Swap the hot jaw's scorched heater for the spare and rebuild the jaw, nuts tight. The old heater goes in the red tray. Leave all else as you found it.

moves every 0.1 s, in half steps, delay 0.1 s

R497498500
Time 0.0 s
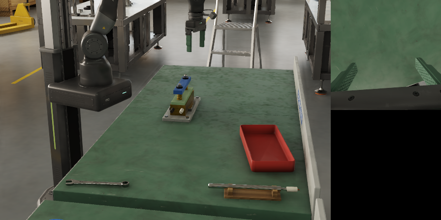C519 R537615801500600500449500414110e459505807

R497494500
R499480498e500482500
R499464498e500464500
R497452500e497456500
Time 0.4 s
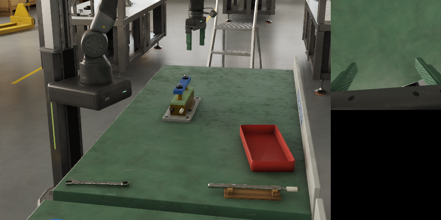C519 R537611801500600500449500414110e459504807

R497452500e497458500
R499452498e497458500
R499462498e503460500
R497478500e508466501
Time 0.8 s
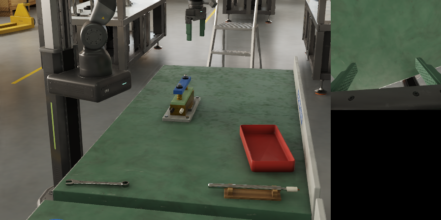C519 R537600800500600500449500414110e459492807

hold
hold
hold
hold
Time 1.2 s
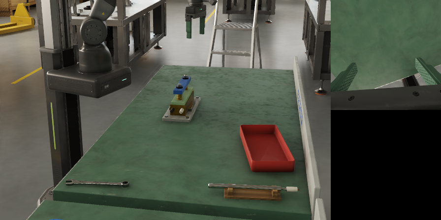C519 R537600801500600500449500414110e460490807

hold
B500499500
R499498498 B502494502
R499498498 B504488504
B505482505
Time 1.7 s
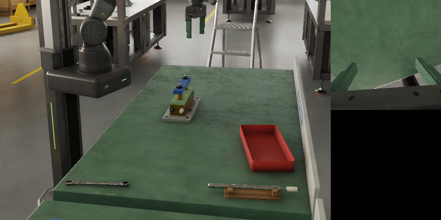C519 R536600800500600500449500414110e459490805

B507476507
B509469509
B511464510
B512459512
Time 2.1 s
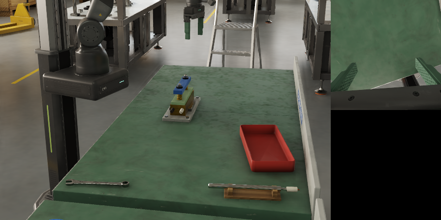C519 R534600792500600500451500413110e457490797

B514454514
B515450515
B516446515
B518442517
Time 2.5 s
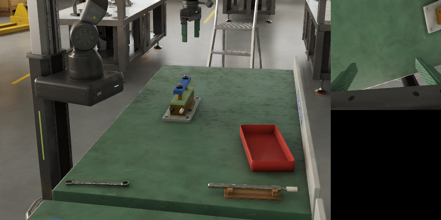C519 R530600777500600500454500411110e452490779

B519439518
B520436519
B520434519
B521432520
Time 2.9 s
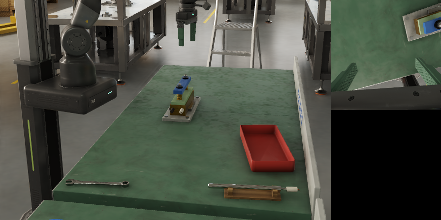C519 R525600757500600500459500409110e448490754

B521431520
B521431520
B521431520
B521432520
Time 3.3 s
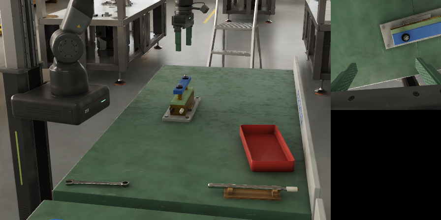C519 R521600733500600500465500406110e444490725

B521433520
B520435519
B519437518
B518440518
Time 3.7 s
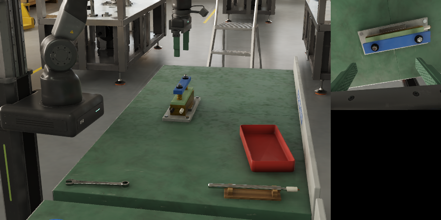C519 R518600707500600500471500404110e442490691

B517443517
B516447515
B515451514
B514456513
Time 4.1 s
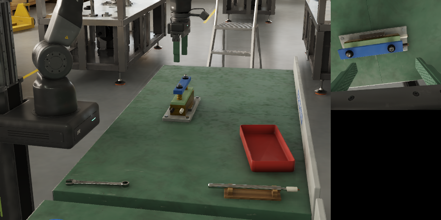C519 R517600687500600500476500403110e442490669

B512461512
B510466510
B508472508
B506478506
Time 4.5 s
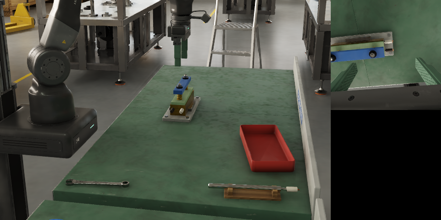C519 R517600675500600500479500402110e442490657

B505484505
B503490503
hold
hold
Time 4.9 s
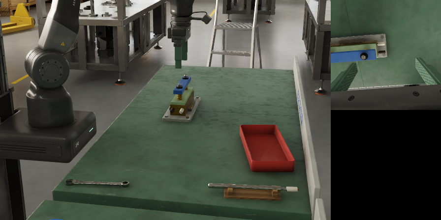C519 R518600669500600500481500402110e443490649

hold
hold
hold
R497498510500506500500
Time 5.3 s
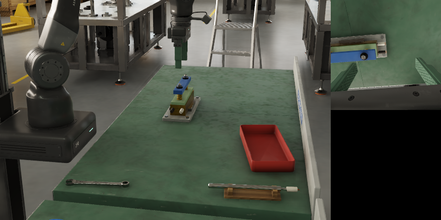C519 R517600670500600500480500402110e443490650

R497498522500516500500
R496500544500530500500
R494500566500544500500
R493498587500558500500
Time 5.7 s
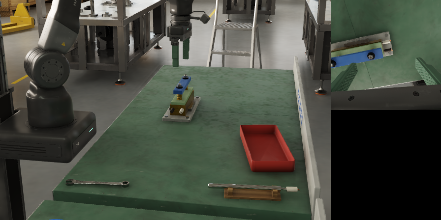C519 R517600677500600500464500407110e443491652

R492496603500568500500
R492498609502572499500
R491498605502572499500
R492498592502564499500
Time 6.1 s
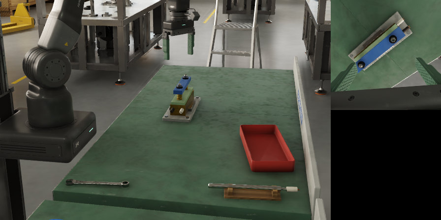C519 R516600699500600499423499436110e445493661

R495498574502552499500
R497498550500536500500
R497498529500522500500
R498498511502510499500
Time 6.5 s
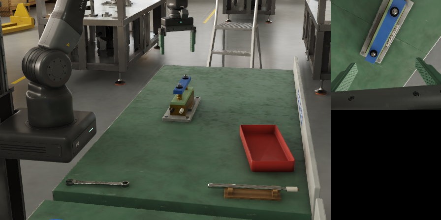C519 R515599714500600499406499466110e447497669

hold
hold
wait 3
R497498499
R497498497
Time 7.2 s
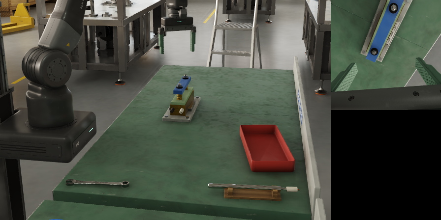C519 R515599715500600500405500468110e447497669

hold
hold
hold
R503506501500500500460
R508518504500500500460
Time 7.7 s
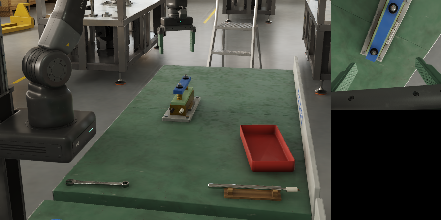C519 R514599715500600500405500468110e447497669

R515538507500500500460
R523556511500498500460
R528570513500498500460
R526574514500498500460
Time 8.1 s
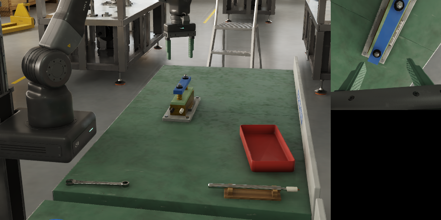C519 R519609717500600500405500467058e454503676

R519562510
R508546506
R502532499501500497500
R499520498
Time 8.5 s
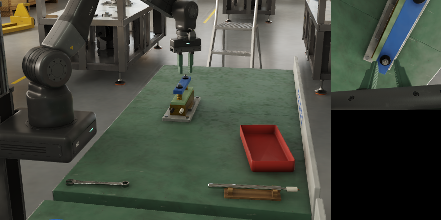C519 R523621719499600499406499467029e459508680

R497508499
hold
hold
hold
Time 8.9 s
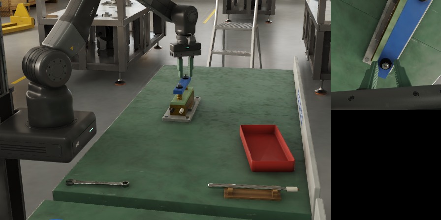C519 R523624719500600500406500467029e460508681

R497498499500500500471
hold
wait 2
R497498497
hold
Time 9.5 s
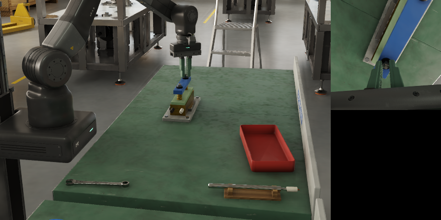C519 R523624719500600500406500467012e460508681

R497498497500476500500
R497498497500432500500
R497498497500400500500
R497498497500390500500
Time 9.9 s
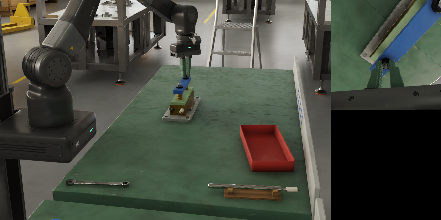C519 R523624719501600500421500438012e460508681

R497498497500390500500
R497498499498390501500
R497498499498390501500
R497498499500390500500
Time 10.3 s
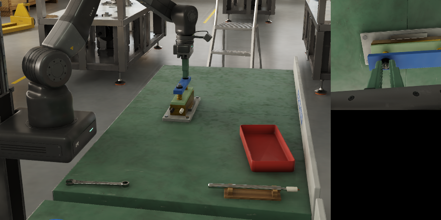C519 R523624719500600500492500400012e460508681

R497498499500390500500
R497498499500390500500
R497498499500392500500
R497498499500392500500
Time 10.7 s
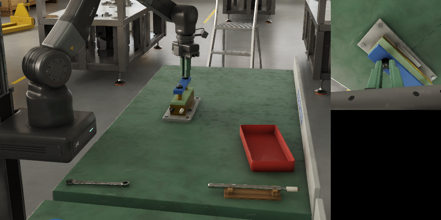C519 R523624719500600500568500427012e460508681

R497498497500390500500
R497498497500390500500
R497498499500392500500
R497498499500392500500
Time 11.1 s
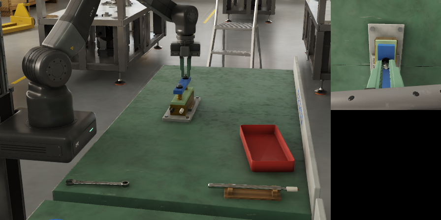C519 R523624719500600500600500501012e460508681

R497498499500390500500
R497498499500390500500
R497498499500392500500
R497498499500392500500
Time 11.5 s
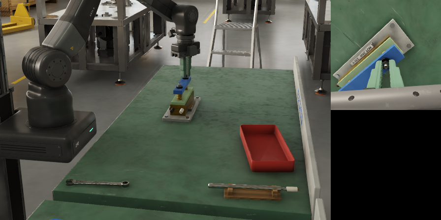C519 R523624719500600500560500580012e460509681

R497498497500390500500
R497498497500390500500
R497498497500416500510
R497498497500460500509
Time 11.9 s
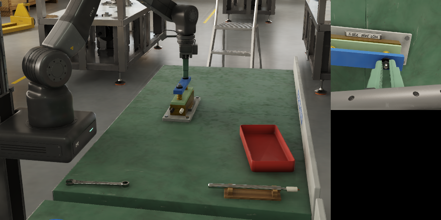C519 R523624719500600500488500599012e460508681

hold
hold
R500498500500526500500
R500500500500572500500
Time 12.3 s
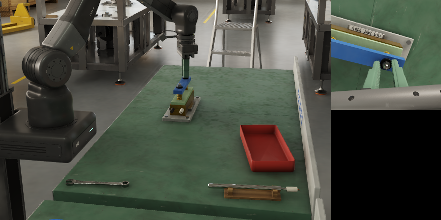C519 R522624719500600500486500599021e460508681

R497500499500604500500
R497498497500614500500
R499498498499616498500
R499498498499616498500
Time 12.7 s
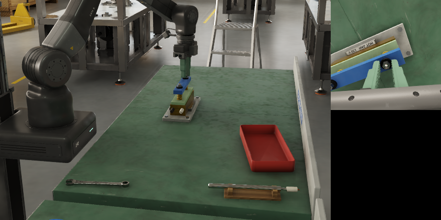C519 R523624719500600500559500581021e460509681

R497498499500616500500
R497498499500616500500
R499498498500616500500
R497498499500614500500
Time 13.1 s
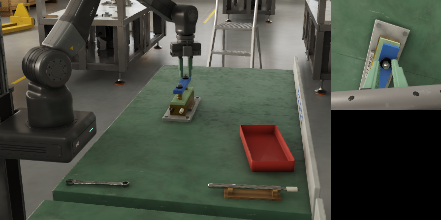C519 R523624719500600500600500496021e460508681

R497498499500614500500
R497498499500616500500
R499498498500616500500
R499500498500616500500
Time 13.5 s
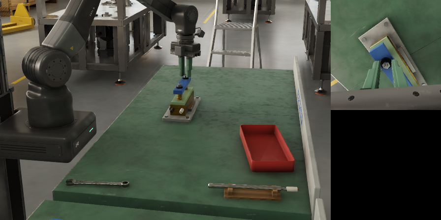C519 R523624719500600500561500421021e460509681

R499500498502616499500
R497498499502616499500
R497498499500614500500
R497498499500614500500
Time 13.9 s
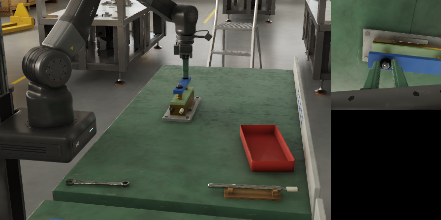C519 R523624719500600500489500401021e460508681

R499498498500616500500
R499498496500616500500
R497498499500616500500
R497498499500616500500
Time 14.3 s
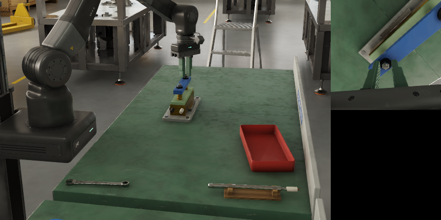C519 R523624719500600500411500454021e460508681

R497498499500614500500
R499498498500614500500
R499498498500590500479
R497500499500544500500
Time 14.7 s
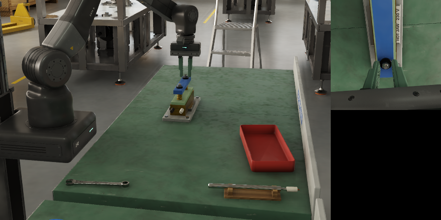C519 R523624719500600500403500525021e460509681

R497500499
hold
hold
hold
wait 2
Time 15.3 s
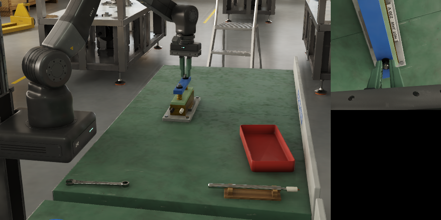C519 R523624719500600500406500535012e460509681

R497498499500452500500
R497498499500404500500
R497498499500386500500
R497498499500384500500
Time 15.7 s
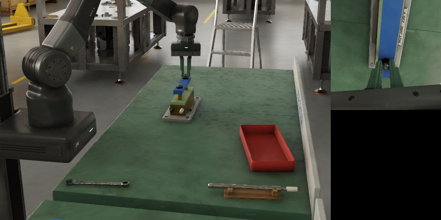C519 R523624719500600500401500490012e460509681

R497498499500384500500
R497498499500386500500
R497498499500386500500
R497498499500384500500
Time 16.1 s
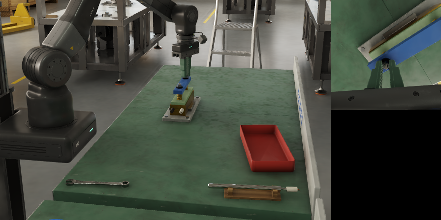C519 R523624719500600500453500412012e460508681

R497498499500384500500
R497498497500384500500
R497498497500384500500
R497498497500384500500
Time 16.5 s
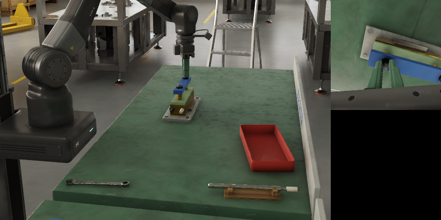C519 R523624719501600500538500407012e460508681

R497498497500386500500
R497498497498386501500
R497498497498384501500
R497498497500384500500
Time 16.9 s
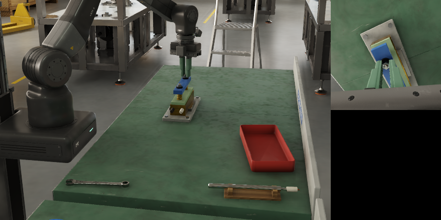C519 R523624720500600500591500459012e460508681

R497498497500384500500
R497498497500384500500
R497498497500386500500
R497498497500386500500
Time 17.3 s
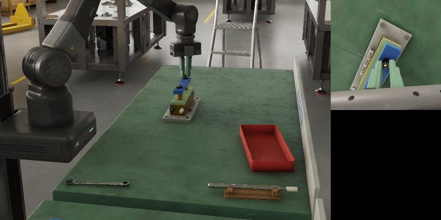C519 R523624719500600500585500553012e460508681

R499498496500384500500
R499498496500384500500
R499498496500384500500
R499498496500392500510
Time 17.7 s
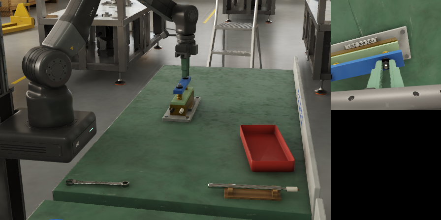C519 R523624719500600500524500597012e460508681

R499498498500434500509
R499498498500478500500
hold
hold
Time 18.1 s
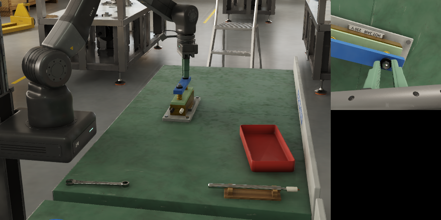C519 R523624719500600500484500599021e460508681

hold
R497498499500508500500
R497498499500548500500
R497498499499590498500
R497498499499610498500
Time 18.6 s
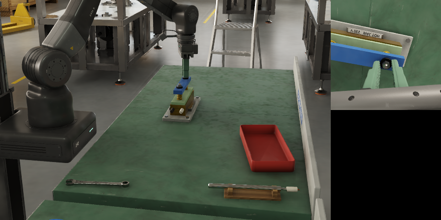C519 R523624719499600500499500600021e460509681

R497498499500616500500
R499500498500616500500
R499500498500616500500
R497498499500616500500
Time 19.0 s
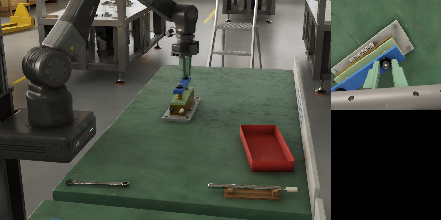C519 R523624719500600500575500566021e460508681

R497498499500616500500
R499498498500614500500
R499498498500614500500
R497498499500616500500
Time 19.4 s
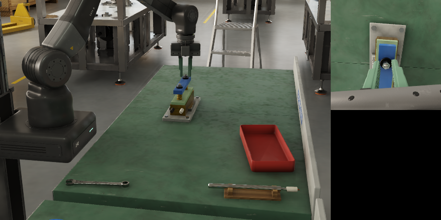C519 R523624719500600500597500475021e460508681

R497498499500616500500
R499498498500616500500
R499498498500616500500
R497498497500614500500
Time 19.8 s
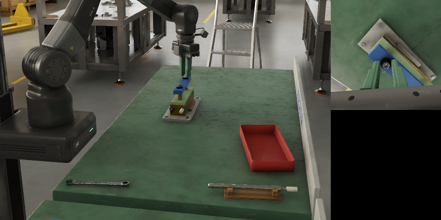C519 R523624719500600500542500409021e460508681

R497498497500614500500
R497498499500616500500
R499500498500616500500
R499500498500616500500
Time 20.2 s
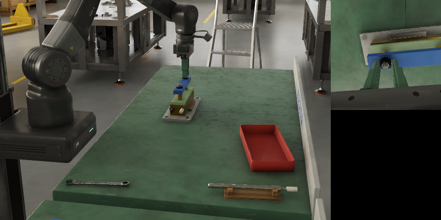C519 R522624719500600500468500405021e460508681

R499498498500616500500
R497498499500614500500
R497498499500614500500
R497498499500616500500
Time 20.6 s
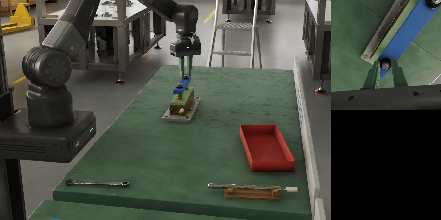C519 R523624719500600500404500473021e460508681

R497498499499608498479
R499498498499568498500
R499498498500524500500
hold
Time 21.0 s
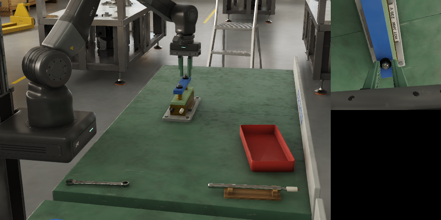C519 R523624719500600500406500535013e460508681

hold
hold
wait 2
R497498499500452500500
R497498499500402500500
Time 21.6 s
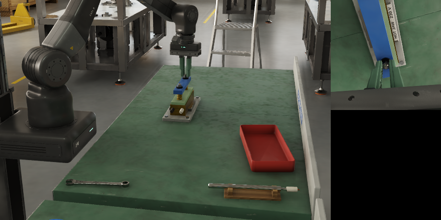C519 R523624719500600500407500535012e460508681

R497498499500386500500
R497498499500386500500
R497498499500384500500
R497498499500384500500
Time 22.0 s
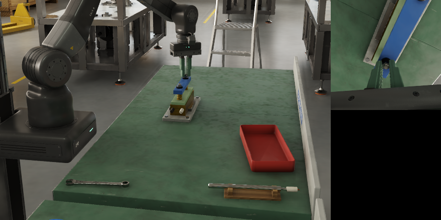C519 R523624719500600500414500449012e460508681

R497498499500384500500
R497498499500384500500
R497498497500386500500
R497498497500386500500
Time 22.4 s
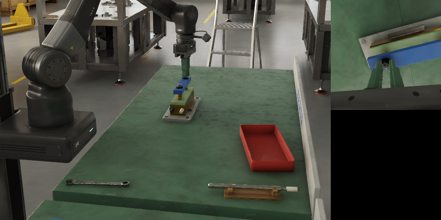C519 R523624719500600500474500403012e460508681

R497498497500384500500
R497498497498384501500
R497498497498384501500
R497498497500384500500
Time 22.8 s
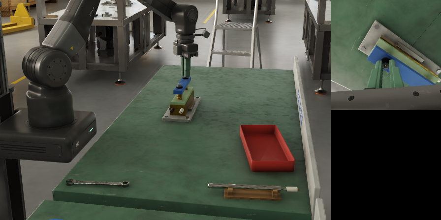C519 R523624719500600500557500418012e460508681

R497498497500386500500
R497498497500386500500
R497498497500384500500
R497498497500384500500
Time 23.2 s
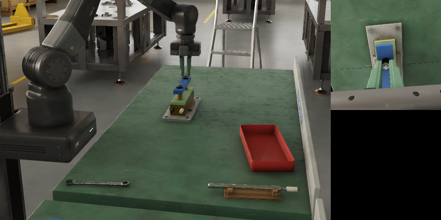C519 R523624720500600501600500501012e460508681

R497498497500384500500
R497498497500384500500
R499498496499386498500
R499498496499386498500
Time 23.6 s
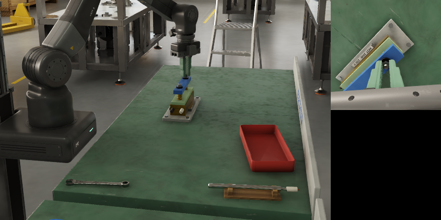C519 R523624719500600501571500570012e460508681

R499498496500384500500
R499498496500392500510
R499498498500432500509
hold
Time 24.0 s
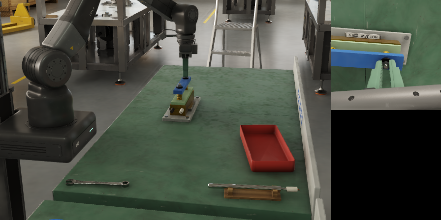C519 R523624719500600500488500599012e460508681

hold
hold
R497500499
R497500499499508498500
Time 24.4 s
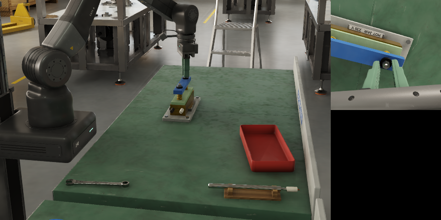C519 R523623719499600500484500599022e460508681

R497498499500548500500
R497498499500592500500
R499498498500612500500
R497498499500614500500
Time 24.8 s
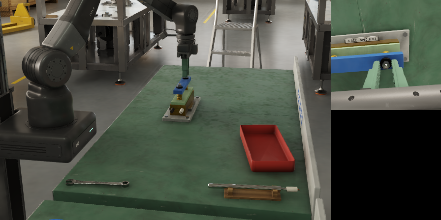C519 R523624719500600500530500595021e460508681

R499498498500614500500
R499498498500616500500
R497498499500616500500
R497498499500616500500
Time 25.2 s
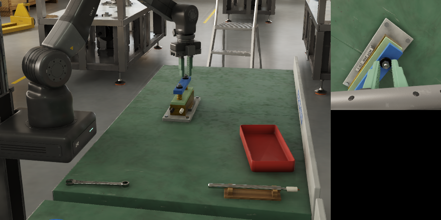C519 R523624719500600500596500528021e460508681

R497498499500616500500
R499498498500614500500
R499498496500614500500
R499498496500616500500
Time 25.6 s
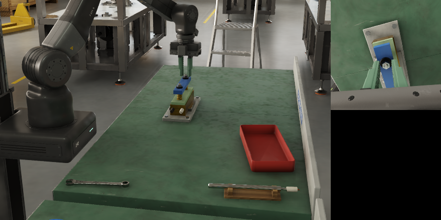C519 R523623719500600500589500455021e460508681

R497498499500616500500
R497500499500616500500
R497500499500616500500
R497498499500616500500
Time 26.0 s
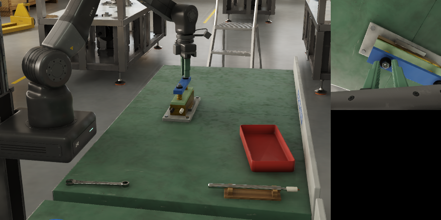C519 R523624719500600500511500401021e460508681

R497498499500614500500
R499498498500614500500
R499498498500616500500
R499498498500616500500
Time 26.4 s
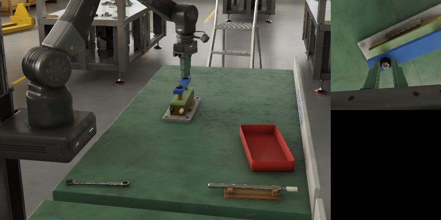C519 R523624719500600500440500420021e460508681

R497498499500616500500
R497498499500616500500
R497498499499614498500
R499500498499606498479
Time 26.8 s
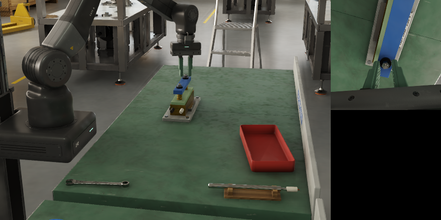C519 R523623719499600500400499495021e460508681

R497500499502568499500
R499498498
hold
hold
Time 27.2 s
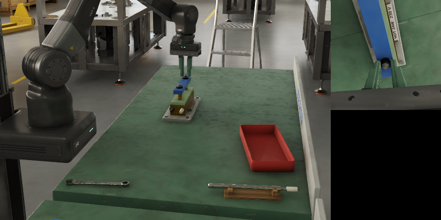C519 R523624719500600500406500535012e460508681

R497498499
hold
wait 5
R496498499500452500500
R496498499500404500500
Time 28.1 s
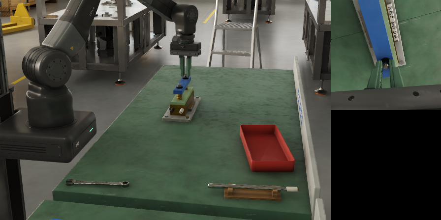C519 R523624719500600500405500531012e460508681

R496498499500386500500
R496498499500384500500
R496498499500384500500
R496498499500384500500
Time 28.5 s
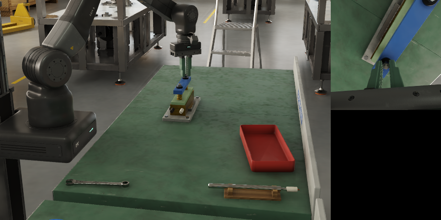C519 R523624719500600500414500449012e460508681

R496498499500384500500
R496498499500384500500
R496498499500384500500
R496498499500384500500
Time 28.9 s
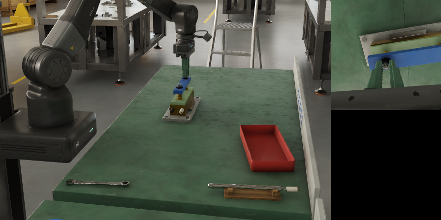C519 R523624719500600500494500400012e460508681

R496498499500384500500
R496498499500384500500
R495498498500382500500
R495498498500382500500
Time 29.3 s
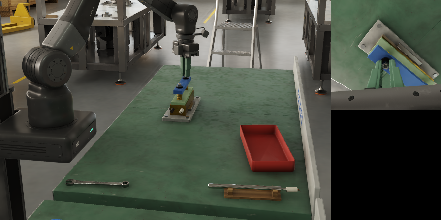C519 R523623719500600500573500432012e460508681

R495498498500384500500
R495498498500384500500
R495498498500384500500
R495498498500384500500
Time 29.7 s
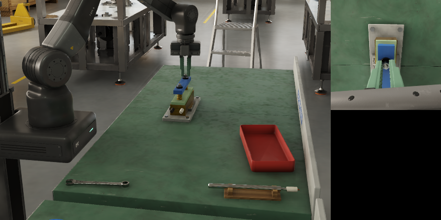C519 R523623720500600500599500512012e460508681

R495498498500384500500
R497498497500384500500
R497498497500384500500
R497498499500384500500
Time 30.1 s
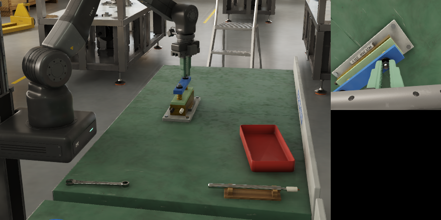C519 R523623719500600500563500577012e460508681

R497498499500384500500
R497498499500392500510
R497498499500432500509
hold
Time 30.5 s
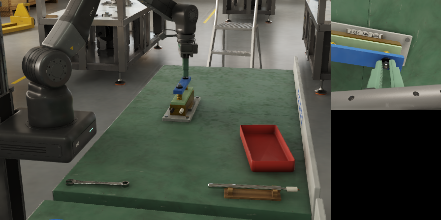C519 R523623719500600500488500599012e460508681

hold
hold
hold
R497498499500508500500
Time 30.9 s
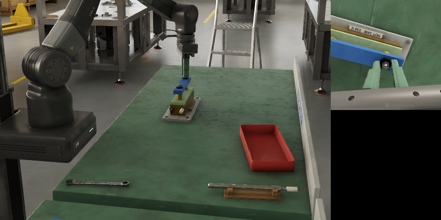C519 R522623719500600500484500599021e460508681

R497498499500548500500
R499498498500592500500
R499498498499612498500
R499498498499614498500
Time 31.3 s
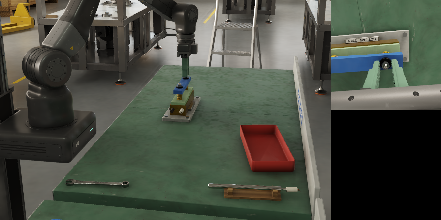C519 R522623719499600500530500595021e460508681

R497498499500614500500
R497498497500616500500
R497498499500616500500
R497498499500616500500
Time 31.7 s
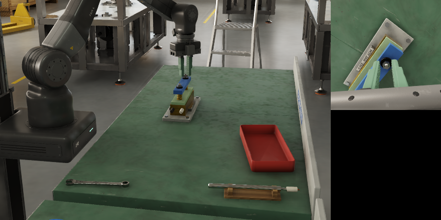C519 R522623719500600500596500528021e460508681

R499498498500616500500
R499500498500616500500
R499500498500614500500
R497498499500614500500
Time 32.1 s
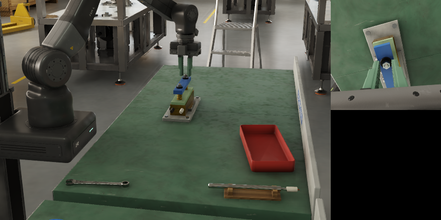C519 R522623719500600500583500445021e460508681

R497498499500616500500
R497498499500616500500
R499498498500616500500
R499498498500616500500
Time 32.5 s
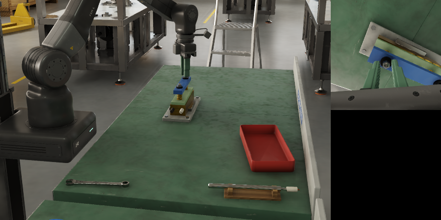C519 R522623719500600500511500401021e460508681

R497498499500614500500
R497498499500614500500
R497498499499616498500
R499498498499616498500
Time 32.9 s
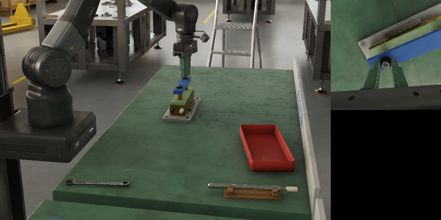C519 R522623720500600500440500420021e460508681

R499498498500616500500
R499498498500616500500
R497500499500614500500
R497500499502606499479
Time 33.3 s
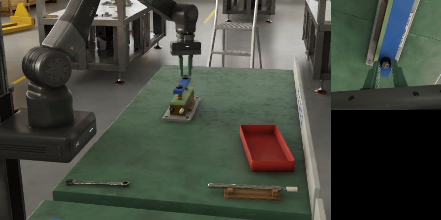C519 R523623720500600499400500495021e460508681

R497498497502568499500
R497498497500524500500
R499498498
hold
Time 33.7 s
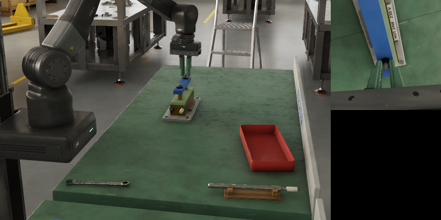C519 R523623719500600500407500536012e460508681

R497498499500500500500
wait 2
R497498499500452500500
R497498499500402500500
R496498499500386500500
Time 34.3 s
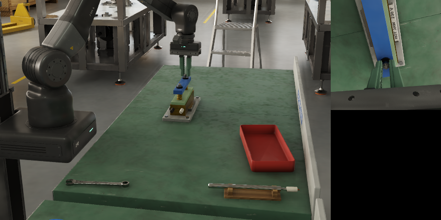C519 R523623719500600500402500522012e460508681

R496498499500386500500
R496498499500384500500
R496498499500384500500
R496498499500384500500
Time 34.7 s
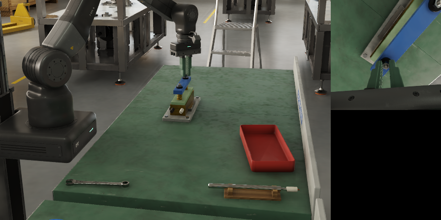C519 R523623719500600500420500440012e460508681

R496498499500384500500
R496498499500384500500
R496498499500386500500
R496498499500386500500
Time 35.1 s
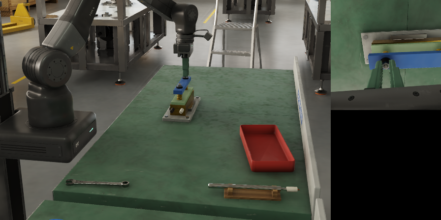C519 R523623719501600500495500400012e459508681

R495498498500384500500
R495498498500384500500
R495498498498384501500
R495498498498384501500
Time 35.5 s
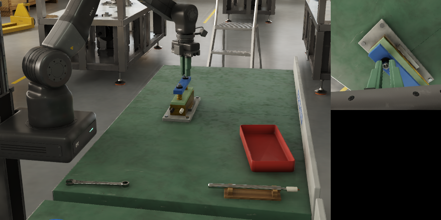C519 R523623720501600500580500440012e459508681

R495498498500384500500
R495498498500386500500
R495498498498386501500
R497498497498384501500
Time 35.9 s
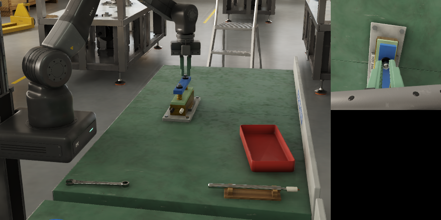C519 R523623720500600500599500512012e459508681

R497498497500384500500
R497498497500384500500
R497498497500384500500
R497498499500386500500
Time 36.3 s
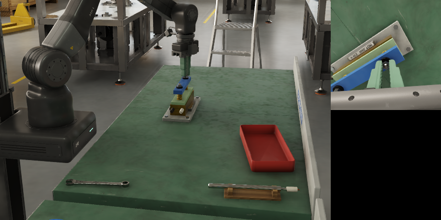C519 R523623719500600500554500584012e459508681

R497498499500394500500
R497496499500432500500
R497494499
R497492499500496500500
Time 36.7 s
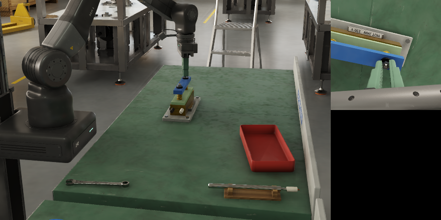C519 R522623719500600500484500599012e459508681

R497492499
hold
hold
hold
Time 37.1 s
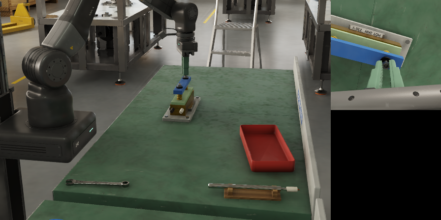C519 R522622719500600500484500599012e459508680

R497486499500502500500
R495474498500506500500
R487472500500524500500
R479480501500544500500
R467494503500568500500
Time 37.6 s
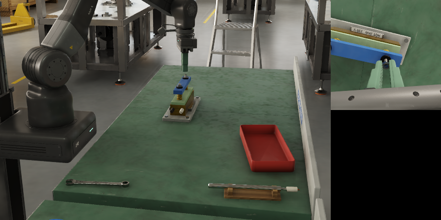C519 R521618720500600500492500600012e457506679

R457510505500590500500
R451526507500602500500
R449536505500608500500
R449546505500610500500
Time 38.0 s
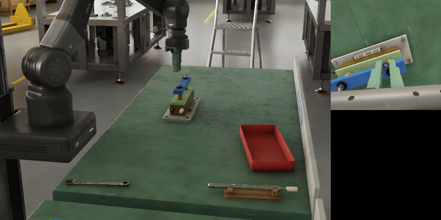C519 R513620721500600500552500585012e453504680

R449552505500610500500
R450562507500610500500
R451568507500608500500
R457572505500596500500
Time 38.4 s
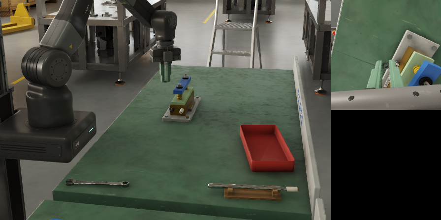C519 R501634723500600500600500509012e451507686

R465572502500578500500
R475564502502552499500
R487550500502526499500
R495532498500510500500
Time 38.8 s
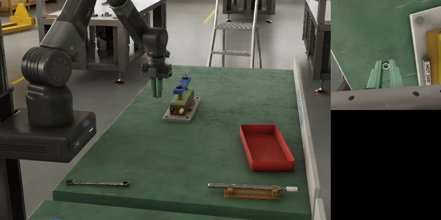C519 R494649724500600500592500460012e453513694

R499516498500502500516
R500504500
hold
hold
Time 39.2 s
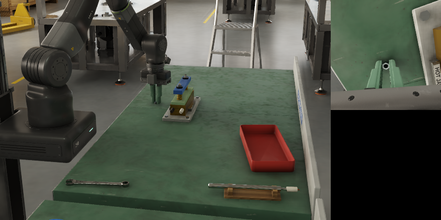C519 R494652724500600500591500458012e454515695

hold
hold
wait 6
R501486497500502500500
R502470495500506500500
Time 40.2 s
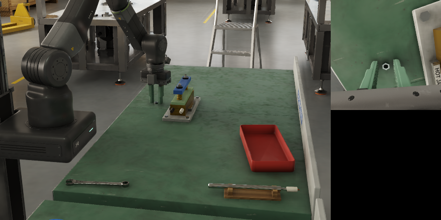C519 R494651724500600500591500458028e454514695

R506454487500520500500
R511442477500538500500
R519432464500564500500
R526428453500584500500
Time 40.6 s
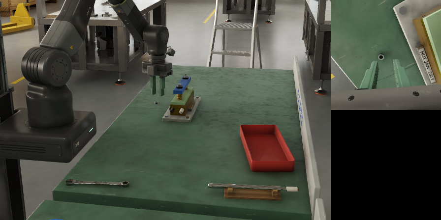C519 R496641721500600500579500439028e452509689

R530432447500596500500
R531440444500600500500
R533448444500602500500
R531452444500602500500
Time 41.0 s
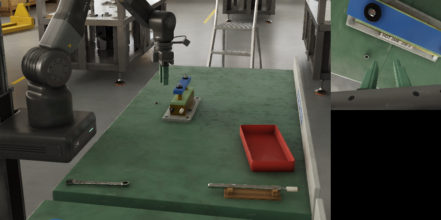C519 R503627709500600500519500402028e450501677

R531458444500600500500
R532464446500600500500
R532470446498602501500
R530478447498598501500
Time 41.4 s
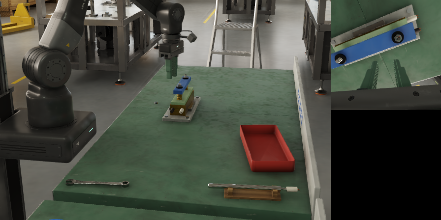C519 R511618696500600500437500422028e450497666

R526492453499584498500
R520506461499568498500
R513522476500544500500
R506532487500522500500
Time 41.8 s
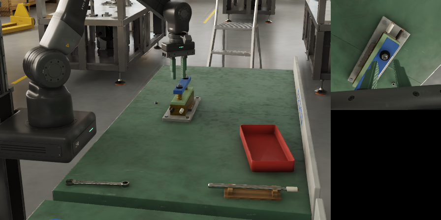C519 R516618688500600500408500461028e452497663

R501530496
R497522499
R497512499
hold
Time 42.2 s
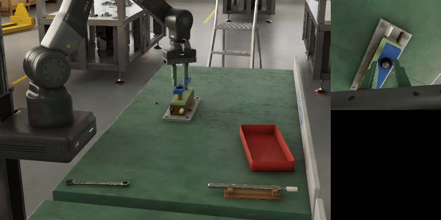C519 R516624688500600500406500466028e456499665

hold
hold
R497498499500500500472
hold
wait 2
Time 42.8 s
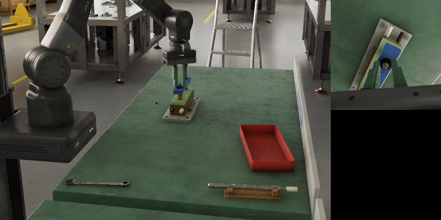C519 R516624688500600500406500466012e456499665

hold
hold
R499498496500476500500
R497498497502432499500
R497498497502402499500
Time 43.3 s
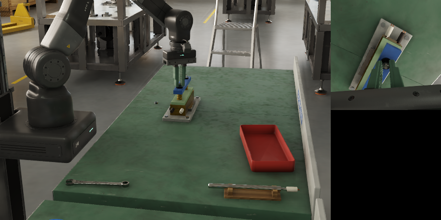C519 R516624688500600500412500453012e456499665

R497498499500392500500
R497498499500390500500
R497498499500390500500
R497498499500392500500
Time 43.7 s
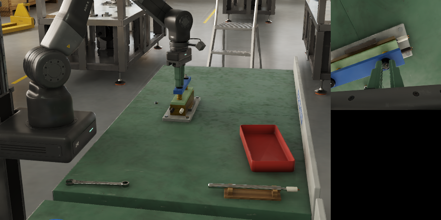C519 R516624688500600500463500407012e456499665

R499498498500392500500
R499498498500390500500
R497498499500390500500
R497498499500392500500
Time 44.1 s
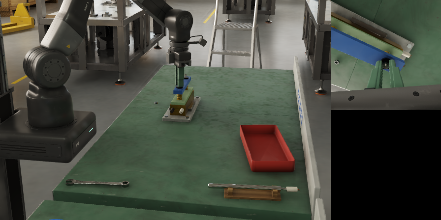C519 R516624688500600500544500410012e456499665

R497498499500392500500
R497498499500390500500
R497498499500390500500
R497498499500390500500
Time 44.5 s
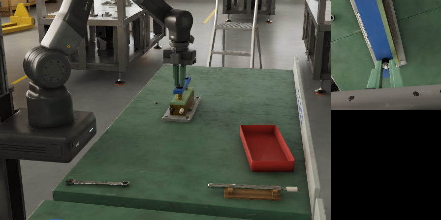C519 R516624687500600500598500481012e456499665

R497498499500392500500
R497498499500392500500
R497498499500390500500
R497498499500390500500
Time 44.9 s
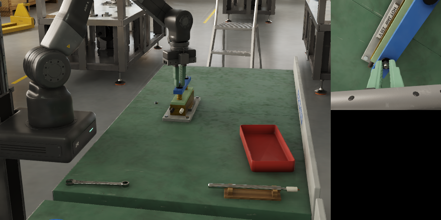C519 R516624687500600500586500550012e456499665

R497498499500392500500
R497498499500392500500
R497498499500390500500
R497498499500414500510
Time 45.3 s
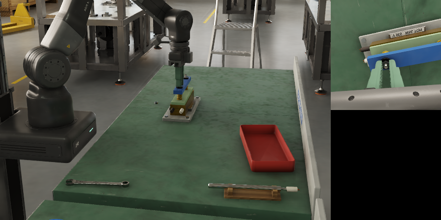C519 R516624688500600500522500598012e455499665

R497498497500460500509
hold
hold
R497498499500500500500
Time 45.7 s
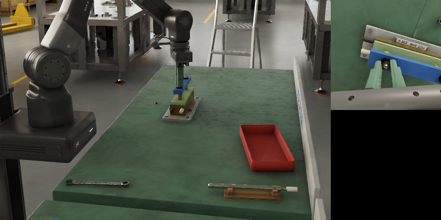C519 R516624687500600500483500599021e455499665

hold
R499500498500526500500
R499498498500572500500
R499498498500604500500
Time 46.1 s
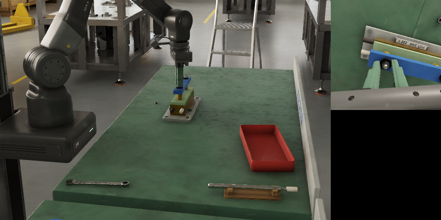C519 R516624687500600500498500600021e456499665

R497498499500614500500
R497500499500616500500
R497498499500616500500
R499498496500616500500
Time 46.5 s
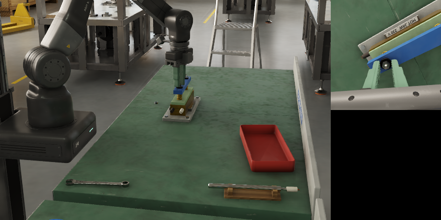C519 R516624688500600500567500575021e456499665

R499498496500616500500
R497500499500616500500
R497498499500614500500
R499498498500614500500
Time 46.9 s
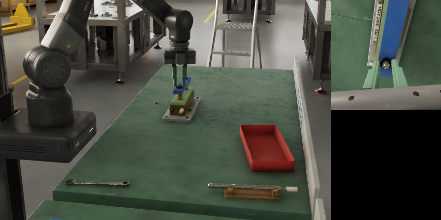C519 R516624688500600500599500486021e456499665

R499498498500616500500
R497500499500616500500
R497498499500616500500
R499498498500616500500
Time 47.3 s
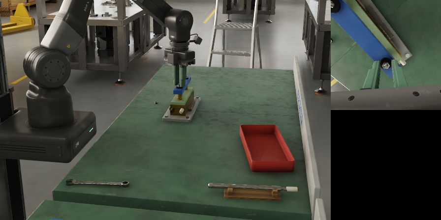C519 R516624688500600500562500421021e456499665

R499498498500614500500
R497500497500614500500
R497498499500616500500
R499498498500616500500
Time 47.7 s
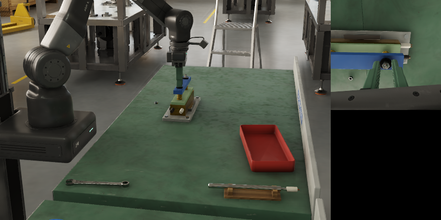C519 R516624687500600500469500405021e456499665

R499498498500616500500
R497500499500616500500
R497498499499614498500
R497498497499614498500
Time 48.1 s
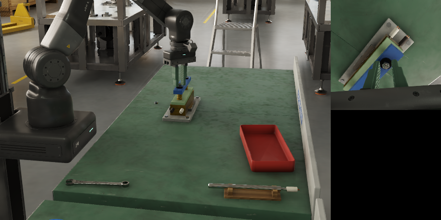C519 R516624688500600500412500453021e456499665

R497498497500616500500
R499500498500590500479
R499500498500544500500
hold
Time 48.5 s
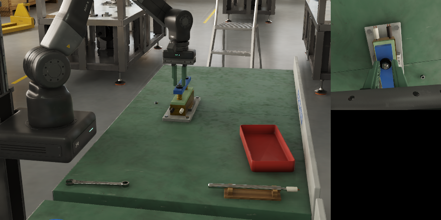C519 R516624687500600500406500533021e456499665

hold
hold
hold
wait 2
R497498499502452499500
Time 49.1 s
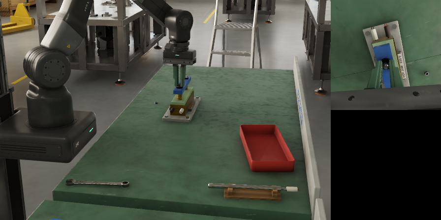C519 R516624687500600500406500535012e456499665

R497498499502402499500
R497498499500386500500
R497496499500386500500
R497496499500384500500
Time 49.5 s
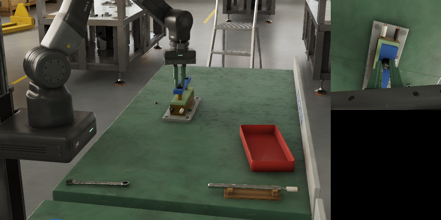C519 R516624687500600500405500468012e456499665

R497496499500384500500
R497498499500384500500
R497498499500384500500
R497498499500386500500
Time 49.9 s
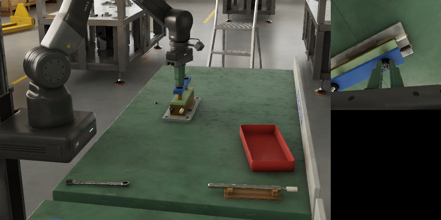C519 R516624688500600500464500407012e456499665

R497498497500386500500
R497498497500384500500
R497498497500384500500
R497498497500384500500
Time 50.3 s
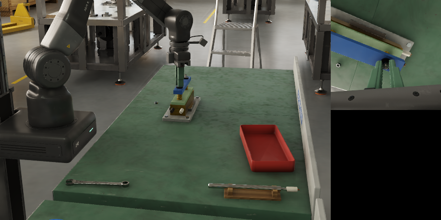C519 R516624688500600500548500412012e456499665

R497498497500384500500
R497498497500384500500
R497498497500386500500
R497498497500386500500
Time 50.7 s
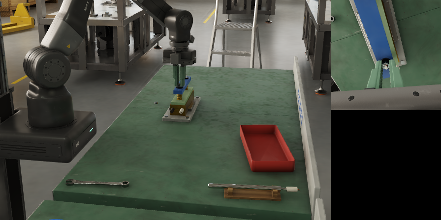C519 R516624688500600500596500470012e456499665

R497498497500384500500
R497498497500384500500
R497496497500384500500
R497496497500384500500
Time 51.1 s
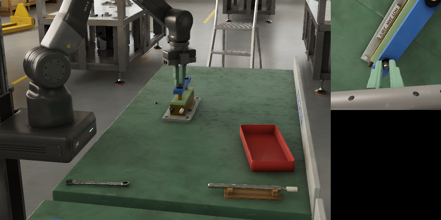C519 R516624688500600500584500554012e456499665

R497496497500386500500
R497498497500386500500
R499498498500392500510
R499498498500432500509
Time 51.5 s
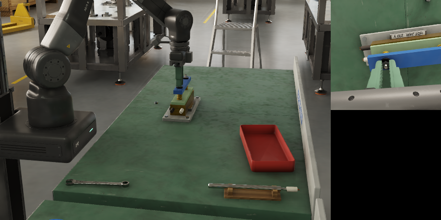C519 R516624688500600500503500600012e456499665

R499498498500476500500
hold
hold
R497498499
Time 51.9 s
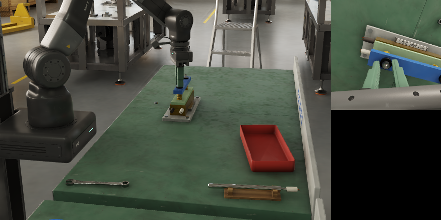C519 R516624687500600500483500599021e456499665

R497498499500508500500
R497498497500548500500
R497498497500592500500
R497498499500612500500
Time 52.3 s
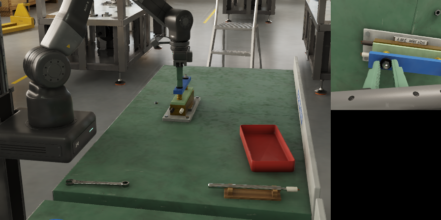C519 R516624687500600500518500598021e455499665

R499498498499616498500
R499500498499616498500
R497500499500614500500
R497498499500614500500
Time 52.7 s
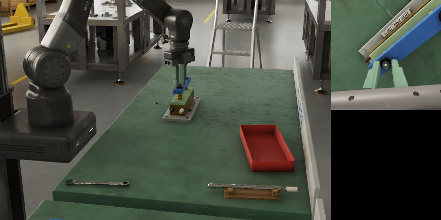C519 R516624688500600500587500549021e455499665

R499498498500616500500
R499498498500616500500
R497498499500616500500
R497498499500616500500
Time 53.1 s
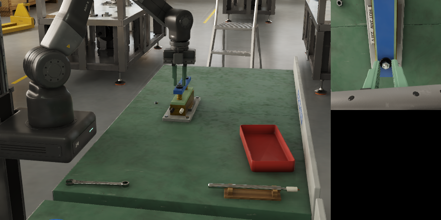C519 R516624688500600500597500475021e456499665

R497498497500616500500
R499500496500614500500
R499500498500614500500
R499498498500616500500
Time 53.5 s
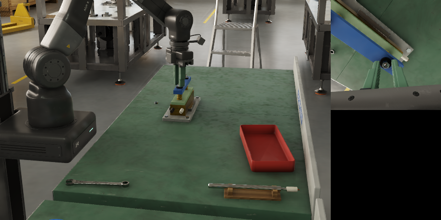C519 R516624687500600500544500410021e456499665

R497498499500616500500
R497498499499616498500
R497498499499616498500
R499498498502614499500
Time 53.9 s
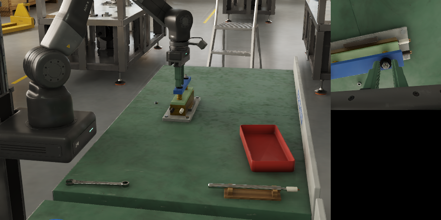C519 R516624688500600500459500409021e455499665

R499498498502614499500
R499498498500616500500
R497500499500616500500
R497500499500616500500
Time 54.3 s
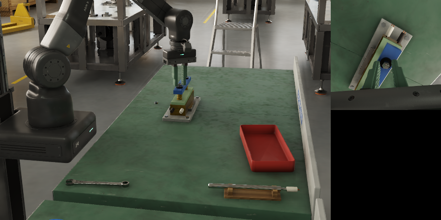C519 R516624688500600500404500473021e455499665

R497498497500608500479
R499498496500566500500
R499498498500524500500
hold
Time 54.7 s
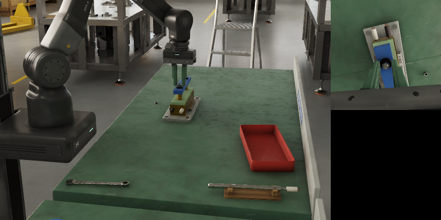C519 R516624687500600500406500534019e455499665

hold
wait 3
R497498499502450499500
R497498499502402499500
R497498499500386500500
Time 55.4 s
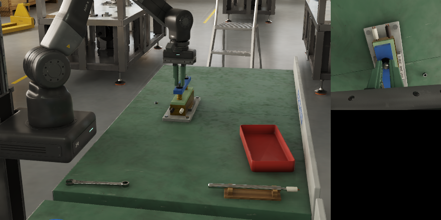C519 R516624687500600500401500510012e455499665

R497498499500386500500
R497498499500386500500
R497498499500384500500
R497498499500384500500
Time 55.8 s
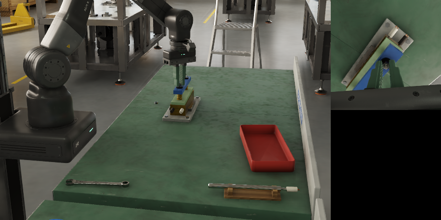C519 R516624687500600500428500431012e455499665

R497498499500384500500
R497498499500384500500
R497498499500384500500
R497498497500386500500
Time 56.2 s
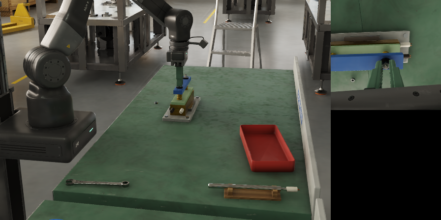C519 R516624688500600500496500400012e455499665

R497498497500386500500
R497498497500384500500
R497498497500384500500
R497498497500384500500
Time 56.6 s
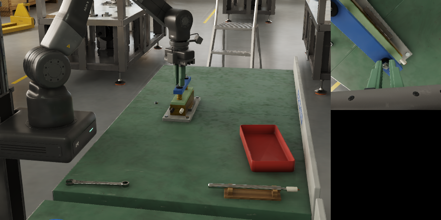C519 R516624688500600500574500433012e455499665

R497498497500384500500
R497498497500386500500
R497498497500386500500
R497498497500384500500
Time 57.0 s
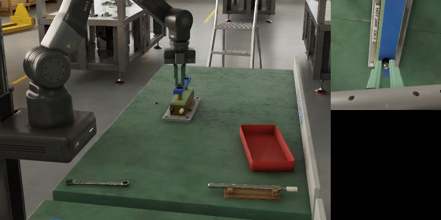C519 R516624688500600500599500513012e455499665

R497498497500384500500
R499498496500384500500
R499498496500384500500
R499498496500386500500
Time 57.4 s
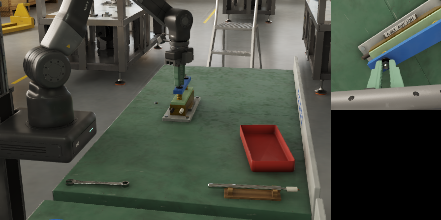C519 R516624688500600500553500585012e455499665

R499498498500394500510
R499498498500432500509
hold
hold
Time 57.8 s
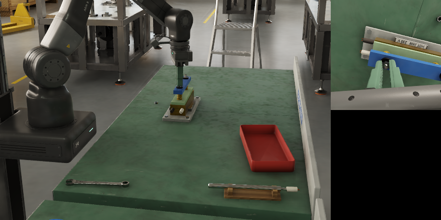C519 R516624688500600500485500599020e455499665

R497500499500508500500
R497500499500548500500
R497498497500592500500
R499498496499612498500
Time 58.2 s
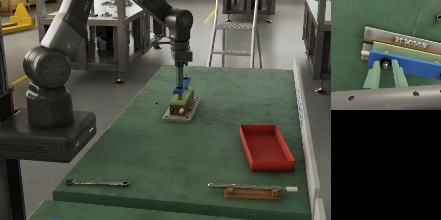C519 R516624688500600500498500600021e455499665

R499498498499616498500
R497498499500616500500
R497498499500614500500
R497498499500614500500
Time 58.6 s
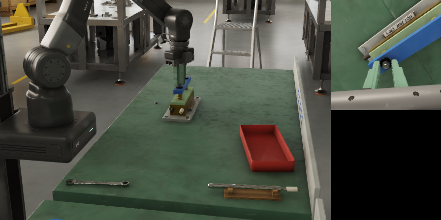C519 R516624687500600500575500567021e455499665

R497500499500616500500
R499500498500616500500
R499498498500616500500
R499498498500616500500
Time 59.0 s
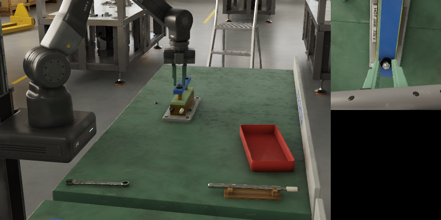C519 R516624688500600500599500486021e455499665

R497498499500616500500
R497498499500614500500
R497498497500614500500
R499498496500616500500
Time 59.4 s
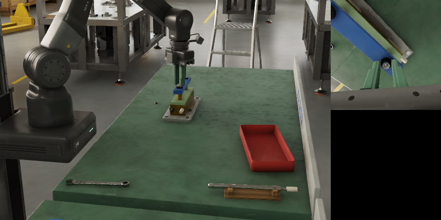C519 R516624688500600500544500410021e455499665

R499500498500616500500
R497500499499616498500
R497498499499616498500
R497498499502614499500
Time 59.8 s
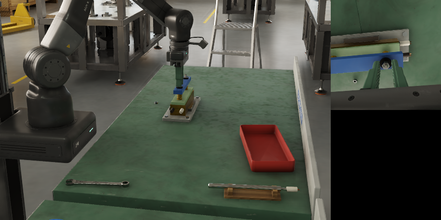C519 R516624687500600500469500405021e455499665

R499498498502614499500
R499498498500616500500
R499498498500616500500
R497500499500616500500
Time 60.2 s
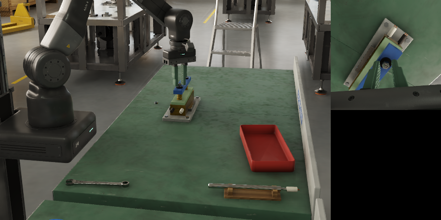C519 R516624688500600500407500463021e455499665

R497498497500608500479
R497498499500566500500
R499498498500524500500
hold
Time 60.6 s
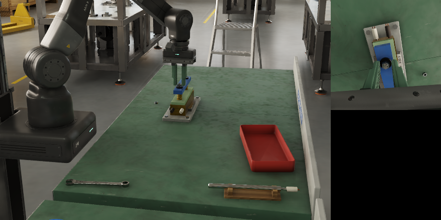C519 R516624688500600500406500534021e455499665

hold
hold
hold
hold
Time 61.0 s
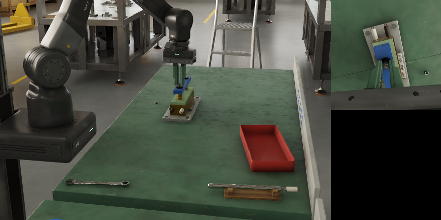C519 R516624688500600500406500535012e455499665

R497498499500450500500
R497498499500402500500
R497498499502386499500
R497498499502386499500
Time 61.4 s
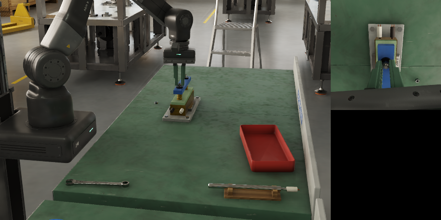C519 R516623688500600500401500489012e455499665

R497498499500386500500
R497498499500384500500
R497498499500384500500
R497498499500384500500
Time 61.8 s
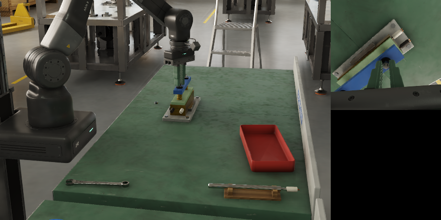C519 R516623688500600500436500423012e455499665

R497498499500384500500
R497498497500384500500
R497498497500384500500
R497498497500386500500
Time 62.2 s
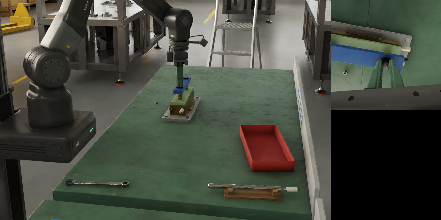C519 R516623688500600500518500402012e455499665

R497498499500386500500
R497498499500384500500
R497498499500384500500
R497498499500384500500
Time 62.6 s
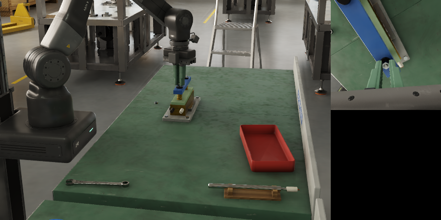C519 R516623688500600500592500460012e455499665

R497498499500384500500
R497498497500386500500
R497498497500386500500
R497498497500384500500
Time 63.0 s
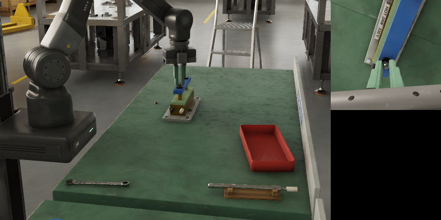C519 R516623688500600500594500534012e455499665

R497498499500384500500
R497498499500384500500
R497498499500384500500
R497498499500392500510
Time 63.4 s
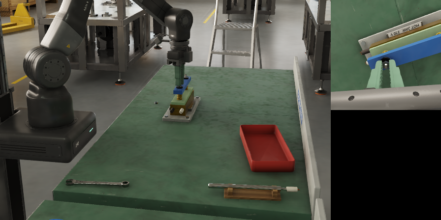C519 R516623688500600500523500597012e455499665

R497500499500434500509
R497500499500478500500
R497500499500496500500
hold
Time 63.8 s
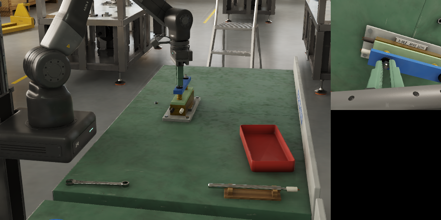C519 R516623688500600500483500599021e455499665

R499498496
R499498496500508500500
R499498498500550500500
R497498499500592500500
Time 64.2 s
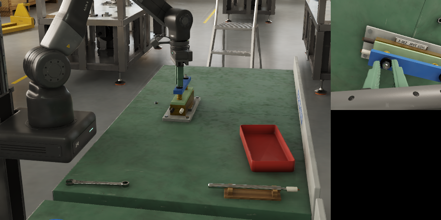C519 R516623687500600500490500599021e455499665

R497498499500612500500
R497498499500616500500
R499498498500616500500
R499498498500614500500
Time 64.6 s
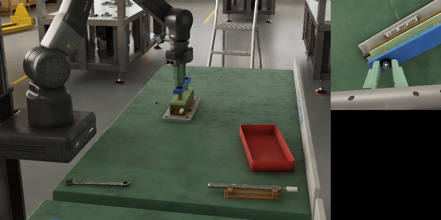C519 R516623688500600500575500567021e455499665

R499498498500614500500
R497500499500616500500
R497500497500616500500
R497498497500616500500
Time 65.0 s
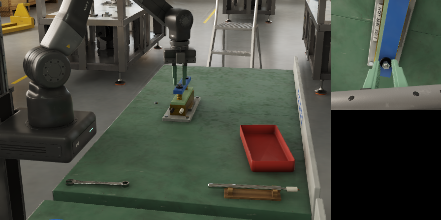C519 R516623688500600500600500497021e455499665

R499498498500616500500
R499498498500614500500
R499498498500614500500
R497498499500616500500
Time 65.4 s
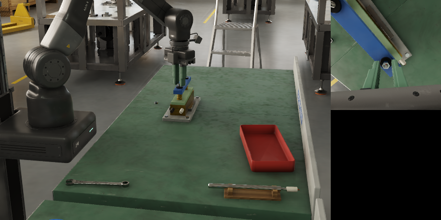C519 R516623687500600500562500422021e455499664

R497498499500616500500
R497498499500616500500
R499500498500616500500
R499500498500614500500
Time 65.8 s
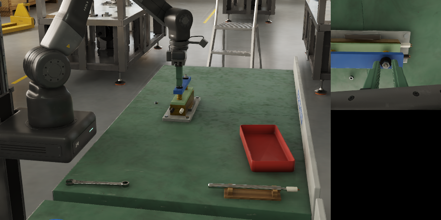C519 R516623688500600500479500402021e455499665

R499498498500614500500
R497498497500616500500
R497498497500616500500
R497498499500616500500
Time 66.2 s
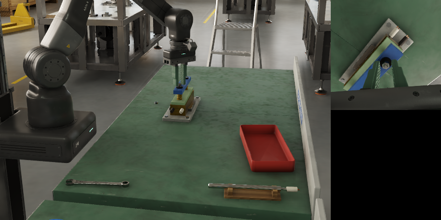C519 R516623687500600500412500453021e455499665

R499498498500616500500
R499500498500608500479
R497500499499566498500
R497498499499522498500
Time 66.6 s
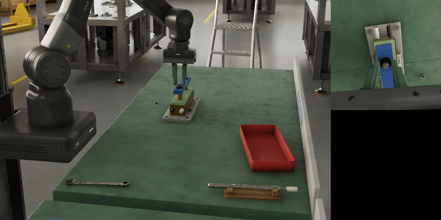C519 R516623687500600500405500531021e455499665

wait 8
R497496497
hold
hold
R495496498500452500500
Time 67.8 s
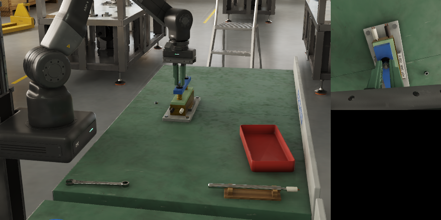C519 R516623688500600500406500534012e455499665

R495496498500404500500
R495496498500386500500
R495496498501384502500
R495496498501384502500
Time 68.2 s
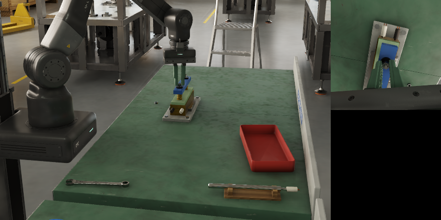C519 R516623688501600500402500479012e455499665

R495496498500384500500
R495496498500382500500
R495496498500382500500
R495496498500384500500
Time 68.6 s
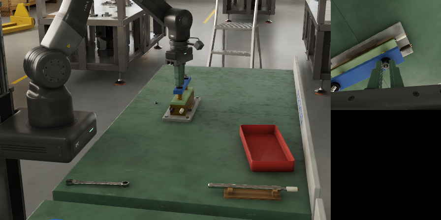C519 R516623688500600500454500411012e455498664

R495496498500384500500
R495496498498384501500
R495496498498384501500
R495496498500382500500
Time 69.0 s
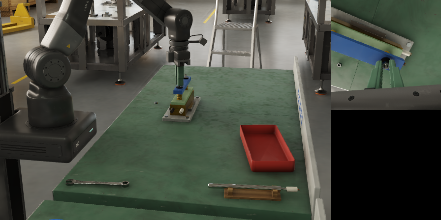C519 R516623688500600500547500412012e455498664

R495496498500382500500
R495496498498384501500
R495496498498384501500
R495496498500382500500
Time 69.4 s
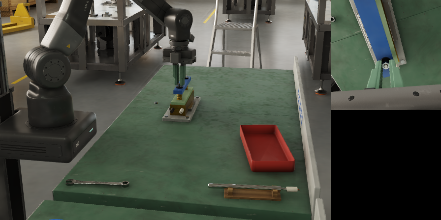C519 R516623688500600500595500469012e455498664

R495496498500382500500
R495496498500384500500
R495496498500384500500
R495496498498384501500
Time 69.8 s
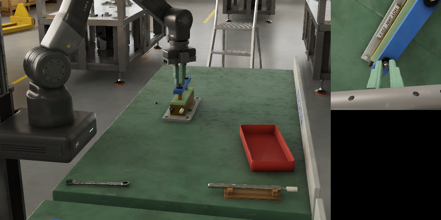C519 R516623688500600500585500553012e455498664

R495496498498382501500
R495496498500382500500
R495496498500392500500
R497494497500432500500
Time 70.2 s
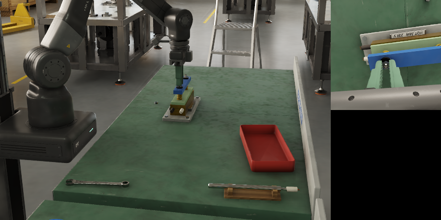C519 R516623688500600500513500599012e455498664

R497494497
R497492497
R497492499
hold
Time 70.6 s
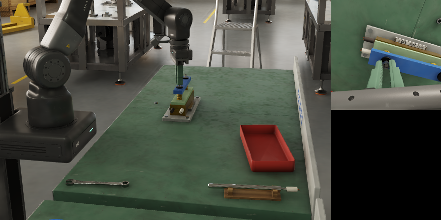C519 R516622687500600500484500599012e454498664

R497498499500498500500
hold
hold
R497486497500502500500
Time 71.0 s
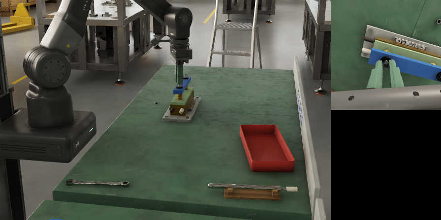C519 R516622688500600500483500599012e454498664

R495476498500508500500
R489472500500524500500
R480478505500546500500
R470492506500572500500
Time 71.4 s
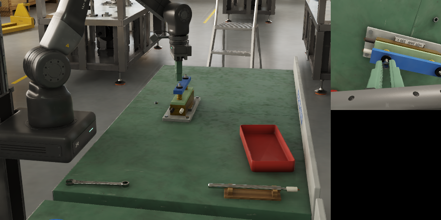C519 R514617688500600500496500600012e450496662

R464506506500592500500
R460518508500602500500
R458526508500606500500
R458532508500608500500
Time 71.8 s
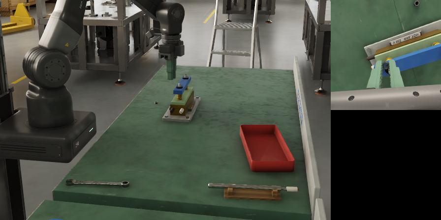C519 R508619689500600500553500585012e448495663

R458538508502610499500
R458544508502610499500
R458548508501608502500
R458554508501608502500
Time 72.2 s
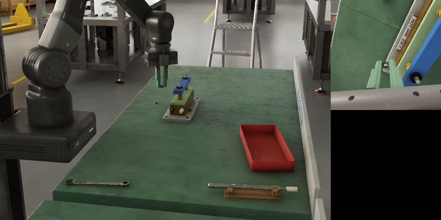C519 R499627692500600500598500519012e447496667

R460560508500608500500
R464566506500596500500
R470566504500580500500
R480558503502552499500
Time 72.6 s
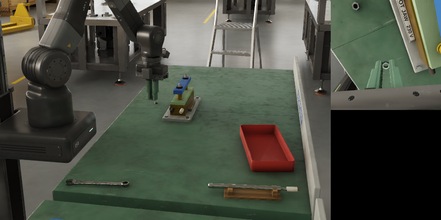C519 R490643694500600500579500439012e452503678

R490548501502528499500
R495530498
R497514499500502500516
hold
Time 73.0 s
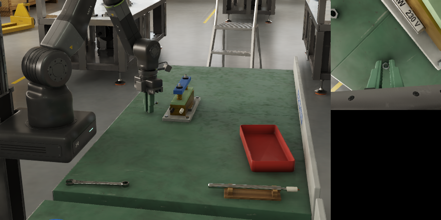C519 R488651694500600500566500425012e455507683

R499500498
hold
hold
hold
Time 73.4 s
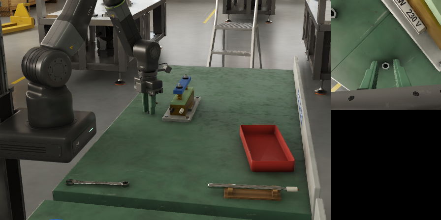C519 R488652694500600500566500425028e456507683

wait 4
R500500500
hold
hold
hold
R499486498500500500540
R501470497500504500540
R506446500500516500540
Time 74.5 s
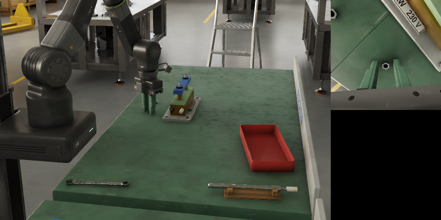C519 R488650695500600500566500424030e454505681

R511426502500532500535
R524412506500558500500
R535410509500582500500
R542420511500594500500
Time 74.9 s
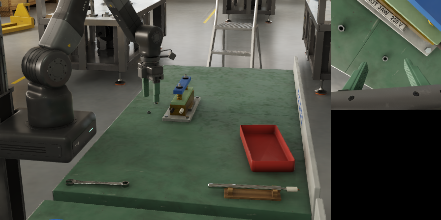C519 R492634696500600500537500407075e446497670

R545432512500600500500
R545444512500602500500
R542452511500602500500
R542460511500602500500
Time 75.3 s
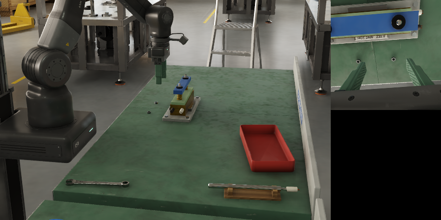C519 R501621698500600500472500404075e445495667

R544468510500602500500
R544478510500600500500
R542488511499600498500
R539502509499596498500
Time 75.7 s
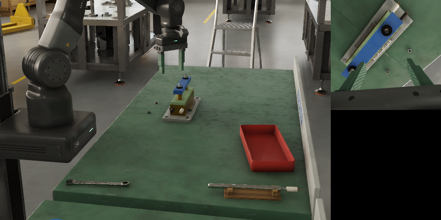C519 R510614701500600500413500450075e448496667

R535516509502586499500
R525534506502564499500
R517552505500542500500
R507572502499522498500
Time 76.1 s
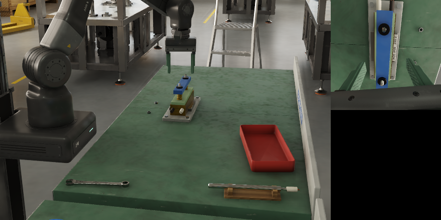C519 R519619703500600500401500514075e456502672

R502588499
R499584498
R497572497
R497548497
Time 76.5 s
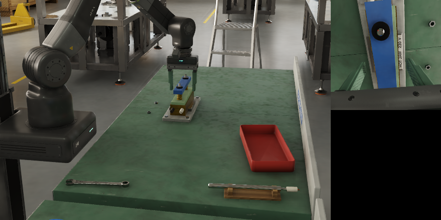C519 R519637703500600499402500521075e464510679

R497528499
R497512499
hold
hold
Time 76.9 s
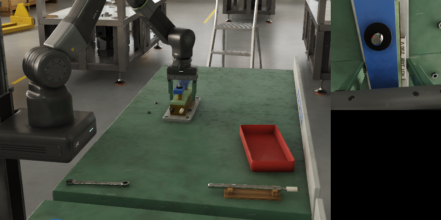C519 R519643703500600500402500520075e466512680

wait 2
R499498498500500500460
R499498498500500500460
R497498499500500500460
hold
R497498499500500500460
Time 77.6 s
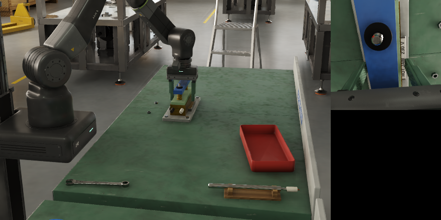C519 R519643703500600499402500520059e466512680

R499500498500500500490
R499494498500500500490
R499484498500500500490
R499464498
R499436498
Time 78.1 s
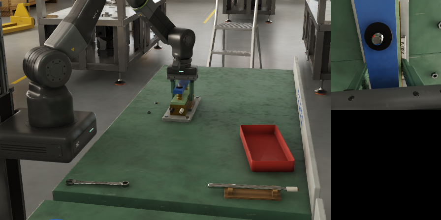C519 R519642703500600499402500520056e466512680

R497416499
R498398501
R498400501
R497412499
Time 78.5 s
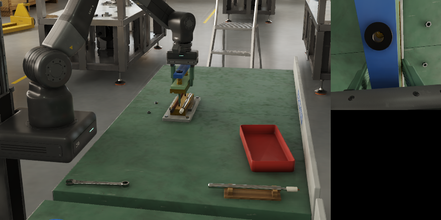C519 R519623703500600499402500520056e457503673

R501436497
R510454499
R523474494
R541490490
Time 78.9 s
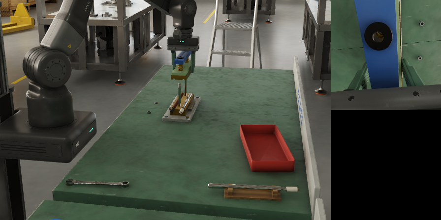C519 R521615703500600499402500520056e454500670

R557506486
R565520485
R563530486
R557538486502500499500
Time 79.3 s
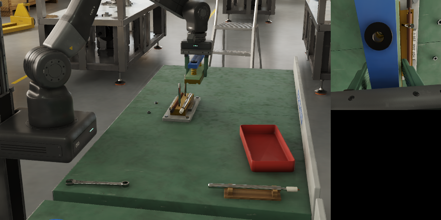C519 R536621700500600499402500520056e466508672

R548546487
R540556488
R527562492
R515564495
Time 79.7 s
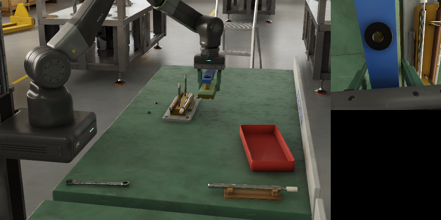C519 R545636698500600500402500520056e477518675

R506558498
R500548500
R498532501
R496516499
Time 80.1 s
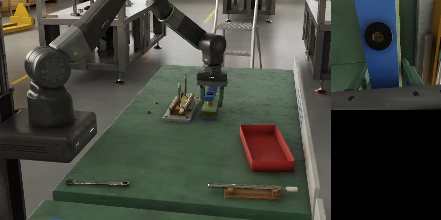C519 R546650698500600500402500520056e483525678

R497502499
R496498499
R497494499
hold
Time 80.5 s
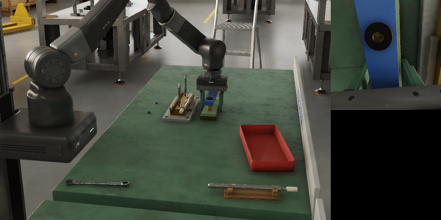C519 R546652698500600500402500520056e484527679

hold
R497488499
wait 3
R497498499500500500519
hold
R497498499500500500500
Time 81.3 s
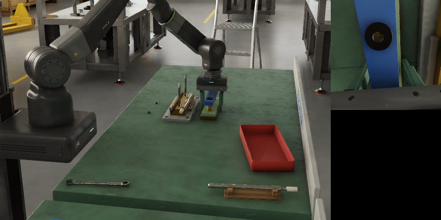C519 R546652698500600500402500520056e484527679

hold
hold
hold
R497494499
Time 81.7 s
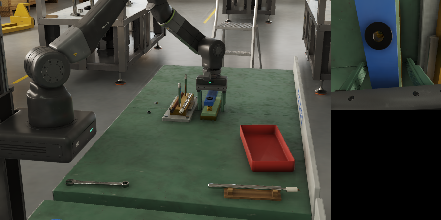C519 R546652698500600500402500520075e484527679

R497482499
R497458499
R497426497
R497400497500500500460
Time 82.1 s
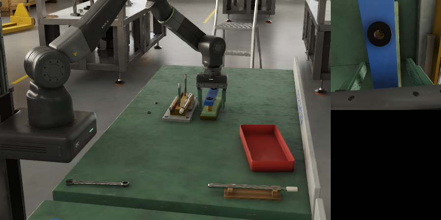C519 R546646698500600500402500520075e481522677

R494386496501500502460
R487384492501500502460
R471392483500500500500
R452410473500500500469
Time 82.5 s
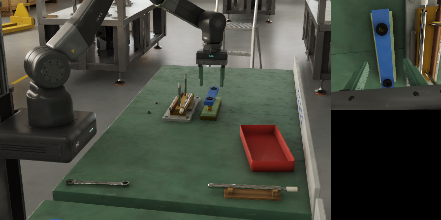C519 R545624697500600500402500520054e473513672

R433438462
R419468452
R408498446
R406528444
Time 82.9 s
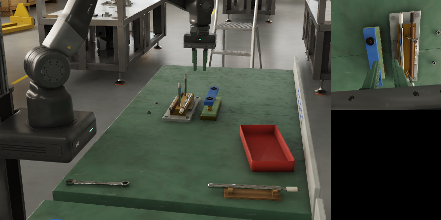C519 R530611688500600500402500520023e456498661

R414556448
R427578456
R446596468
R467600480
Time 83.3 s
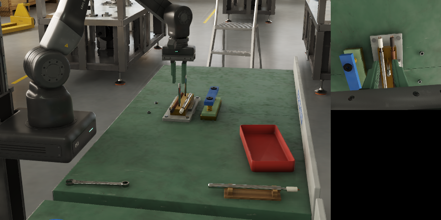C519 R512624678500600500402500520023e455497661

R486590490
R494570496
R497544499
R497524499
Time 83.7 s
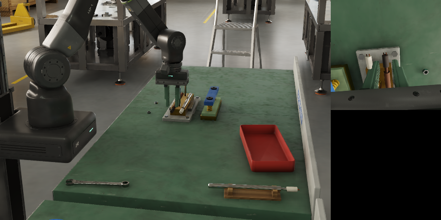C519 R509641676499600500402500520023e463503666

hold
hold
hold
R499498498
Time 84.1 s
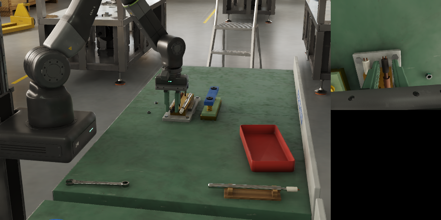C519 R509645676500600500402500520023e465505667

R499498498500500500477
hold
hold
hold
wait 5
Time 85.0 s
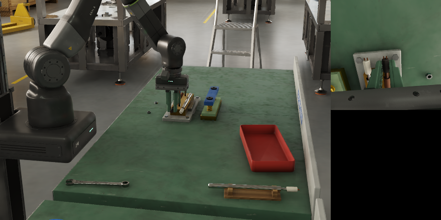C519 R509645676500600500402500520011e465505667

hold
R497496499
R497486499
R499468498
R499444498
R497424499
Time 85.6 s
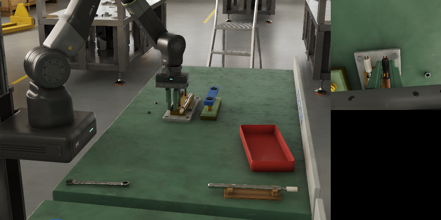C519 R509642676499600499402500520011e463503666

R497410499
R499410498
R501424497
R505444490
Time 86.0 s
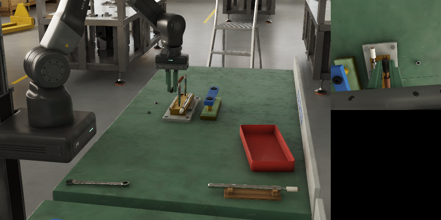C519 R509624676500600500402500520011e451495659

R515462476
R529476458502498499500
R545490435502496499500
R555498421500496500500
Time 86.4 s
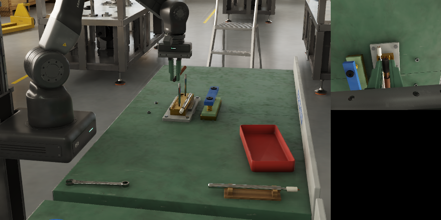C519 R513615671500600500402500519011e448493654

R559504415499496498500
R560506413499494498500
R560510413500494500500
R560512413500494500500
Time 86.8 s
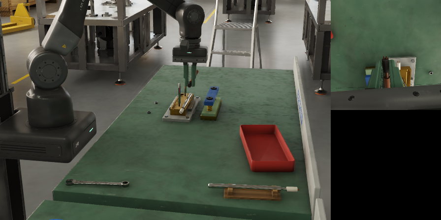C519 R527616651499600500401499515011e460497646

R559514415
R559516415501496497500
R558516413501494497500
R558516413499494498500
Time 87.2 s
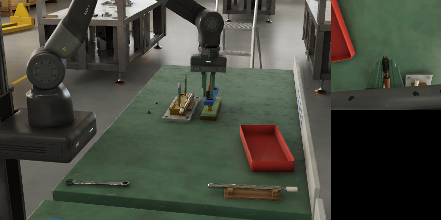C519 R539619634499600500401499512011e469501641

R559518415499496498500
R557520416500496500500
R559520415500496500500
R559520415499494498500
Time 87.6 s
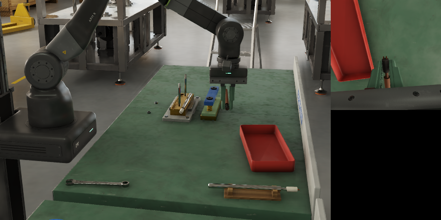C519 R553623615500600500400500508011e480509633

R558520418499494498500
R558520418502496499500
R557520416502496499500
R554520419499496498500
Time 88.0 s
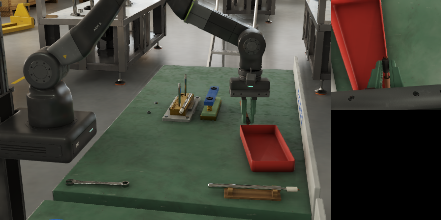C519 R568629594499600500400499504011e494525620

R548518432499496498500
R538514446499496498500
R525508463
R512504481
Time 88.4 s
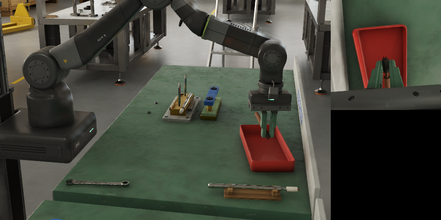C519 R578633580500600500400500501011e501535614

R504500492
hold
hold
hold
hold
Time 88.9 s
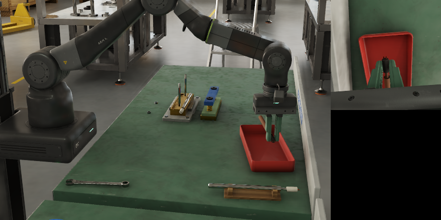C519 R579633579500600499400500501011e501536613

R499498503
R498496505
hold
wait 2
R499506496
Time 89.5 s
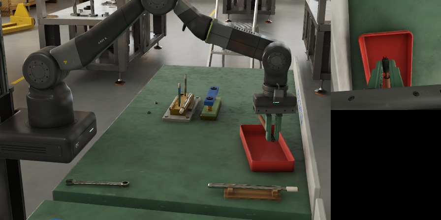C519 R579633579500600499400500501011e501536613

R498516494
R497532491503502501500
R494546489
R495554491502502499500
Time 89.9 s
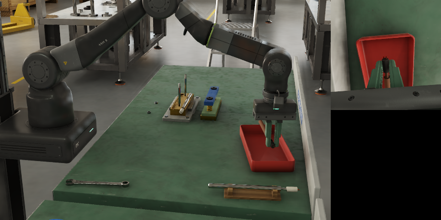C519 R579639577500600500400500502011e502539612

R496552495
R497538499
R498524501
R498512501
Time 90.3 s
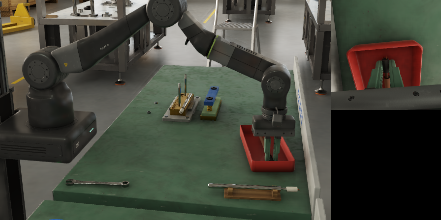C519 R578650576500600500400500502011e505545611

R498508501500500500510
hold
hold
hold
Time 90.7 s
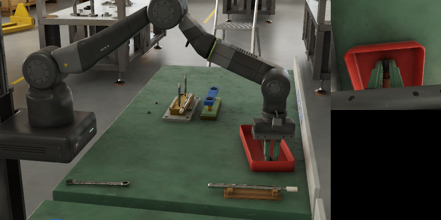C519 R578651576500600501400500502011e506546610

hold
hold
hold
hold
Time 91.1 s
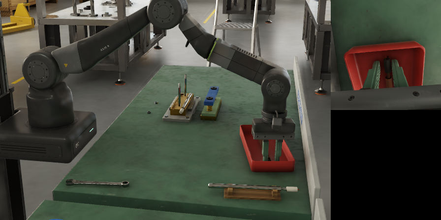C519 R578651576500600501400500502021e506546610

R498496501
R498484501
R498468501500500500507
R498452494499496498500
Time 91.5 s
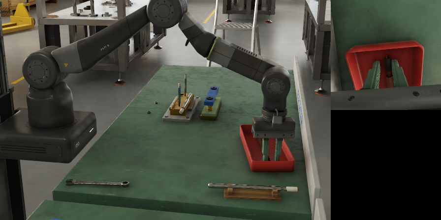C519 R578649576500600500400500502021e505545611

R499444485497486499500
R499448462493462498500
R499458439490438497500
R500470415487416498500
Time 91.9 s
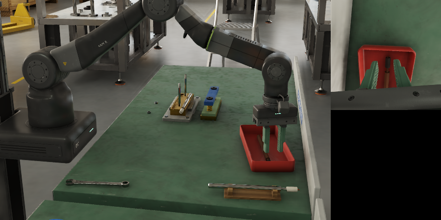C519 R579638570501600497402501482028e503540610

R500482400481402500500
R500492394478396504500
R501498396479396506500
R501502408479408507500
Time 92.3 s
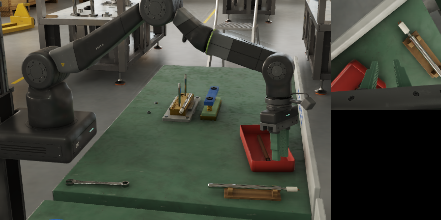C519 R579635549506599486439493421028e501542602

R499504426482424509500
R499502449486446507500
R500502470491468503500
R500500487496484501500
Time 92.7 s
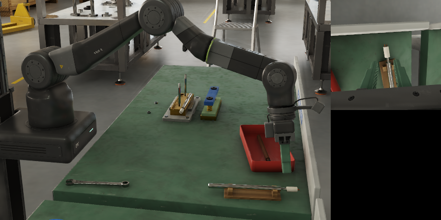C519 R579636533510597479487480403028e501548595

hold
hold
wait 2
R504510499
R509524495498502501500
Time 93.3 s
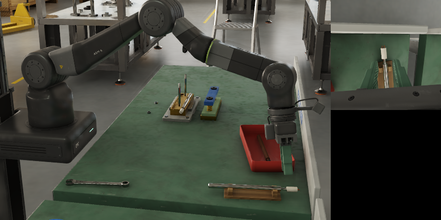C519 R580637532510597479490480403028e502549594

R510542492
R511546494
R506540498
R500526500
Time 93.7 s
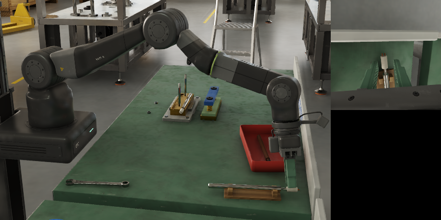C519 R582646531509597478489479403028e505557593

R498510501
hold
R499498503
hold
R499498503500500500472
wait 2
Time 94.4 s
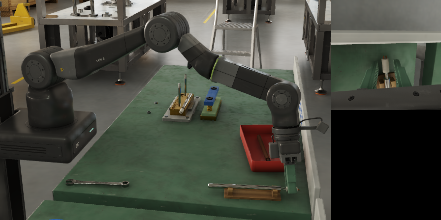C519 R582648531509597478489479403028e505558593

hold
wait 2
R498496501
R498486501
R497476503
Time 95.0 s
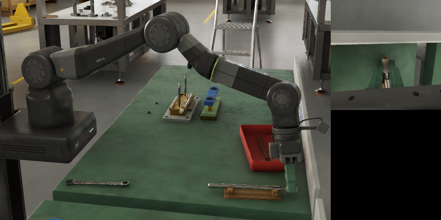C519 R582648531509597478489479403011e505558592

R490466514500504500500
R485458529502510499500
R474454552503516501500
R463456570503522501500
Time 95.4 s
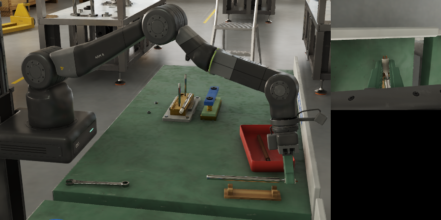C519 R581642533510597478485480403011e503551594

R456458584503526501500
R452460591504528501500
R451464594504530501500
R451468594504530501500
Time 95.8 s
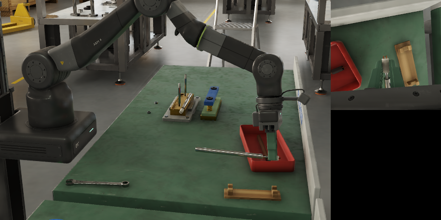C519 R571632553506598479464482408011e495530607

R451470596504530501500
R451472596504532499500
R451472596504532499500
R449474597504530499500
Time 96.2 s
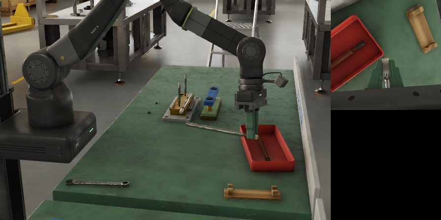C519 R560626574502598480443485419011e487517618

R449476597504530499500
R450476597504532499500
R451476596504532499500
R451478596504530499500
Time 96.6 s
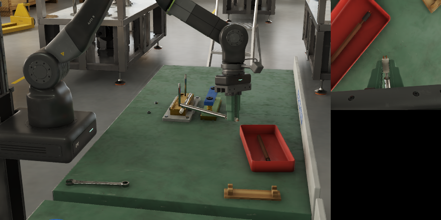C519 R551622592500598482428488432011e480510626

R451480596506530498500
R451480596506530498500
R451482596503532497500
R449482597503532497500
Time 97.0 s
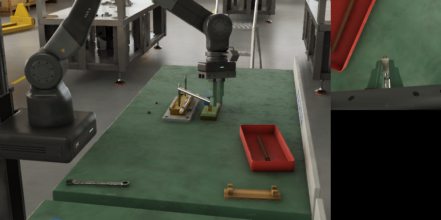C519 R541617613498599484414491451011e470502636

R450482597503532497500
R451484594503530497500
R451486596503530497500
R451488596503532497500
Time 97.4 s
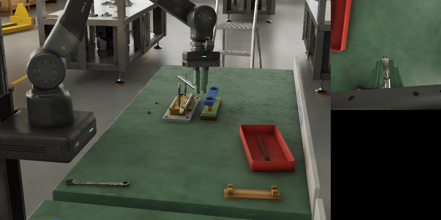C519 R529614637498599486403495475011e458496646

R450488597501532497500
R449490595501532497500
R451494596503532497500
R453500593503530497500
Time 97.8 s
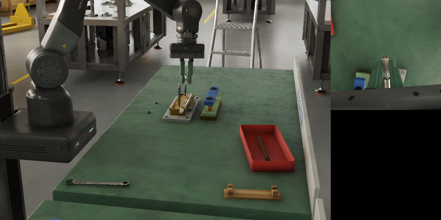C519 R518612658497599487400497500011e450494653

R459506581501526497500
R466512565501522497500
R479522542501514497500
R488534519502508499500
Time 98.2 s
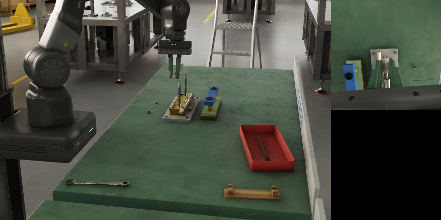C519 R510614675497599487402500518011e448494659

R496556506
R498574501
R499578498
R499572498
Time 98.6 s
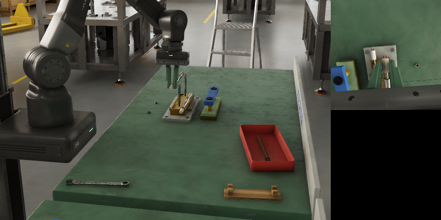C519 R509626676497599487402499521011e454498664

R499552498
R497530497
R497512497
hold
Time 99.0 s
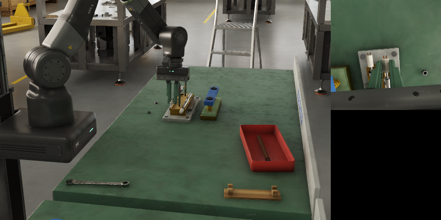C519 R509638676497599487402499520011e462504669

hold
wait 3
R497498497
hold
R499498496501500497500
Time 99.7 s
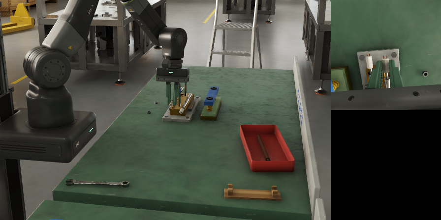C519 R509638676497599487402499520011e462504669

hold
R497496499502500499500
R498498501
R500508500
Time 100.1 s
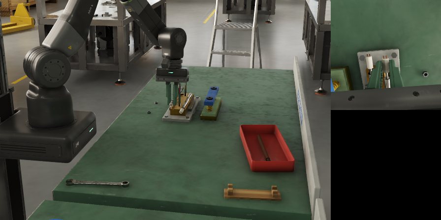C519 R509638676498599488402500520011e461503669

R499518498
R499520498
R497518499
R497516499
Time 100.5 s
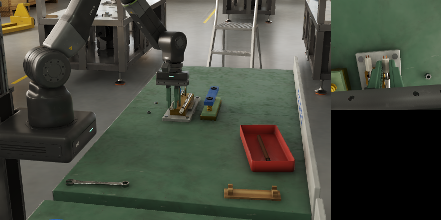C519 R509643676497599488402500521011e464506671

R497512499
R499506498
hold
hold
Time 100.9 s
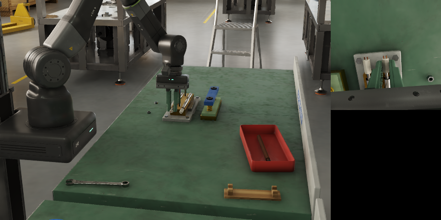C519 R509645676498599488402500520011e465507671

R497498499
R497498499500500500512
hold
hold
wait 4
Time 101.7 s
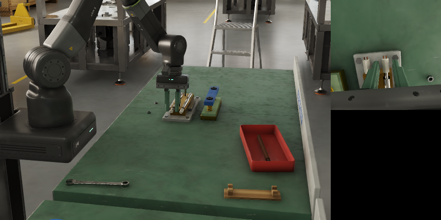C519 R509645676498599488402500520023e465507671

R499488498
R499472498500500500540
R497446499500500500540
R500422500500500500531
R508408504
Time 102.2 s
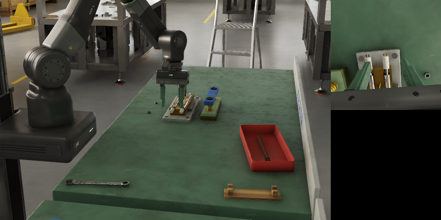C519 R509636676497599488402500520073e459501667

R519408510502500499500
R535422520504500499500
R548444527504500499500
R564470537506500500500
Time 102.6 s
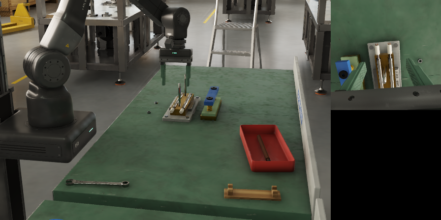C519 R514620679498599490402500520075e453497662

R578492546508500499500
R586514550508500499500
R586528550508500497500
R579536544508500497500
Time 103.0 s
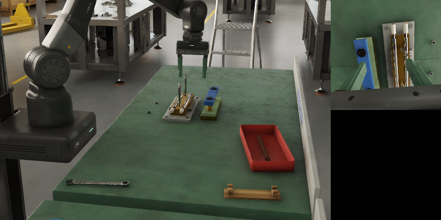C519 R533618690498600495402499520075e465506668

R567536538508500497500
R545526524506500498500
R524516515
R508506506
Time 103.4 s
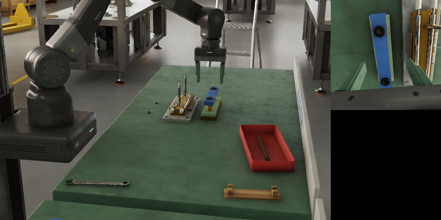C519 R546625697499600499402499520075e474514673

hold
R497498499
hold
R497500499
R497512499
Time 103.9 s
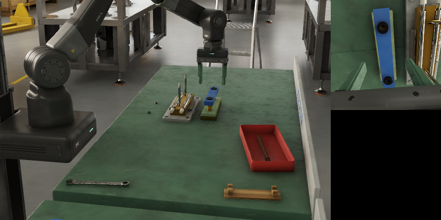C519 R546626698500600500402500520075e475514673

R497526499
R497544499
R497556499502500499500
R497562499
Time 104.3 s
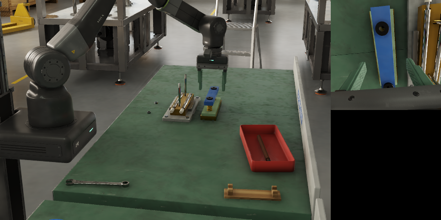C519 R546633698499600500402499520075e477517674

R497560499
R497558499
R497554499
R497540499
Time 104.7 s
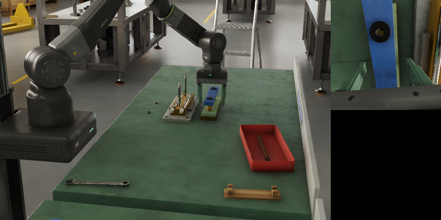C519 R546647698500600500402499520075e482523677

R497524499
R497510499
R499502498
hold
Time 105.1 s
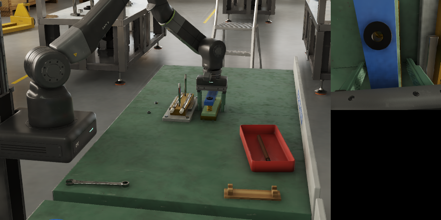C519 R546652698500600500402500520075e484527679

hold
R497496499499500498460
R497498499499500498460
R497498499500500500460
hold
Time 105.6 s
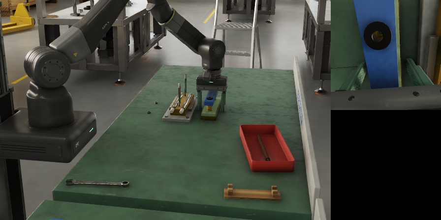C519 R546652698500600500402500520075e484527679

R499498498500500500460
R497498499500500500490
R497496499500500500490
R497488499500500500490
R497476499
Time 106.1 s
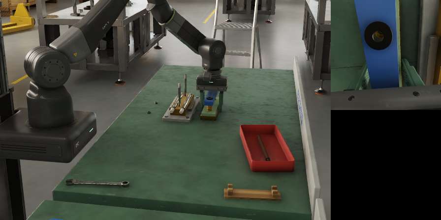C519 R546652698500600500402500520056e484527679

R497450499
R500424500
R497400499
R496398499
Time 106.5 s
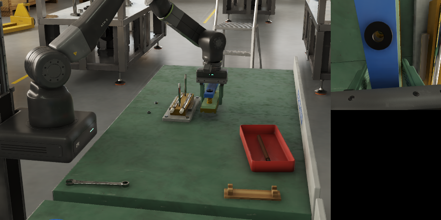C519 R546643698500600500402500520056e481523677

R488404502
R476416504
R460424506
R446434509
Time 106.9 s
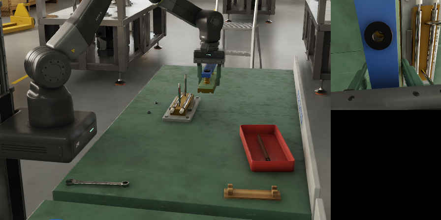C519 R543625699500600500402500520056e473513673

R432450512
R426464514
R428478513
R434486511
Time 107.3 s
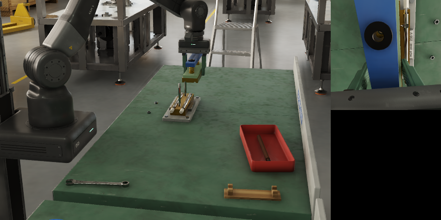C519 R528617702500600500402500520056e461504671

R452490509
R472490504
R487490500
hold
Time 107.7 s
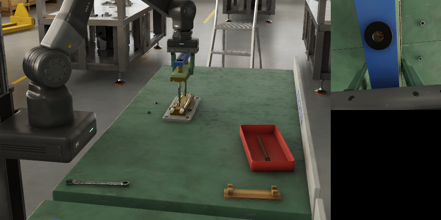C519 R520618704500600500402500520056e455501670

hold
hold
R497492499
R497498499
R497502499
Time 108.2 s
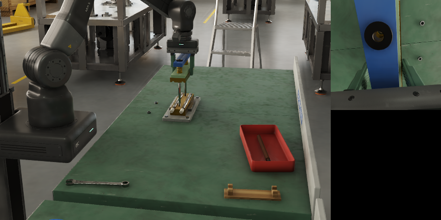C519 R519618704500600500402500520056e455501671

R497504499
R497504497
R497504497
R497508499
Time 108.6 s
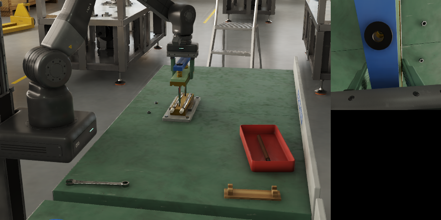C519 R519622703500600500402500520056e457502672

R497514499
R497518499
R497518499
R497520497
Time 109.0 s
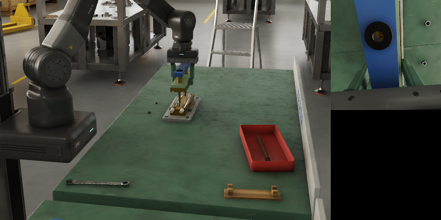C519 R519628704500600500402500520056e459504674

R497520499
R497520499
R497520499
R497520497
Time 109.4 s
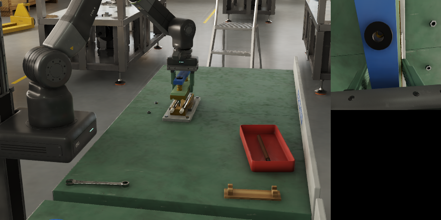C519 R519635704500600500402500520056e462507677

R497518499
R497514499
R497506499
R497500497
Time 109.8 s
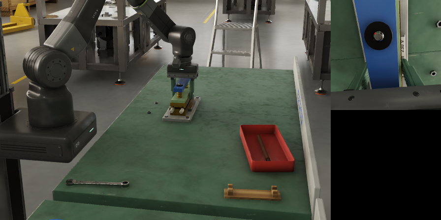C519 R519642704500600500402500520056e465511679

R497496499
R497492499
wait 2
R497498499500500500519
hold
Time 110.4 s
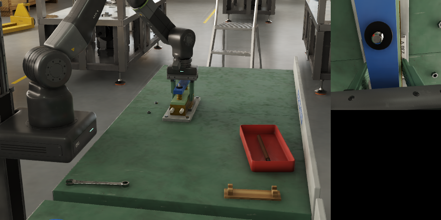C519 R519643704500600500402500520056e466512680

hold
hold
hold
hold
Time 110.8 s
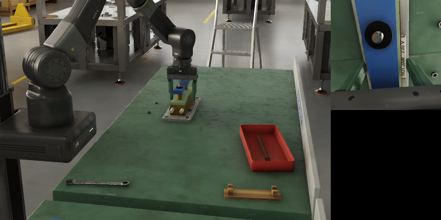C519 R519643704500600500402500520075e466512680

R497492497
R497478497
R497454499
R497426499
R499404498502500499460
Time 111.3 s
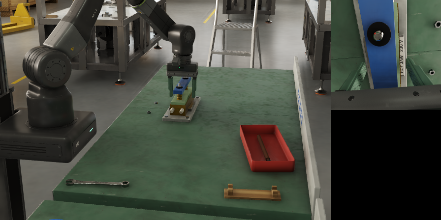C519 R519636704500600500402500520075e462507676

R499394498500500500460
R496404499500494500460
R491426505500484500500
R483454510500468500500
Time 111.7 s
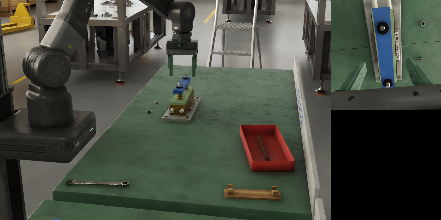C519 R519615704500600500401500517065e453499669

R473480520500448500472
R463506528500428500500
R456530533500410500500
R451550535500400500500
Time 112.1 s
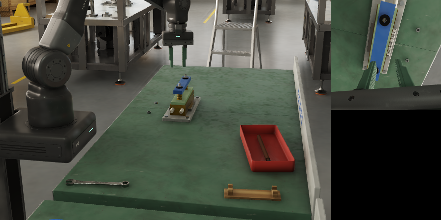C519 R514612708500600500402500481034e450498670

R450562537500396500500
R450568537500396500500
R450574537500398500500
R455572533500406500500
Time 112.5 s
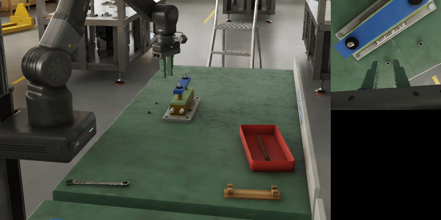C519 R502627718500600500451500413026e449503681

R461562527501420502500
R471546519503440501500
R481530511502462499500
R491516505500480500500
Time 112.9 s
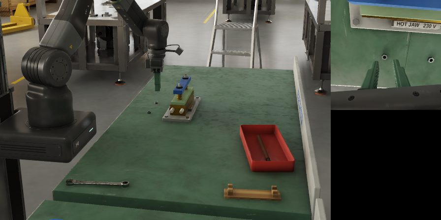C519 R494640723500600500503500400026e450508689

hold
R498500501
hold
hold
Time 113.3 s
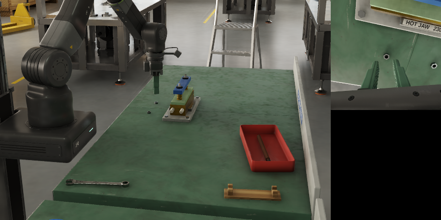C519 R494641724500600500509500400026e450508689

R499512496
R499526496
R499536496500502500500
R499540498
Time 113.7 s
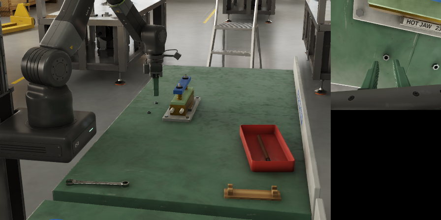C519 R494645724500600500509500400026e452511692

R499536496
R499522498
R499510498
hold
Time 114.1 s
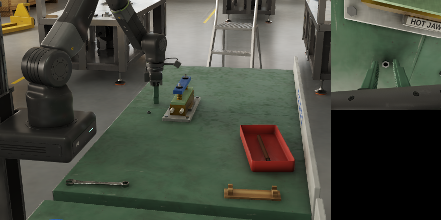C519 R494652724500600500508500400026e454514695

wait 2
R497498499500500500474
hold
R499498498
hold
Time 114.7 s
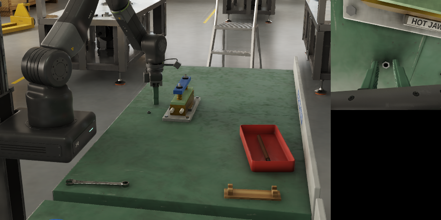C519 R493652724500600500508500400013e454514695

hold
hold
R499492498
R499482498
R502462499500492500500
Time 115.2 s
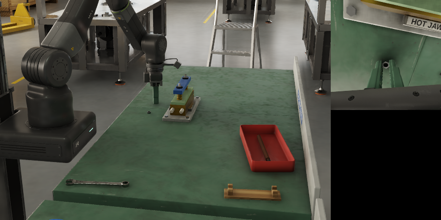C519 R494651724500600500508500400012e454514695

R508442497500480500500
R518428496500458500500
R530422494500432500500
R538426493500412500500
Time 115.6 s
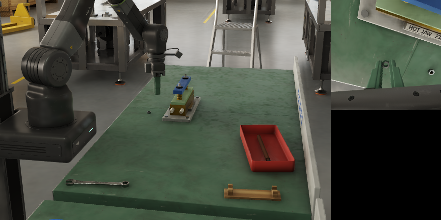C519 R496640723500600500525500403012e451508689

R540438492500402500500
R542448492500398500500
R542456492500396500500
R542464492500396500500
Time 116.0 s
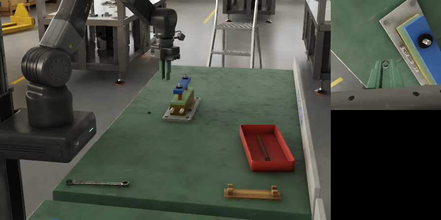C519 R506625722499600500587501451012e451504681

R542468493500396500500
R544474493499398498500
R542480492501398497500
R538488493502404499500
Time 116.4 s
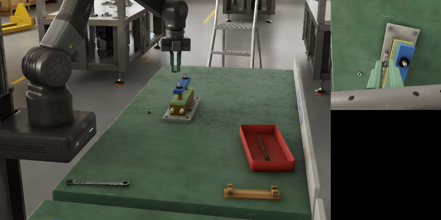C519 R515619721500600500596500527012e454504679

R533494492500416500500
R525502493500438500500
R513508495500462500500
R504510499499482498500
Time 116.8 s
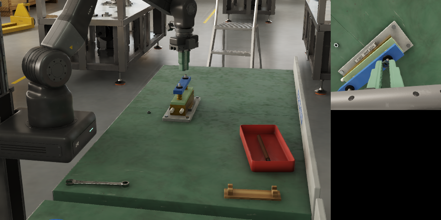C519 R522618719499600500568501573012e458506679

hold
hold
hold
R499504496
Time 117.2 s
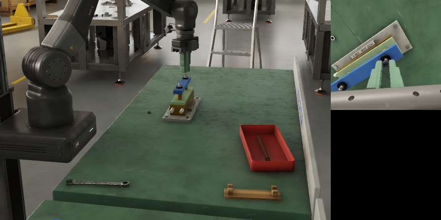C519 R522619719500600499564500576012e458507680

R499508496503500501500
R499512498
R499512498500500500500
R497510499
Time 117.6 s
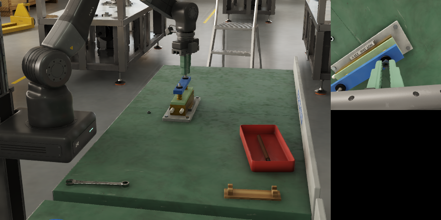C519 R523621719500600500564500577012e459507680

R497514499
hold
hold
hold
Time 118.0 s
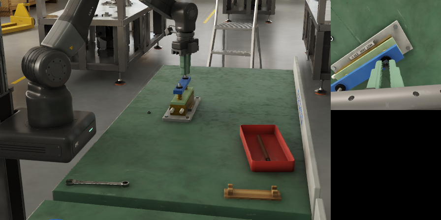C519 R522622719500600500564500577012e459508680

R499504498
R499496498
R501494497
hold
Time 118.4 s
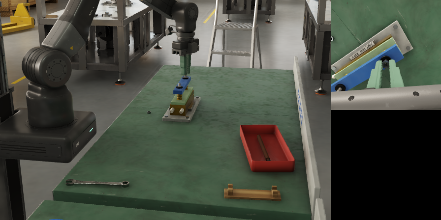C519 R523621719500600500564500577012e459508680

R499498496
R499502498
R499504498
R499506498
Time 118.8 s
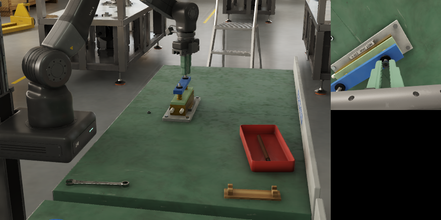C519 R523622719500600500564500577012e460508680

R497506499
R497506499
hold
hold
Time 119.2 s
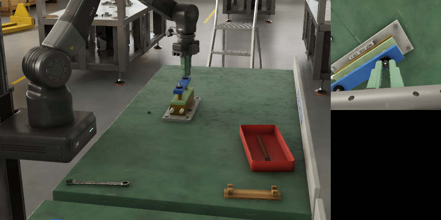C519 R523623719500600500564500577012e460508681

hold
R499500498
R499500498500506500500
R497502499500546500500
R497502499500586500500
R497502499500606500500
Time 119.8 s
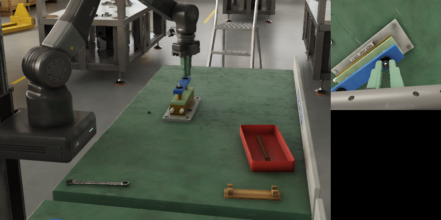C519 R523623719500600500575500567012e460508681

R497502499500610500500
R497502499500610500500
R497502499500610500500
R497502499500610500500
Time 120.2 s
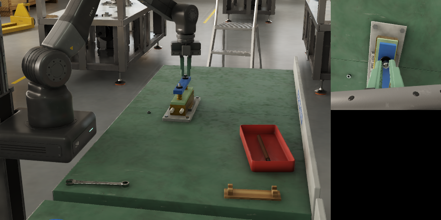C519 R523623719500600500600500492012e460508681

R497502499500610500500
R497502499500610500500
R497502499500610500500
R497502499500610500500
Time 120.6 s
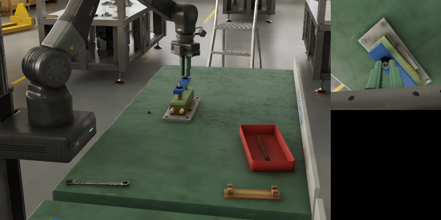C519 R522623719500600500562500422012e460508681

R497502499500610500500
R497502499500610500500
R500502500500610500500
R499502498500610500500
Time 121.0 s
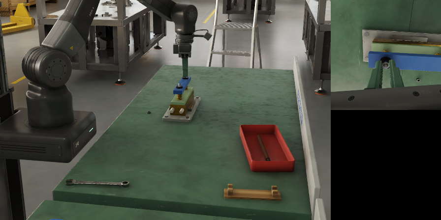C519 R522623719500600500484500401012e459508681

R499502498500610500500
R499502498500610500500
R499502498500610500500
R499502498500610500500
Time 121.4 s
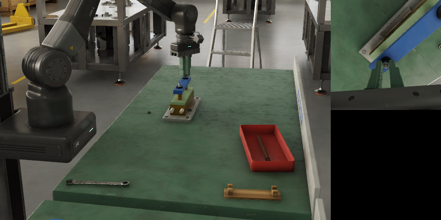C519 R522623720500600500417500444012e460508681

R499502498500610500500
R499502498500610500500
R499502498500602500510
R499502498500564500509
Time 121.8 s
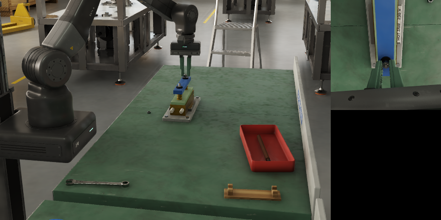C519 R523623720500600500403500523012e460508681

R499502498500524500500
hold
R497498499500492500500
R497496497500452500500
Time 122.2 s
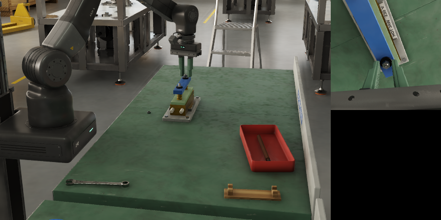C519 R523624720500600500413500550021e460509681

R496494495500408500500
R499494496500388500500
R499496498500384500500
R497498499500384500500
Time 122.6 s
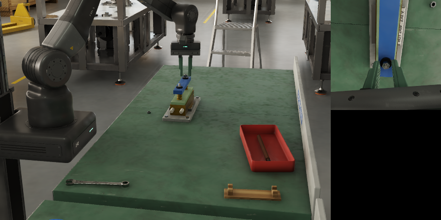C519 R523623719500600499401500484021e460508681

R497500499500386500500
R499498498500386500500
R499498498500384500500
R497498499500384500500
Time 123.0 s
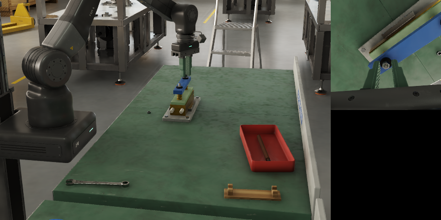C519 R523623719501600499439500420021e460508681

R497498499500384500500
R497498499500384500500
R499498498500386500500
R499498498500386500500
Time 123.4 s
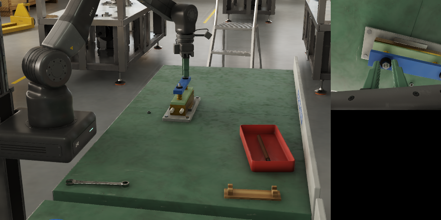C519 R523623719501600500533500406021e460508681

R497498499500384500500
R497500499500384500500
R497498499500384500500
R499498498500384500500
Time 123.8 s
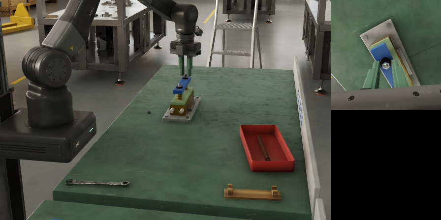C519 R523623719500600500589500454021e460508681

R499498498500384500500
R497500497500386500500
R497498497500386500500
R499498498500384500500
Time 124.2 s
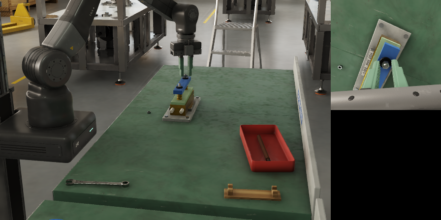C519 R523623719499600500592500539021e460508681

R500498500500384500500
R497500499500384500500
R497498497502392499479
R497498497502434499500
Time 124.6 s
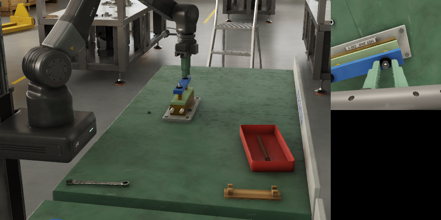C519 R523623719499600500529501596021e460508681

R499498498500476500500
hold
hold
hold
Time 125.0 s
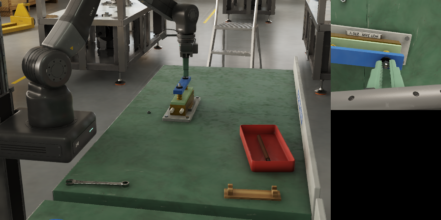C519 R523623719499600500499500600012e460508681

hold
hold
R497500499500550500500
R497500499500598500500
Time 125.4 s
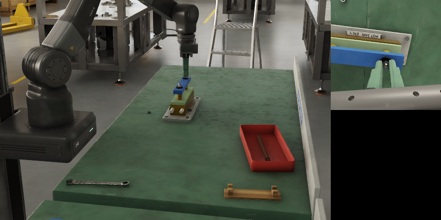C519 R523623719499600500504500600012e460508681

R497500499500614500500
R497500499500614500500
R497500499500614500500
R497500499500616500500
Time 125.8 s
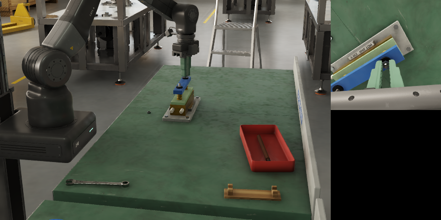C519 R523623719500600500571500570012e460508681

R497500499500616500500
R499500498500616500500
R499500498500616500500
R499500498500616500500
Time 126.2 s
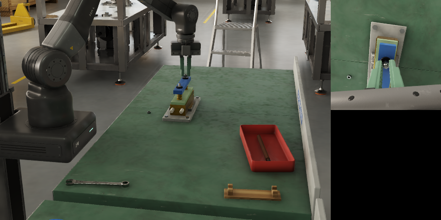C519 R523623719500600501598500480012e460508681

R499500498500614500500
R499500498500614500500
R499500498500616500500
R499500498500616500500
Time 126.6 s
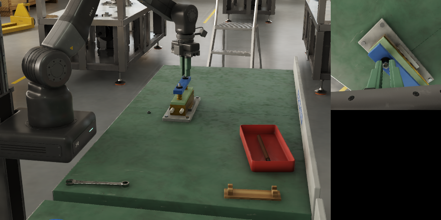C519 R523623719500600500557500418012e460508681

R499500498500616500500
R499500498500616500500
R499500498500616500500
R499500498500614500500
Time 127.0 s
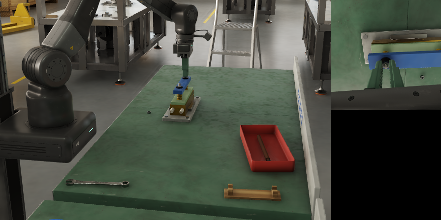C519 R523623719500600500474500404012e460508681

R499500498500614500500
R499500498500616500500
R499500498500616500500
R499500498500616500500
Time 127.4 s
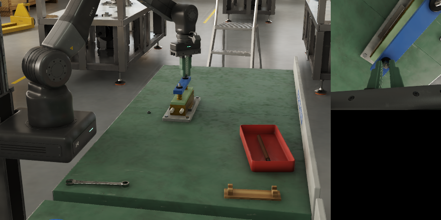C519 R523623719500600500409500458012e460508681

R499500496500616500500
R499500496500608500510
R499500496500566500509
R499498496500524500500
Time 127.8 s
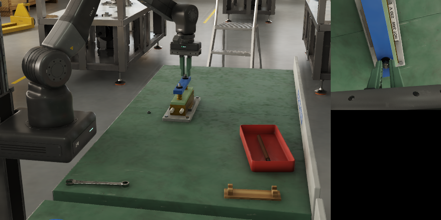C519 R523623719500600500411500546012e460508681

hold
R498498501500490500500
R498500501500450500500
R497500499500408500500
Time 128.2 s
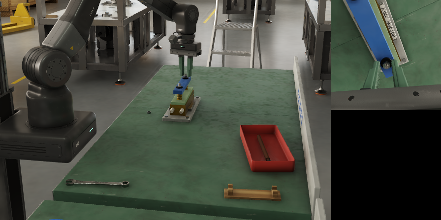C519 R523623719499600500410500543021e460509681

R497498499500388500500
R497498499502386499500
R499498498502384499500
R499498498500384500500
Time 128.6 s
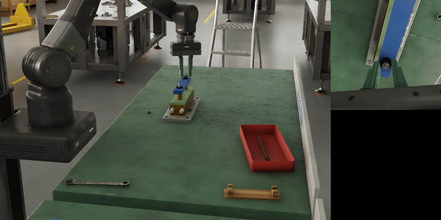C519 R523624719500600500404500474021e460508681

R499498498500384500500
R497498499500384500500
R497498499500386500500
R497498499500386500500
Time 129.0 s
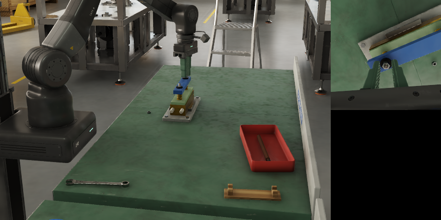C519 R523624719500600500459500409021e460508681

R499498498500384500500
R499498498500384500500
R497498499500384500500
R497498499500384500500
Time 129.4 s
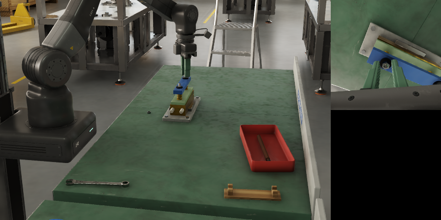C519 R523623719500600500543500410021e460508681

R497498499500386500500
R499498498500386500500
R499500498500384500500
R497500499500384500500
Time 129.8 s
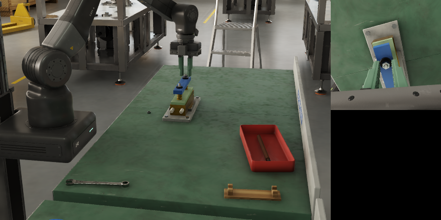C519 R523623719500600500597500475021e460508681

R497498499500384500500
R497498497500384500500
R499498496502386499500
R499498498502386499500
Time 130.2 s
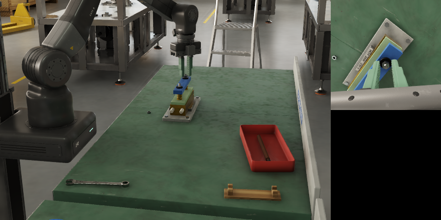C519 R523624719500600500581500558021e460508681

R499498498500384500500
R497498499500392500479
R497498499500432500500
hold
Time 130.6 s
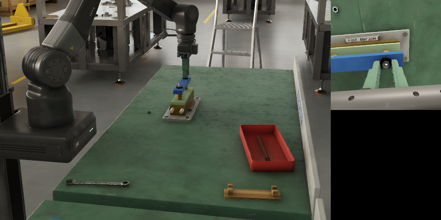C519 R523624719499600500510500599021e460508681

hold
hold
hold
R499498498500548500500
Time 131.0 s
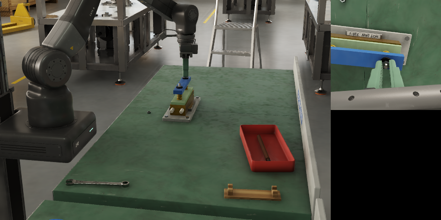C519 R523623719500600500500500600012e460508681

R499498498500596500500
R499500498500614500500
R499500498500616500500
R499500498500616500500
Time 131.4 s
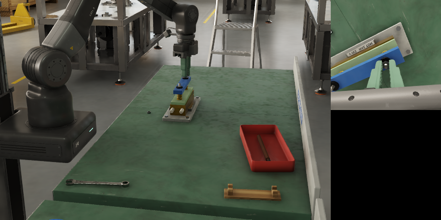C519 R523623719500600500563500578012e460508681

R499500498500614500500
R499498498500614500500
R499498498500616500500
R499498498500616500500
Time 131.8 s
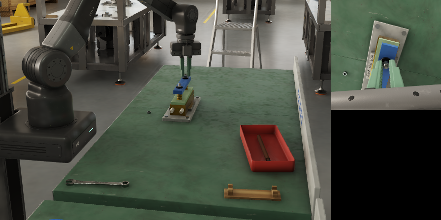C519 R523624719500600501600500502012e460508681

R499498498500616500500
R499498498500616500500
R499498498500616500500
R499498498500616500500
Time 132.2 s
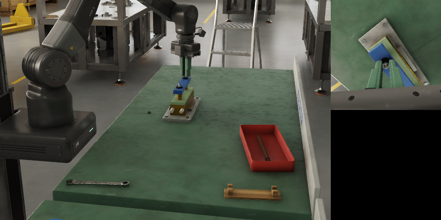C519 R523624719500600500557500418012e460508681

R499498498500614500500
R499498498500614500500
R499500498500616500500
R499500498500616500500
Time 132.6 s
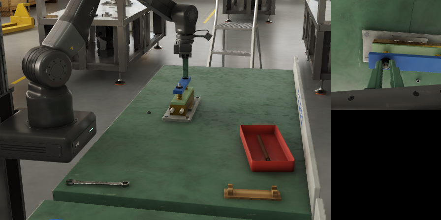C519 R523624719500600500474500403012e460508681

R499500498500616500500
R499500498500616500500
R499500498500616500500
R499500498500614500500
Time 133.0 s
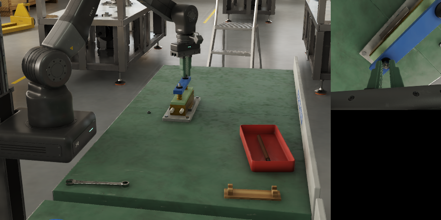C519 R523624719500600500414500449012e460508681

R499500498500614500500
R499498498500616500500
R499498498500608500510
R499498498500568500509
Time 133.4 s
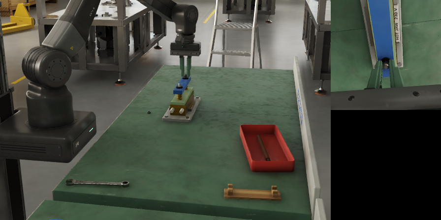C519 R523624719500600500409500540012e460508681

hold
hold
hold
hold
R497500499500492500500
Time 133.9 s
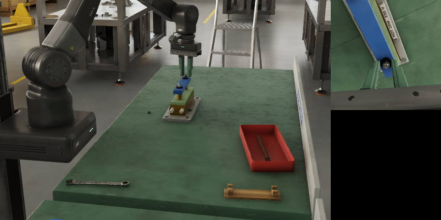C519 R523624719500600500413500550021e460509681

R497500499500452500500
R497498499500408500500
R497498499500388500500
R497498499500386500500
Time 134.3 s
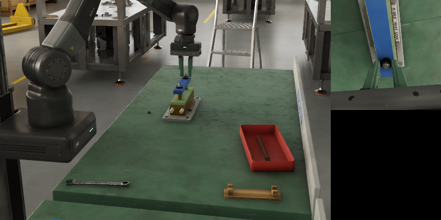C519 R523624719500600499400500506021e460509681

R499498498500386500500
R499498498502384499500
R499498498502384499500
R497498497500384500500
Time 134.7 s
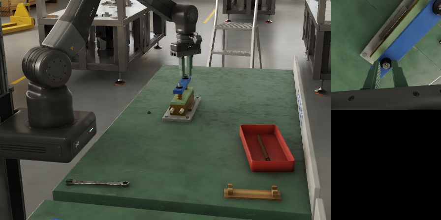C519 R523624719500600500431500427021e460508681

R497498499500384500500
R497498499500384500500
R499498498500386500500
R499498498500386500500
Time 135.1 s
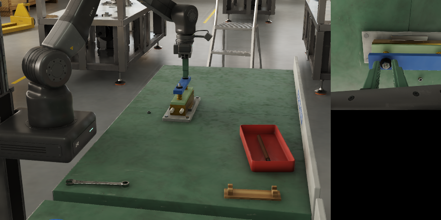C519 R523624719500600500501500400021e460508681

R497498499500384500500
R497500499500384500500
R497500499500384500500
R499498498500384500500
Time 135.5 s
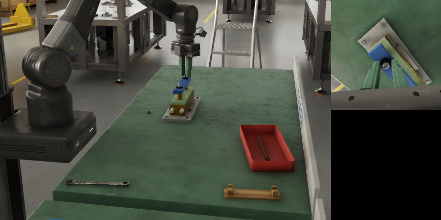C519 R523624719500600500584500445021e460508681

R499498498500386500500
R497498499500386500500
R497498499502384499500
R497498499502384499500
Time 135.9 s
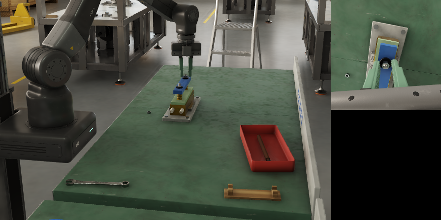C519 R523624720499600500596501529021e460509681

R499498496499384498500
R499498498499384498500
R497498499500386500500
R497500499500394500479
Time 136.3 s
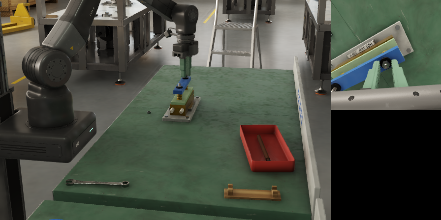C519 R523624719500600500539500592021e460508681

R499500498500432500500
R499498498
hold
hold
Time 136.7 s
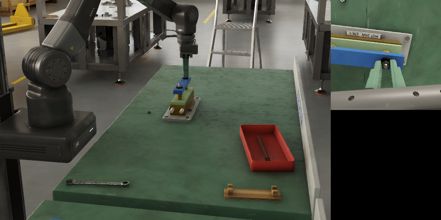C519 R523624719500600499500501600012e460509681

hold
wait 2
R497498499500548500500
R497498499500596500500
R497498499500614500500
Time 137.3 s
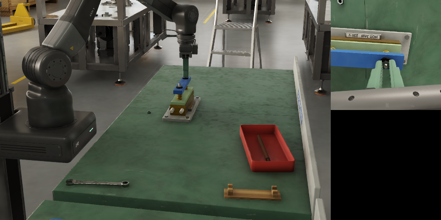C519 R523624719500600500525500597012e460509681

R497498499500614500500
R497498499500614500500
R497498499500616500500
R497498499500616500500
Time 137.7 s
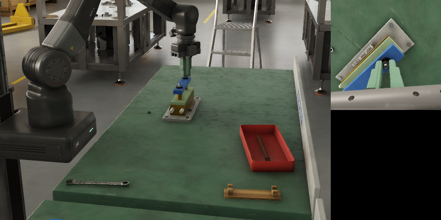C519 R523624719500600500590500544012e460509681

R497498499500616500500
R497498499500616500500
R499498498500616500500
R500498500500614500500
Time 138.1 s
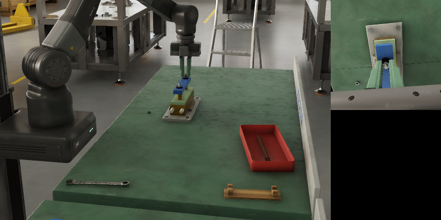C519 R523624719500600500591500459012e460508681

R500498500500614500500
R500498500500616500500
R499498498499616498500
R499498498499616498500
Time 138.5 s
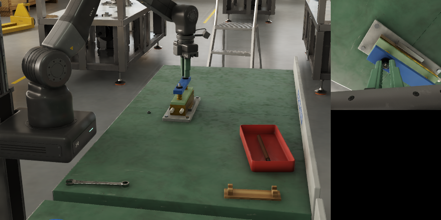C519 R523624719500600500538500407012e460509681

R499498498500616500500
R499498498500616500500
R499498498500614500500
R499498498499614498500
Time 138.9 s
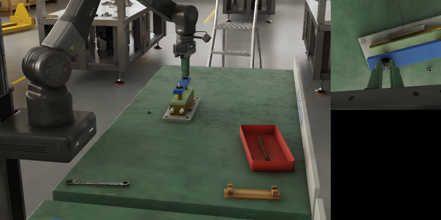C519 R523624719500600500453500412012e460509681

R499498498499616498500
R499498498500616500500
R499498496500616500500
R499498496500616500500
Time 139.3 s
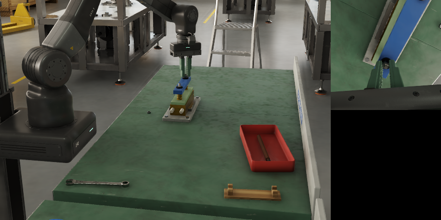C519 R523624720500600500402500479012e460509681

R499498496500608500510
R499498496499566498509
R499498496499522498500
R497498499500504500500
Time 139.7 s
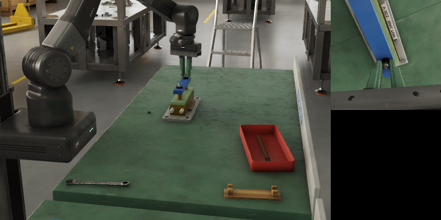C519 R523624719500600500413500550022e460509681

R497498499500492500500
R497498499500450500500
R497498499500408500500
R497498499500388500500
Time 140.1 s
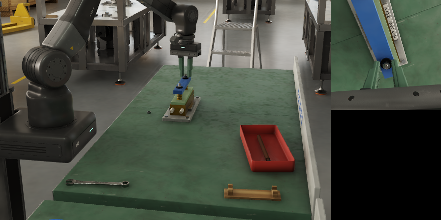C519 R523624719500600499407500536021e460509681

R499498498500386500500
R499498498500386500500
R499500498500384500500
R497500499500384500500
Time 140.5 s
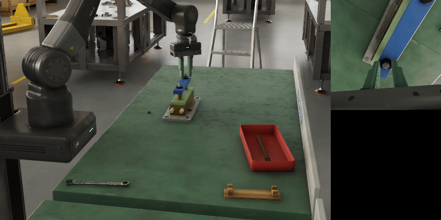C519 R523624719500600500417500444021e460508681

R497498499500384500500
R497498499500384500500
R499498498500384500500
R499498498500386500500
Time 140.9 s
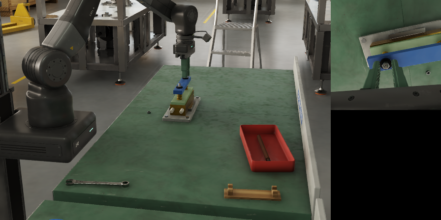C519 R523624719501600500479500402021e460508681

R497498499500386500500
R497498499500384500500
R497498499500384500500
R499498498500384500500
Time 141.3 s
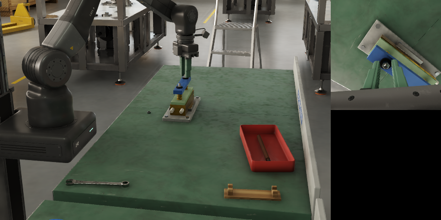C519 R523624719500600500562500421021e460508681

R499498498500384500500
R497498499500386500500
R497498499500386500500
R497498499500384500500
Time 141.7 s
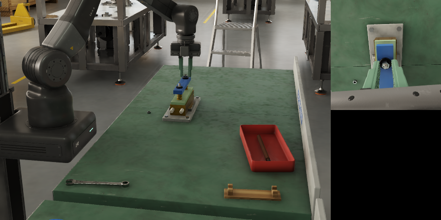C519 R523624719500600500600500507021e460508681

R499500498500384500500
R499500498500384500500
R499498498500384500500
R497498499502384499500
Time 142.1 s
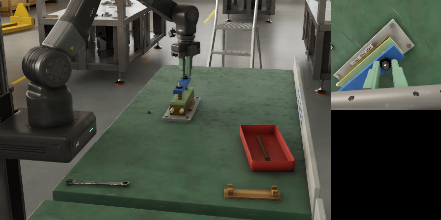C519 R523624719499600500567501574021e460509681

R497498499502394499479
R497498497500434500500
R497498499500476500500
hold
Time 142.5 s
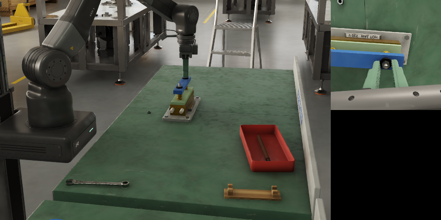C519 R523624719499600500502500600021e460509681

R499498498
hold
hold
hold
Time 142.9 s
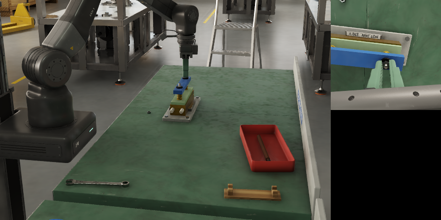C519 R523624719499600500500500600012e460509681

R499498498499548498500
R499498498499596498500
R499498498500614500500
R499498498500616500500
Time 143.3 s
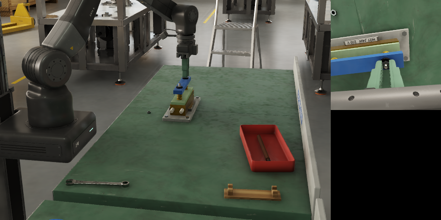C519 R523624719500600500544500590012e460509681

R499498498500616500500
R499498498500616500500
R499498498500614500500
R499498498500614500500
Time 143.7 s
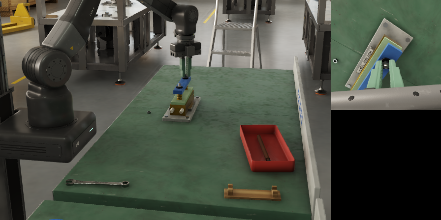C519 R523624719500600500594500534012e460509681

R499498498500616500500
R499498498500616500500
R499498498500616500500
R499498498500616500500
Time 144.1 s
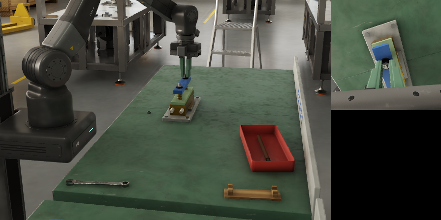C519 R523624719500600501586500450012e460508681

R499498498500616500500
R499498498500614500500
R499498498500614500500
R499498498500616500500
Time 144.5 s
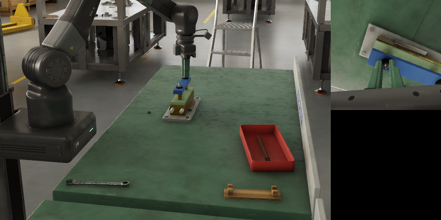C519 R523624719500600500517500401012e460508681

R499498498500616500500
R499498498500616500500
R499498498500616500500
R499498498500616500500
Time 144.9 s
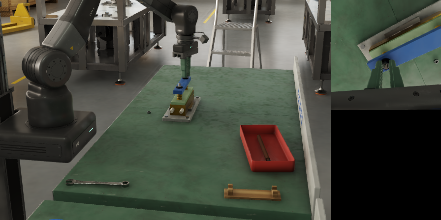C519 R523624719500600500435500424012e460509681

R499498498500614500500
R499498498500614500500
R499498498500616500500
R499498498500608500514
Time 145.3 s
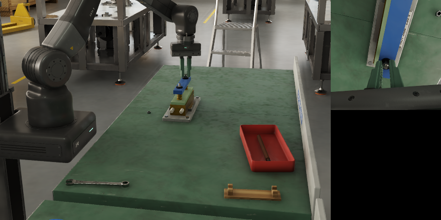C519 R523624719500600500400500500012e460509681

R499498498500568500500
R499498498500526500500
hold
R497500499
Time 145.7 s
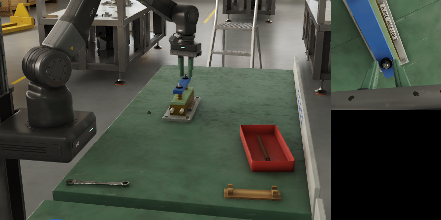C519 R523624719499600500413500550026e460509681

hold
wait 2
R497486499
R497472497500498500500
R491466493500488500500
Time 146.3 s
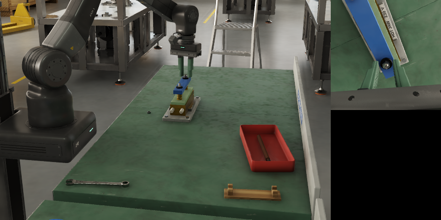C519 R523623719499600499413500550026e460508681

R482468485500476500500
R466480476502456499500
R453494468502434499500
R440512458500416500500
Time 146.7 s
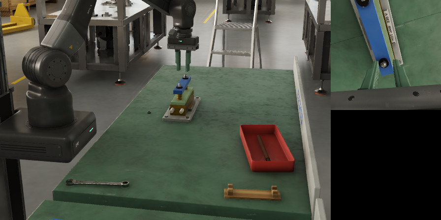C519 R518618716500600500403500526026e454502676

R434528451500406500500
R431538450500400500500
R431544448500400500500
R431552450500402500500
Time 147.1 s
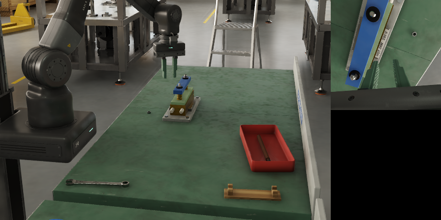C519 R505623707500600500406500465026e449499673

R435556453500406500500
R445554460500420500500
R459548468500438500500
R474536480500462500500
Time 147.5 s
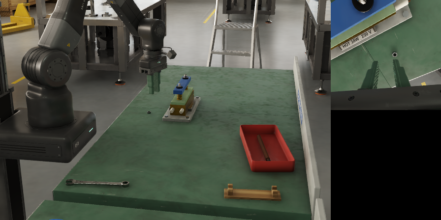C519 R491636696500600500455500411026e448499674

R485526488500480500500
R494512494
hold
R499500498
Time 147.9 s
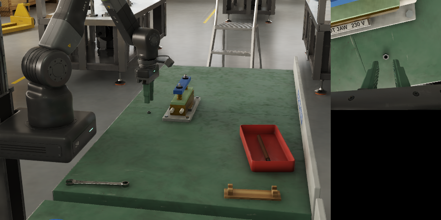C519 R488641694500600500468500405026e449500676

hold
hold
R497510499500498500500
R497524499
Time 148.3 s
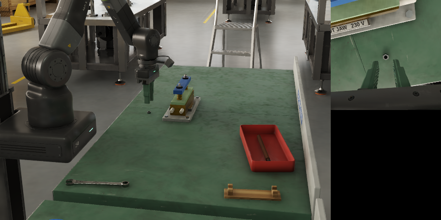C519 R488641694500600500468500405026e449500676

R497538499
R497544499
R499536498
R499522498
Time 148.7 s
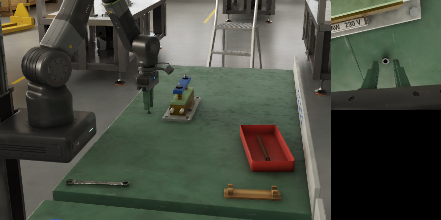C519 R487650694500600500468500405026e455506682

R499510498
hold
hold
hold
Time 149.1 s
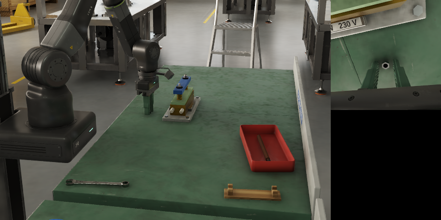C519 R488652694500600500468500405026e456507683

R499498498501500502474
hold
R499498498500500500500
hold
hold
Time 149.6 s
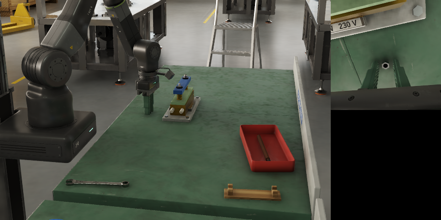C519 R488652694500600500468500405026e456507683

hold
hold
hold
R500492500
R500480500500498500500
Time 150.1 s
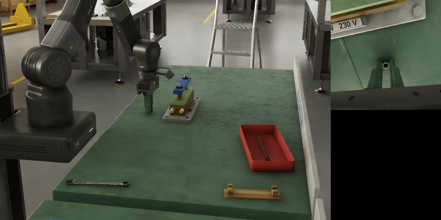C519 R488652694500600500468500405012e455507683

R503460497500488500500
R509438495500472500500
R519424493500448500500
R529422492500420500500
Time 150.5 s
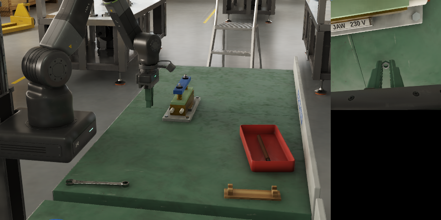C519 R489644694500600500479500402012e451502677

R537430491500402500500
R541440490500394500500
R540452488500392500500
R540458488500390500500
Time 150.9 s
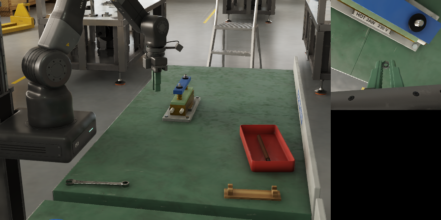C519 R498627692500600500555501416012e446495666

R540464488499390498500
R541470490499390498500
R541476490500390500500
R540480488500390500500
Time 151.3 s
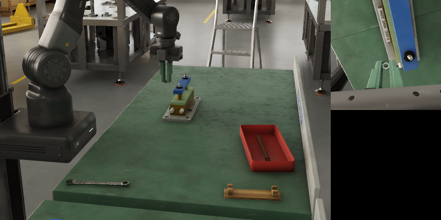C519 R505620690500600500596500474012e447495663

R536486489500396500500
R533494490500408500500
R524504491500430500500
R514510493501456497500
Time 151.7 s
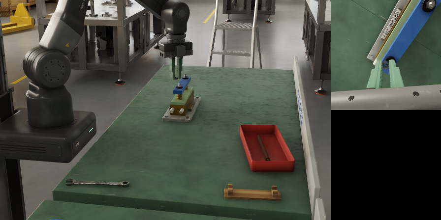C519 R515618688499600499584501554012e452497663

R508508497501478497500
R501504497
R497500499500498500500
hold
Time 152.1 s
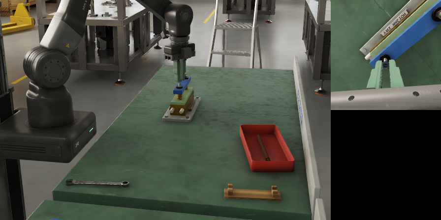C519 R516619688500600500575500566012e453497663

hold
R499504498
R497510497
R497512497
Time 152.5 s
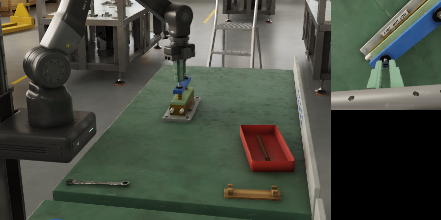C519 R516620688500600500575500566012e453498663

R497512499
R499512498
R499510498
R497504499
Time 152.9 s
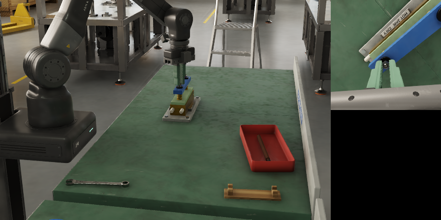C519 R516623688500600500575500566012e455499665

hold
hold
R497504499500546500500
R497504499500592500500
R497504499500608500500
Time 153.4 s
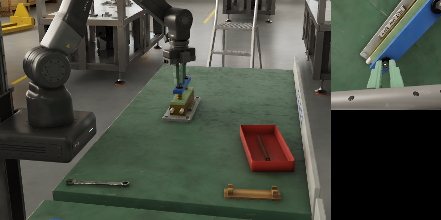C519 R516623688500600500593500538012e455499665

R497504499500610500500
R497504499500610500500
R497504499500610500500
R497504499502610499500
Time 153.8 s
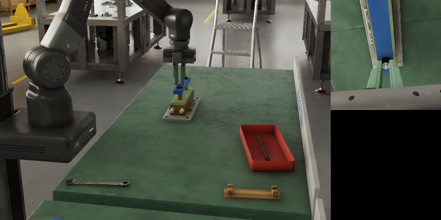C519 R516623688500600499591500458012e455499665

R497504499502610499500
R497504499500610500500
R497504499501610502500
R497504499500610500500
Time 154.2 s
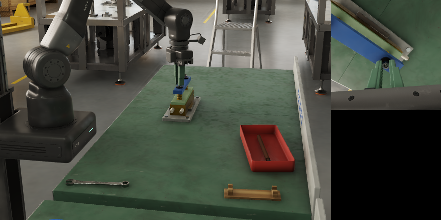C519 R516623688500600500531500405012e455499665

R497504499500612500500
R497504499500612500500
R497504499500610500500
R497504499502610499500
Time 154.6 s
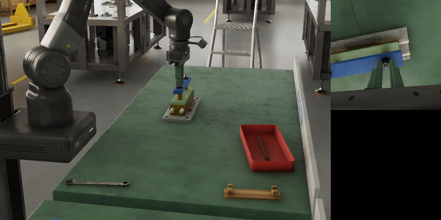C519 R516623688500600500460500408012e455499665

R497504499502610499500
R497504499500610500500
R497504499500610500500
R497504499500610500500
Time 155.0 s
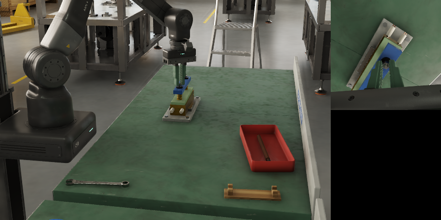C519 R516623688500600500406500467012e455499665

R497504499500610500500
R497504499500610500500
R497504499500604500510
R497504499500566500509
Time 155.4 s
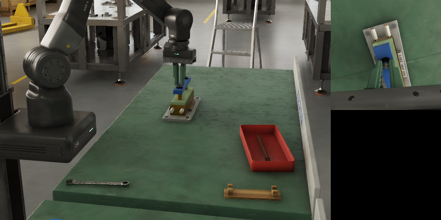C519 R516623688500600500416500554012e455499665

hold
R497502499500504500500
hold
R499500498
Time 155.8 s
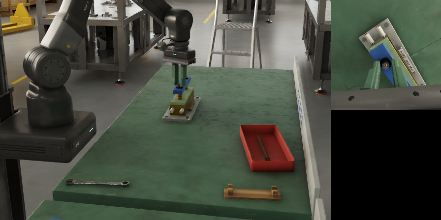C519 R516624688500600500422500563021e455499665

R499498498502492499500
R499496498502452499500
R497496499500408500500
R497496499500388500500
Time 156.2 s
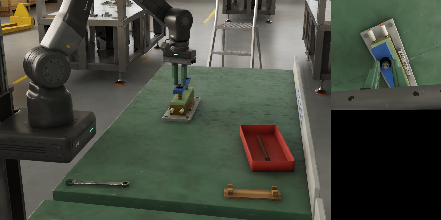C519 R516623688500600500405500531021e455499665

R499498498500386500500
R499498498500386500500
R497498499500384500500
R497498499500384500500
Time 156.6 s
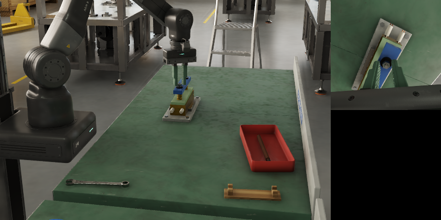C519 R516623688500600500415500448021e455499665

R497500497500384500500
R499500496500384500500
R499498498500386500500
R499498498500386500500
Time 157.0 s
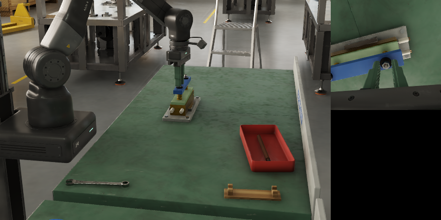C519 R516623688500600500485500401021e455499665

R497498499500384500500
R497498499500384500500
R497498499500384500500
R499500498500384500500
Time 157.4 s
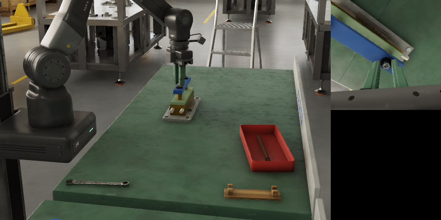C519 R516623688500600500558500418021e455499665

R499500498500384500500
R499498496500386500500
R497498497500386500500
R497498499500384500500
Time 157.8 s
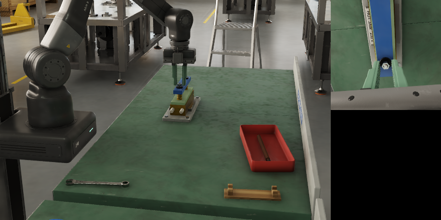C519 R516623688500600500600500491021e455499665

R497498499500384500500
R499500498500384500500
R499500498500384500500
R499498498500386500500
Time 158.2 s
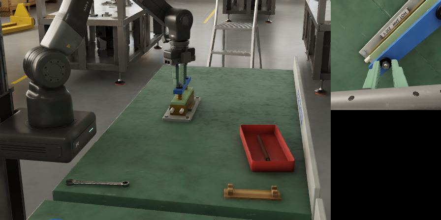C519 R516623688500600500562500578021e455499665

R497498499500394500479
R497498499502432499500
hold
R499498496500496500500
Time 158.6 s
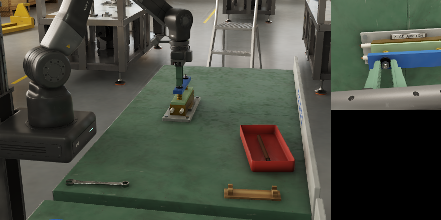C519 R516623688500600500515500599012e455499665

hold
hold
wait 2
R497498499500550500500
R497498499500598500500
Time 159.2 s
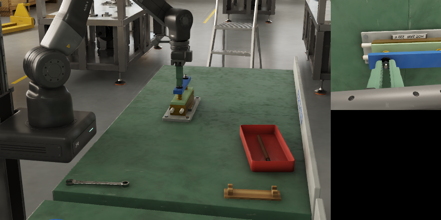C519 R516623688500600500529500596012e455499665

R497498499500614500500
R497498499500614500500
R497498499500616500500
R497498499500616500500
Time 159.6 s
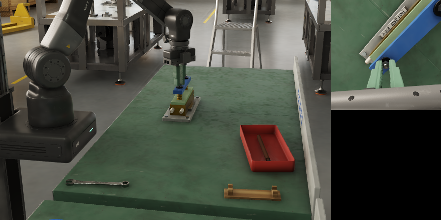C519 R516623688500600500592500540012e455499665

R497498499500614500500
R497498499500614500500
R497498499500616500500
R497498499500616500500
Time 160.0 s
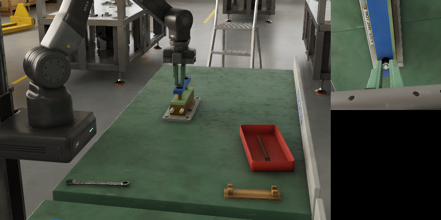C519 R516623688500600500594500465012e455499665

R497498499500616500500
R497498499500616500500
R497498499500616500500
R497498499500616500500
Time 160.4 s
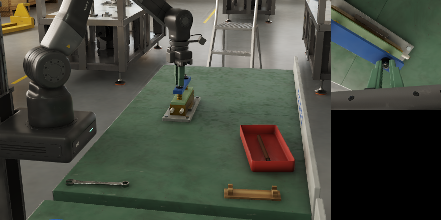C519 R516623688500600500533500406012e455499665

R497498499500614500500
R497498499500614500500
R497498499500616500500
R497498499500616500500
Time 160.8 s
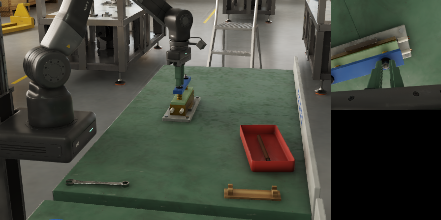C519 R516624688500600500440500420012e455499665

R497498499500616500500
R497498499500616500500
R497498499500614500500
R497498499500614500500
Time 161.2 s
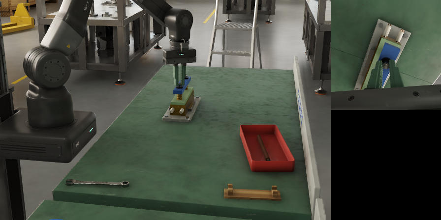C519 R516624688500600500401500483012e455499665

R497498499500616500500
R497498499500608500510
R497498499500568500509
hold
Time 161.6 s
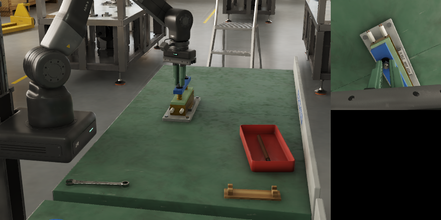C519 R516624688500600500419500559012e455499665

hold
hold
hold
R499498498500492500500
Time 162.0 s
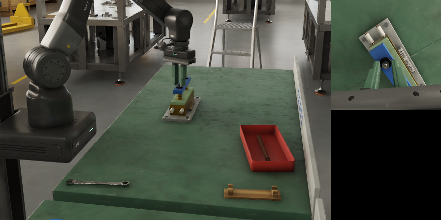C519 R516624688500600500422500562021e455499665

R499500498500452500500
R499500498500408500500
R497498499502388499500
R497498499502386499500
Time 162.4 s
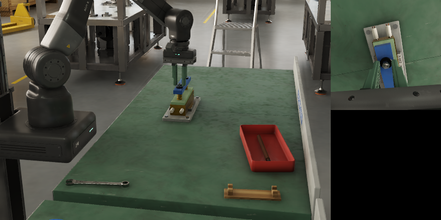C519 R516624688500600500401500510021e455499665

R499498496500386500500
R499498498500384500500
R497498499500384500500
R497500499500384500500
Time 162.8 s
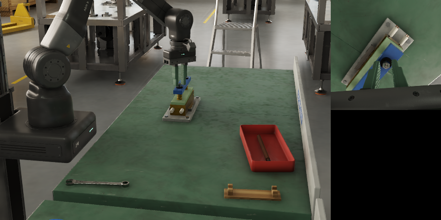C519 R516624688500600500421500439021e455499665

R499500498500384500500
R499498498500386500500
R497498497500386500500
R497498497500384500500
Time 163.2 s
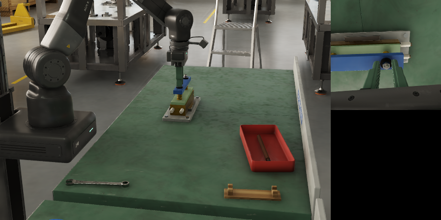C519 R516624688500600500507500400021e455499665

R499498498500384500500
R499498498500384500500
R497498499500384500500
R497498499500386500500
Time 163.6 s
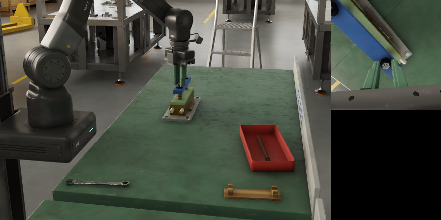C519 R516624688500600500581500442021e455499665

R497500499500386500500
R499500498500384500500
R499498498500384500500
R499498498500384500500
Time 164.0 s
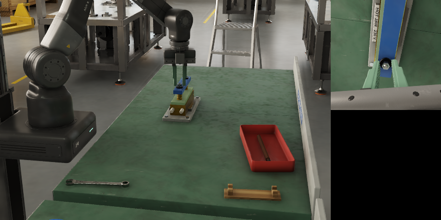C519 R516624688500600500597500524021e455499665

R497498497500384500500
R497498497500384500500
R497498499500386500500
R499498498500394500479
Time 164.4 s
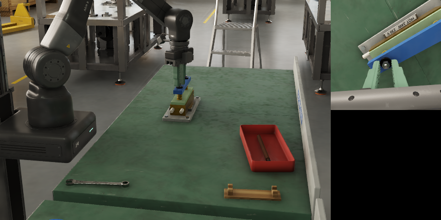C519 R516624688500600499553500585021e455499665

R499500498500432500500
hold
R497498499
R497498499502500499500
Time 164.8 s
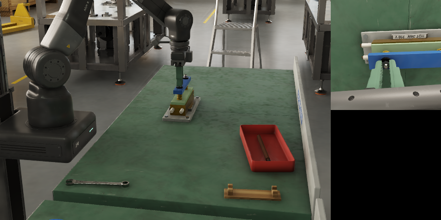C519 R516624688500600499515501599012e455499665

hold
hold
hold
R497498499500548500500
R497498499500598500500
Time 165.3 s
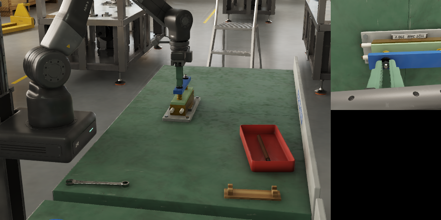C519 R516624688500600500520500598012e455499665

R497498499500614500500
R497498499500614500500
R497498499500616500500
R497498499500616500500
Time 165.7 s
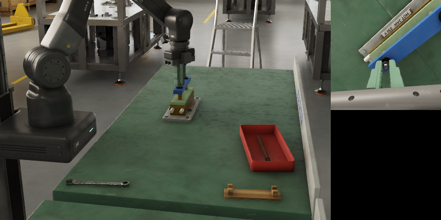C519 R516624687500600500581500559012e455499665

R497498499500616500500
R497498499500616500500
R498498501500614500500
R498498501500614500500
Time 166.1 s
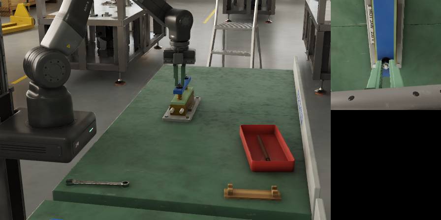C519 R516624687500600500594500465012e456499665

R498498501500616500500
R498498501500616500500
R499498498500616500500
R499498498500616500500
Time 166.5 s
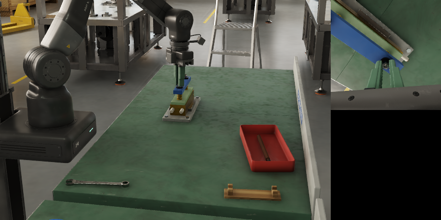C519 R516624688499600500534500406012e456499665

R499498498499616498500
R499498498499614498500
R499498498500614500500
R499498498500616500500
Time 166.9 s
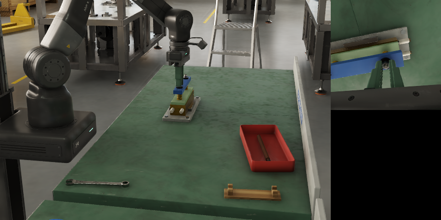C519 R516624688500600500459500409012e456499665

R499498498500616500500
R499498498500616500500
R499498498499616498500
R497498499499614498500
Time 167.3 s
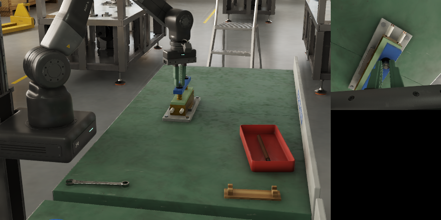C519 R516624688500600500401500484012e456499665

R497498499500614500500
R497498499500608500510
R497498499500568500509
R497498499500524500500
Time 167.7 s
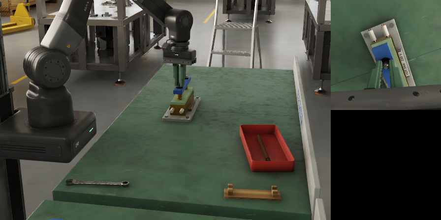C519 R516624688500600500416500554012e456499665

hold
R499498498500492500500
R499498498500450500500
R499498498500408500500
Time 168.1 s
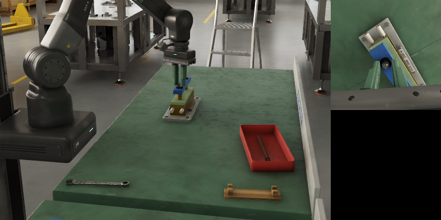C519 R516624688500600500421500561021e456499665

R497498497500388500500
R497500497500384500500
R497500499502384499500
R499498498502386499500
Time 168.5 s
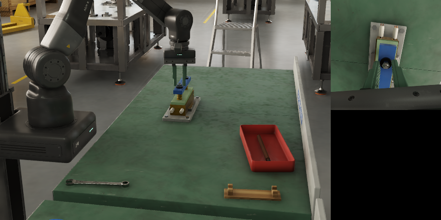C519 R516624688500600500403500477021e455499665

R499498498500386500500
R497498499500384500500
R497498499500384500500
R499498496500384500500
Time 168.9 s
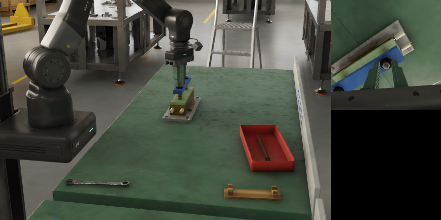C519 R516624688500600500445500417021e455499665

R499498498500384500500
R497500499500386500500
R497500499500386500500
R499498498500384500500
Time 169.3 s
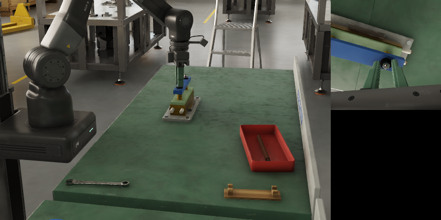C519 R516624688500600500528500404021e456499665

R499498498500384500500
R497498497500384500500
R497498497500384500500
R497498499500386500500
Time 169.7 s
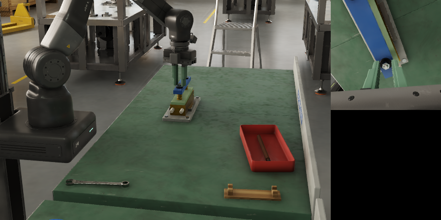C519 R516624688500600500592500460021e456499665

R499498498500386500500
R499498498502384499500
R499500498502384499500
R497500499500384500500
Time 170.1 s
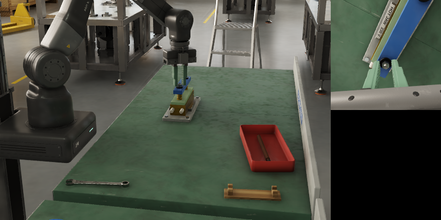C519 R516624688500600500589500545021e456499665

R497498499500384500500
R497498499500392500479
R499498496500434500500
R499498498500478500500
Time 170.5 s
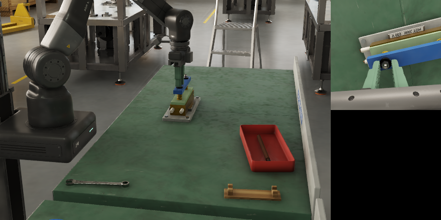C519 R516624688500600500519501598021e456499665

R499498498502496499500
hold
hold
hold
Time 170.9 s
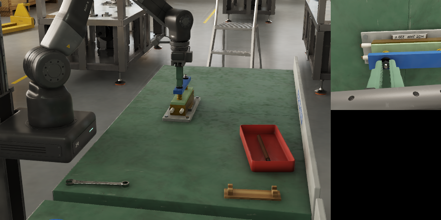C519 R516624688500600500515500599012e456499665

hold
R497498499499550498500
R497500499499598498500
R497500499500614500500
R497500499500614500500
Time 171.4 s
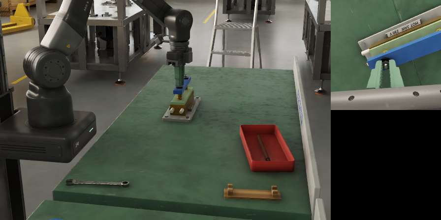C519 R516624687500600500558500581012e455499665

R497500499500614500500
R497500499500616500500
R498500501500616500500
R498498501500616500500
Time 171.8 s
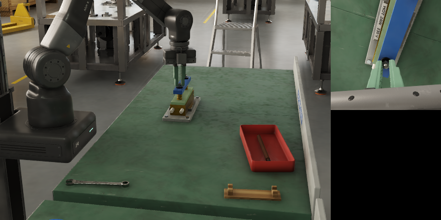C519 R516624687500600499600500497012e456499665

R498498501502616499500
R498498501502614499500
R498498501500614500500
R500498500500616500500
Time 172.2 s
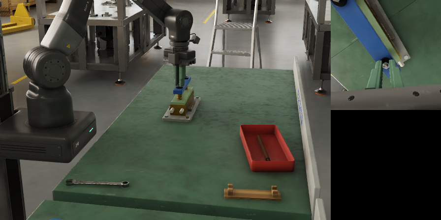C519 R516624687500600499562500422012e456499665

R500500500502616499500
R500500500502616499500
R500500500500616500500
R499500498500616500500
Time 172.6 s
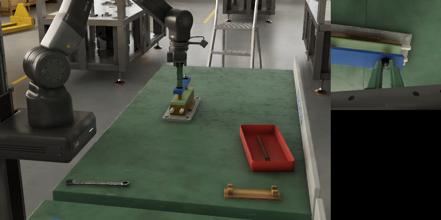C519 R516624688500600500490500400012e456499665

R499500498500614500500
R499500498499614498500
R499500498499616498500
R499500498500616500500
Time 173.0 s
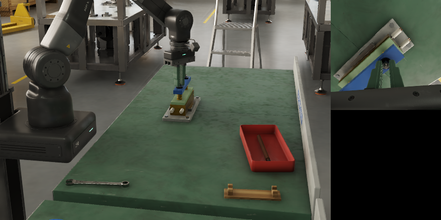C519 R516624688500600500412500452012e456499665

R499500498500616500500
R499500498500616500500
R499500498499616498500
R497498499499606498510
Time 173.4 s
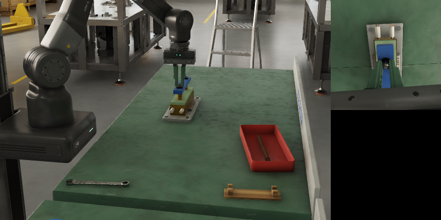C519 R516624688500600500404500527012e456499665

R497498499500566500509
R497498499500524500500
hold
hold
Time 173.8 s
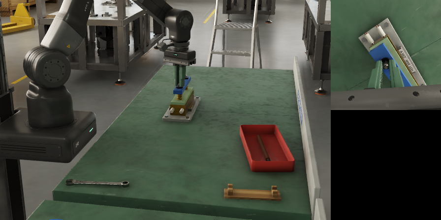C519 R516624688500600500422500563015e456499665

hold
R499500498500492500500
R499500498502452499500
R499498498502408499500
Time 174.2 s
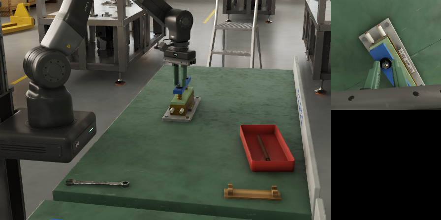C519 R516624688500600500418500557021e456499665

R497498497500388500500
R497498499500386500500
R497498499500384500500
R499498498500384500500
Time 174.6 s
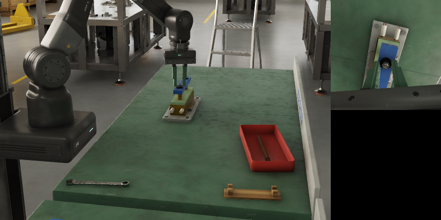C519 R516624688500600500405500467021e456499665

R499500498500384500500
R499500498502384499500
R497498497502386499500
R497498497500386500500
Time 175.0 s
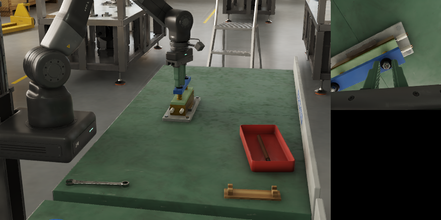C519 R516624688500600500454500411021e456499665

R497498499500384500500
R499498498500384500500
R499498498500384500500
R499498498500384500500
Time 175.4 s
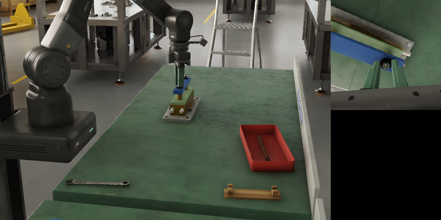C519 R516624688500600500539500408021e456499665

R497500499500386500500
R497500499500386500500
R497498499500384500500
R499498498500384500500
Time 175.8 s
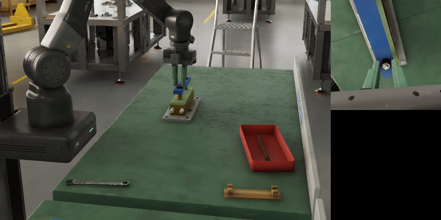C519 R516624688499600500598500481021e456499665

R499498496502384499500
R497498497502384499500
R497498499500386500500
R499498498500386500500
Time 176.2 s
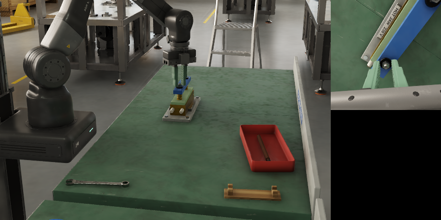C519 R516624688500600500578500563021e456499665

R499500498500384500500
R499498498502392499479
R497498499502432499500
hold
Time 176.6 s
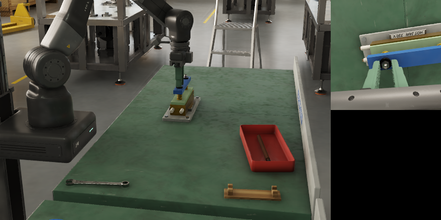C519 R516624688500600500517500599021e456499665

hold
hold
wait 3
R497500499500548500500
R497500499500596500500
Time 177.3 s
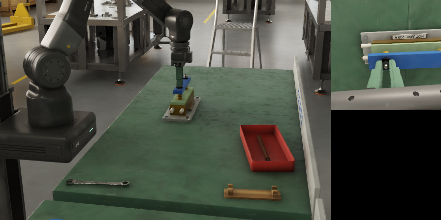C519 R516624688500600500516500599012e456499665

R497500499500614500500
R497500499500614500500
R497500499500614500500
R497500499500616500500
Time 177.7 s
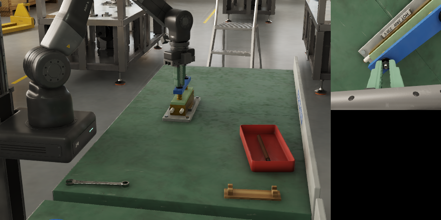C519 R516624688500600500581500559012e456499665

R497500499500616500500
R497500499500616500500
R497500499500616500500
R497500499500616500500
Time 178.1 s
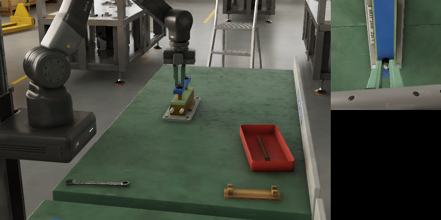C519 R516624688500600500597500476012e456499665

R497500499500616500500
R497500499500614500500
R497500499501614502500
R497500499501616502500
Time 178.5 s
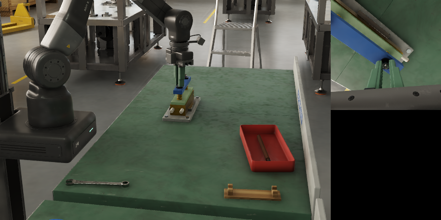C519 R516624688500600500544500410012e456499665

R497500499500616500500
R497500499500616500500
R497500499500616500500
R497500499500616500500
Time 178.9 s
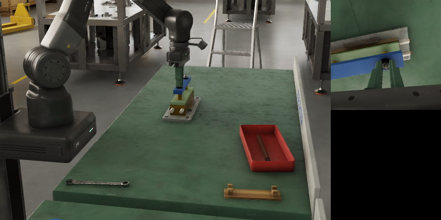C519 R516624688500600500449500414012e456499665

R497500499500614500500
R497500499500614500500
R497500499500616500500
R497500499500616500500
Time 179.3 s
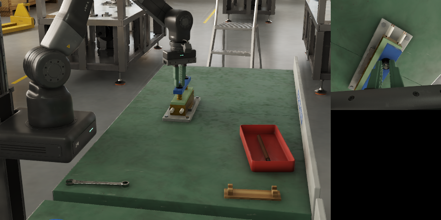C519 R516624688500600500404500472012e456499665

R497500499500616500500
R497500499500608500514
R497498499500568500500
hold
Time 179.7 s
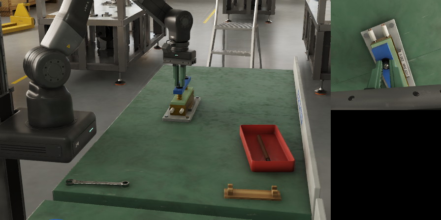C519 R516624688500600500419500559012e456499665

hold
R499498498
hold
R499500498
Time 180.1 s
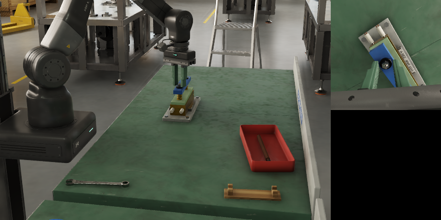C519 R516624688500600500422500562026e456499665

hold
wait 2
R497484499500500500506
R496470495
R488466479500492500500
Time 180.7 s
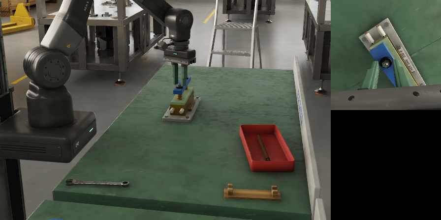C519 R516621687500600500422500562026e454498664

R478470457500482500500
R466480427500468500500
R454488406502458499500
R448496395500454500500
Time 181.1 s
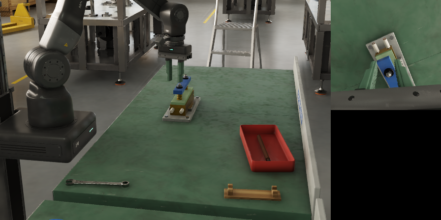C519 R509617673500600501410500543032e447492655

R446500390500452500500
R446506390500450500500
R446508390500450500500
R446510390498450501500
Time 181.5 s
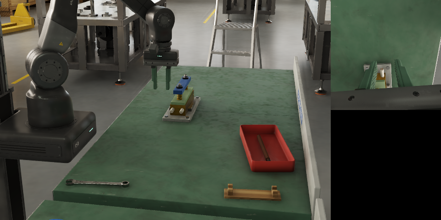C519 R499618652500600501401500512032e440489646

R446512390497450499500
R448512391497450499500
R448512391498450501500
R448514391498450501500
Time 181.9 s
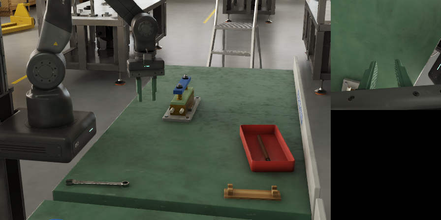C519 R487620629500600501403501475032e434487638

R448516389498450501500
R446516390498450501500
R448518391498450501500
R448518391498450501500
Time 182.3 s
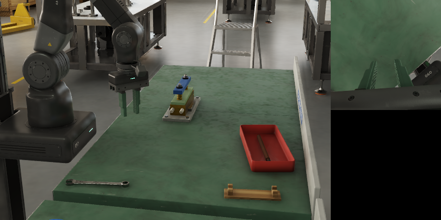C519 R476624605500600501419501441032e433487630

R448518389498450501500
R448518389498450501500
R448518389498450501500
R448520389498450501500
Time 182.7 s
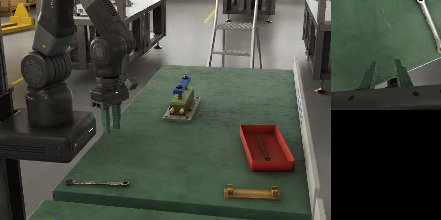C519 R464628581500600501447501415032e437488619

R448520391498452501500
R454518400496456501500
R460516412496460501500
R471512436498470501500
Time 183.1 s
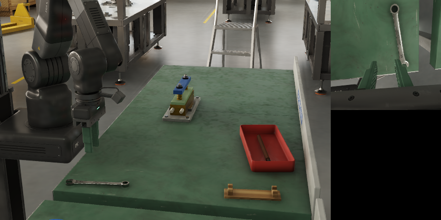C519 R454632559500600501479501402032e438492603

R481508460498482501500
R491502482498492501500
hold
hold
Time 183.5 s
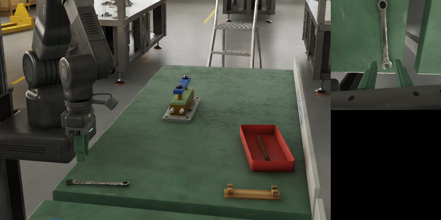C519 R450633551500600501491501400032e438495596

hold
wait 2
R501500504
hold
hold
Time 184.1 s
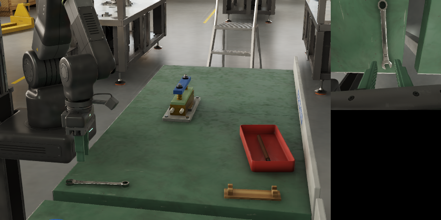C519 R450634552500600500491500400032e438495596

R501500502
hold
R501500502
R504506501
R511518500
R521536499500502500500
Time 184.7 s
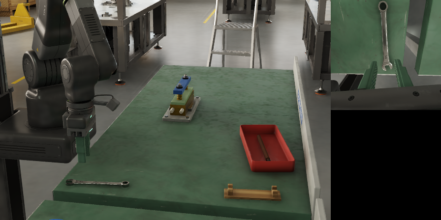C519 R452636551500600500491500400032e440496594

R529552498
R529558498499502498500
R523554500499502498500
R513540502
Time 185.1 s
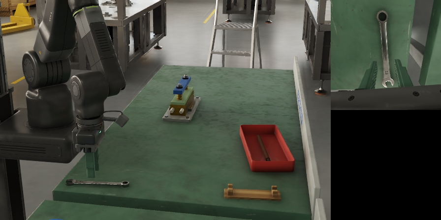C519 R457646551500600500489500401032e448502588

R505526502
R501516502
R499510503
hold
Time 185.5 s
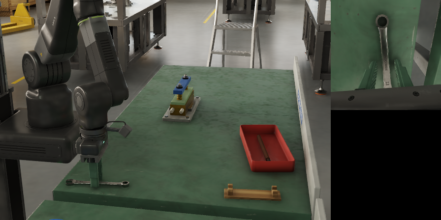C519 R458652551500600500489500401032e453506583

hold
hold
hold
R501498502500500500468
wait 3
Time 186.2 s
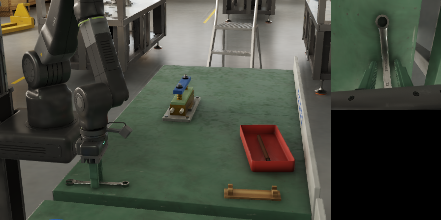C519 R458652551500600500489500401026e453507583

hold
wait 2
R500492506498498501500
R501482515498494501500
R506474534500484500500
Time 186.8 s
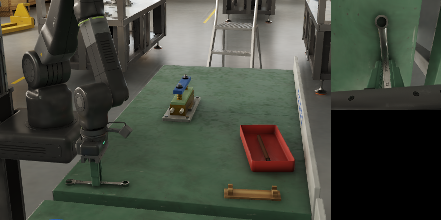C519 R459651551500600500490500400012e453505585

R513470555500472500500
R517466579500462500500
R520462593500454500500
R522460598502450499500
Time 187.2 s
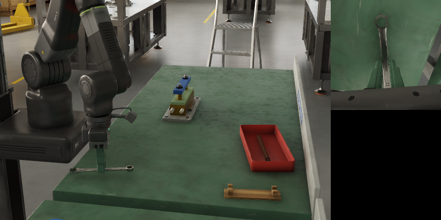C519 R462645565500600499514500401012e451498599

R523460600502450499500
R524462602502450499500
R524464602502450499500
R524464602502450499500
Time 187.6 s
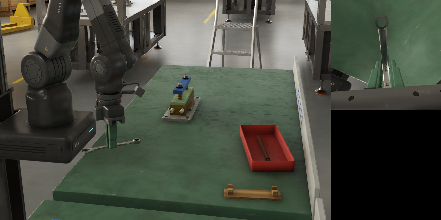C519 R466637584500600500545500411012e448493613

R524464602500450500500
R524464602500448500500
R524466602502448499500
R524468602502448499500
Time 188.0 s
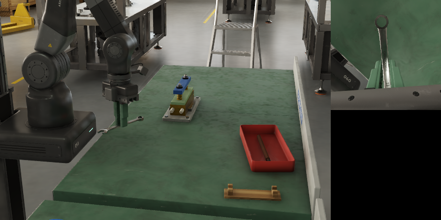C519 R471630606500600499576499434012e438488629

R526468601502448499500
R526468601503448501500
R526468603503450501500
R526470603502450499500
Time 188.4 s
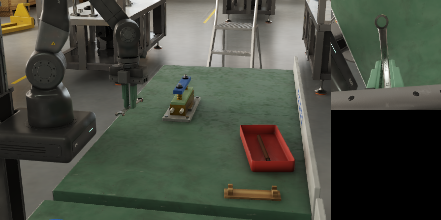C519 R477622630500600499596500473012e427486638

R526470603502448499500
R526472603503448501500
R526474603503448501500
R526474603502448499500
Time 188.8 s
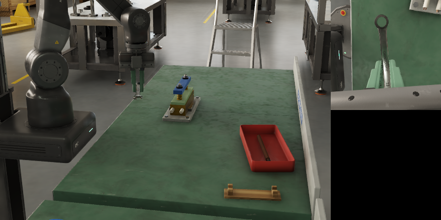C519 R482616650500600499600500507012e425485641

R525476606502446499500
R527478605502446499500
R527480605501448502500
R527482605501448502500
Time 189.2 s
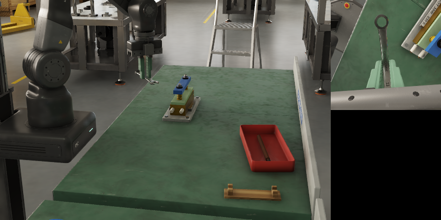C519 R488611676501600500587500550012e429487649

R527486605502446499500
R525490606502446499500
R524494604502448499500
R526504601502448499500
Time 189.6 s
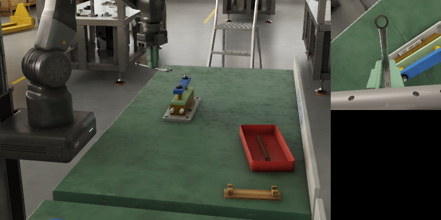C519 R493608696500600500564500577012e434490658

R523512596500450500500
R519526582500458500500
R514538563502468499500
R509548537502480499500
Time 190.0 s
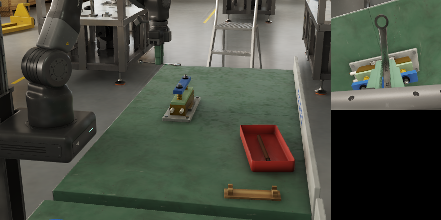C519 R498611717500600499532501595012e441496672

R504550518502490499500
R502540506
R500524500
R499510496500500500500
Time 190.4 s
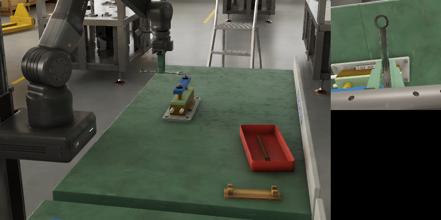C519 R500622723500600500522500598012e446501680

R499502496
hold
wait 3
R499498496
R498498494
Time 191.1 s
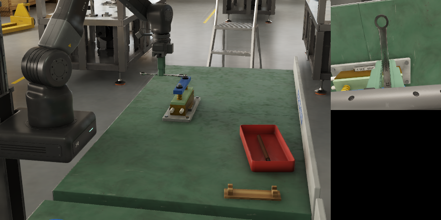C519 R500623723500600500522500598012e447502680

hold
hold
hold
R504500499
R506502500
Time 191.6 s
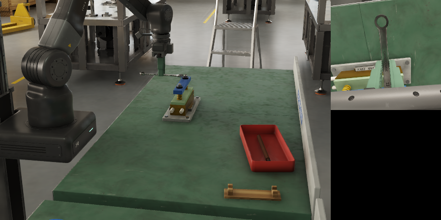C519 R500623722500600500522500598012e447501680

R508502499
R510500499
R512500498500500500500
R510500499
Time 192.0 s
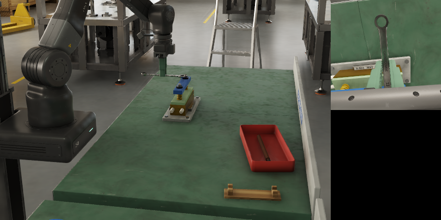C519 R502624723500600500521500598012e448503681

R508500499
R506500500
R504498501
hold
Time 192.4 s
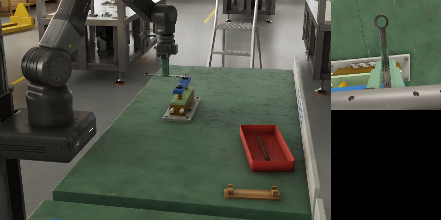C519 R504624723500600500522500598012e449503681

hold
hold
R499498504500508500500
R501498510500518500500
R504498518500528500500
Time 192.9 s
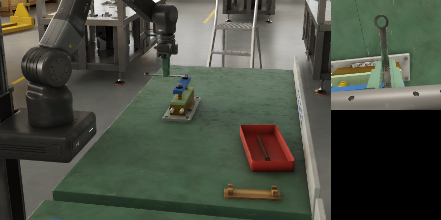C519 R504624724500600500526500597012e450504682

R506498521502534499500
R508498523502536499500
R511498524502538499500
R513498523502538499500
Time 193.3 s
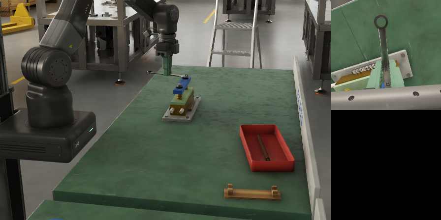C519 R506624728500600499549501587012e451506685

R514498522502538499500
R516498522502540499500
R517498519502540499500
R519498519502538499500
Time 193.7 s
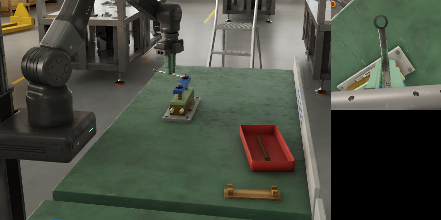C519 R508624732500600499569501572012e452508687

R521498518504540499500
R522498515504540499500
R524498515502540499500
R526498512501540497500
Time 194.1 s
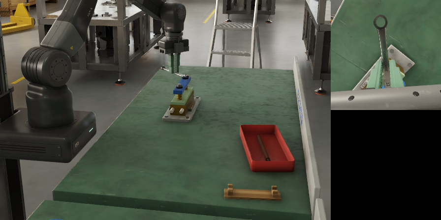C519 R512624735499600499586501550013e455510689

R527498511503540497500
R529498509503542497500
R531498508501542497500
R532498506501542497500
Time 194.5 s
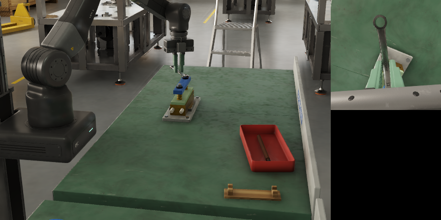C519 R518624738499600499598501521013e459514691

R531498504503542497500
R532498501503542497500
R534498499501542497500
R535498496501544497500
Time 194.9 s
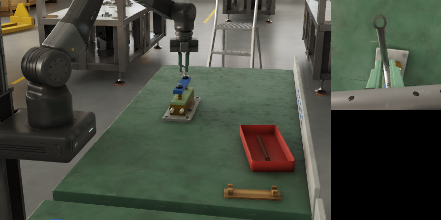C519 R522624738499600499600501497013e461516691

R534498494501544496500
R533498492502542495500
R534498488501542496500
R535498485501544496500
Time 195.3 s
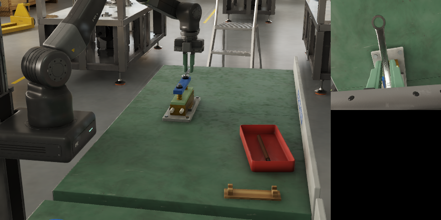C519 R527624738498600500594501466013e464518691

R536498483501544496500
R536498481501544496500
R534498477501544496500
R534498475499544496500
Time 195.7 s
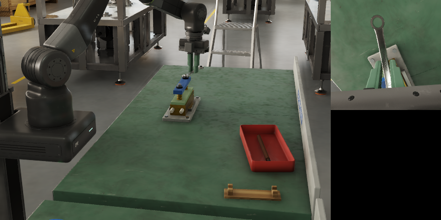C519 R532624736498600500581502441014e467519690

R532498472499544496500
R532498470499544496500
R528498467498544494500
R528498465496546495500
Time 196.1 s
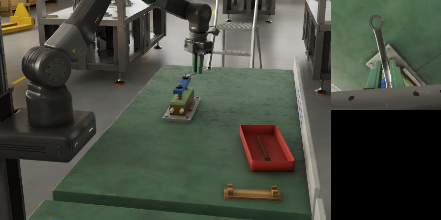C519 R535624733498600501564502423014e469520689

R526498461497546497500
R525498457497544497500
R523498456497544497500
R519498457495540498500
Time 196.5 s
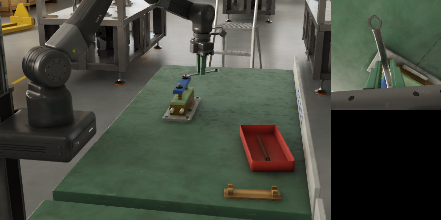C519 R539624729499600502539503408015e470519687

R515498459495534498500
R512498462493528498500
R511498464493524498500
hold
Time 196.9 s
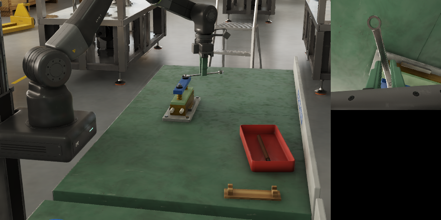C519 R540624726499600503519503402015e471518685

R507498472493510498500
hold
hold
R506498476493500498500
R507498483493490498500
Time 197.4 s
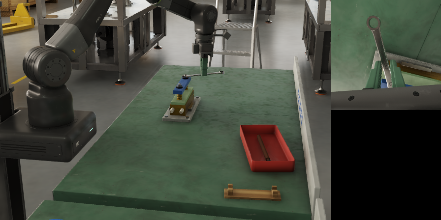C519 R540624725499600503515503401015e471518684

R502498489493482498500
R502498495495480498500
R503498503495482498500
R507498508496486499500
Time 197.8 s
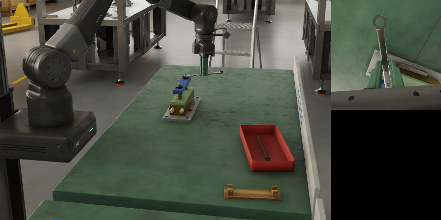C519 R541624726500600501529502404013e471519686

R512492510497490499500
R513486508499494498500
R508470497500494500500
R496456484500492500500
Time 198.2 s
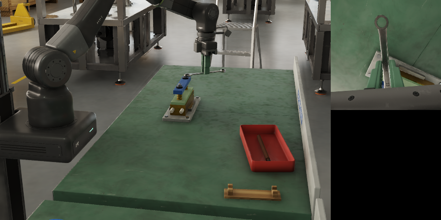C519 R543622728500600500534500406012e471520686

R484450461500488500500
R474454439500480500500
R467468420500472500500
R463484415500470500500
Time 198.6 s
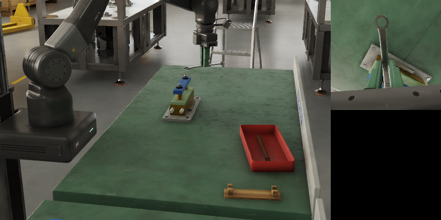C519 R540614721500600500543500410012e467513681

R468506429500476500500
R477526447498482501500
R486542467498488501500
R492546484
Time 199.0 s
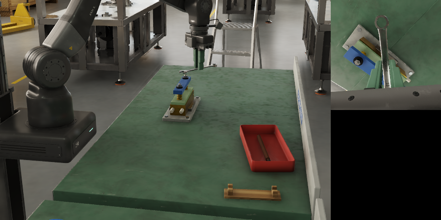C519 R534615705500600500559500419012e463506673

R495536493
R499522496
R497508497
R497500499
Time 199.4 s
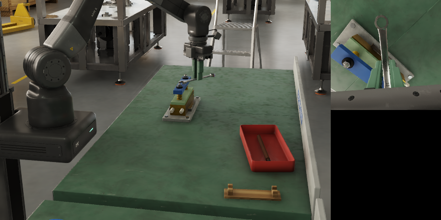C519 R533623703500600500561500421012e466508674

hold
hold
R496500495
R493502492500498500500
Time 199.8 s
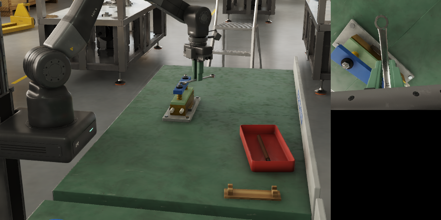C519 R533623703500600500561500421012e466508674

R492502490
R492500490
R492500490
R492500490
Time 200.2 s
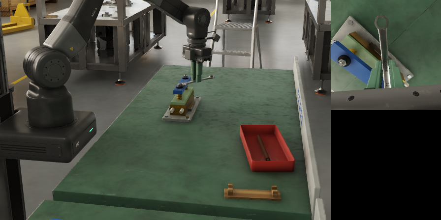C519 R532624701500600500562500421012e465508673

R492498490
R495498491
R495498493
hold
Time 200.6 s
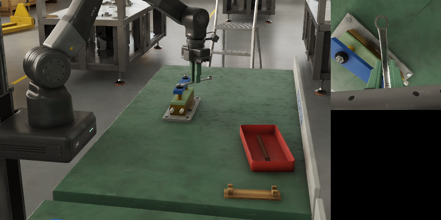C519 R531624700500600500561500421012e465507672

hold
hold
R502498493500508500500
R506498487500518500500
R508498482500528500500
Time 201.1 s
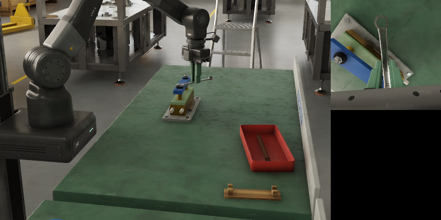C519 R531624699500600500558500418012e465507672

R512498479499534498500
R510498475499536498500
R510498473499538498500
R507498472499538498500
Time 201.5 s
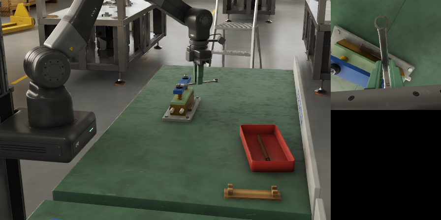C519 R534624695499600500532501405012e467507670

R507498472499538498500
R504498471499538498500
R502498470499540498500
R500498470497540499500
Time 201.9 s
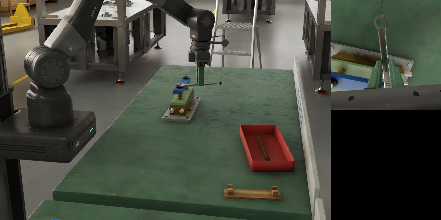C519 R535624690500600501509501400012e467507668

R497498469498540501500
R496498470498540501500
R493498469498540501500
R491498469498540501500
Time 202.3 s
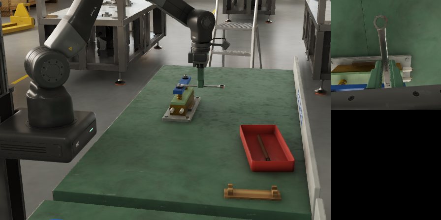C519 R535624684500600501477501403013e467505665

R489498468498540501500
R487498469498542501500
R485498469498542501500
R483498470498540501500
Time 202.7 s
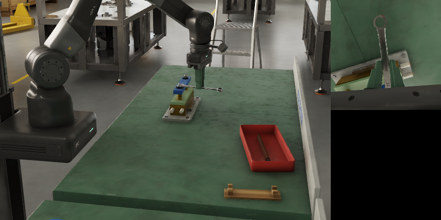C519 R534624680500600501454501411013e466504663

R481498471498542501500
R479498471496542501500
R475498473496542501500
R474498473498542501500
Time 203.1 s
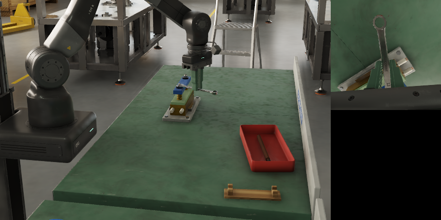C519 R531624675501600501431501427013e465502660

R472498476499542503500
R470498477497542503500
R469498477497544503500
R465498480497544503500
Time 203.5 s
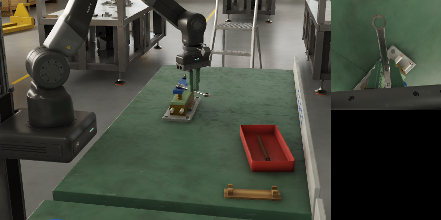C519 R527624672502600501414502449013e462500658

R464498481498544505500
R462498484499542504500
R460498484499542504500
R459498487498544505500
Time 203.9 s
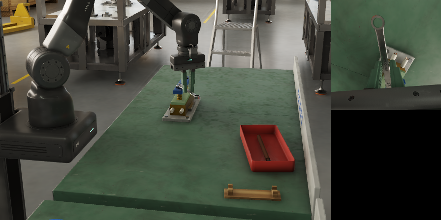C519 R523624670503600501403503475014e459498657

R458498489498544507500
R457498492498544507500
R456498495500544506500
R454498497500542506500
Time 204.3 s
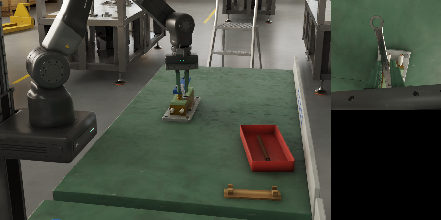C519 R518624669503600500400503504014e456496656

R454498502500542506500
R453498504501544508500
R453498506501542508500
R458498508501538508500
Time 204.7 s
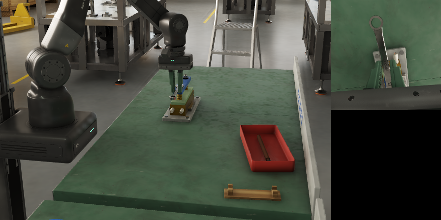C519 R512624669503600499406503535014e451495656

R461498510501534508500
R465498510502528506500
R467498510502522506500
R471498508503514508500
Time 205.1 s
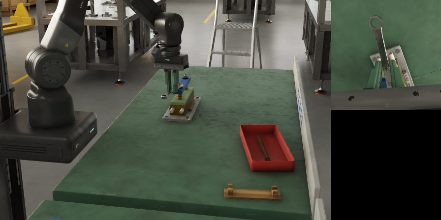C519 R509624670503600499414504550014e449494656

hold
hold
R482498504503498508500
R487498500503488508500
R495498498502482506500
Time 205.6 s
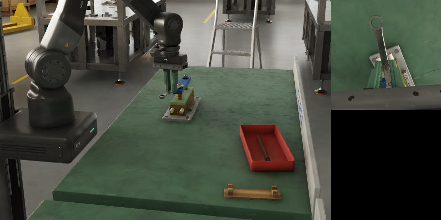C519 R509624670503600499412503548014e450494656

R502498495500478506500
R507498489499478504500
R507498485501480502500
R502492480
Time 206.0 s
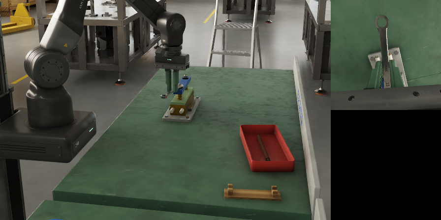C519 R510624669500600500406500534012e452495655

R497484480500496500500
R493472481500496500500
R491466480500492500500
R480474461500482500500
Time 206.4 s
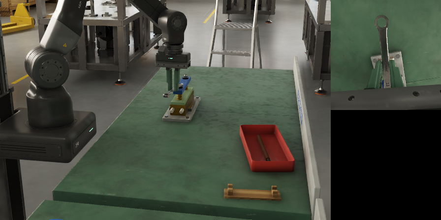C519 R510621665500600500405500530012e450493653

R469488437500472500500
R462498418500464500500
R458508407500460500500
R456516401500458500500
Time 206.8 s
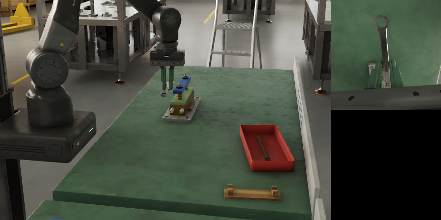C519 R503618650500600500400500507012e442489644

R454518402500456500500
R454520402497456499500
R454522402497456499500
R455526404498458501500
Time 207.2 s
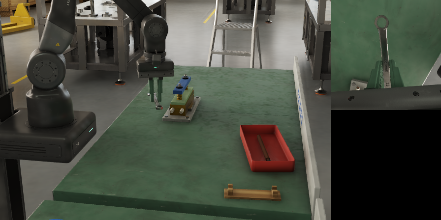C519 R495622631500600500402500479012e441489638

R457528403498458501500
R457528403498456501500
R457528403498456501500
R455528404498458501500
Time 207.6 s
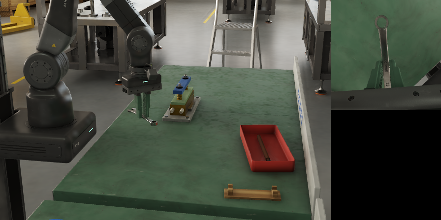C519 R484629607500600500417500445012e445490628

R458530405500458500500
R458532405498458501500
R457532403498458501500
R458532405498458501500
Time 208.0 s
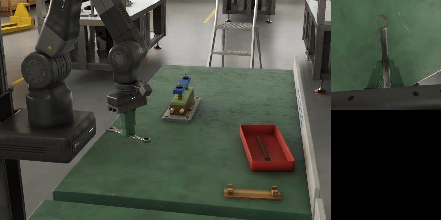C519 R476635589500600501435501424012e449492618

R458532405498458501500
R458534405498458501500
R458536407498458501500
R462534412498460501500
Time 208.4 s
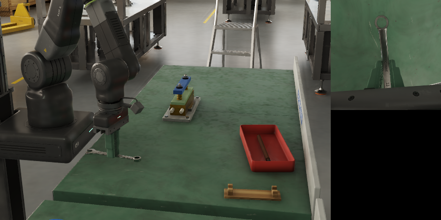C519 R466642569500600501462501408012e452498601

R466532423498466501500
R476528445498476501500
R487524469498486501500
R495516487
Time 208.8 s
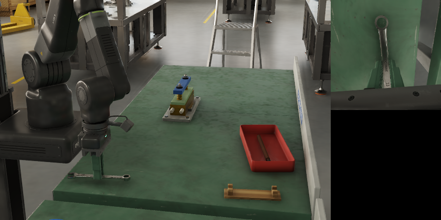C519 R459649552500600500486500401012e452504586

R497510497500498500517
R498504501
hold
hold
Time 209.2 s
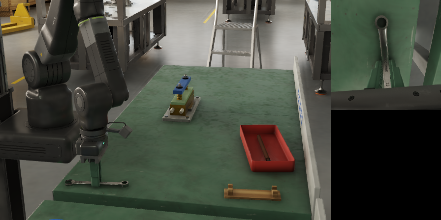C519 R458652550500600500489500401027e453507583

hold
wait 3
R500500506
hold
hold
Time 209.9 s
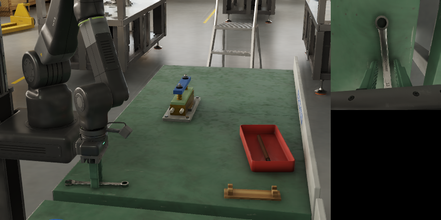C519 R458652550500600500489500401029e453507583

hold
R499484503500500500540
R499466503500500500540
R499436503500500500540
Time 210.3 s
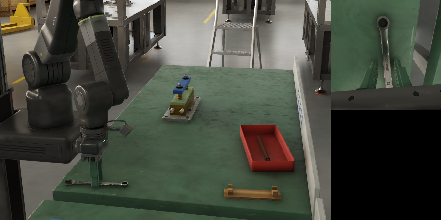C519 R458649551500600500489500401029e451504585

R499410503500500500540
R499392503500500500540
R500386500500500500540
R500390500500500500540
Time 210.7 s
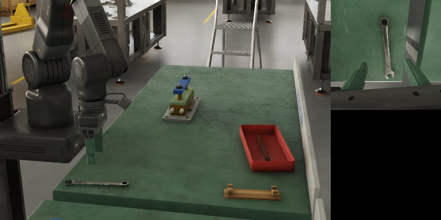C519 R458630551500600500489500401069e442496596

R499402503
R501428502
R501456502
R500482500
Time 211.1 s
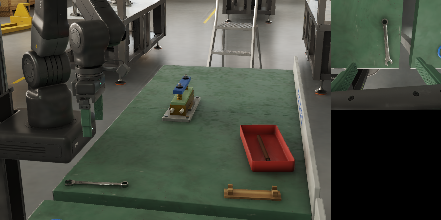C519 R458611551500600500489500401110e430489610

R500496500
hold
hold
hold
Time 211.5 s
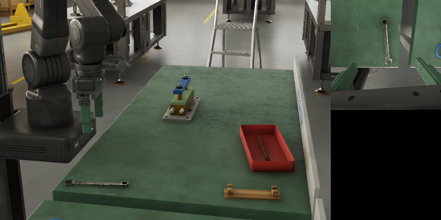C519 R458610551500600500489500401110e429488612

hold
hold
hold
R499498503
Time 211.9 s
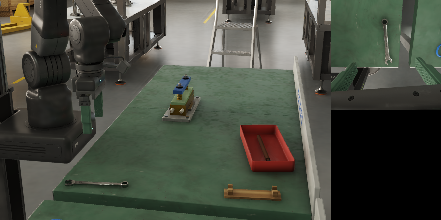C519 R458610551500600500489500401110e429488612

hold
hold
hold
hold
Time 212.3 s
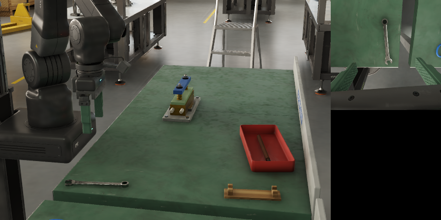C519 R458610551500600500489500401110e429488612

done
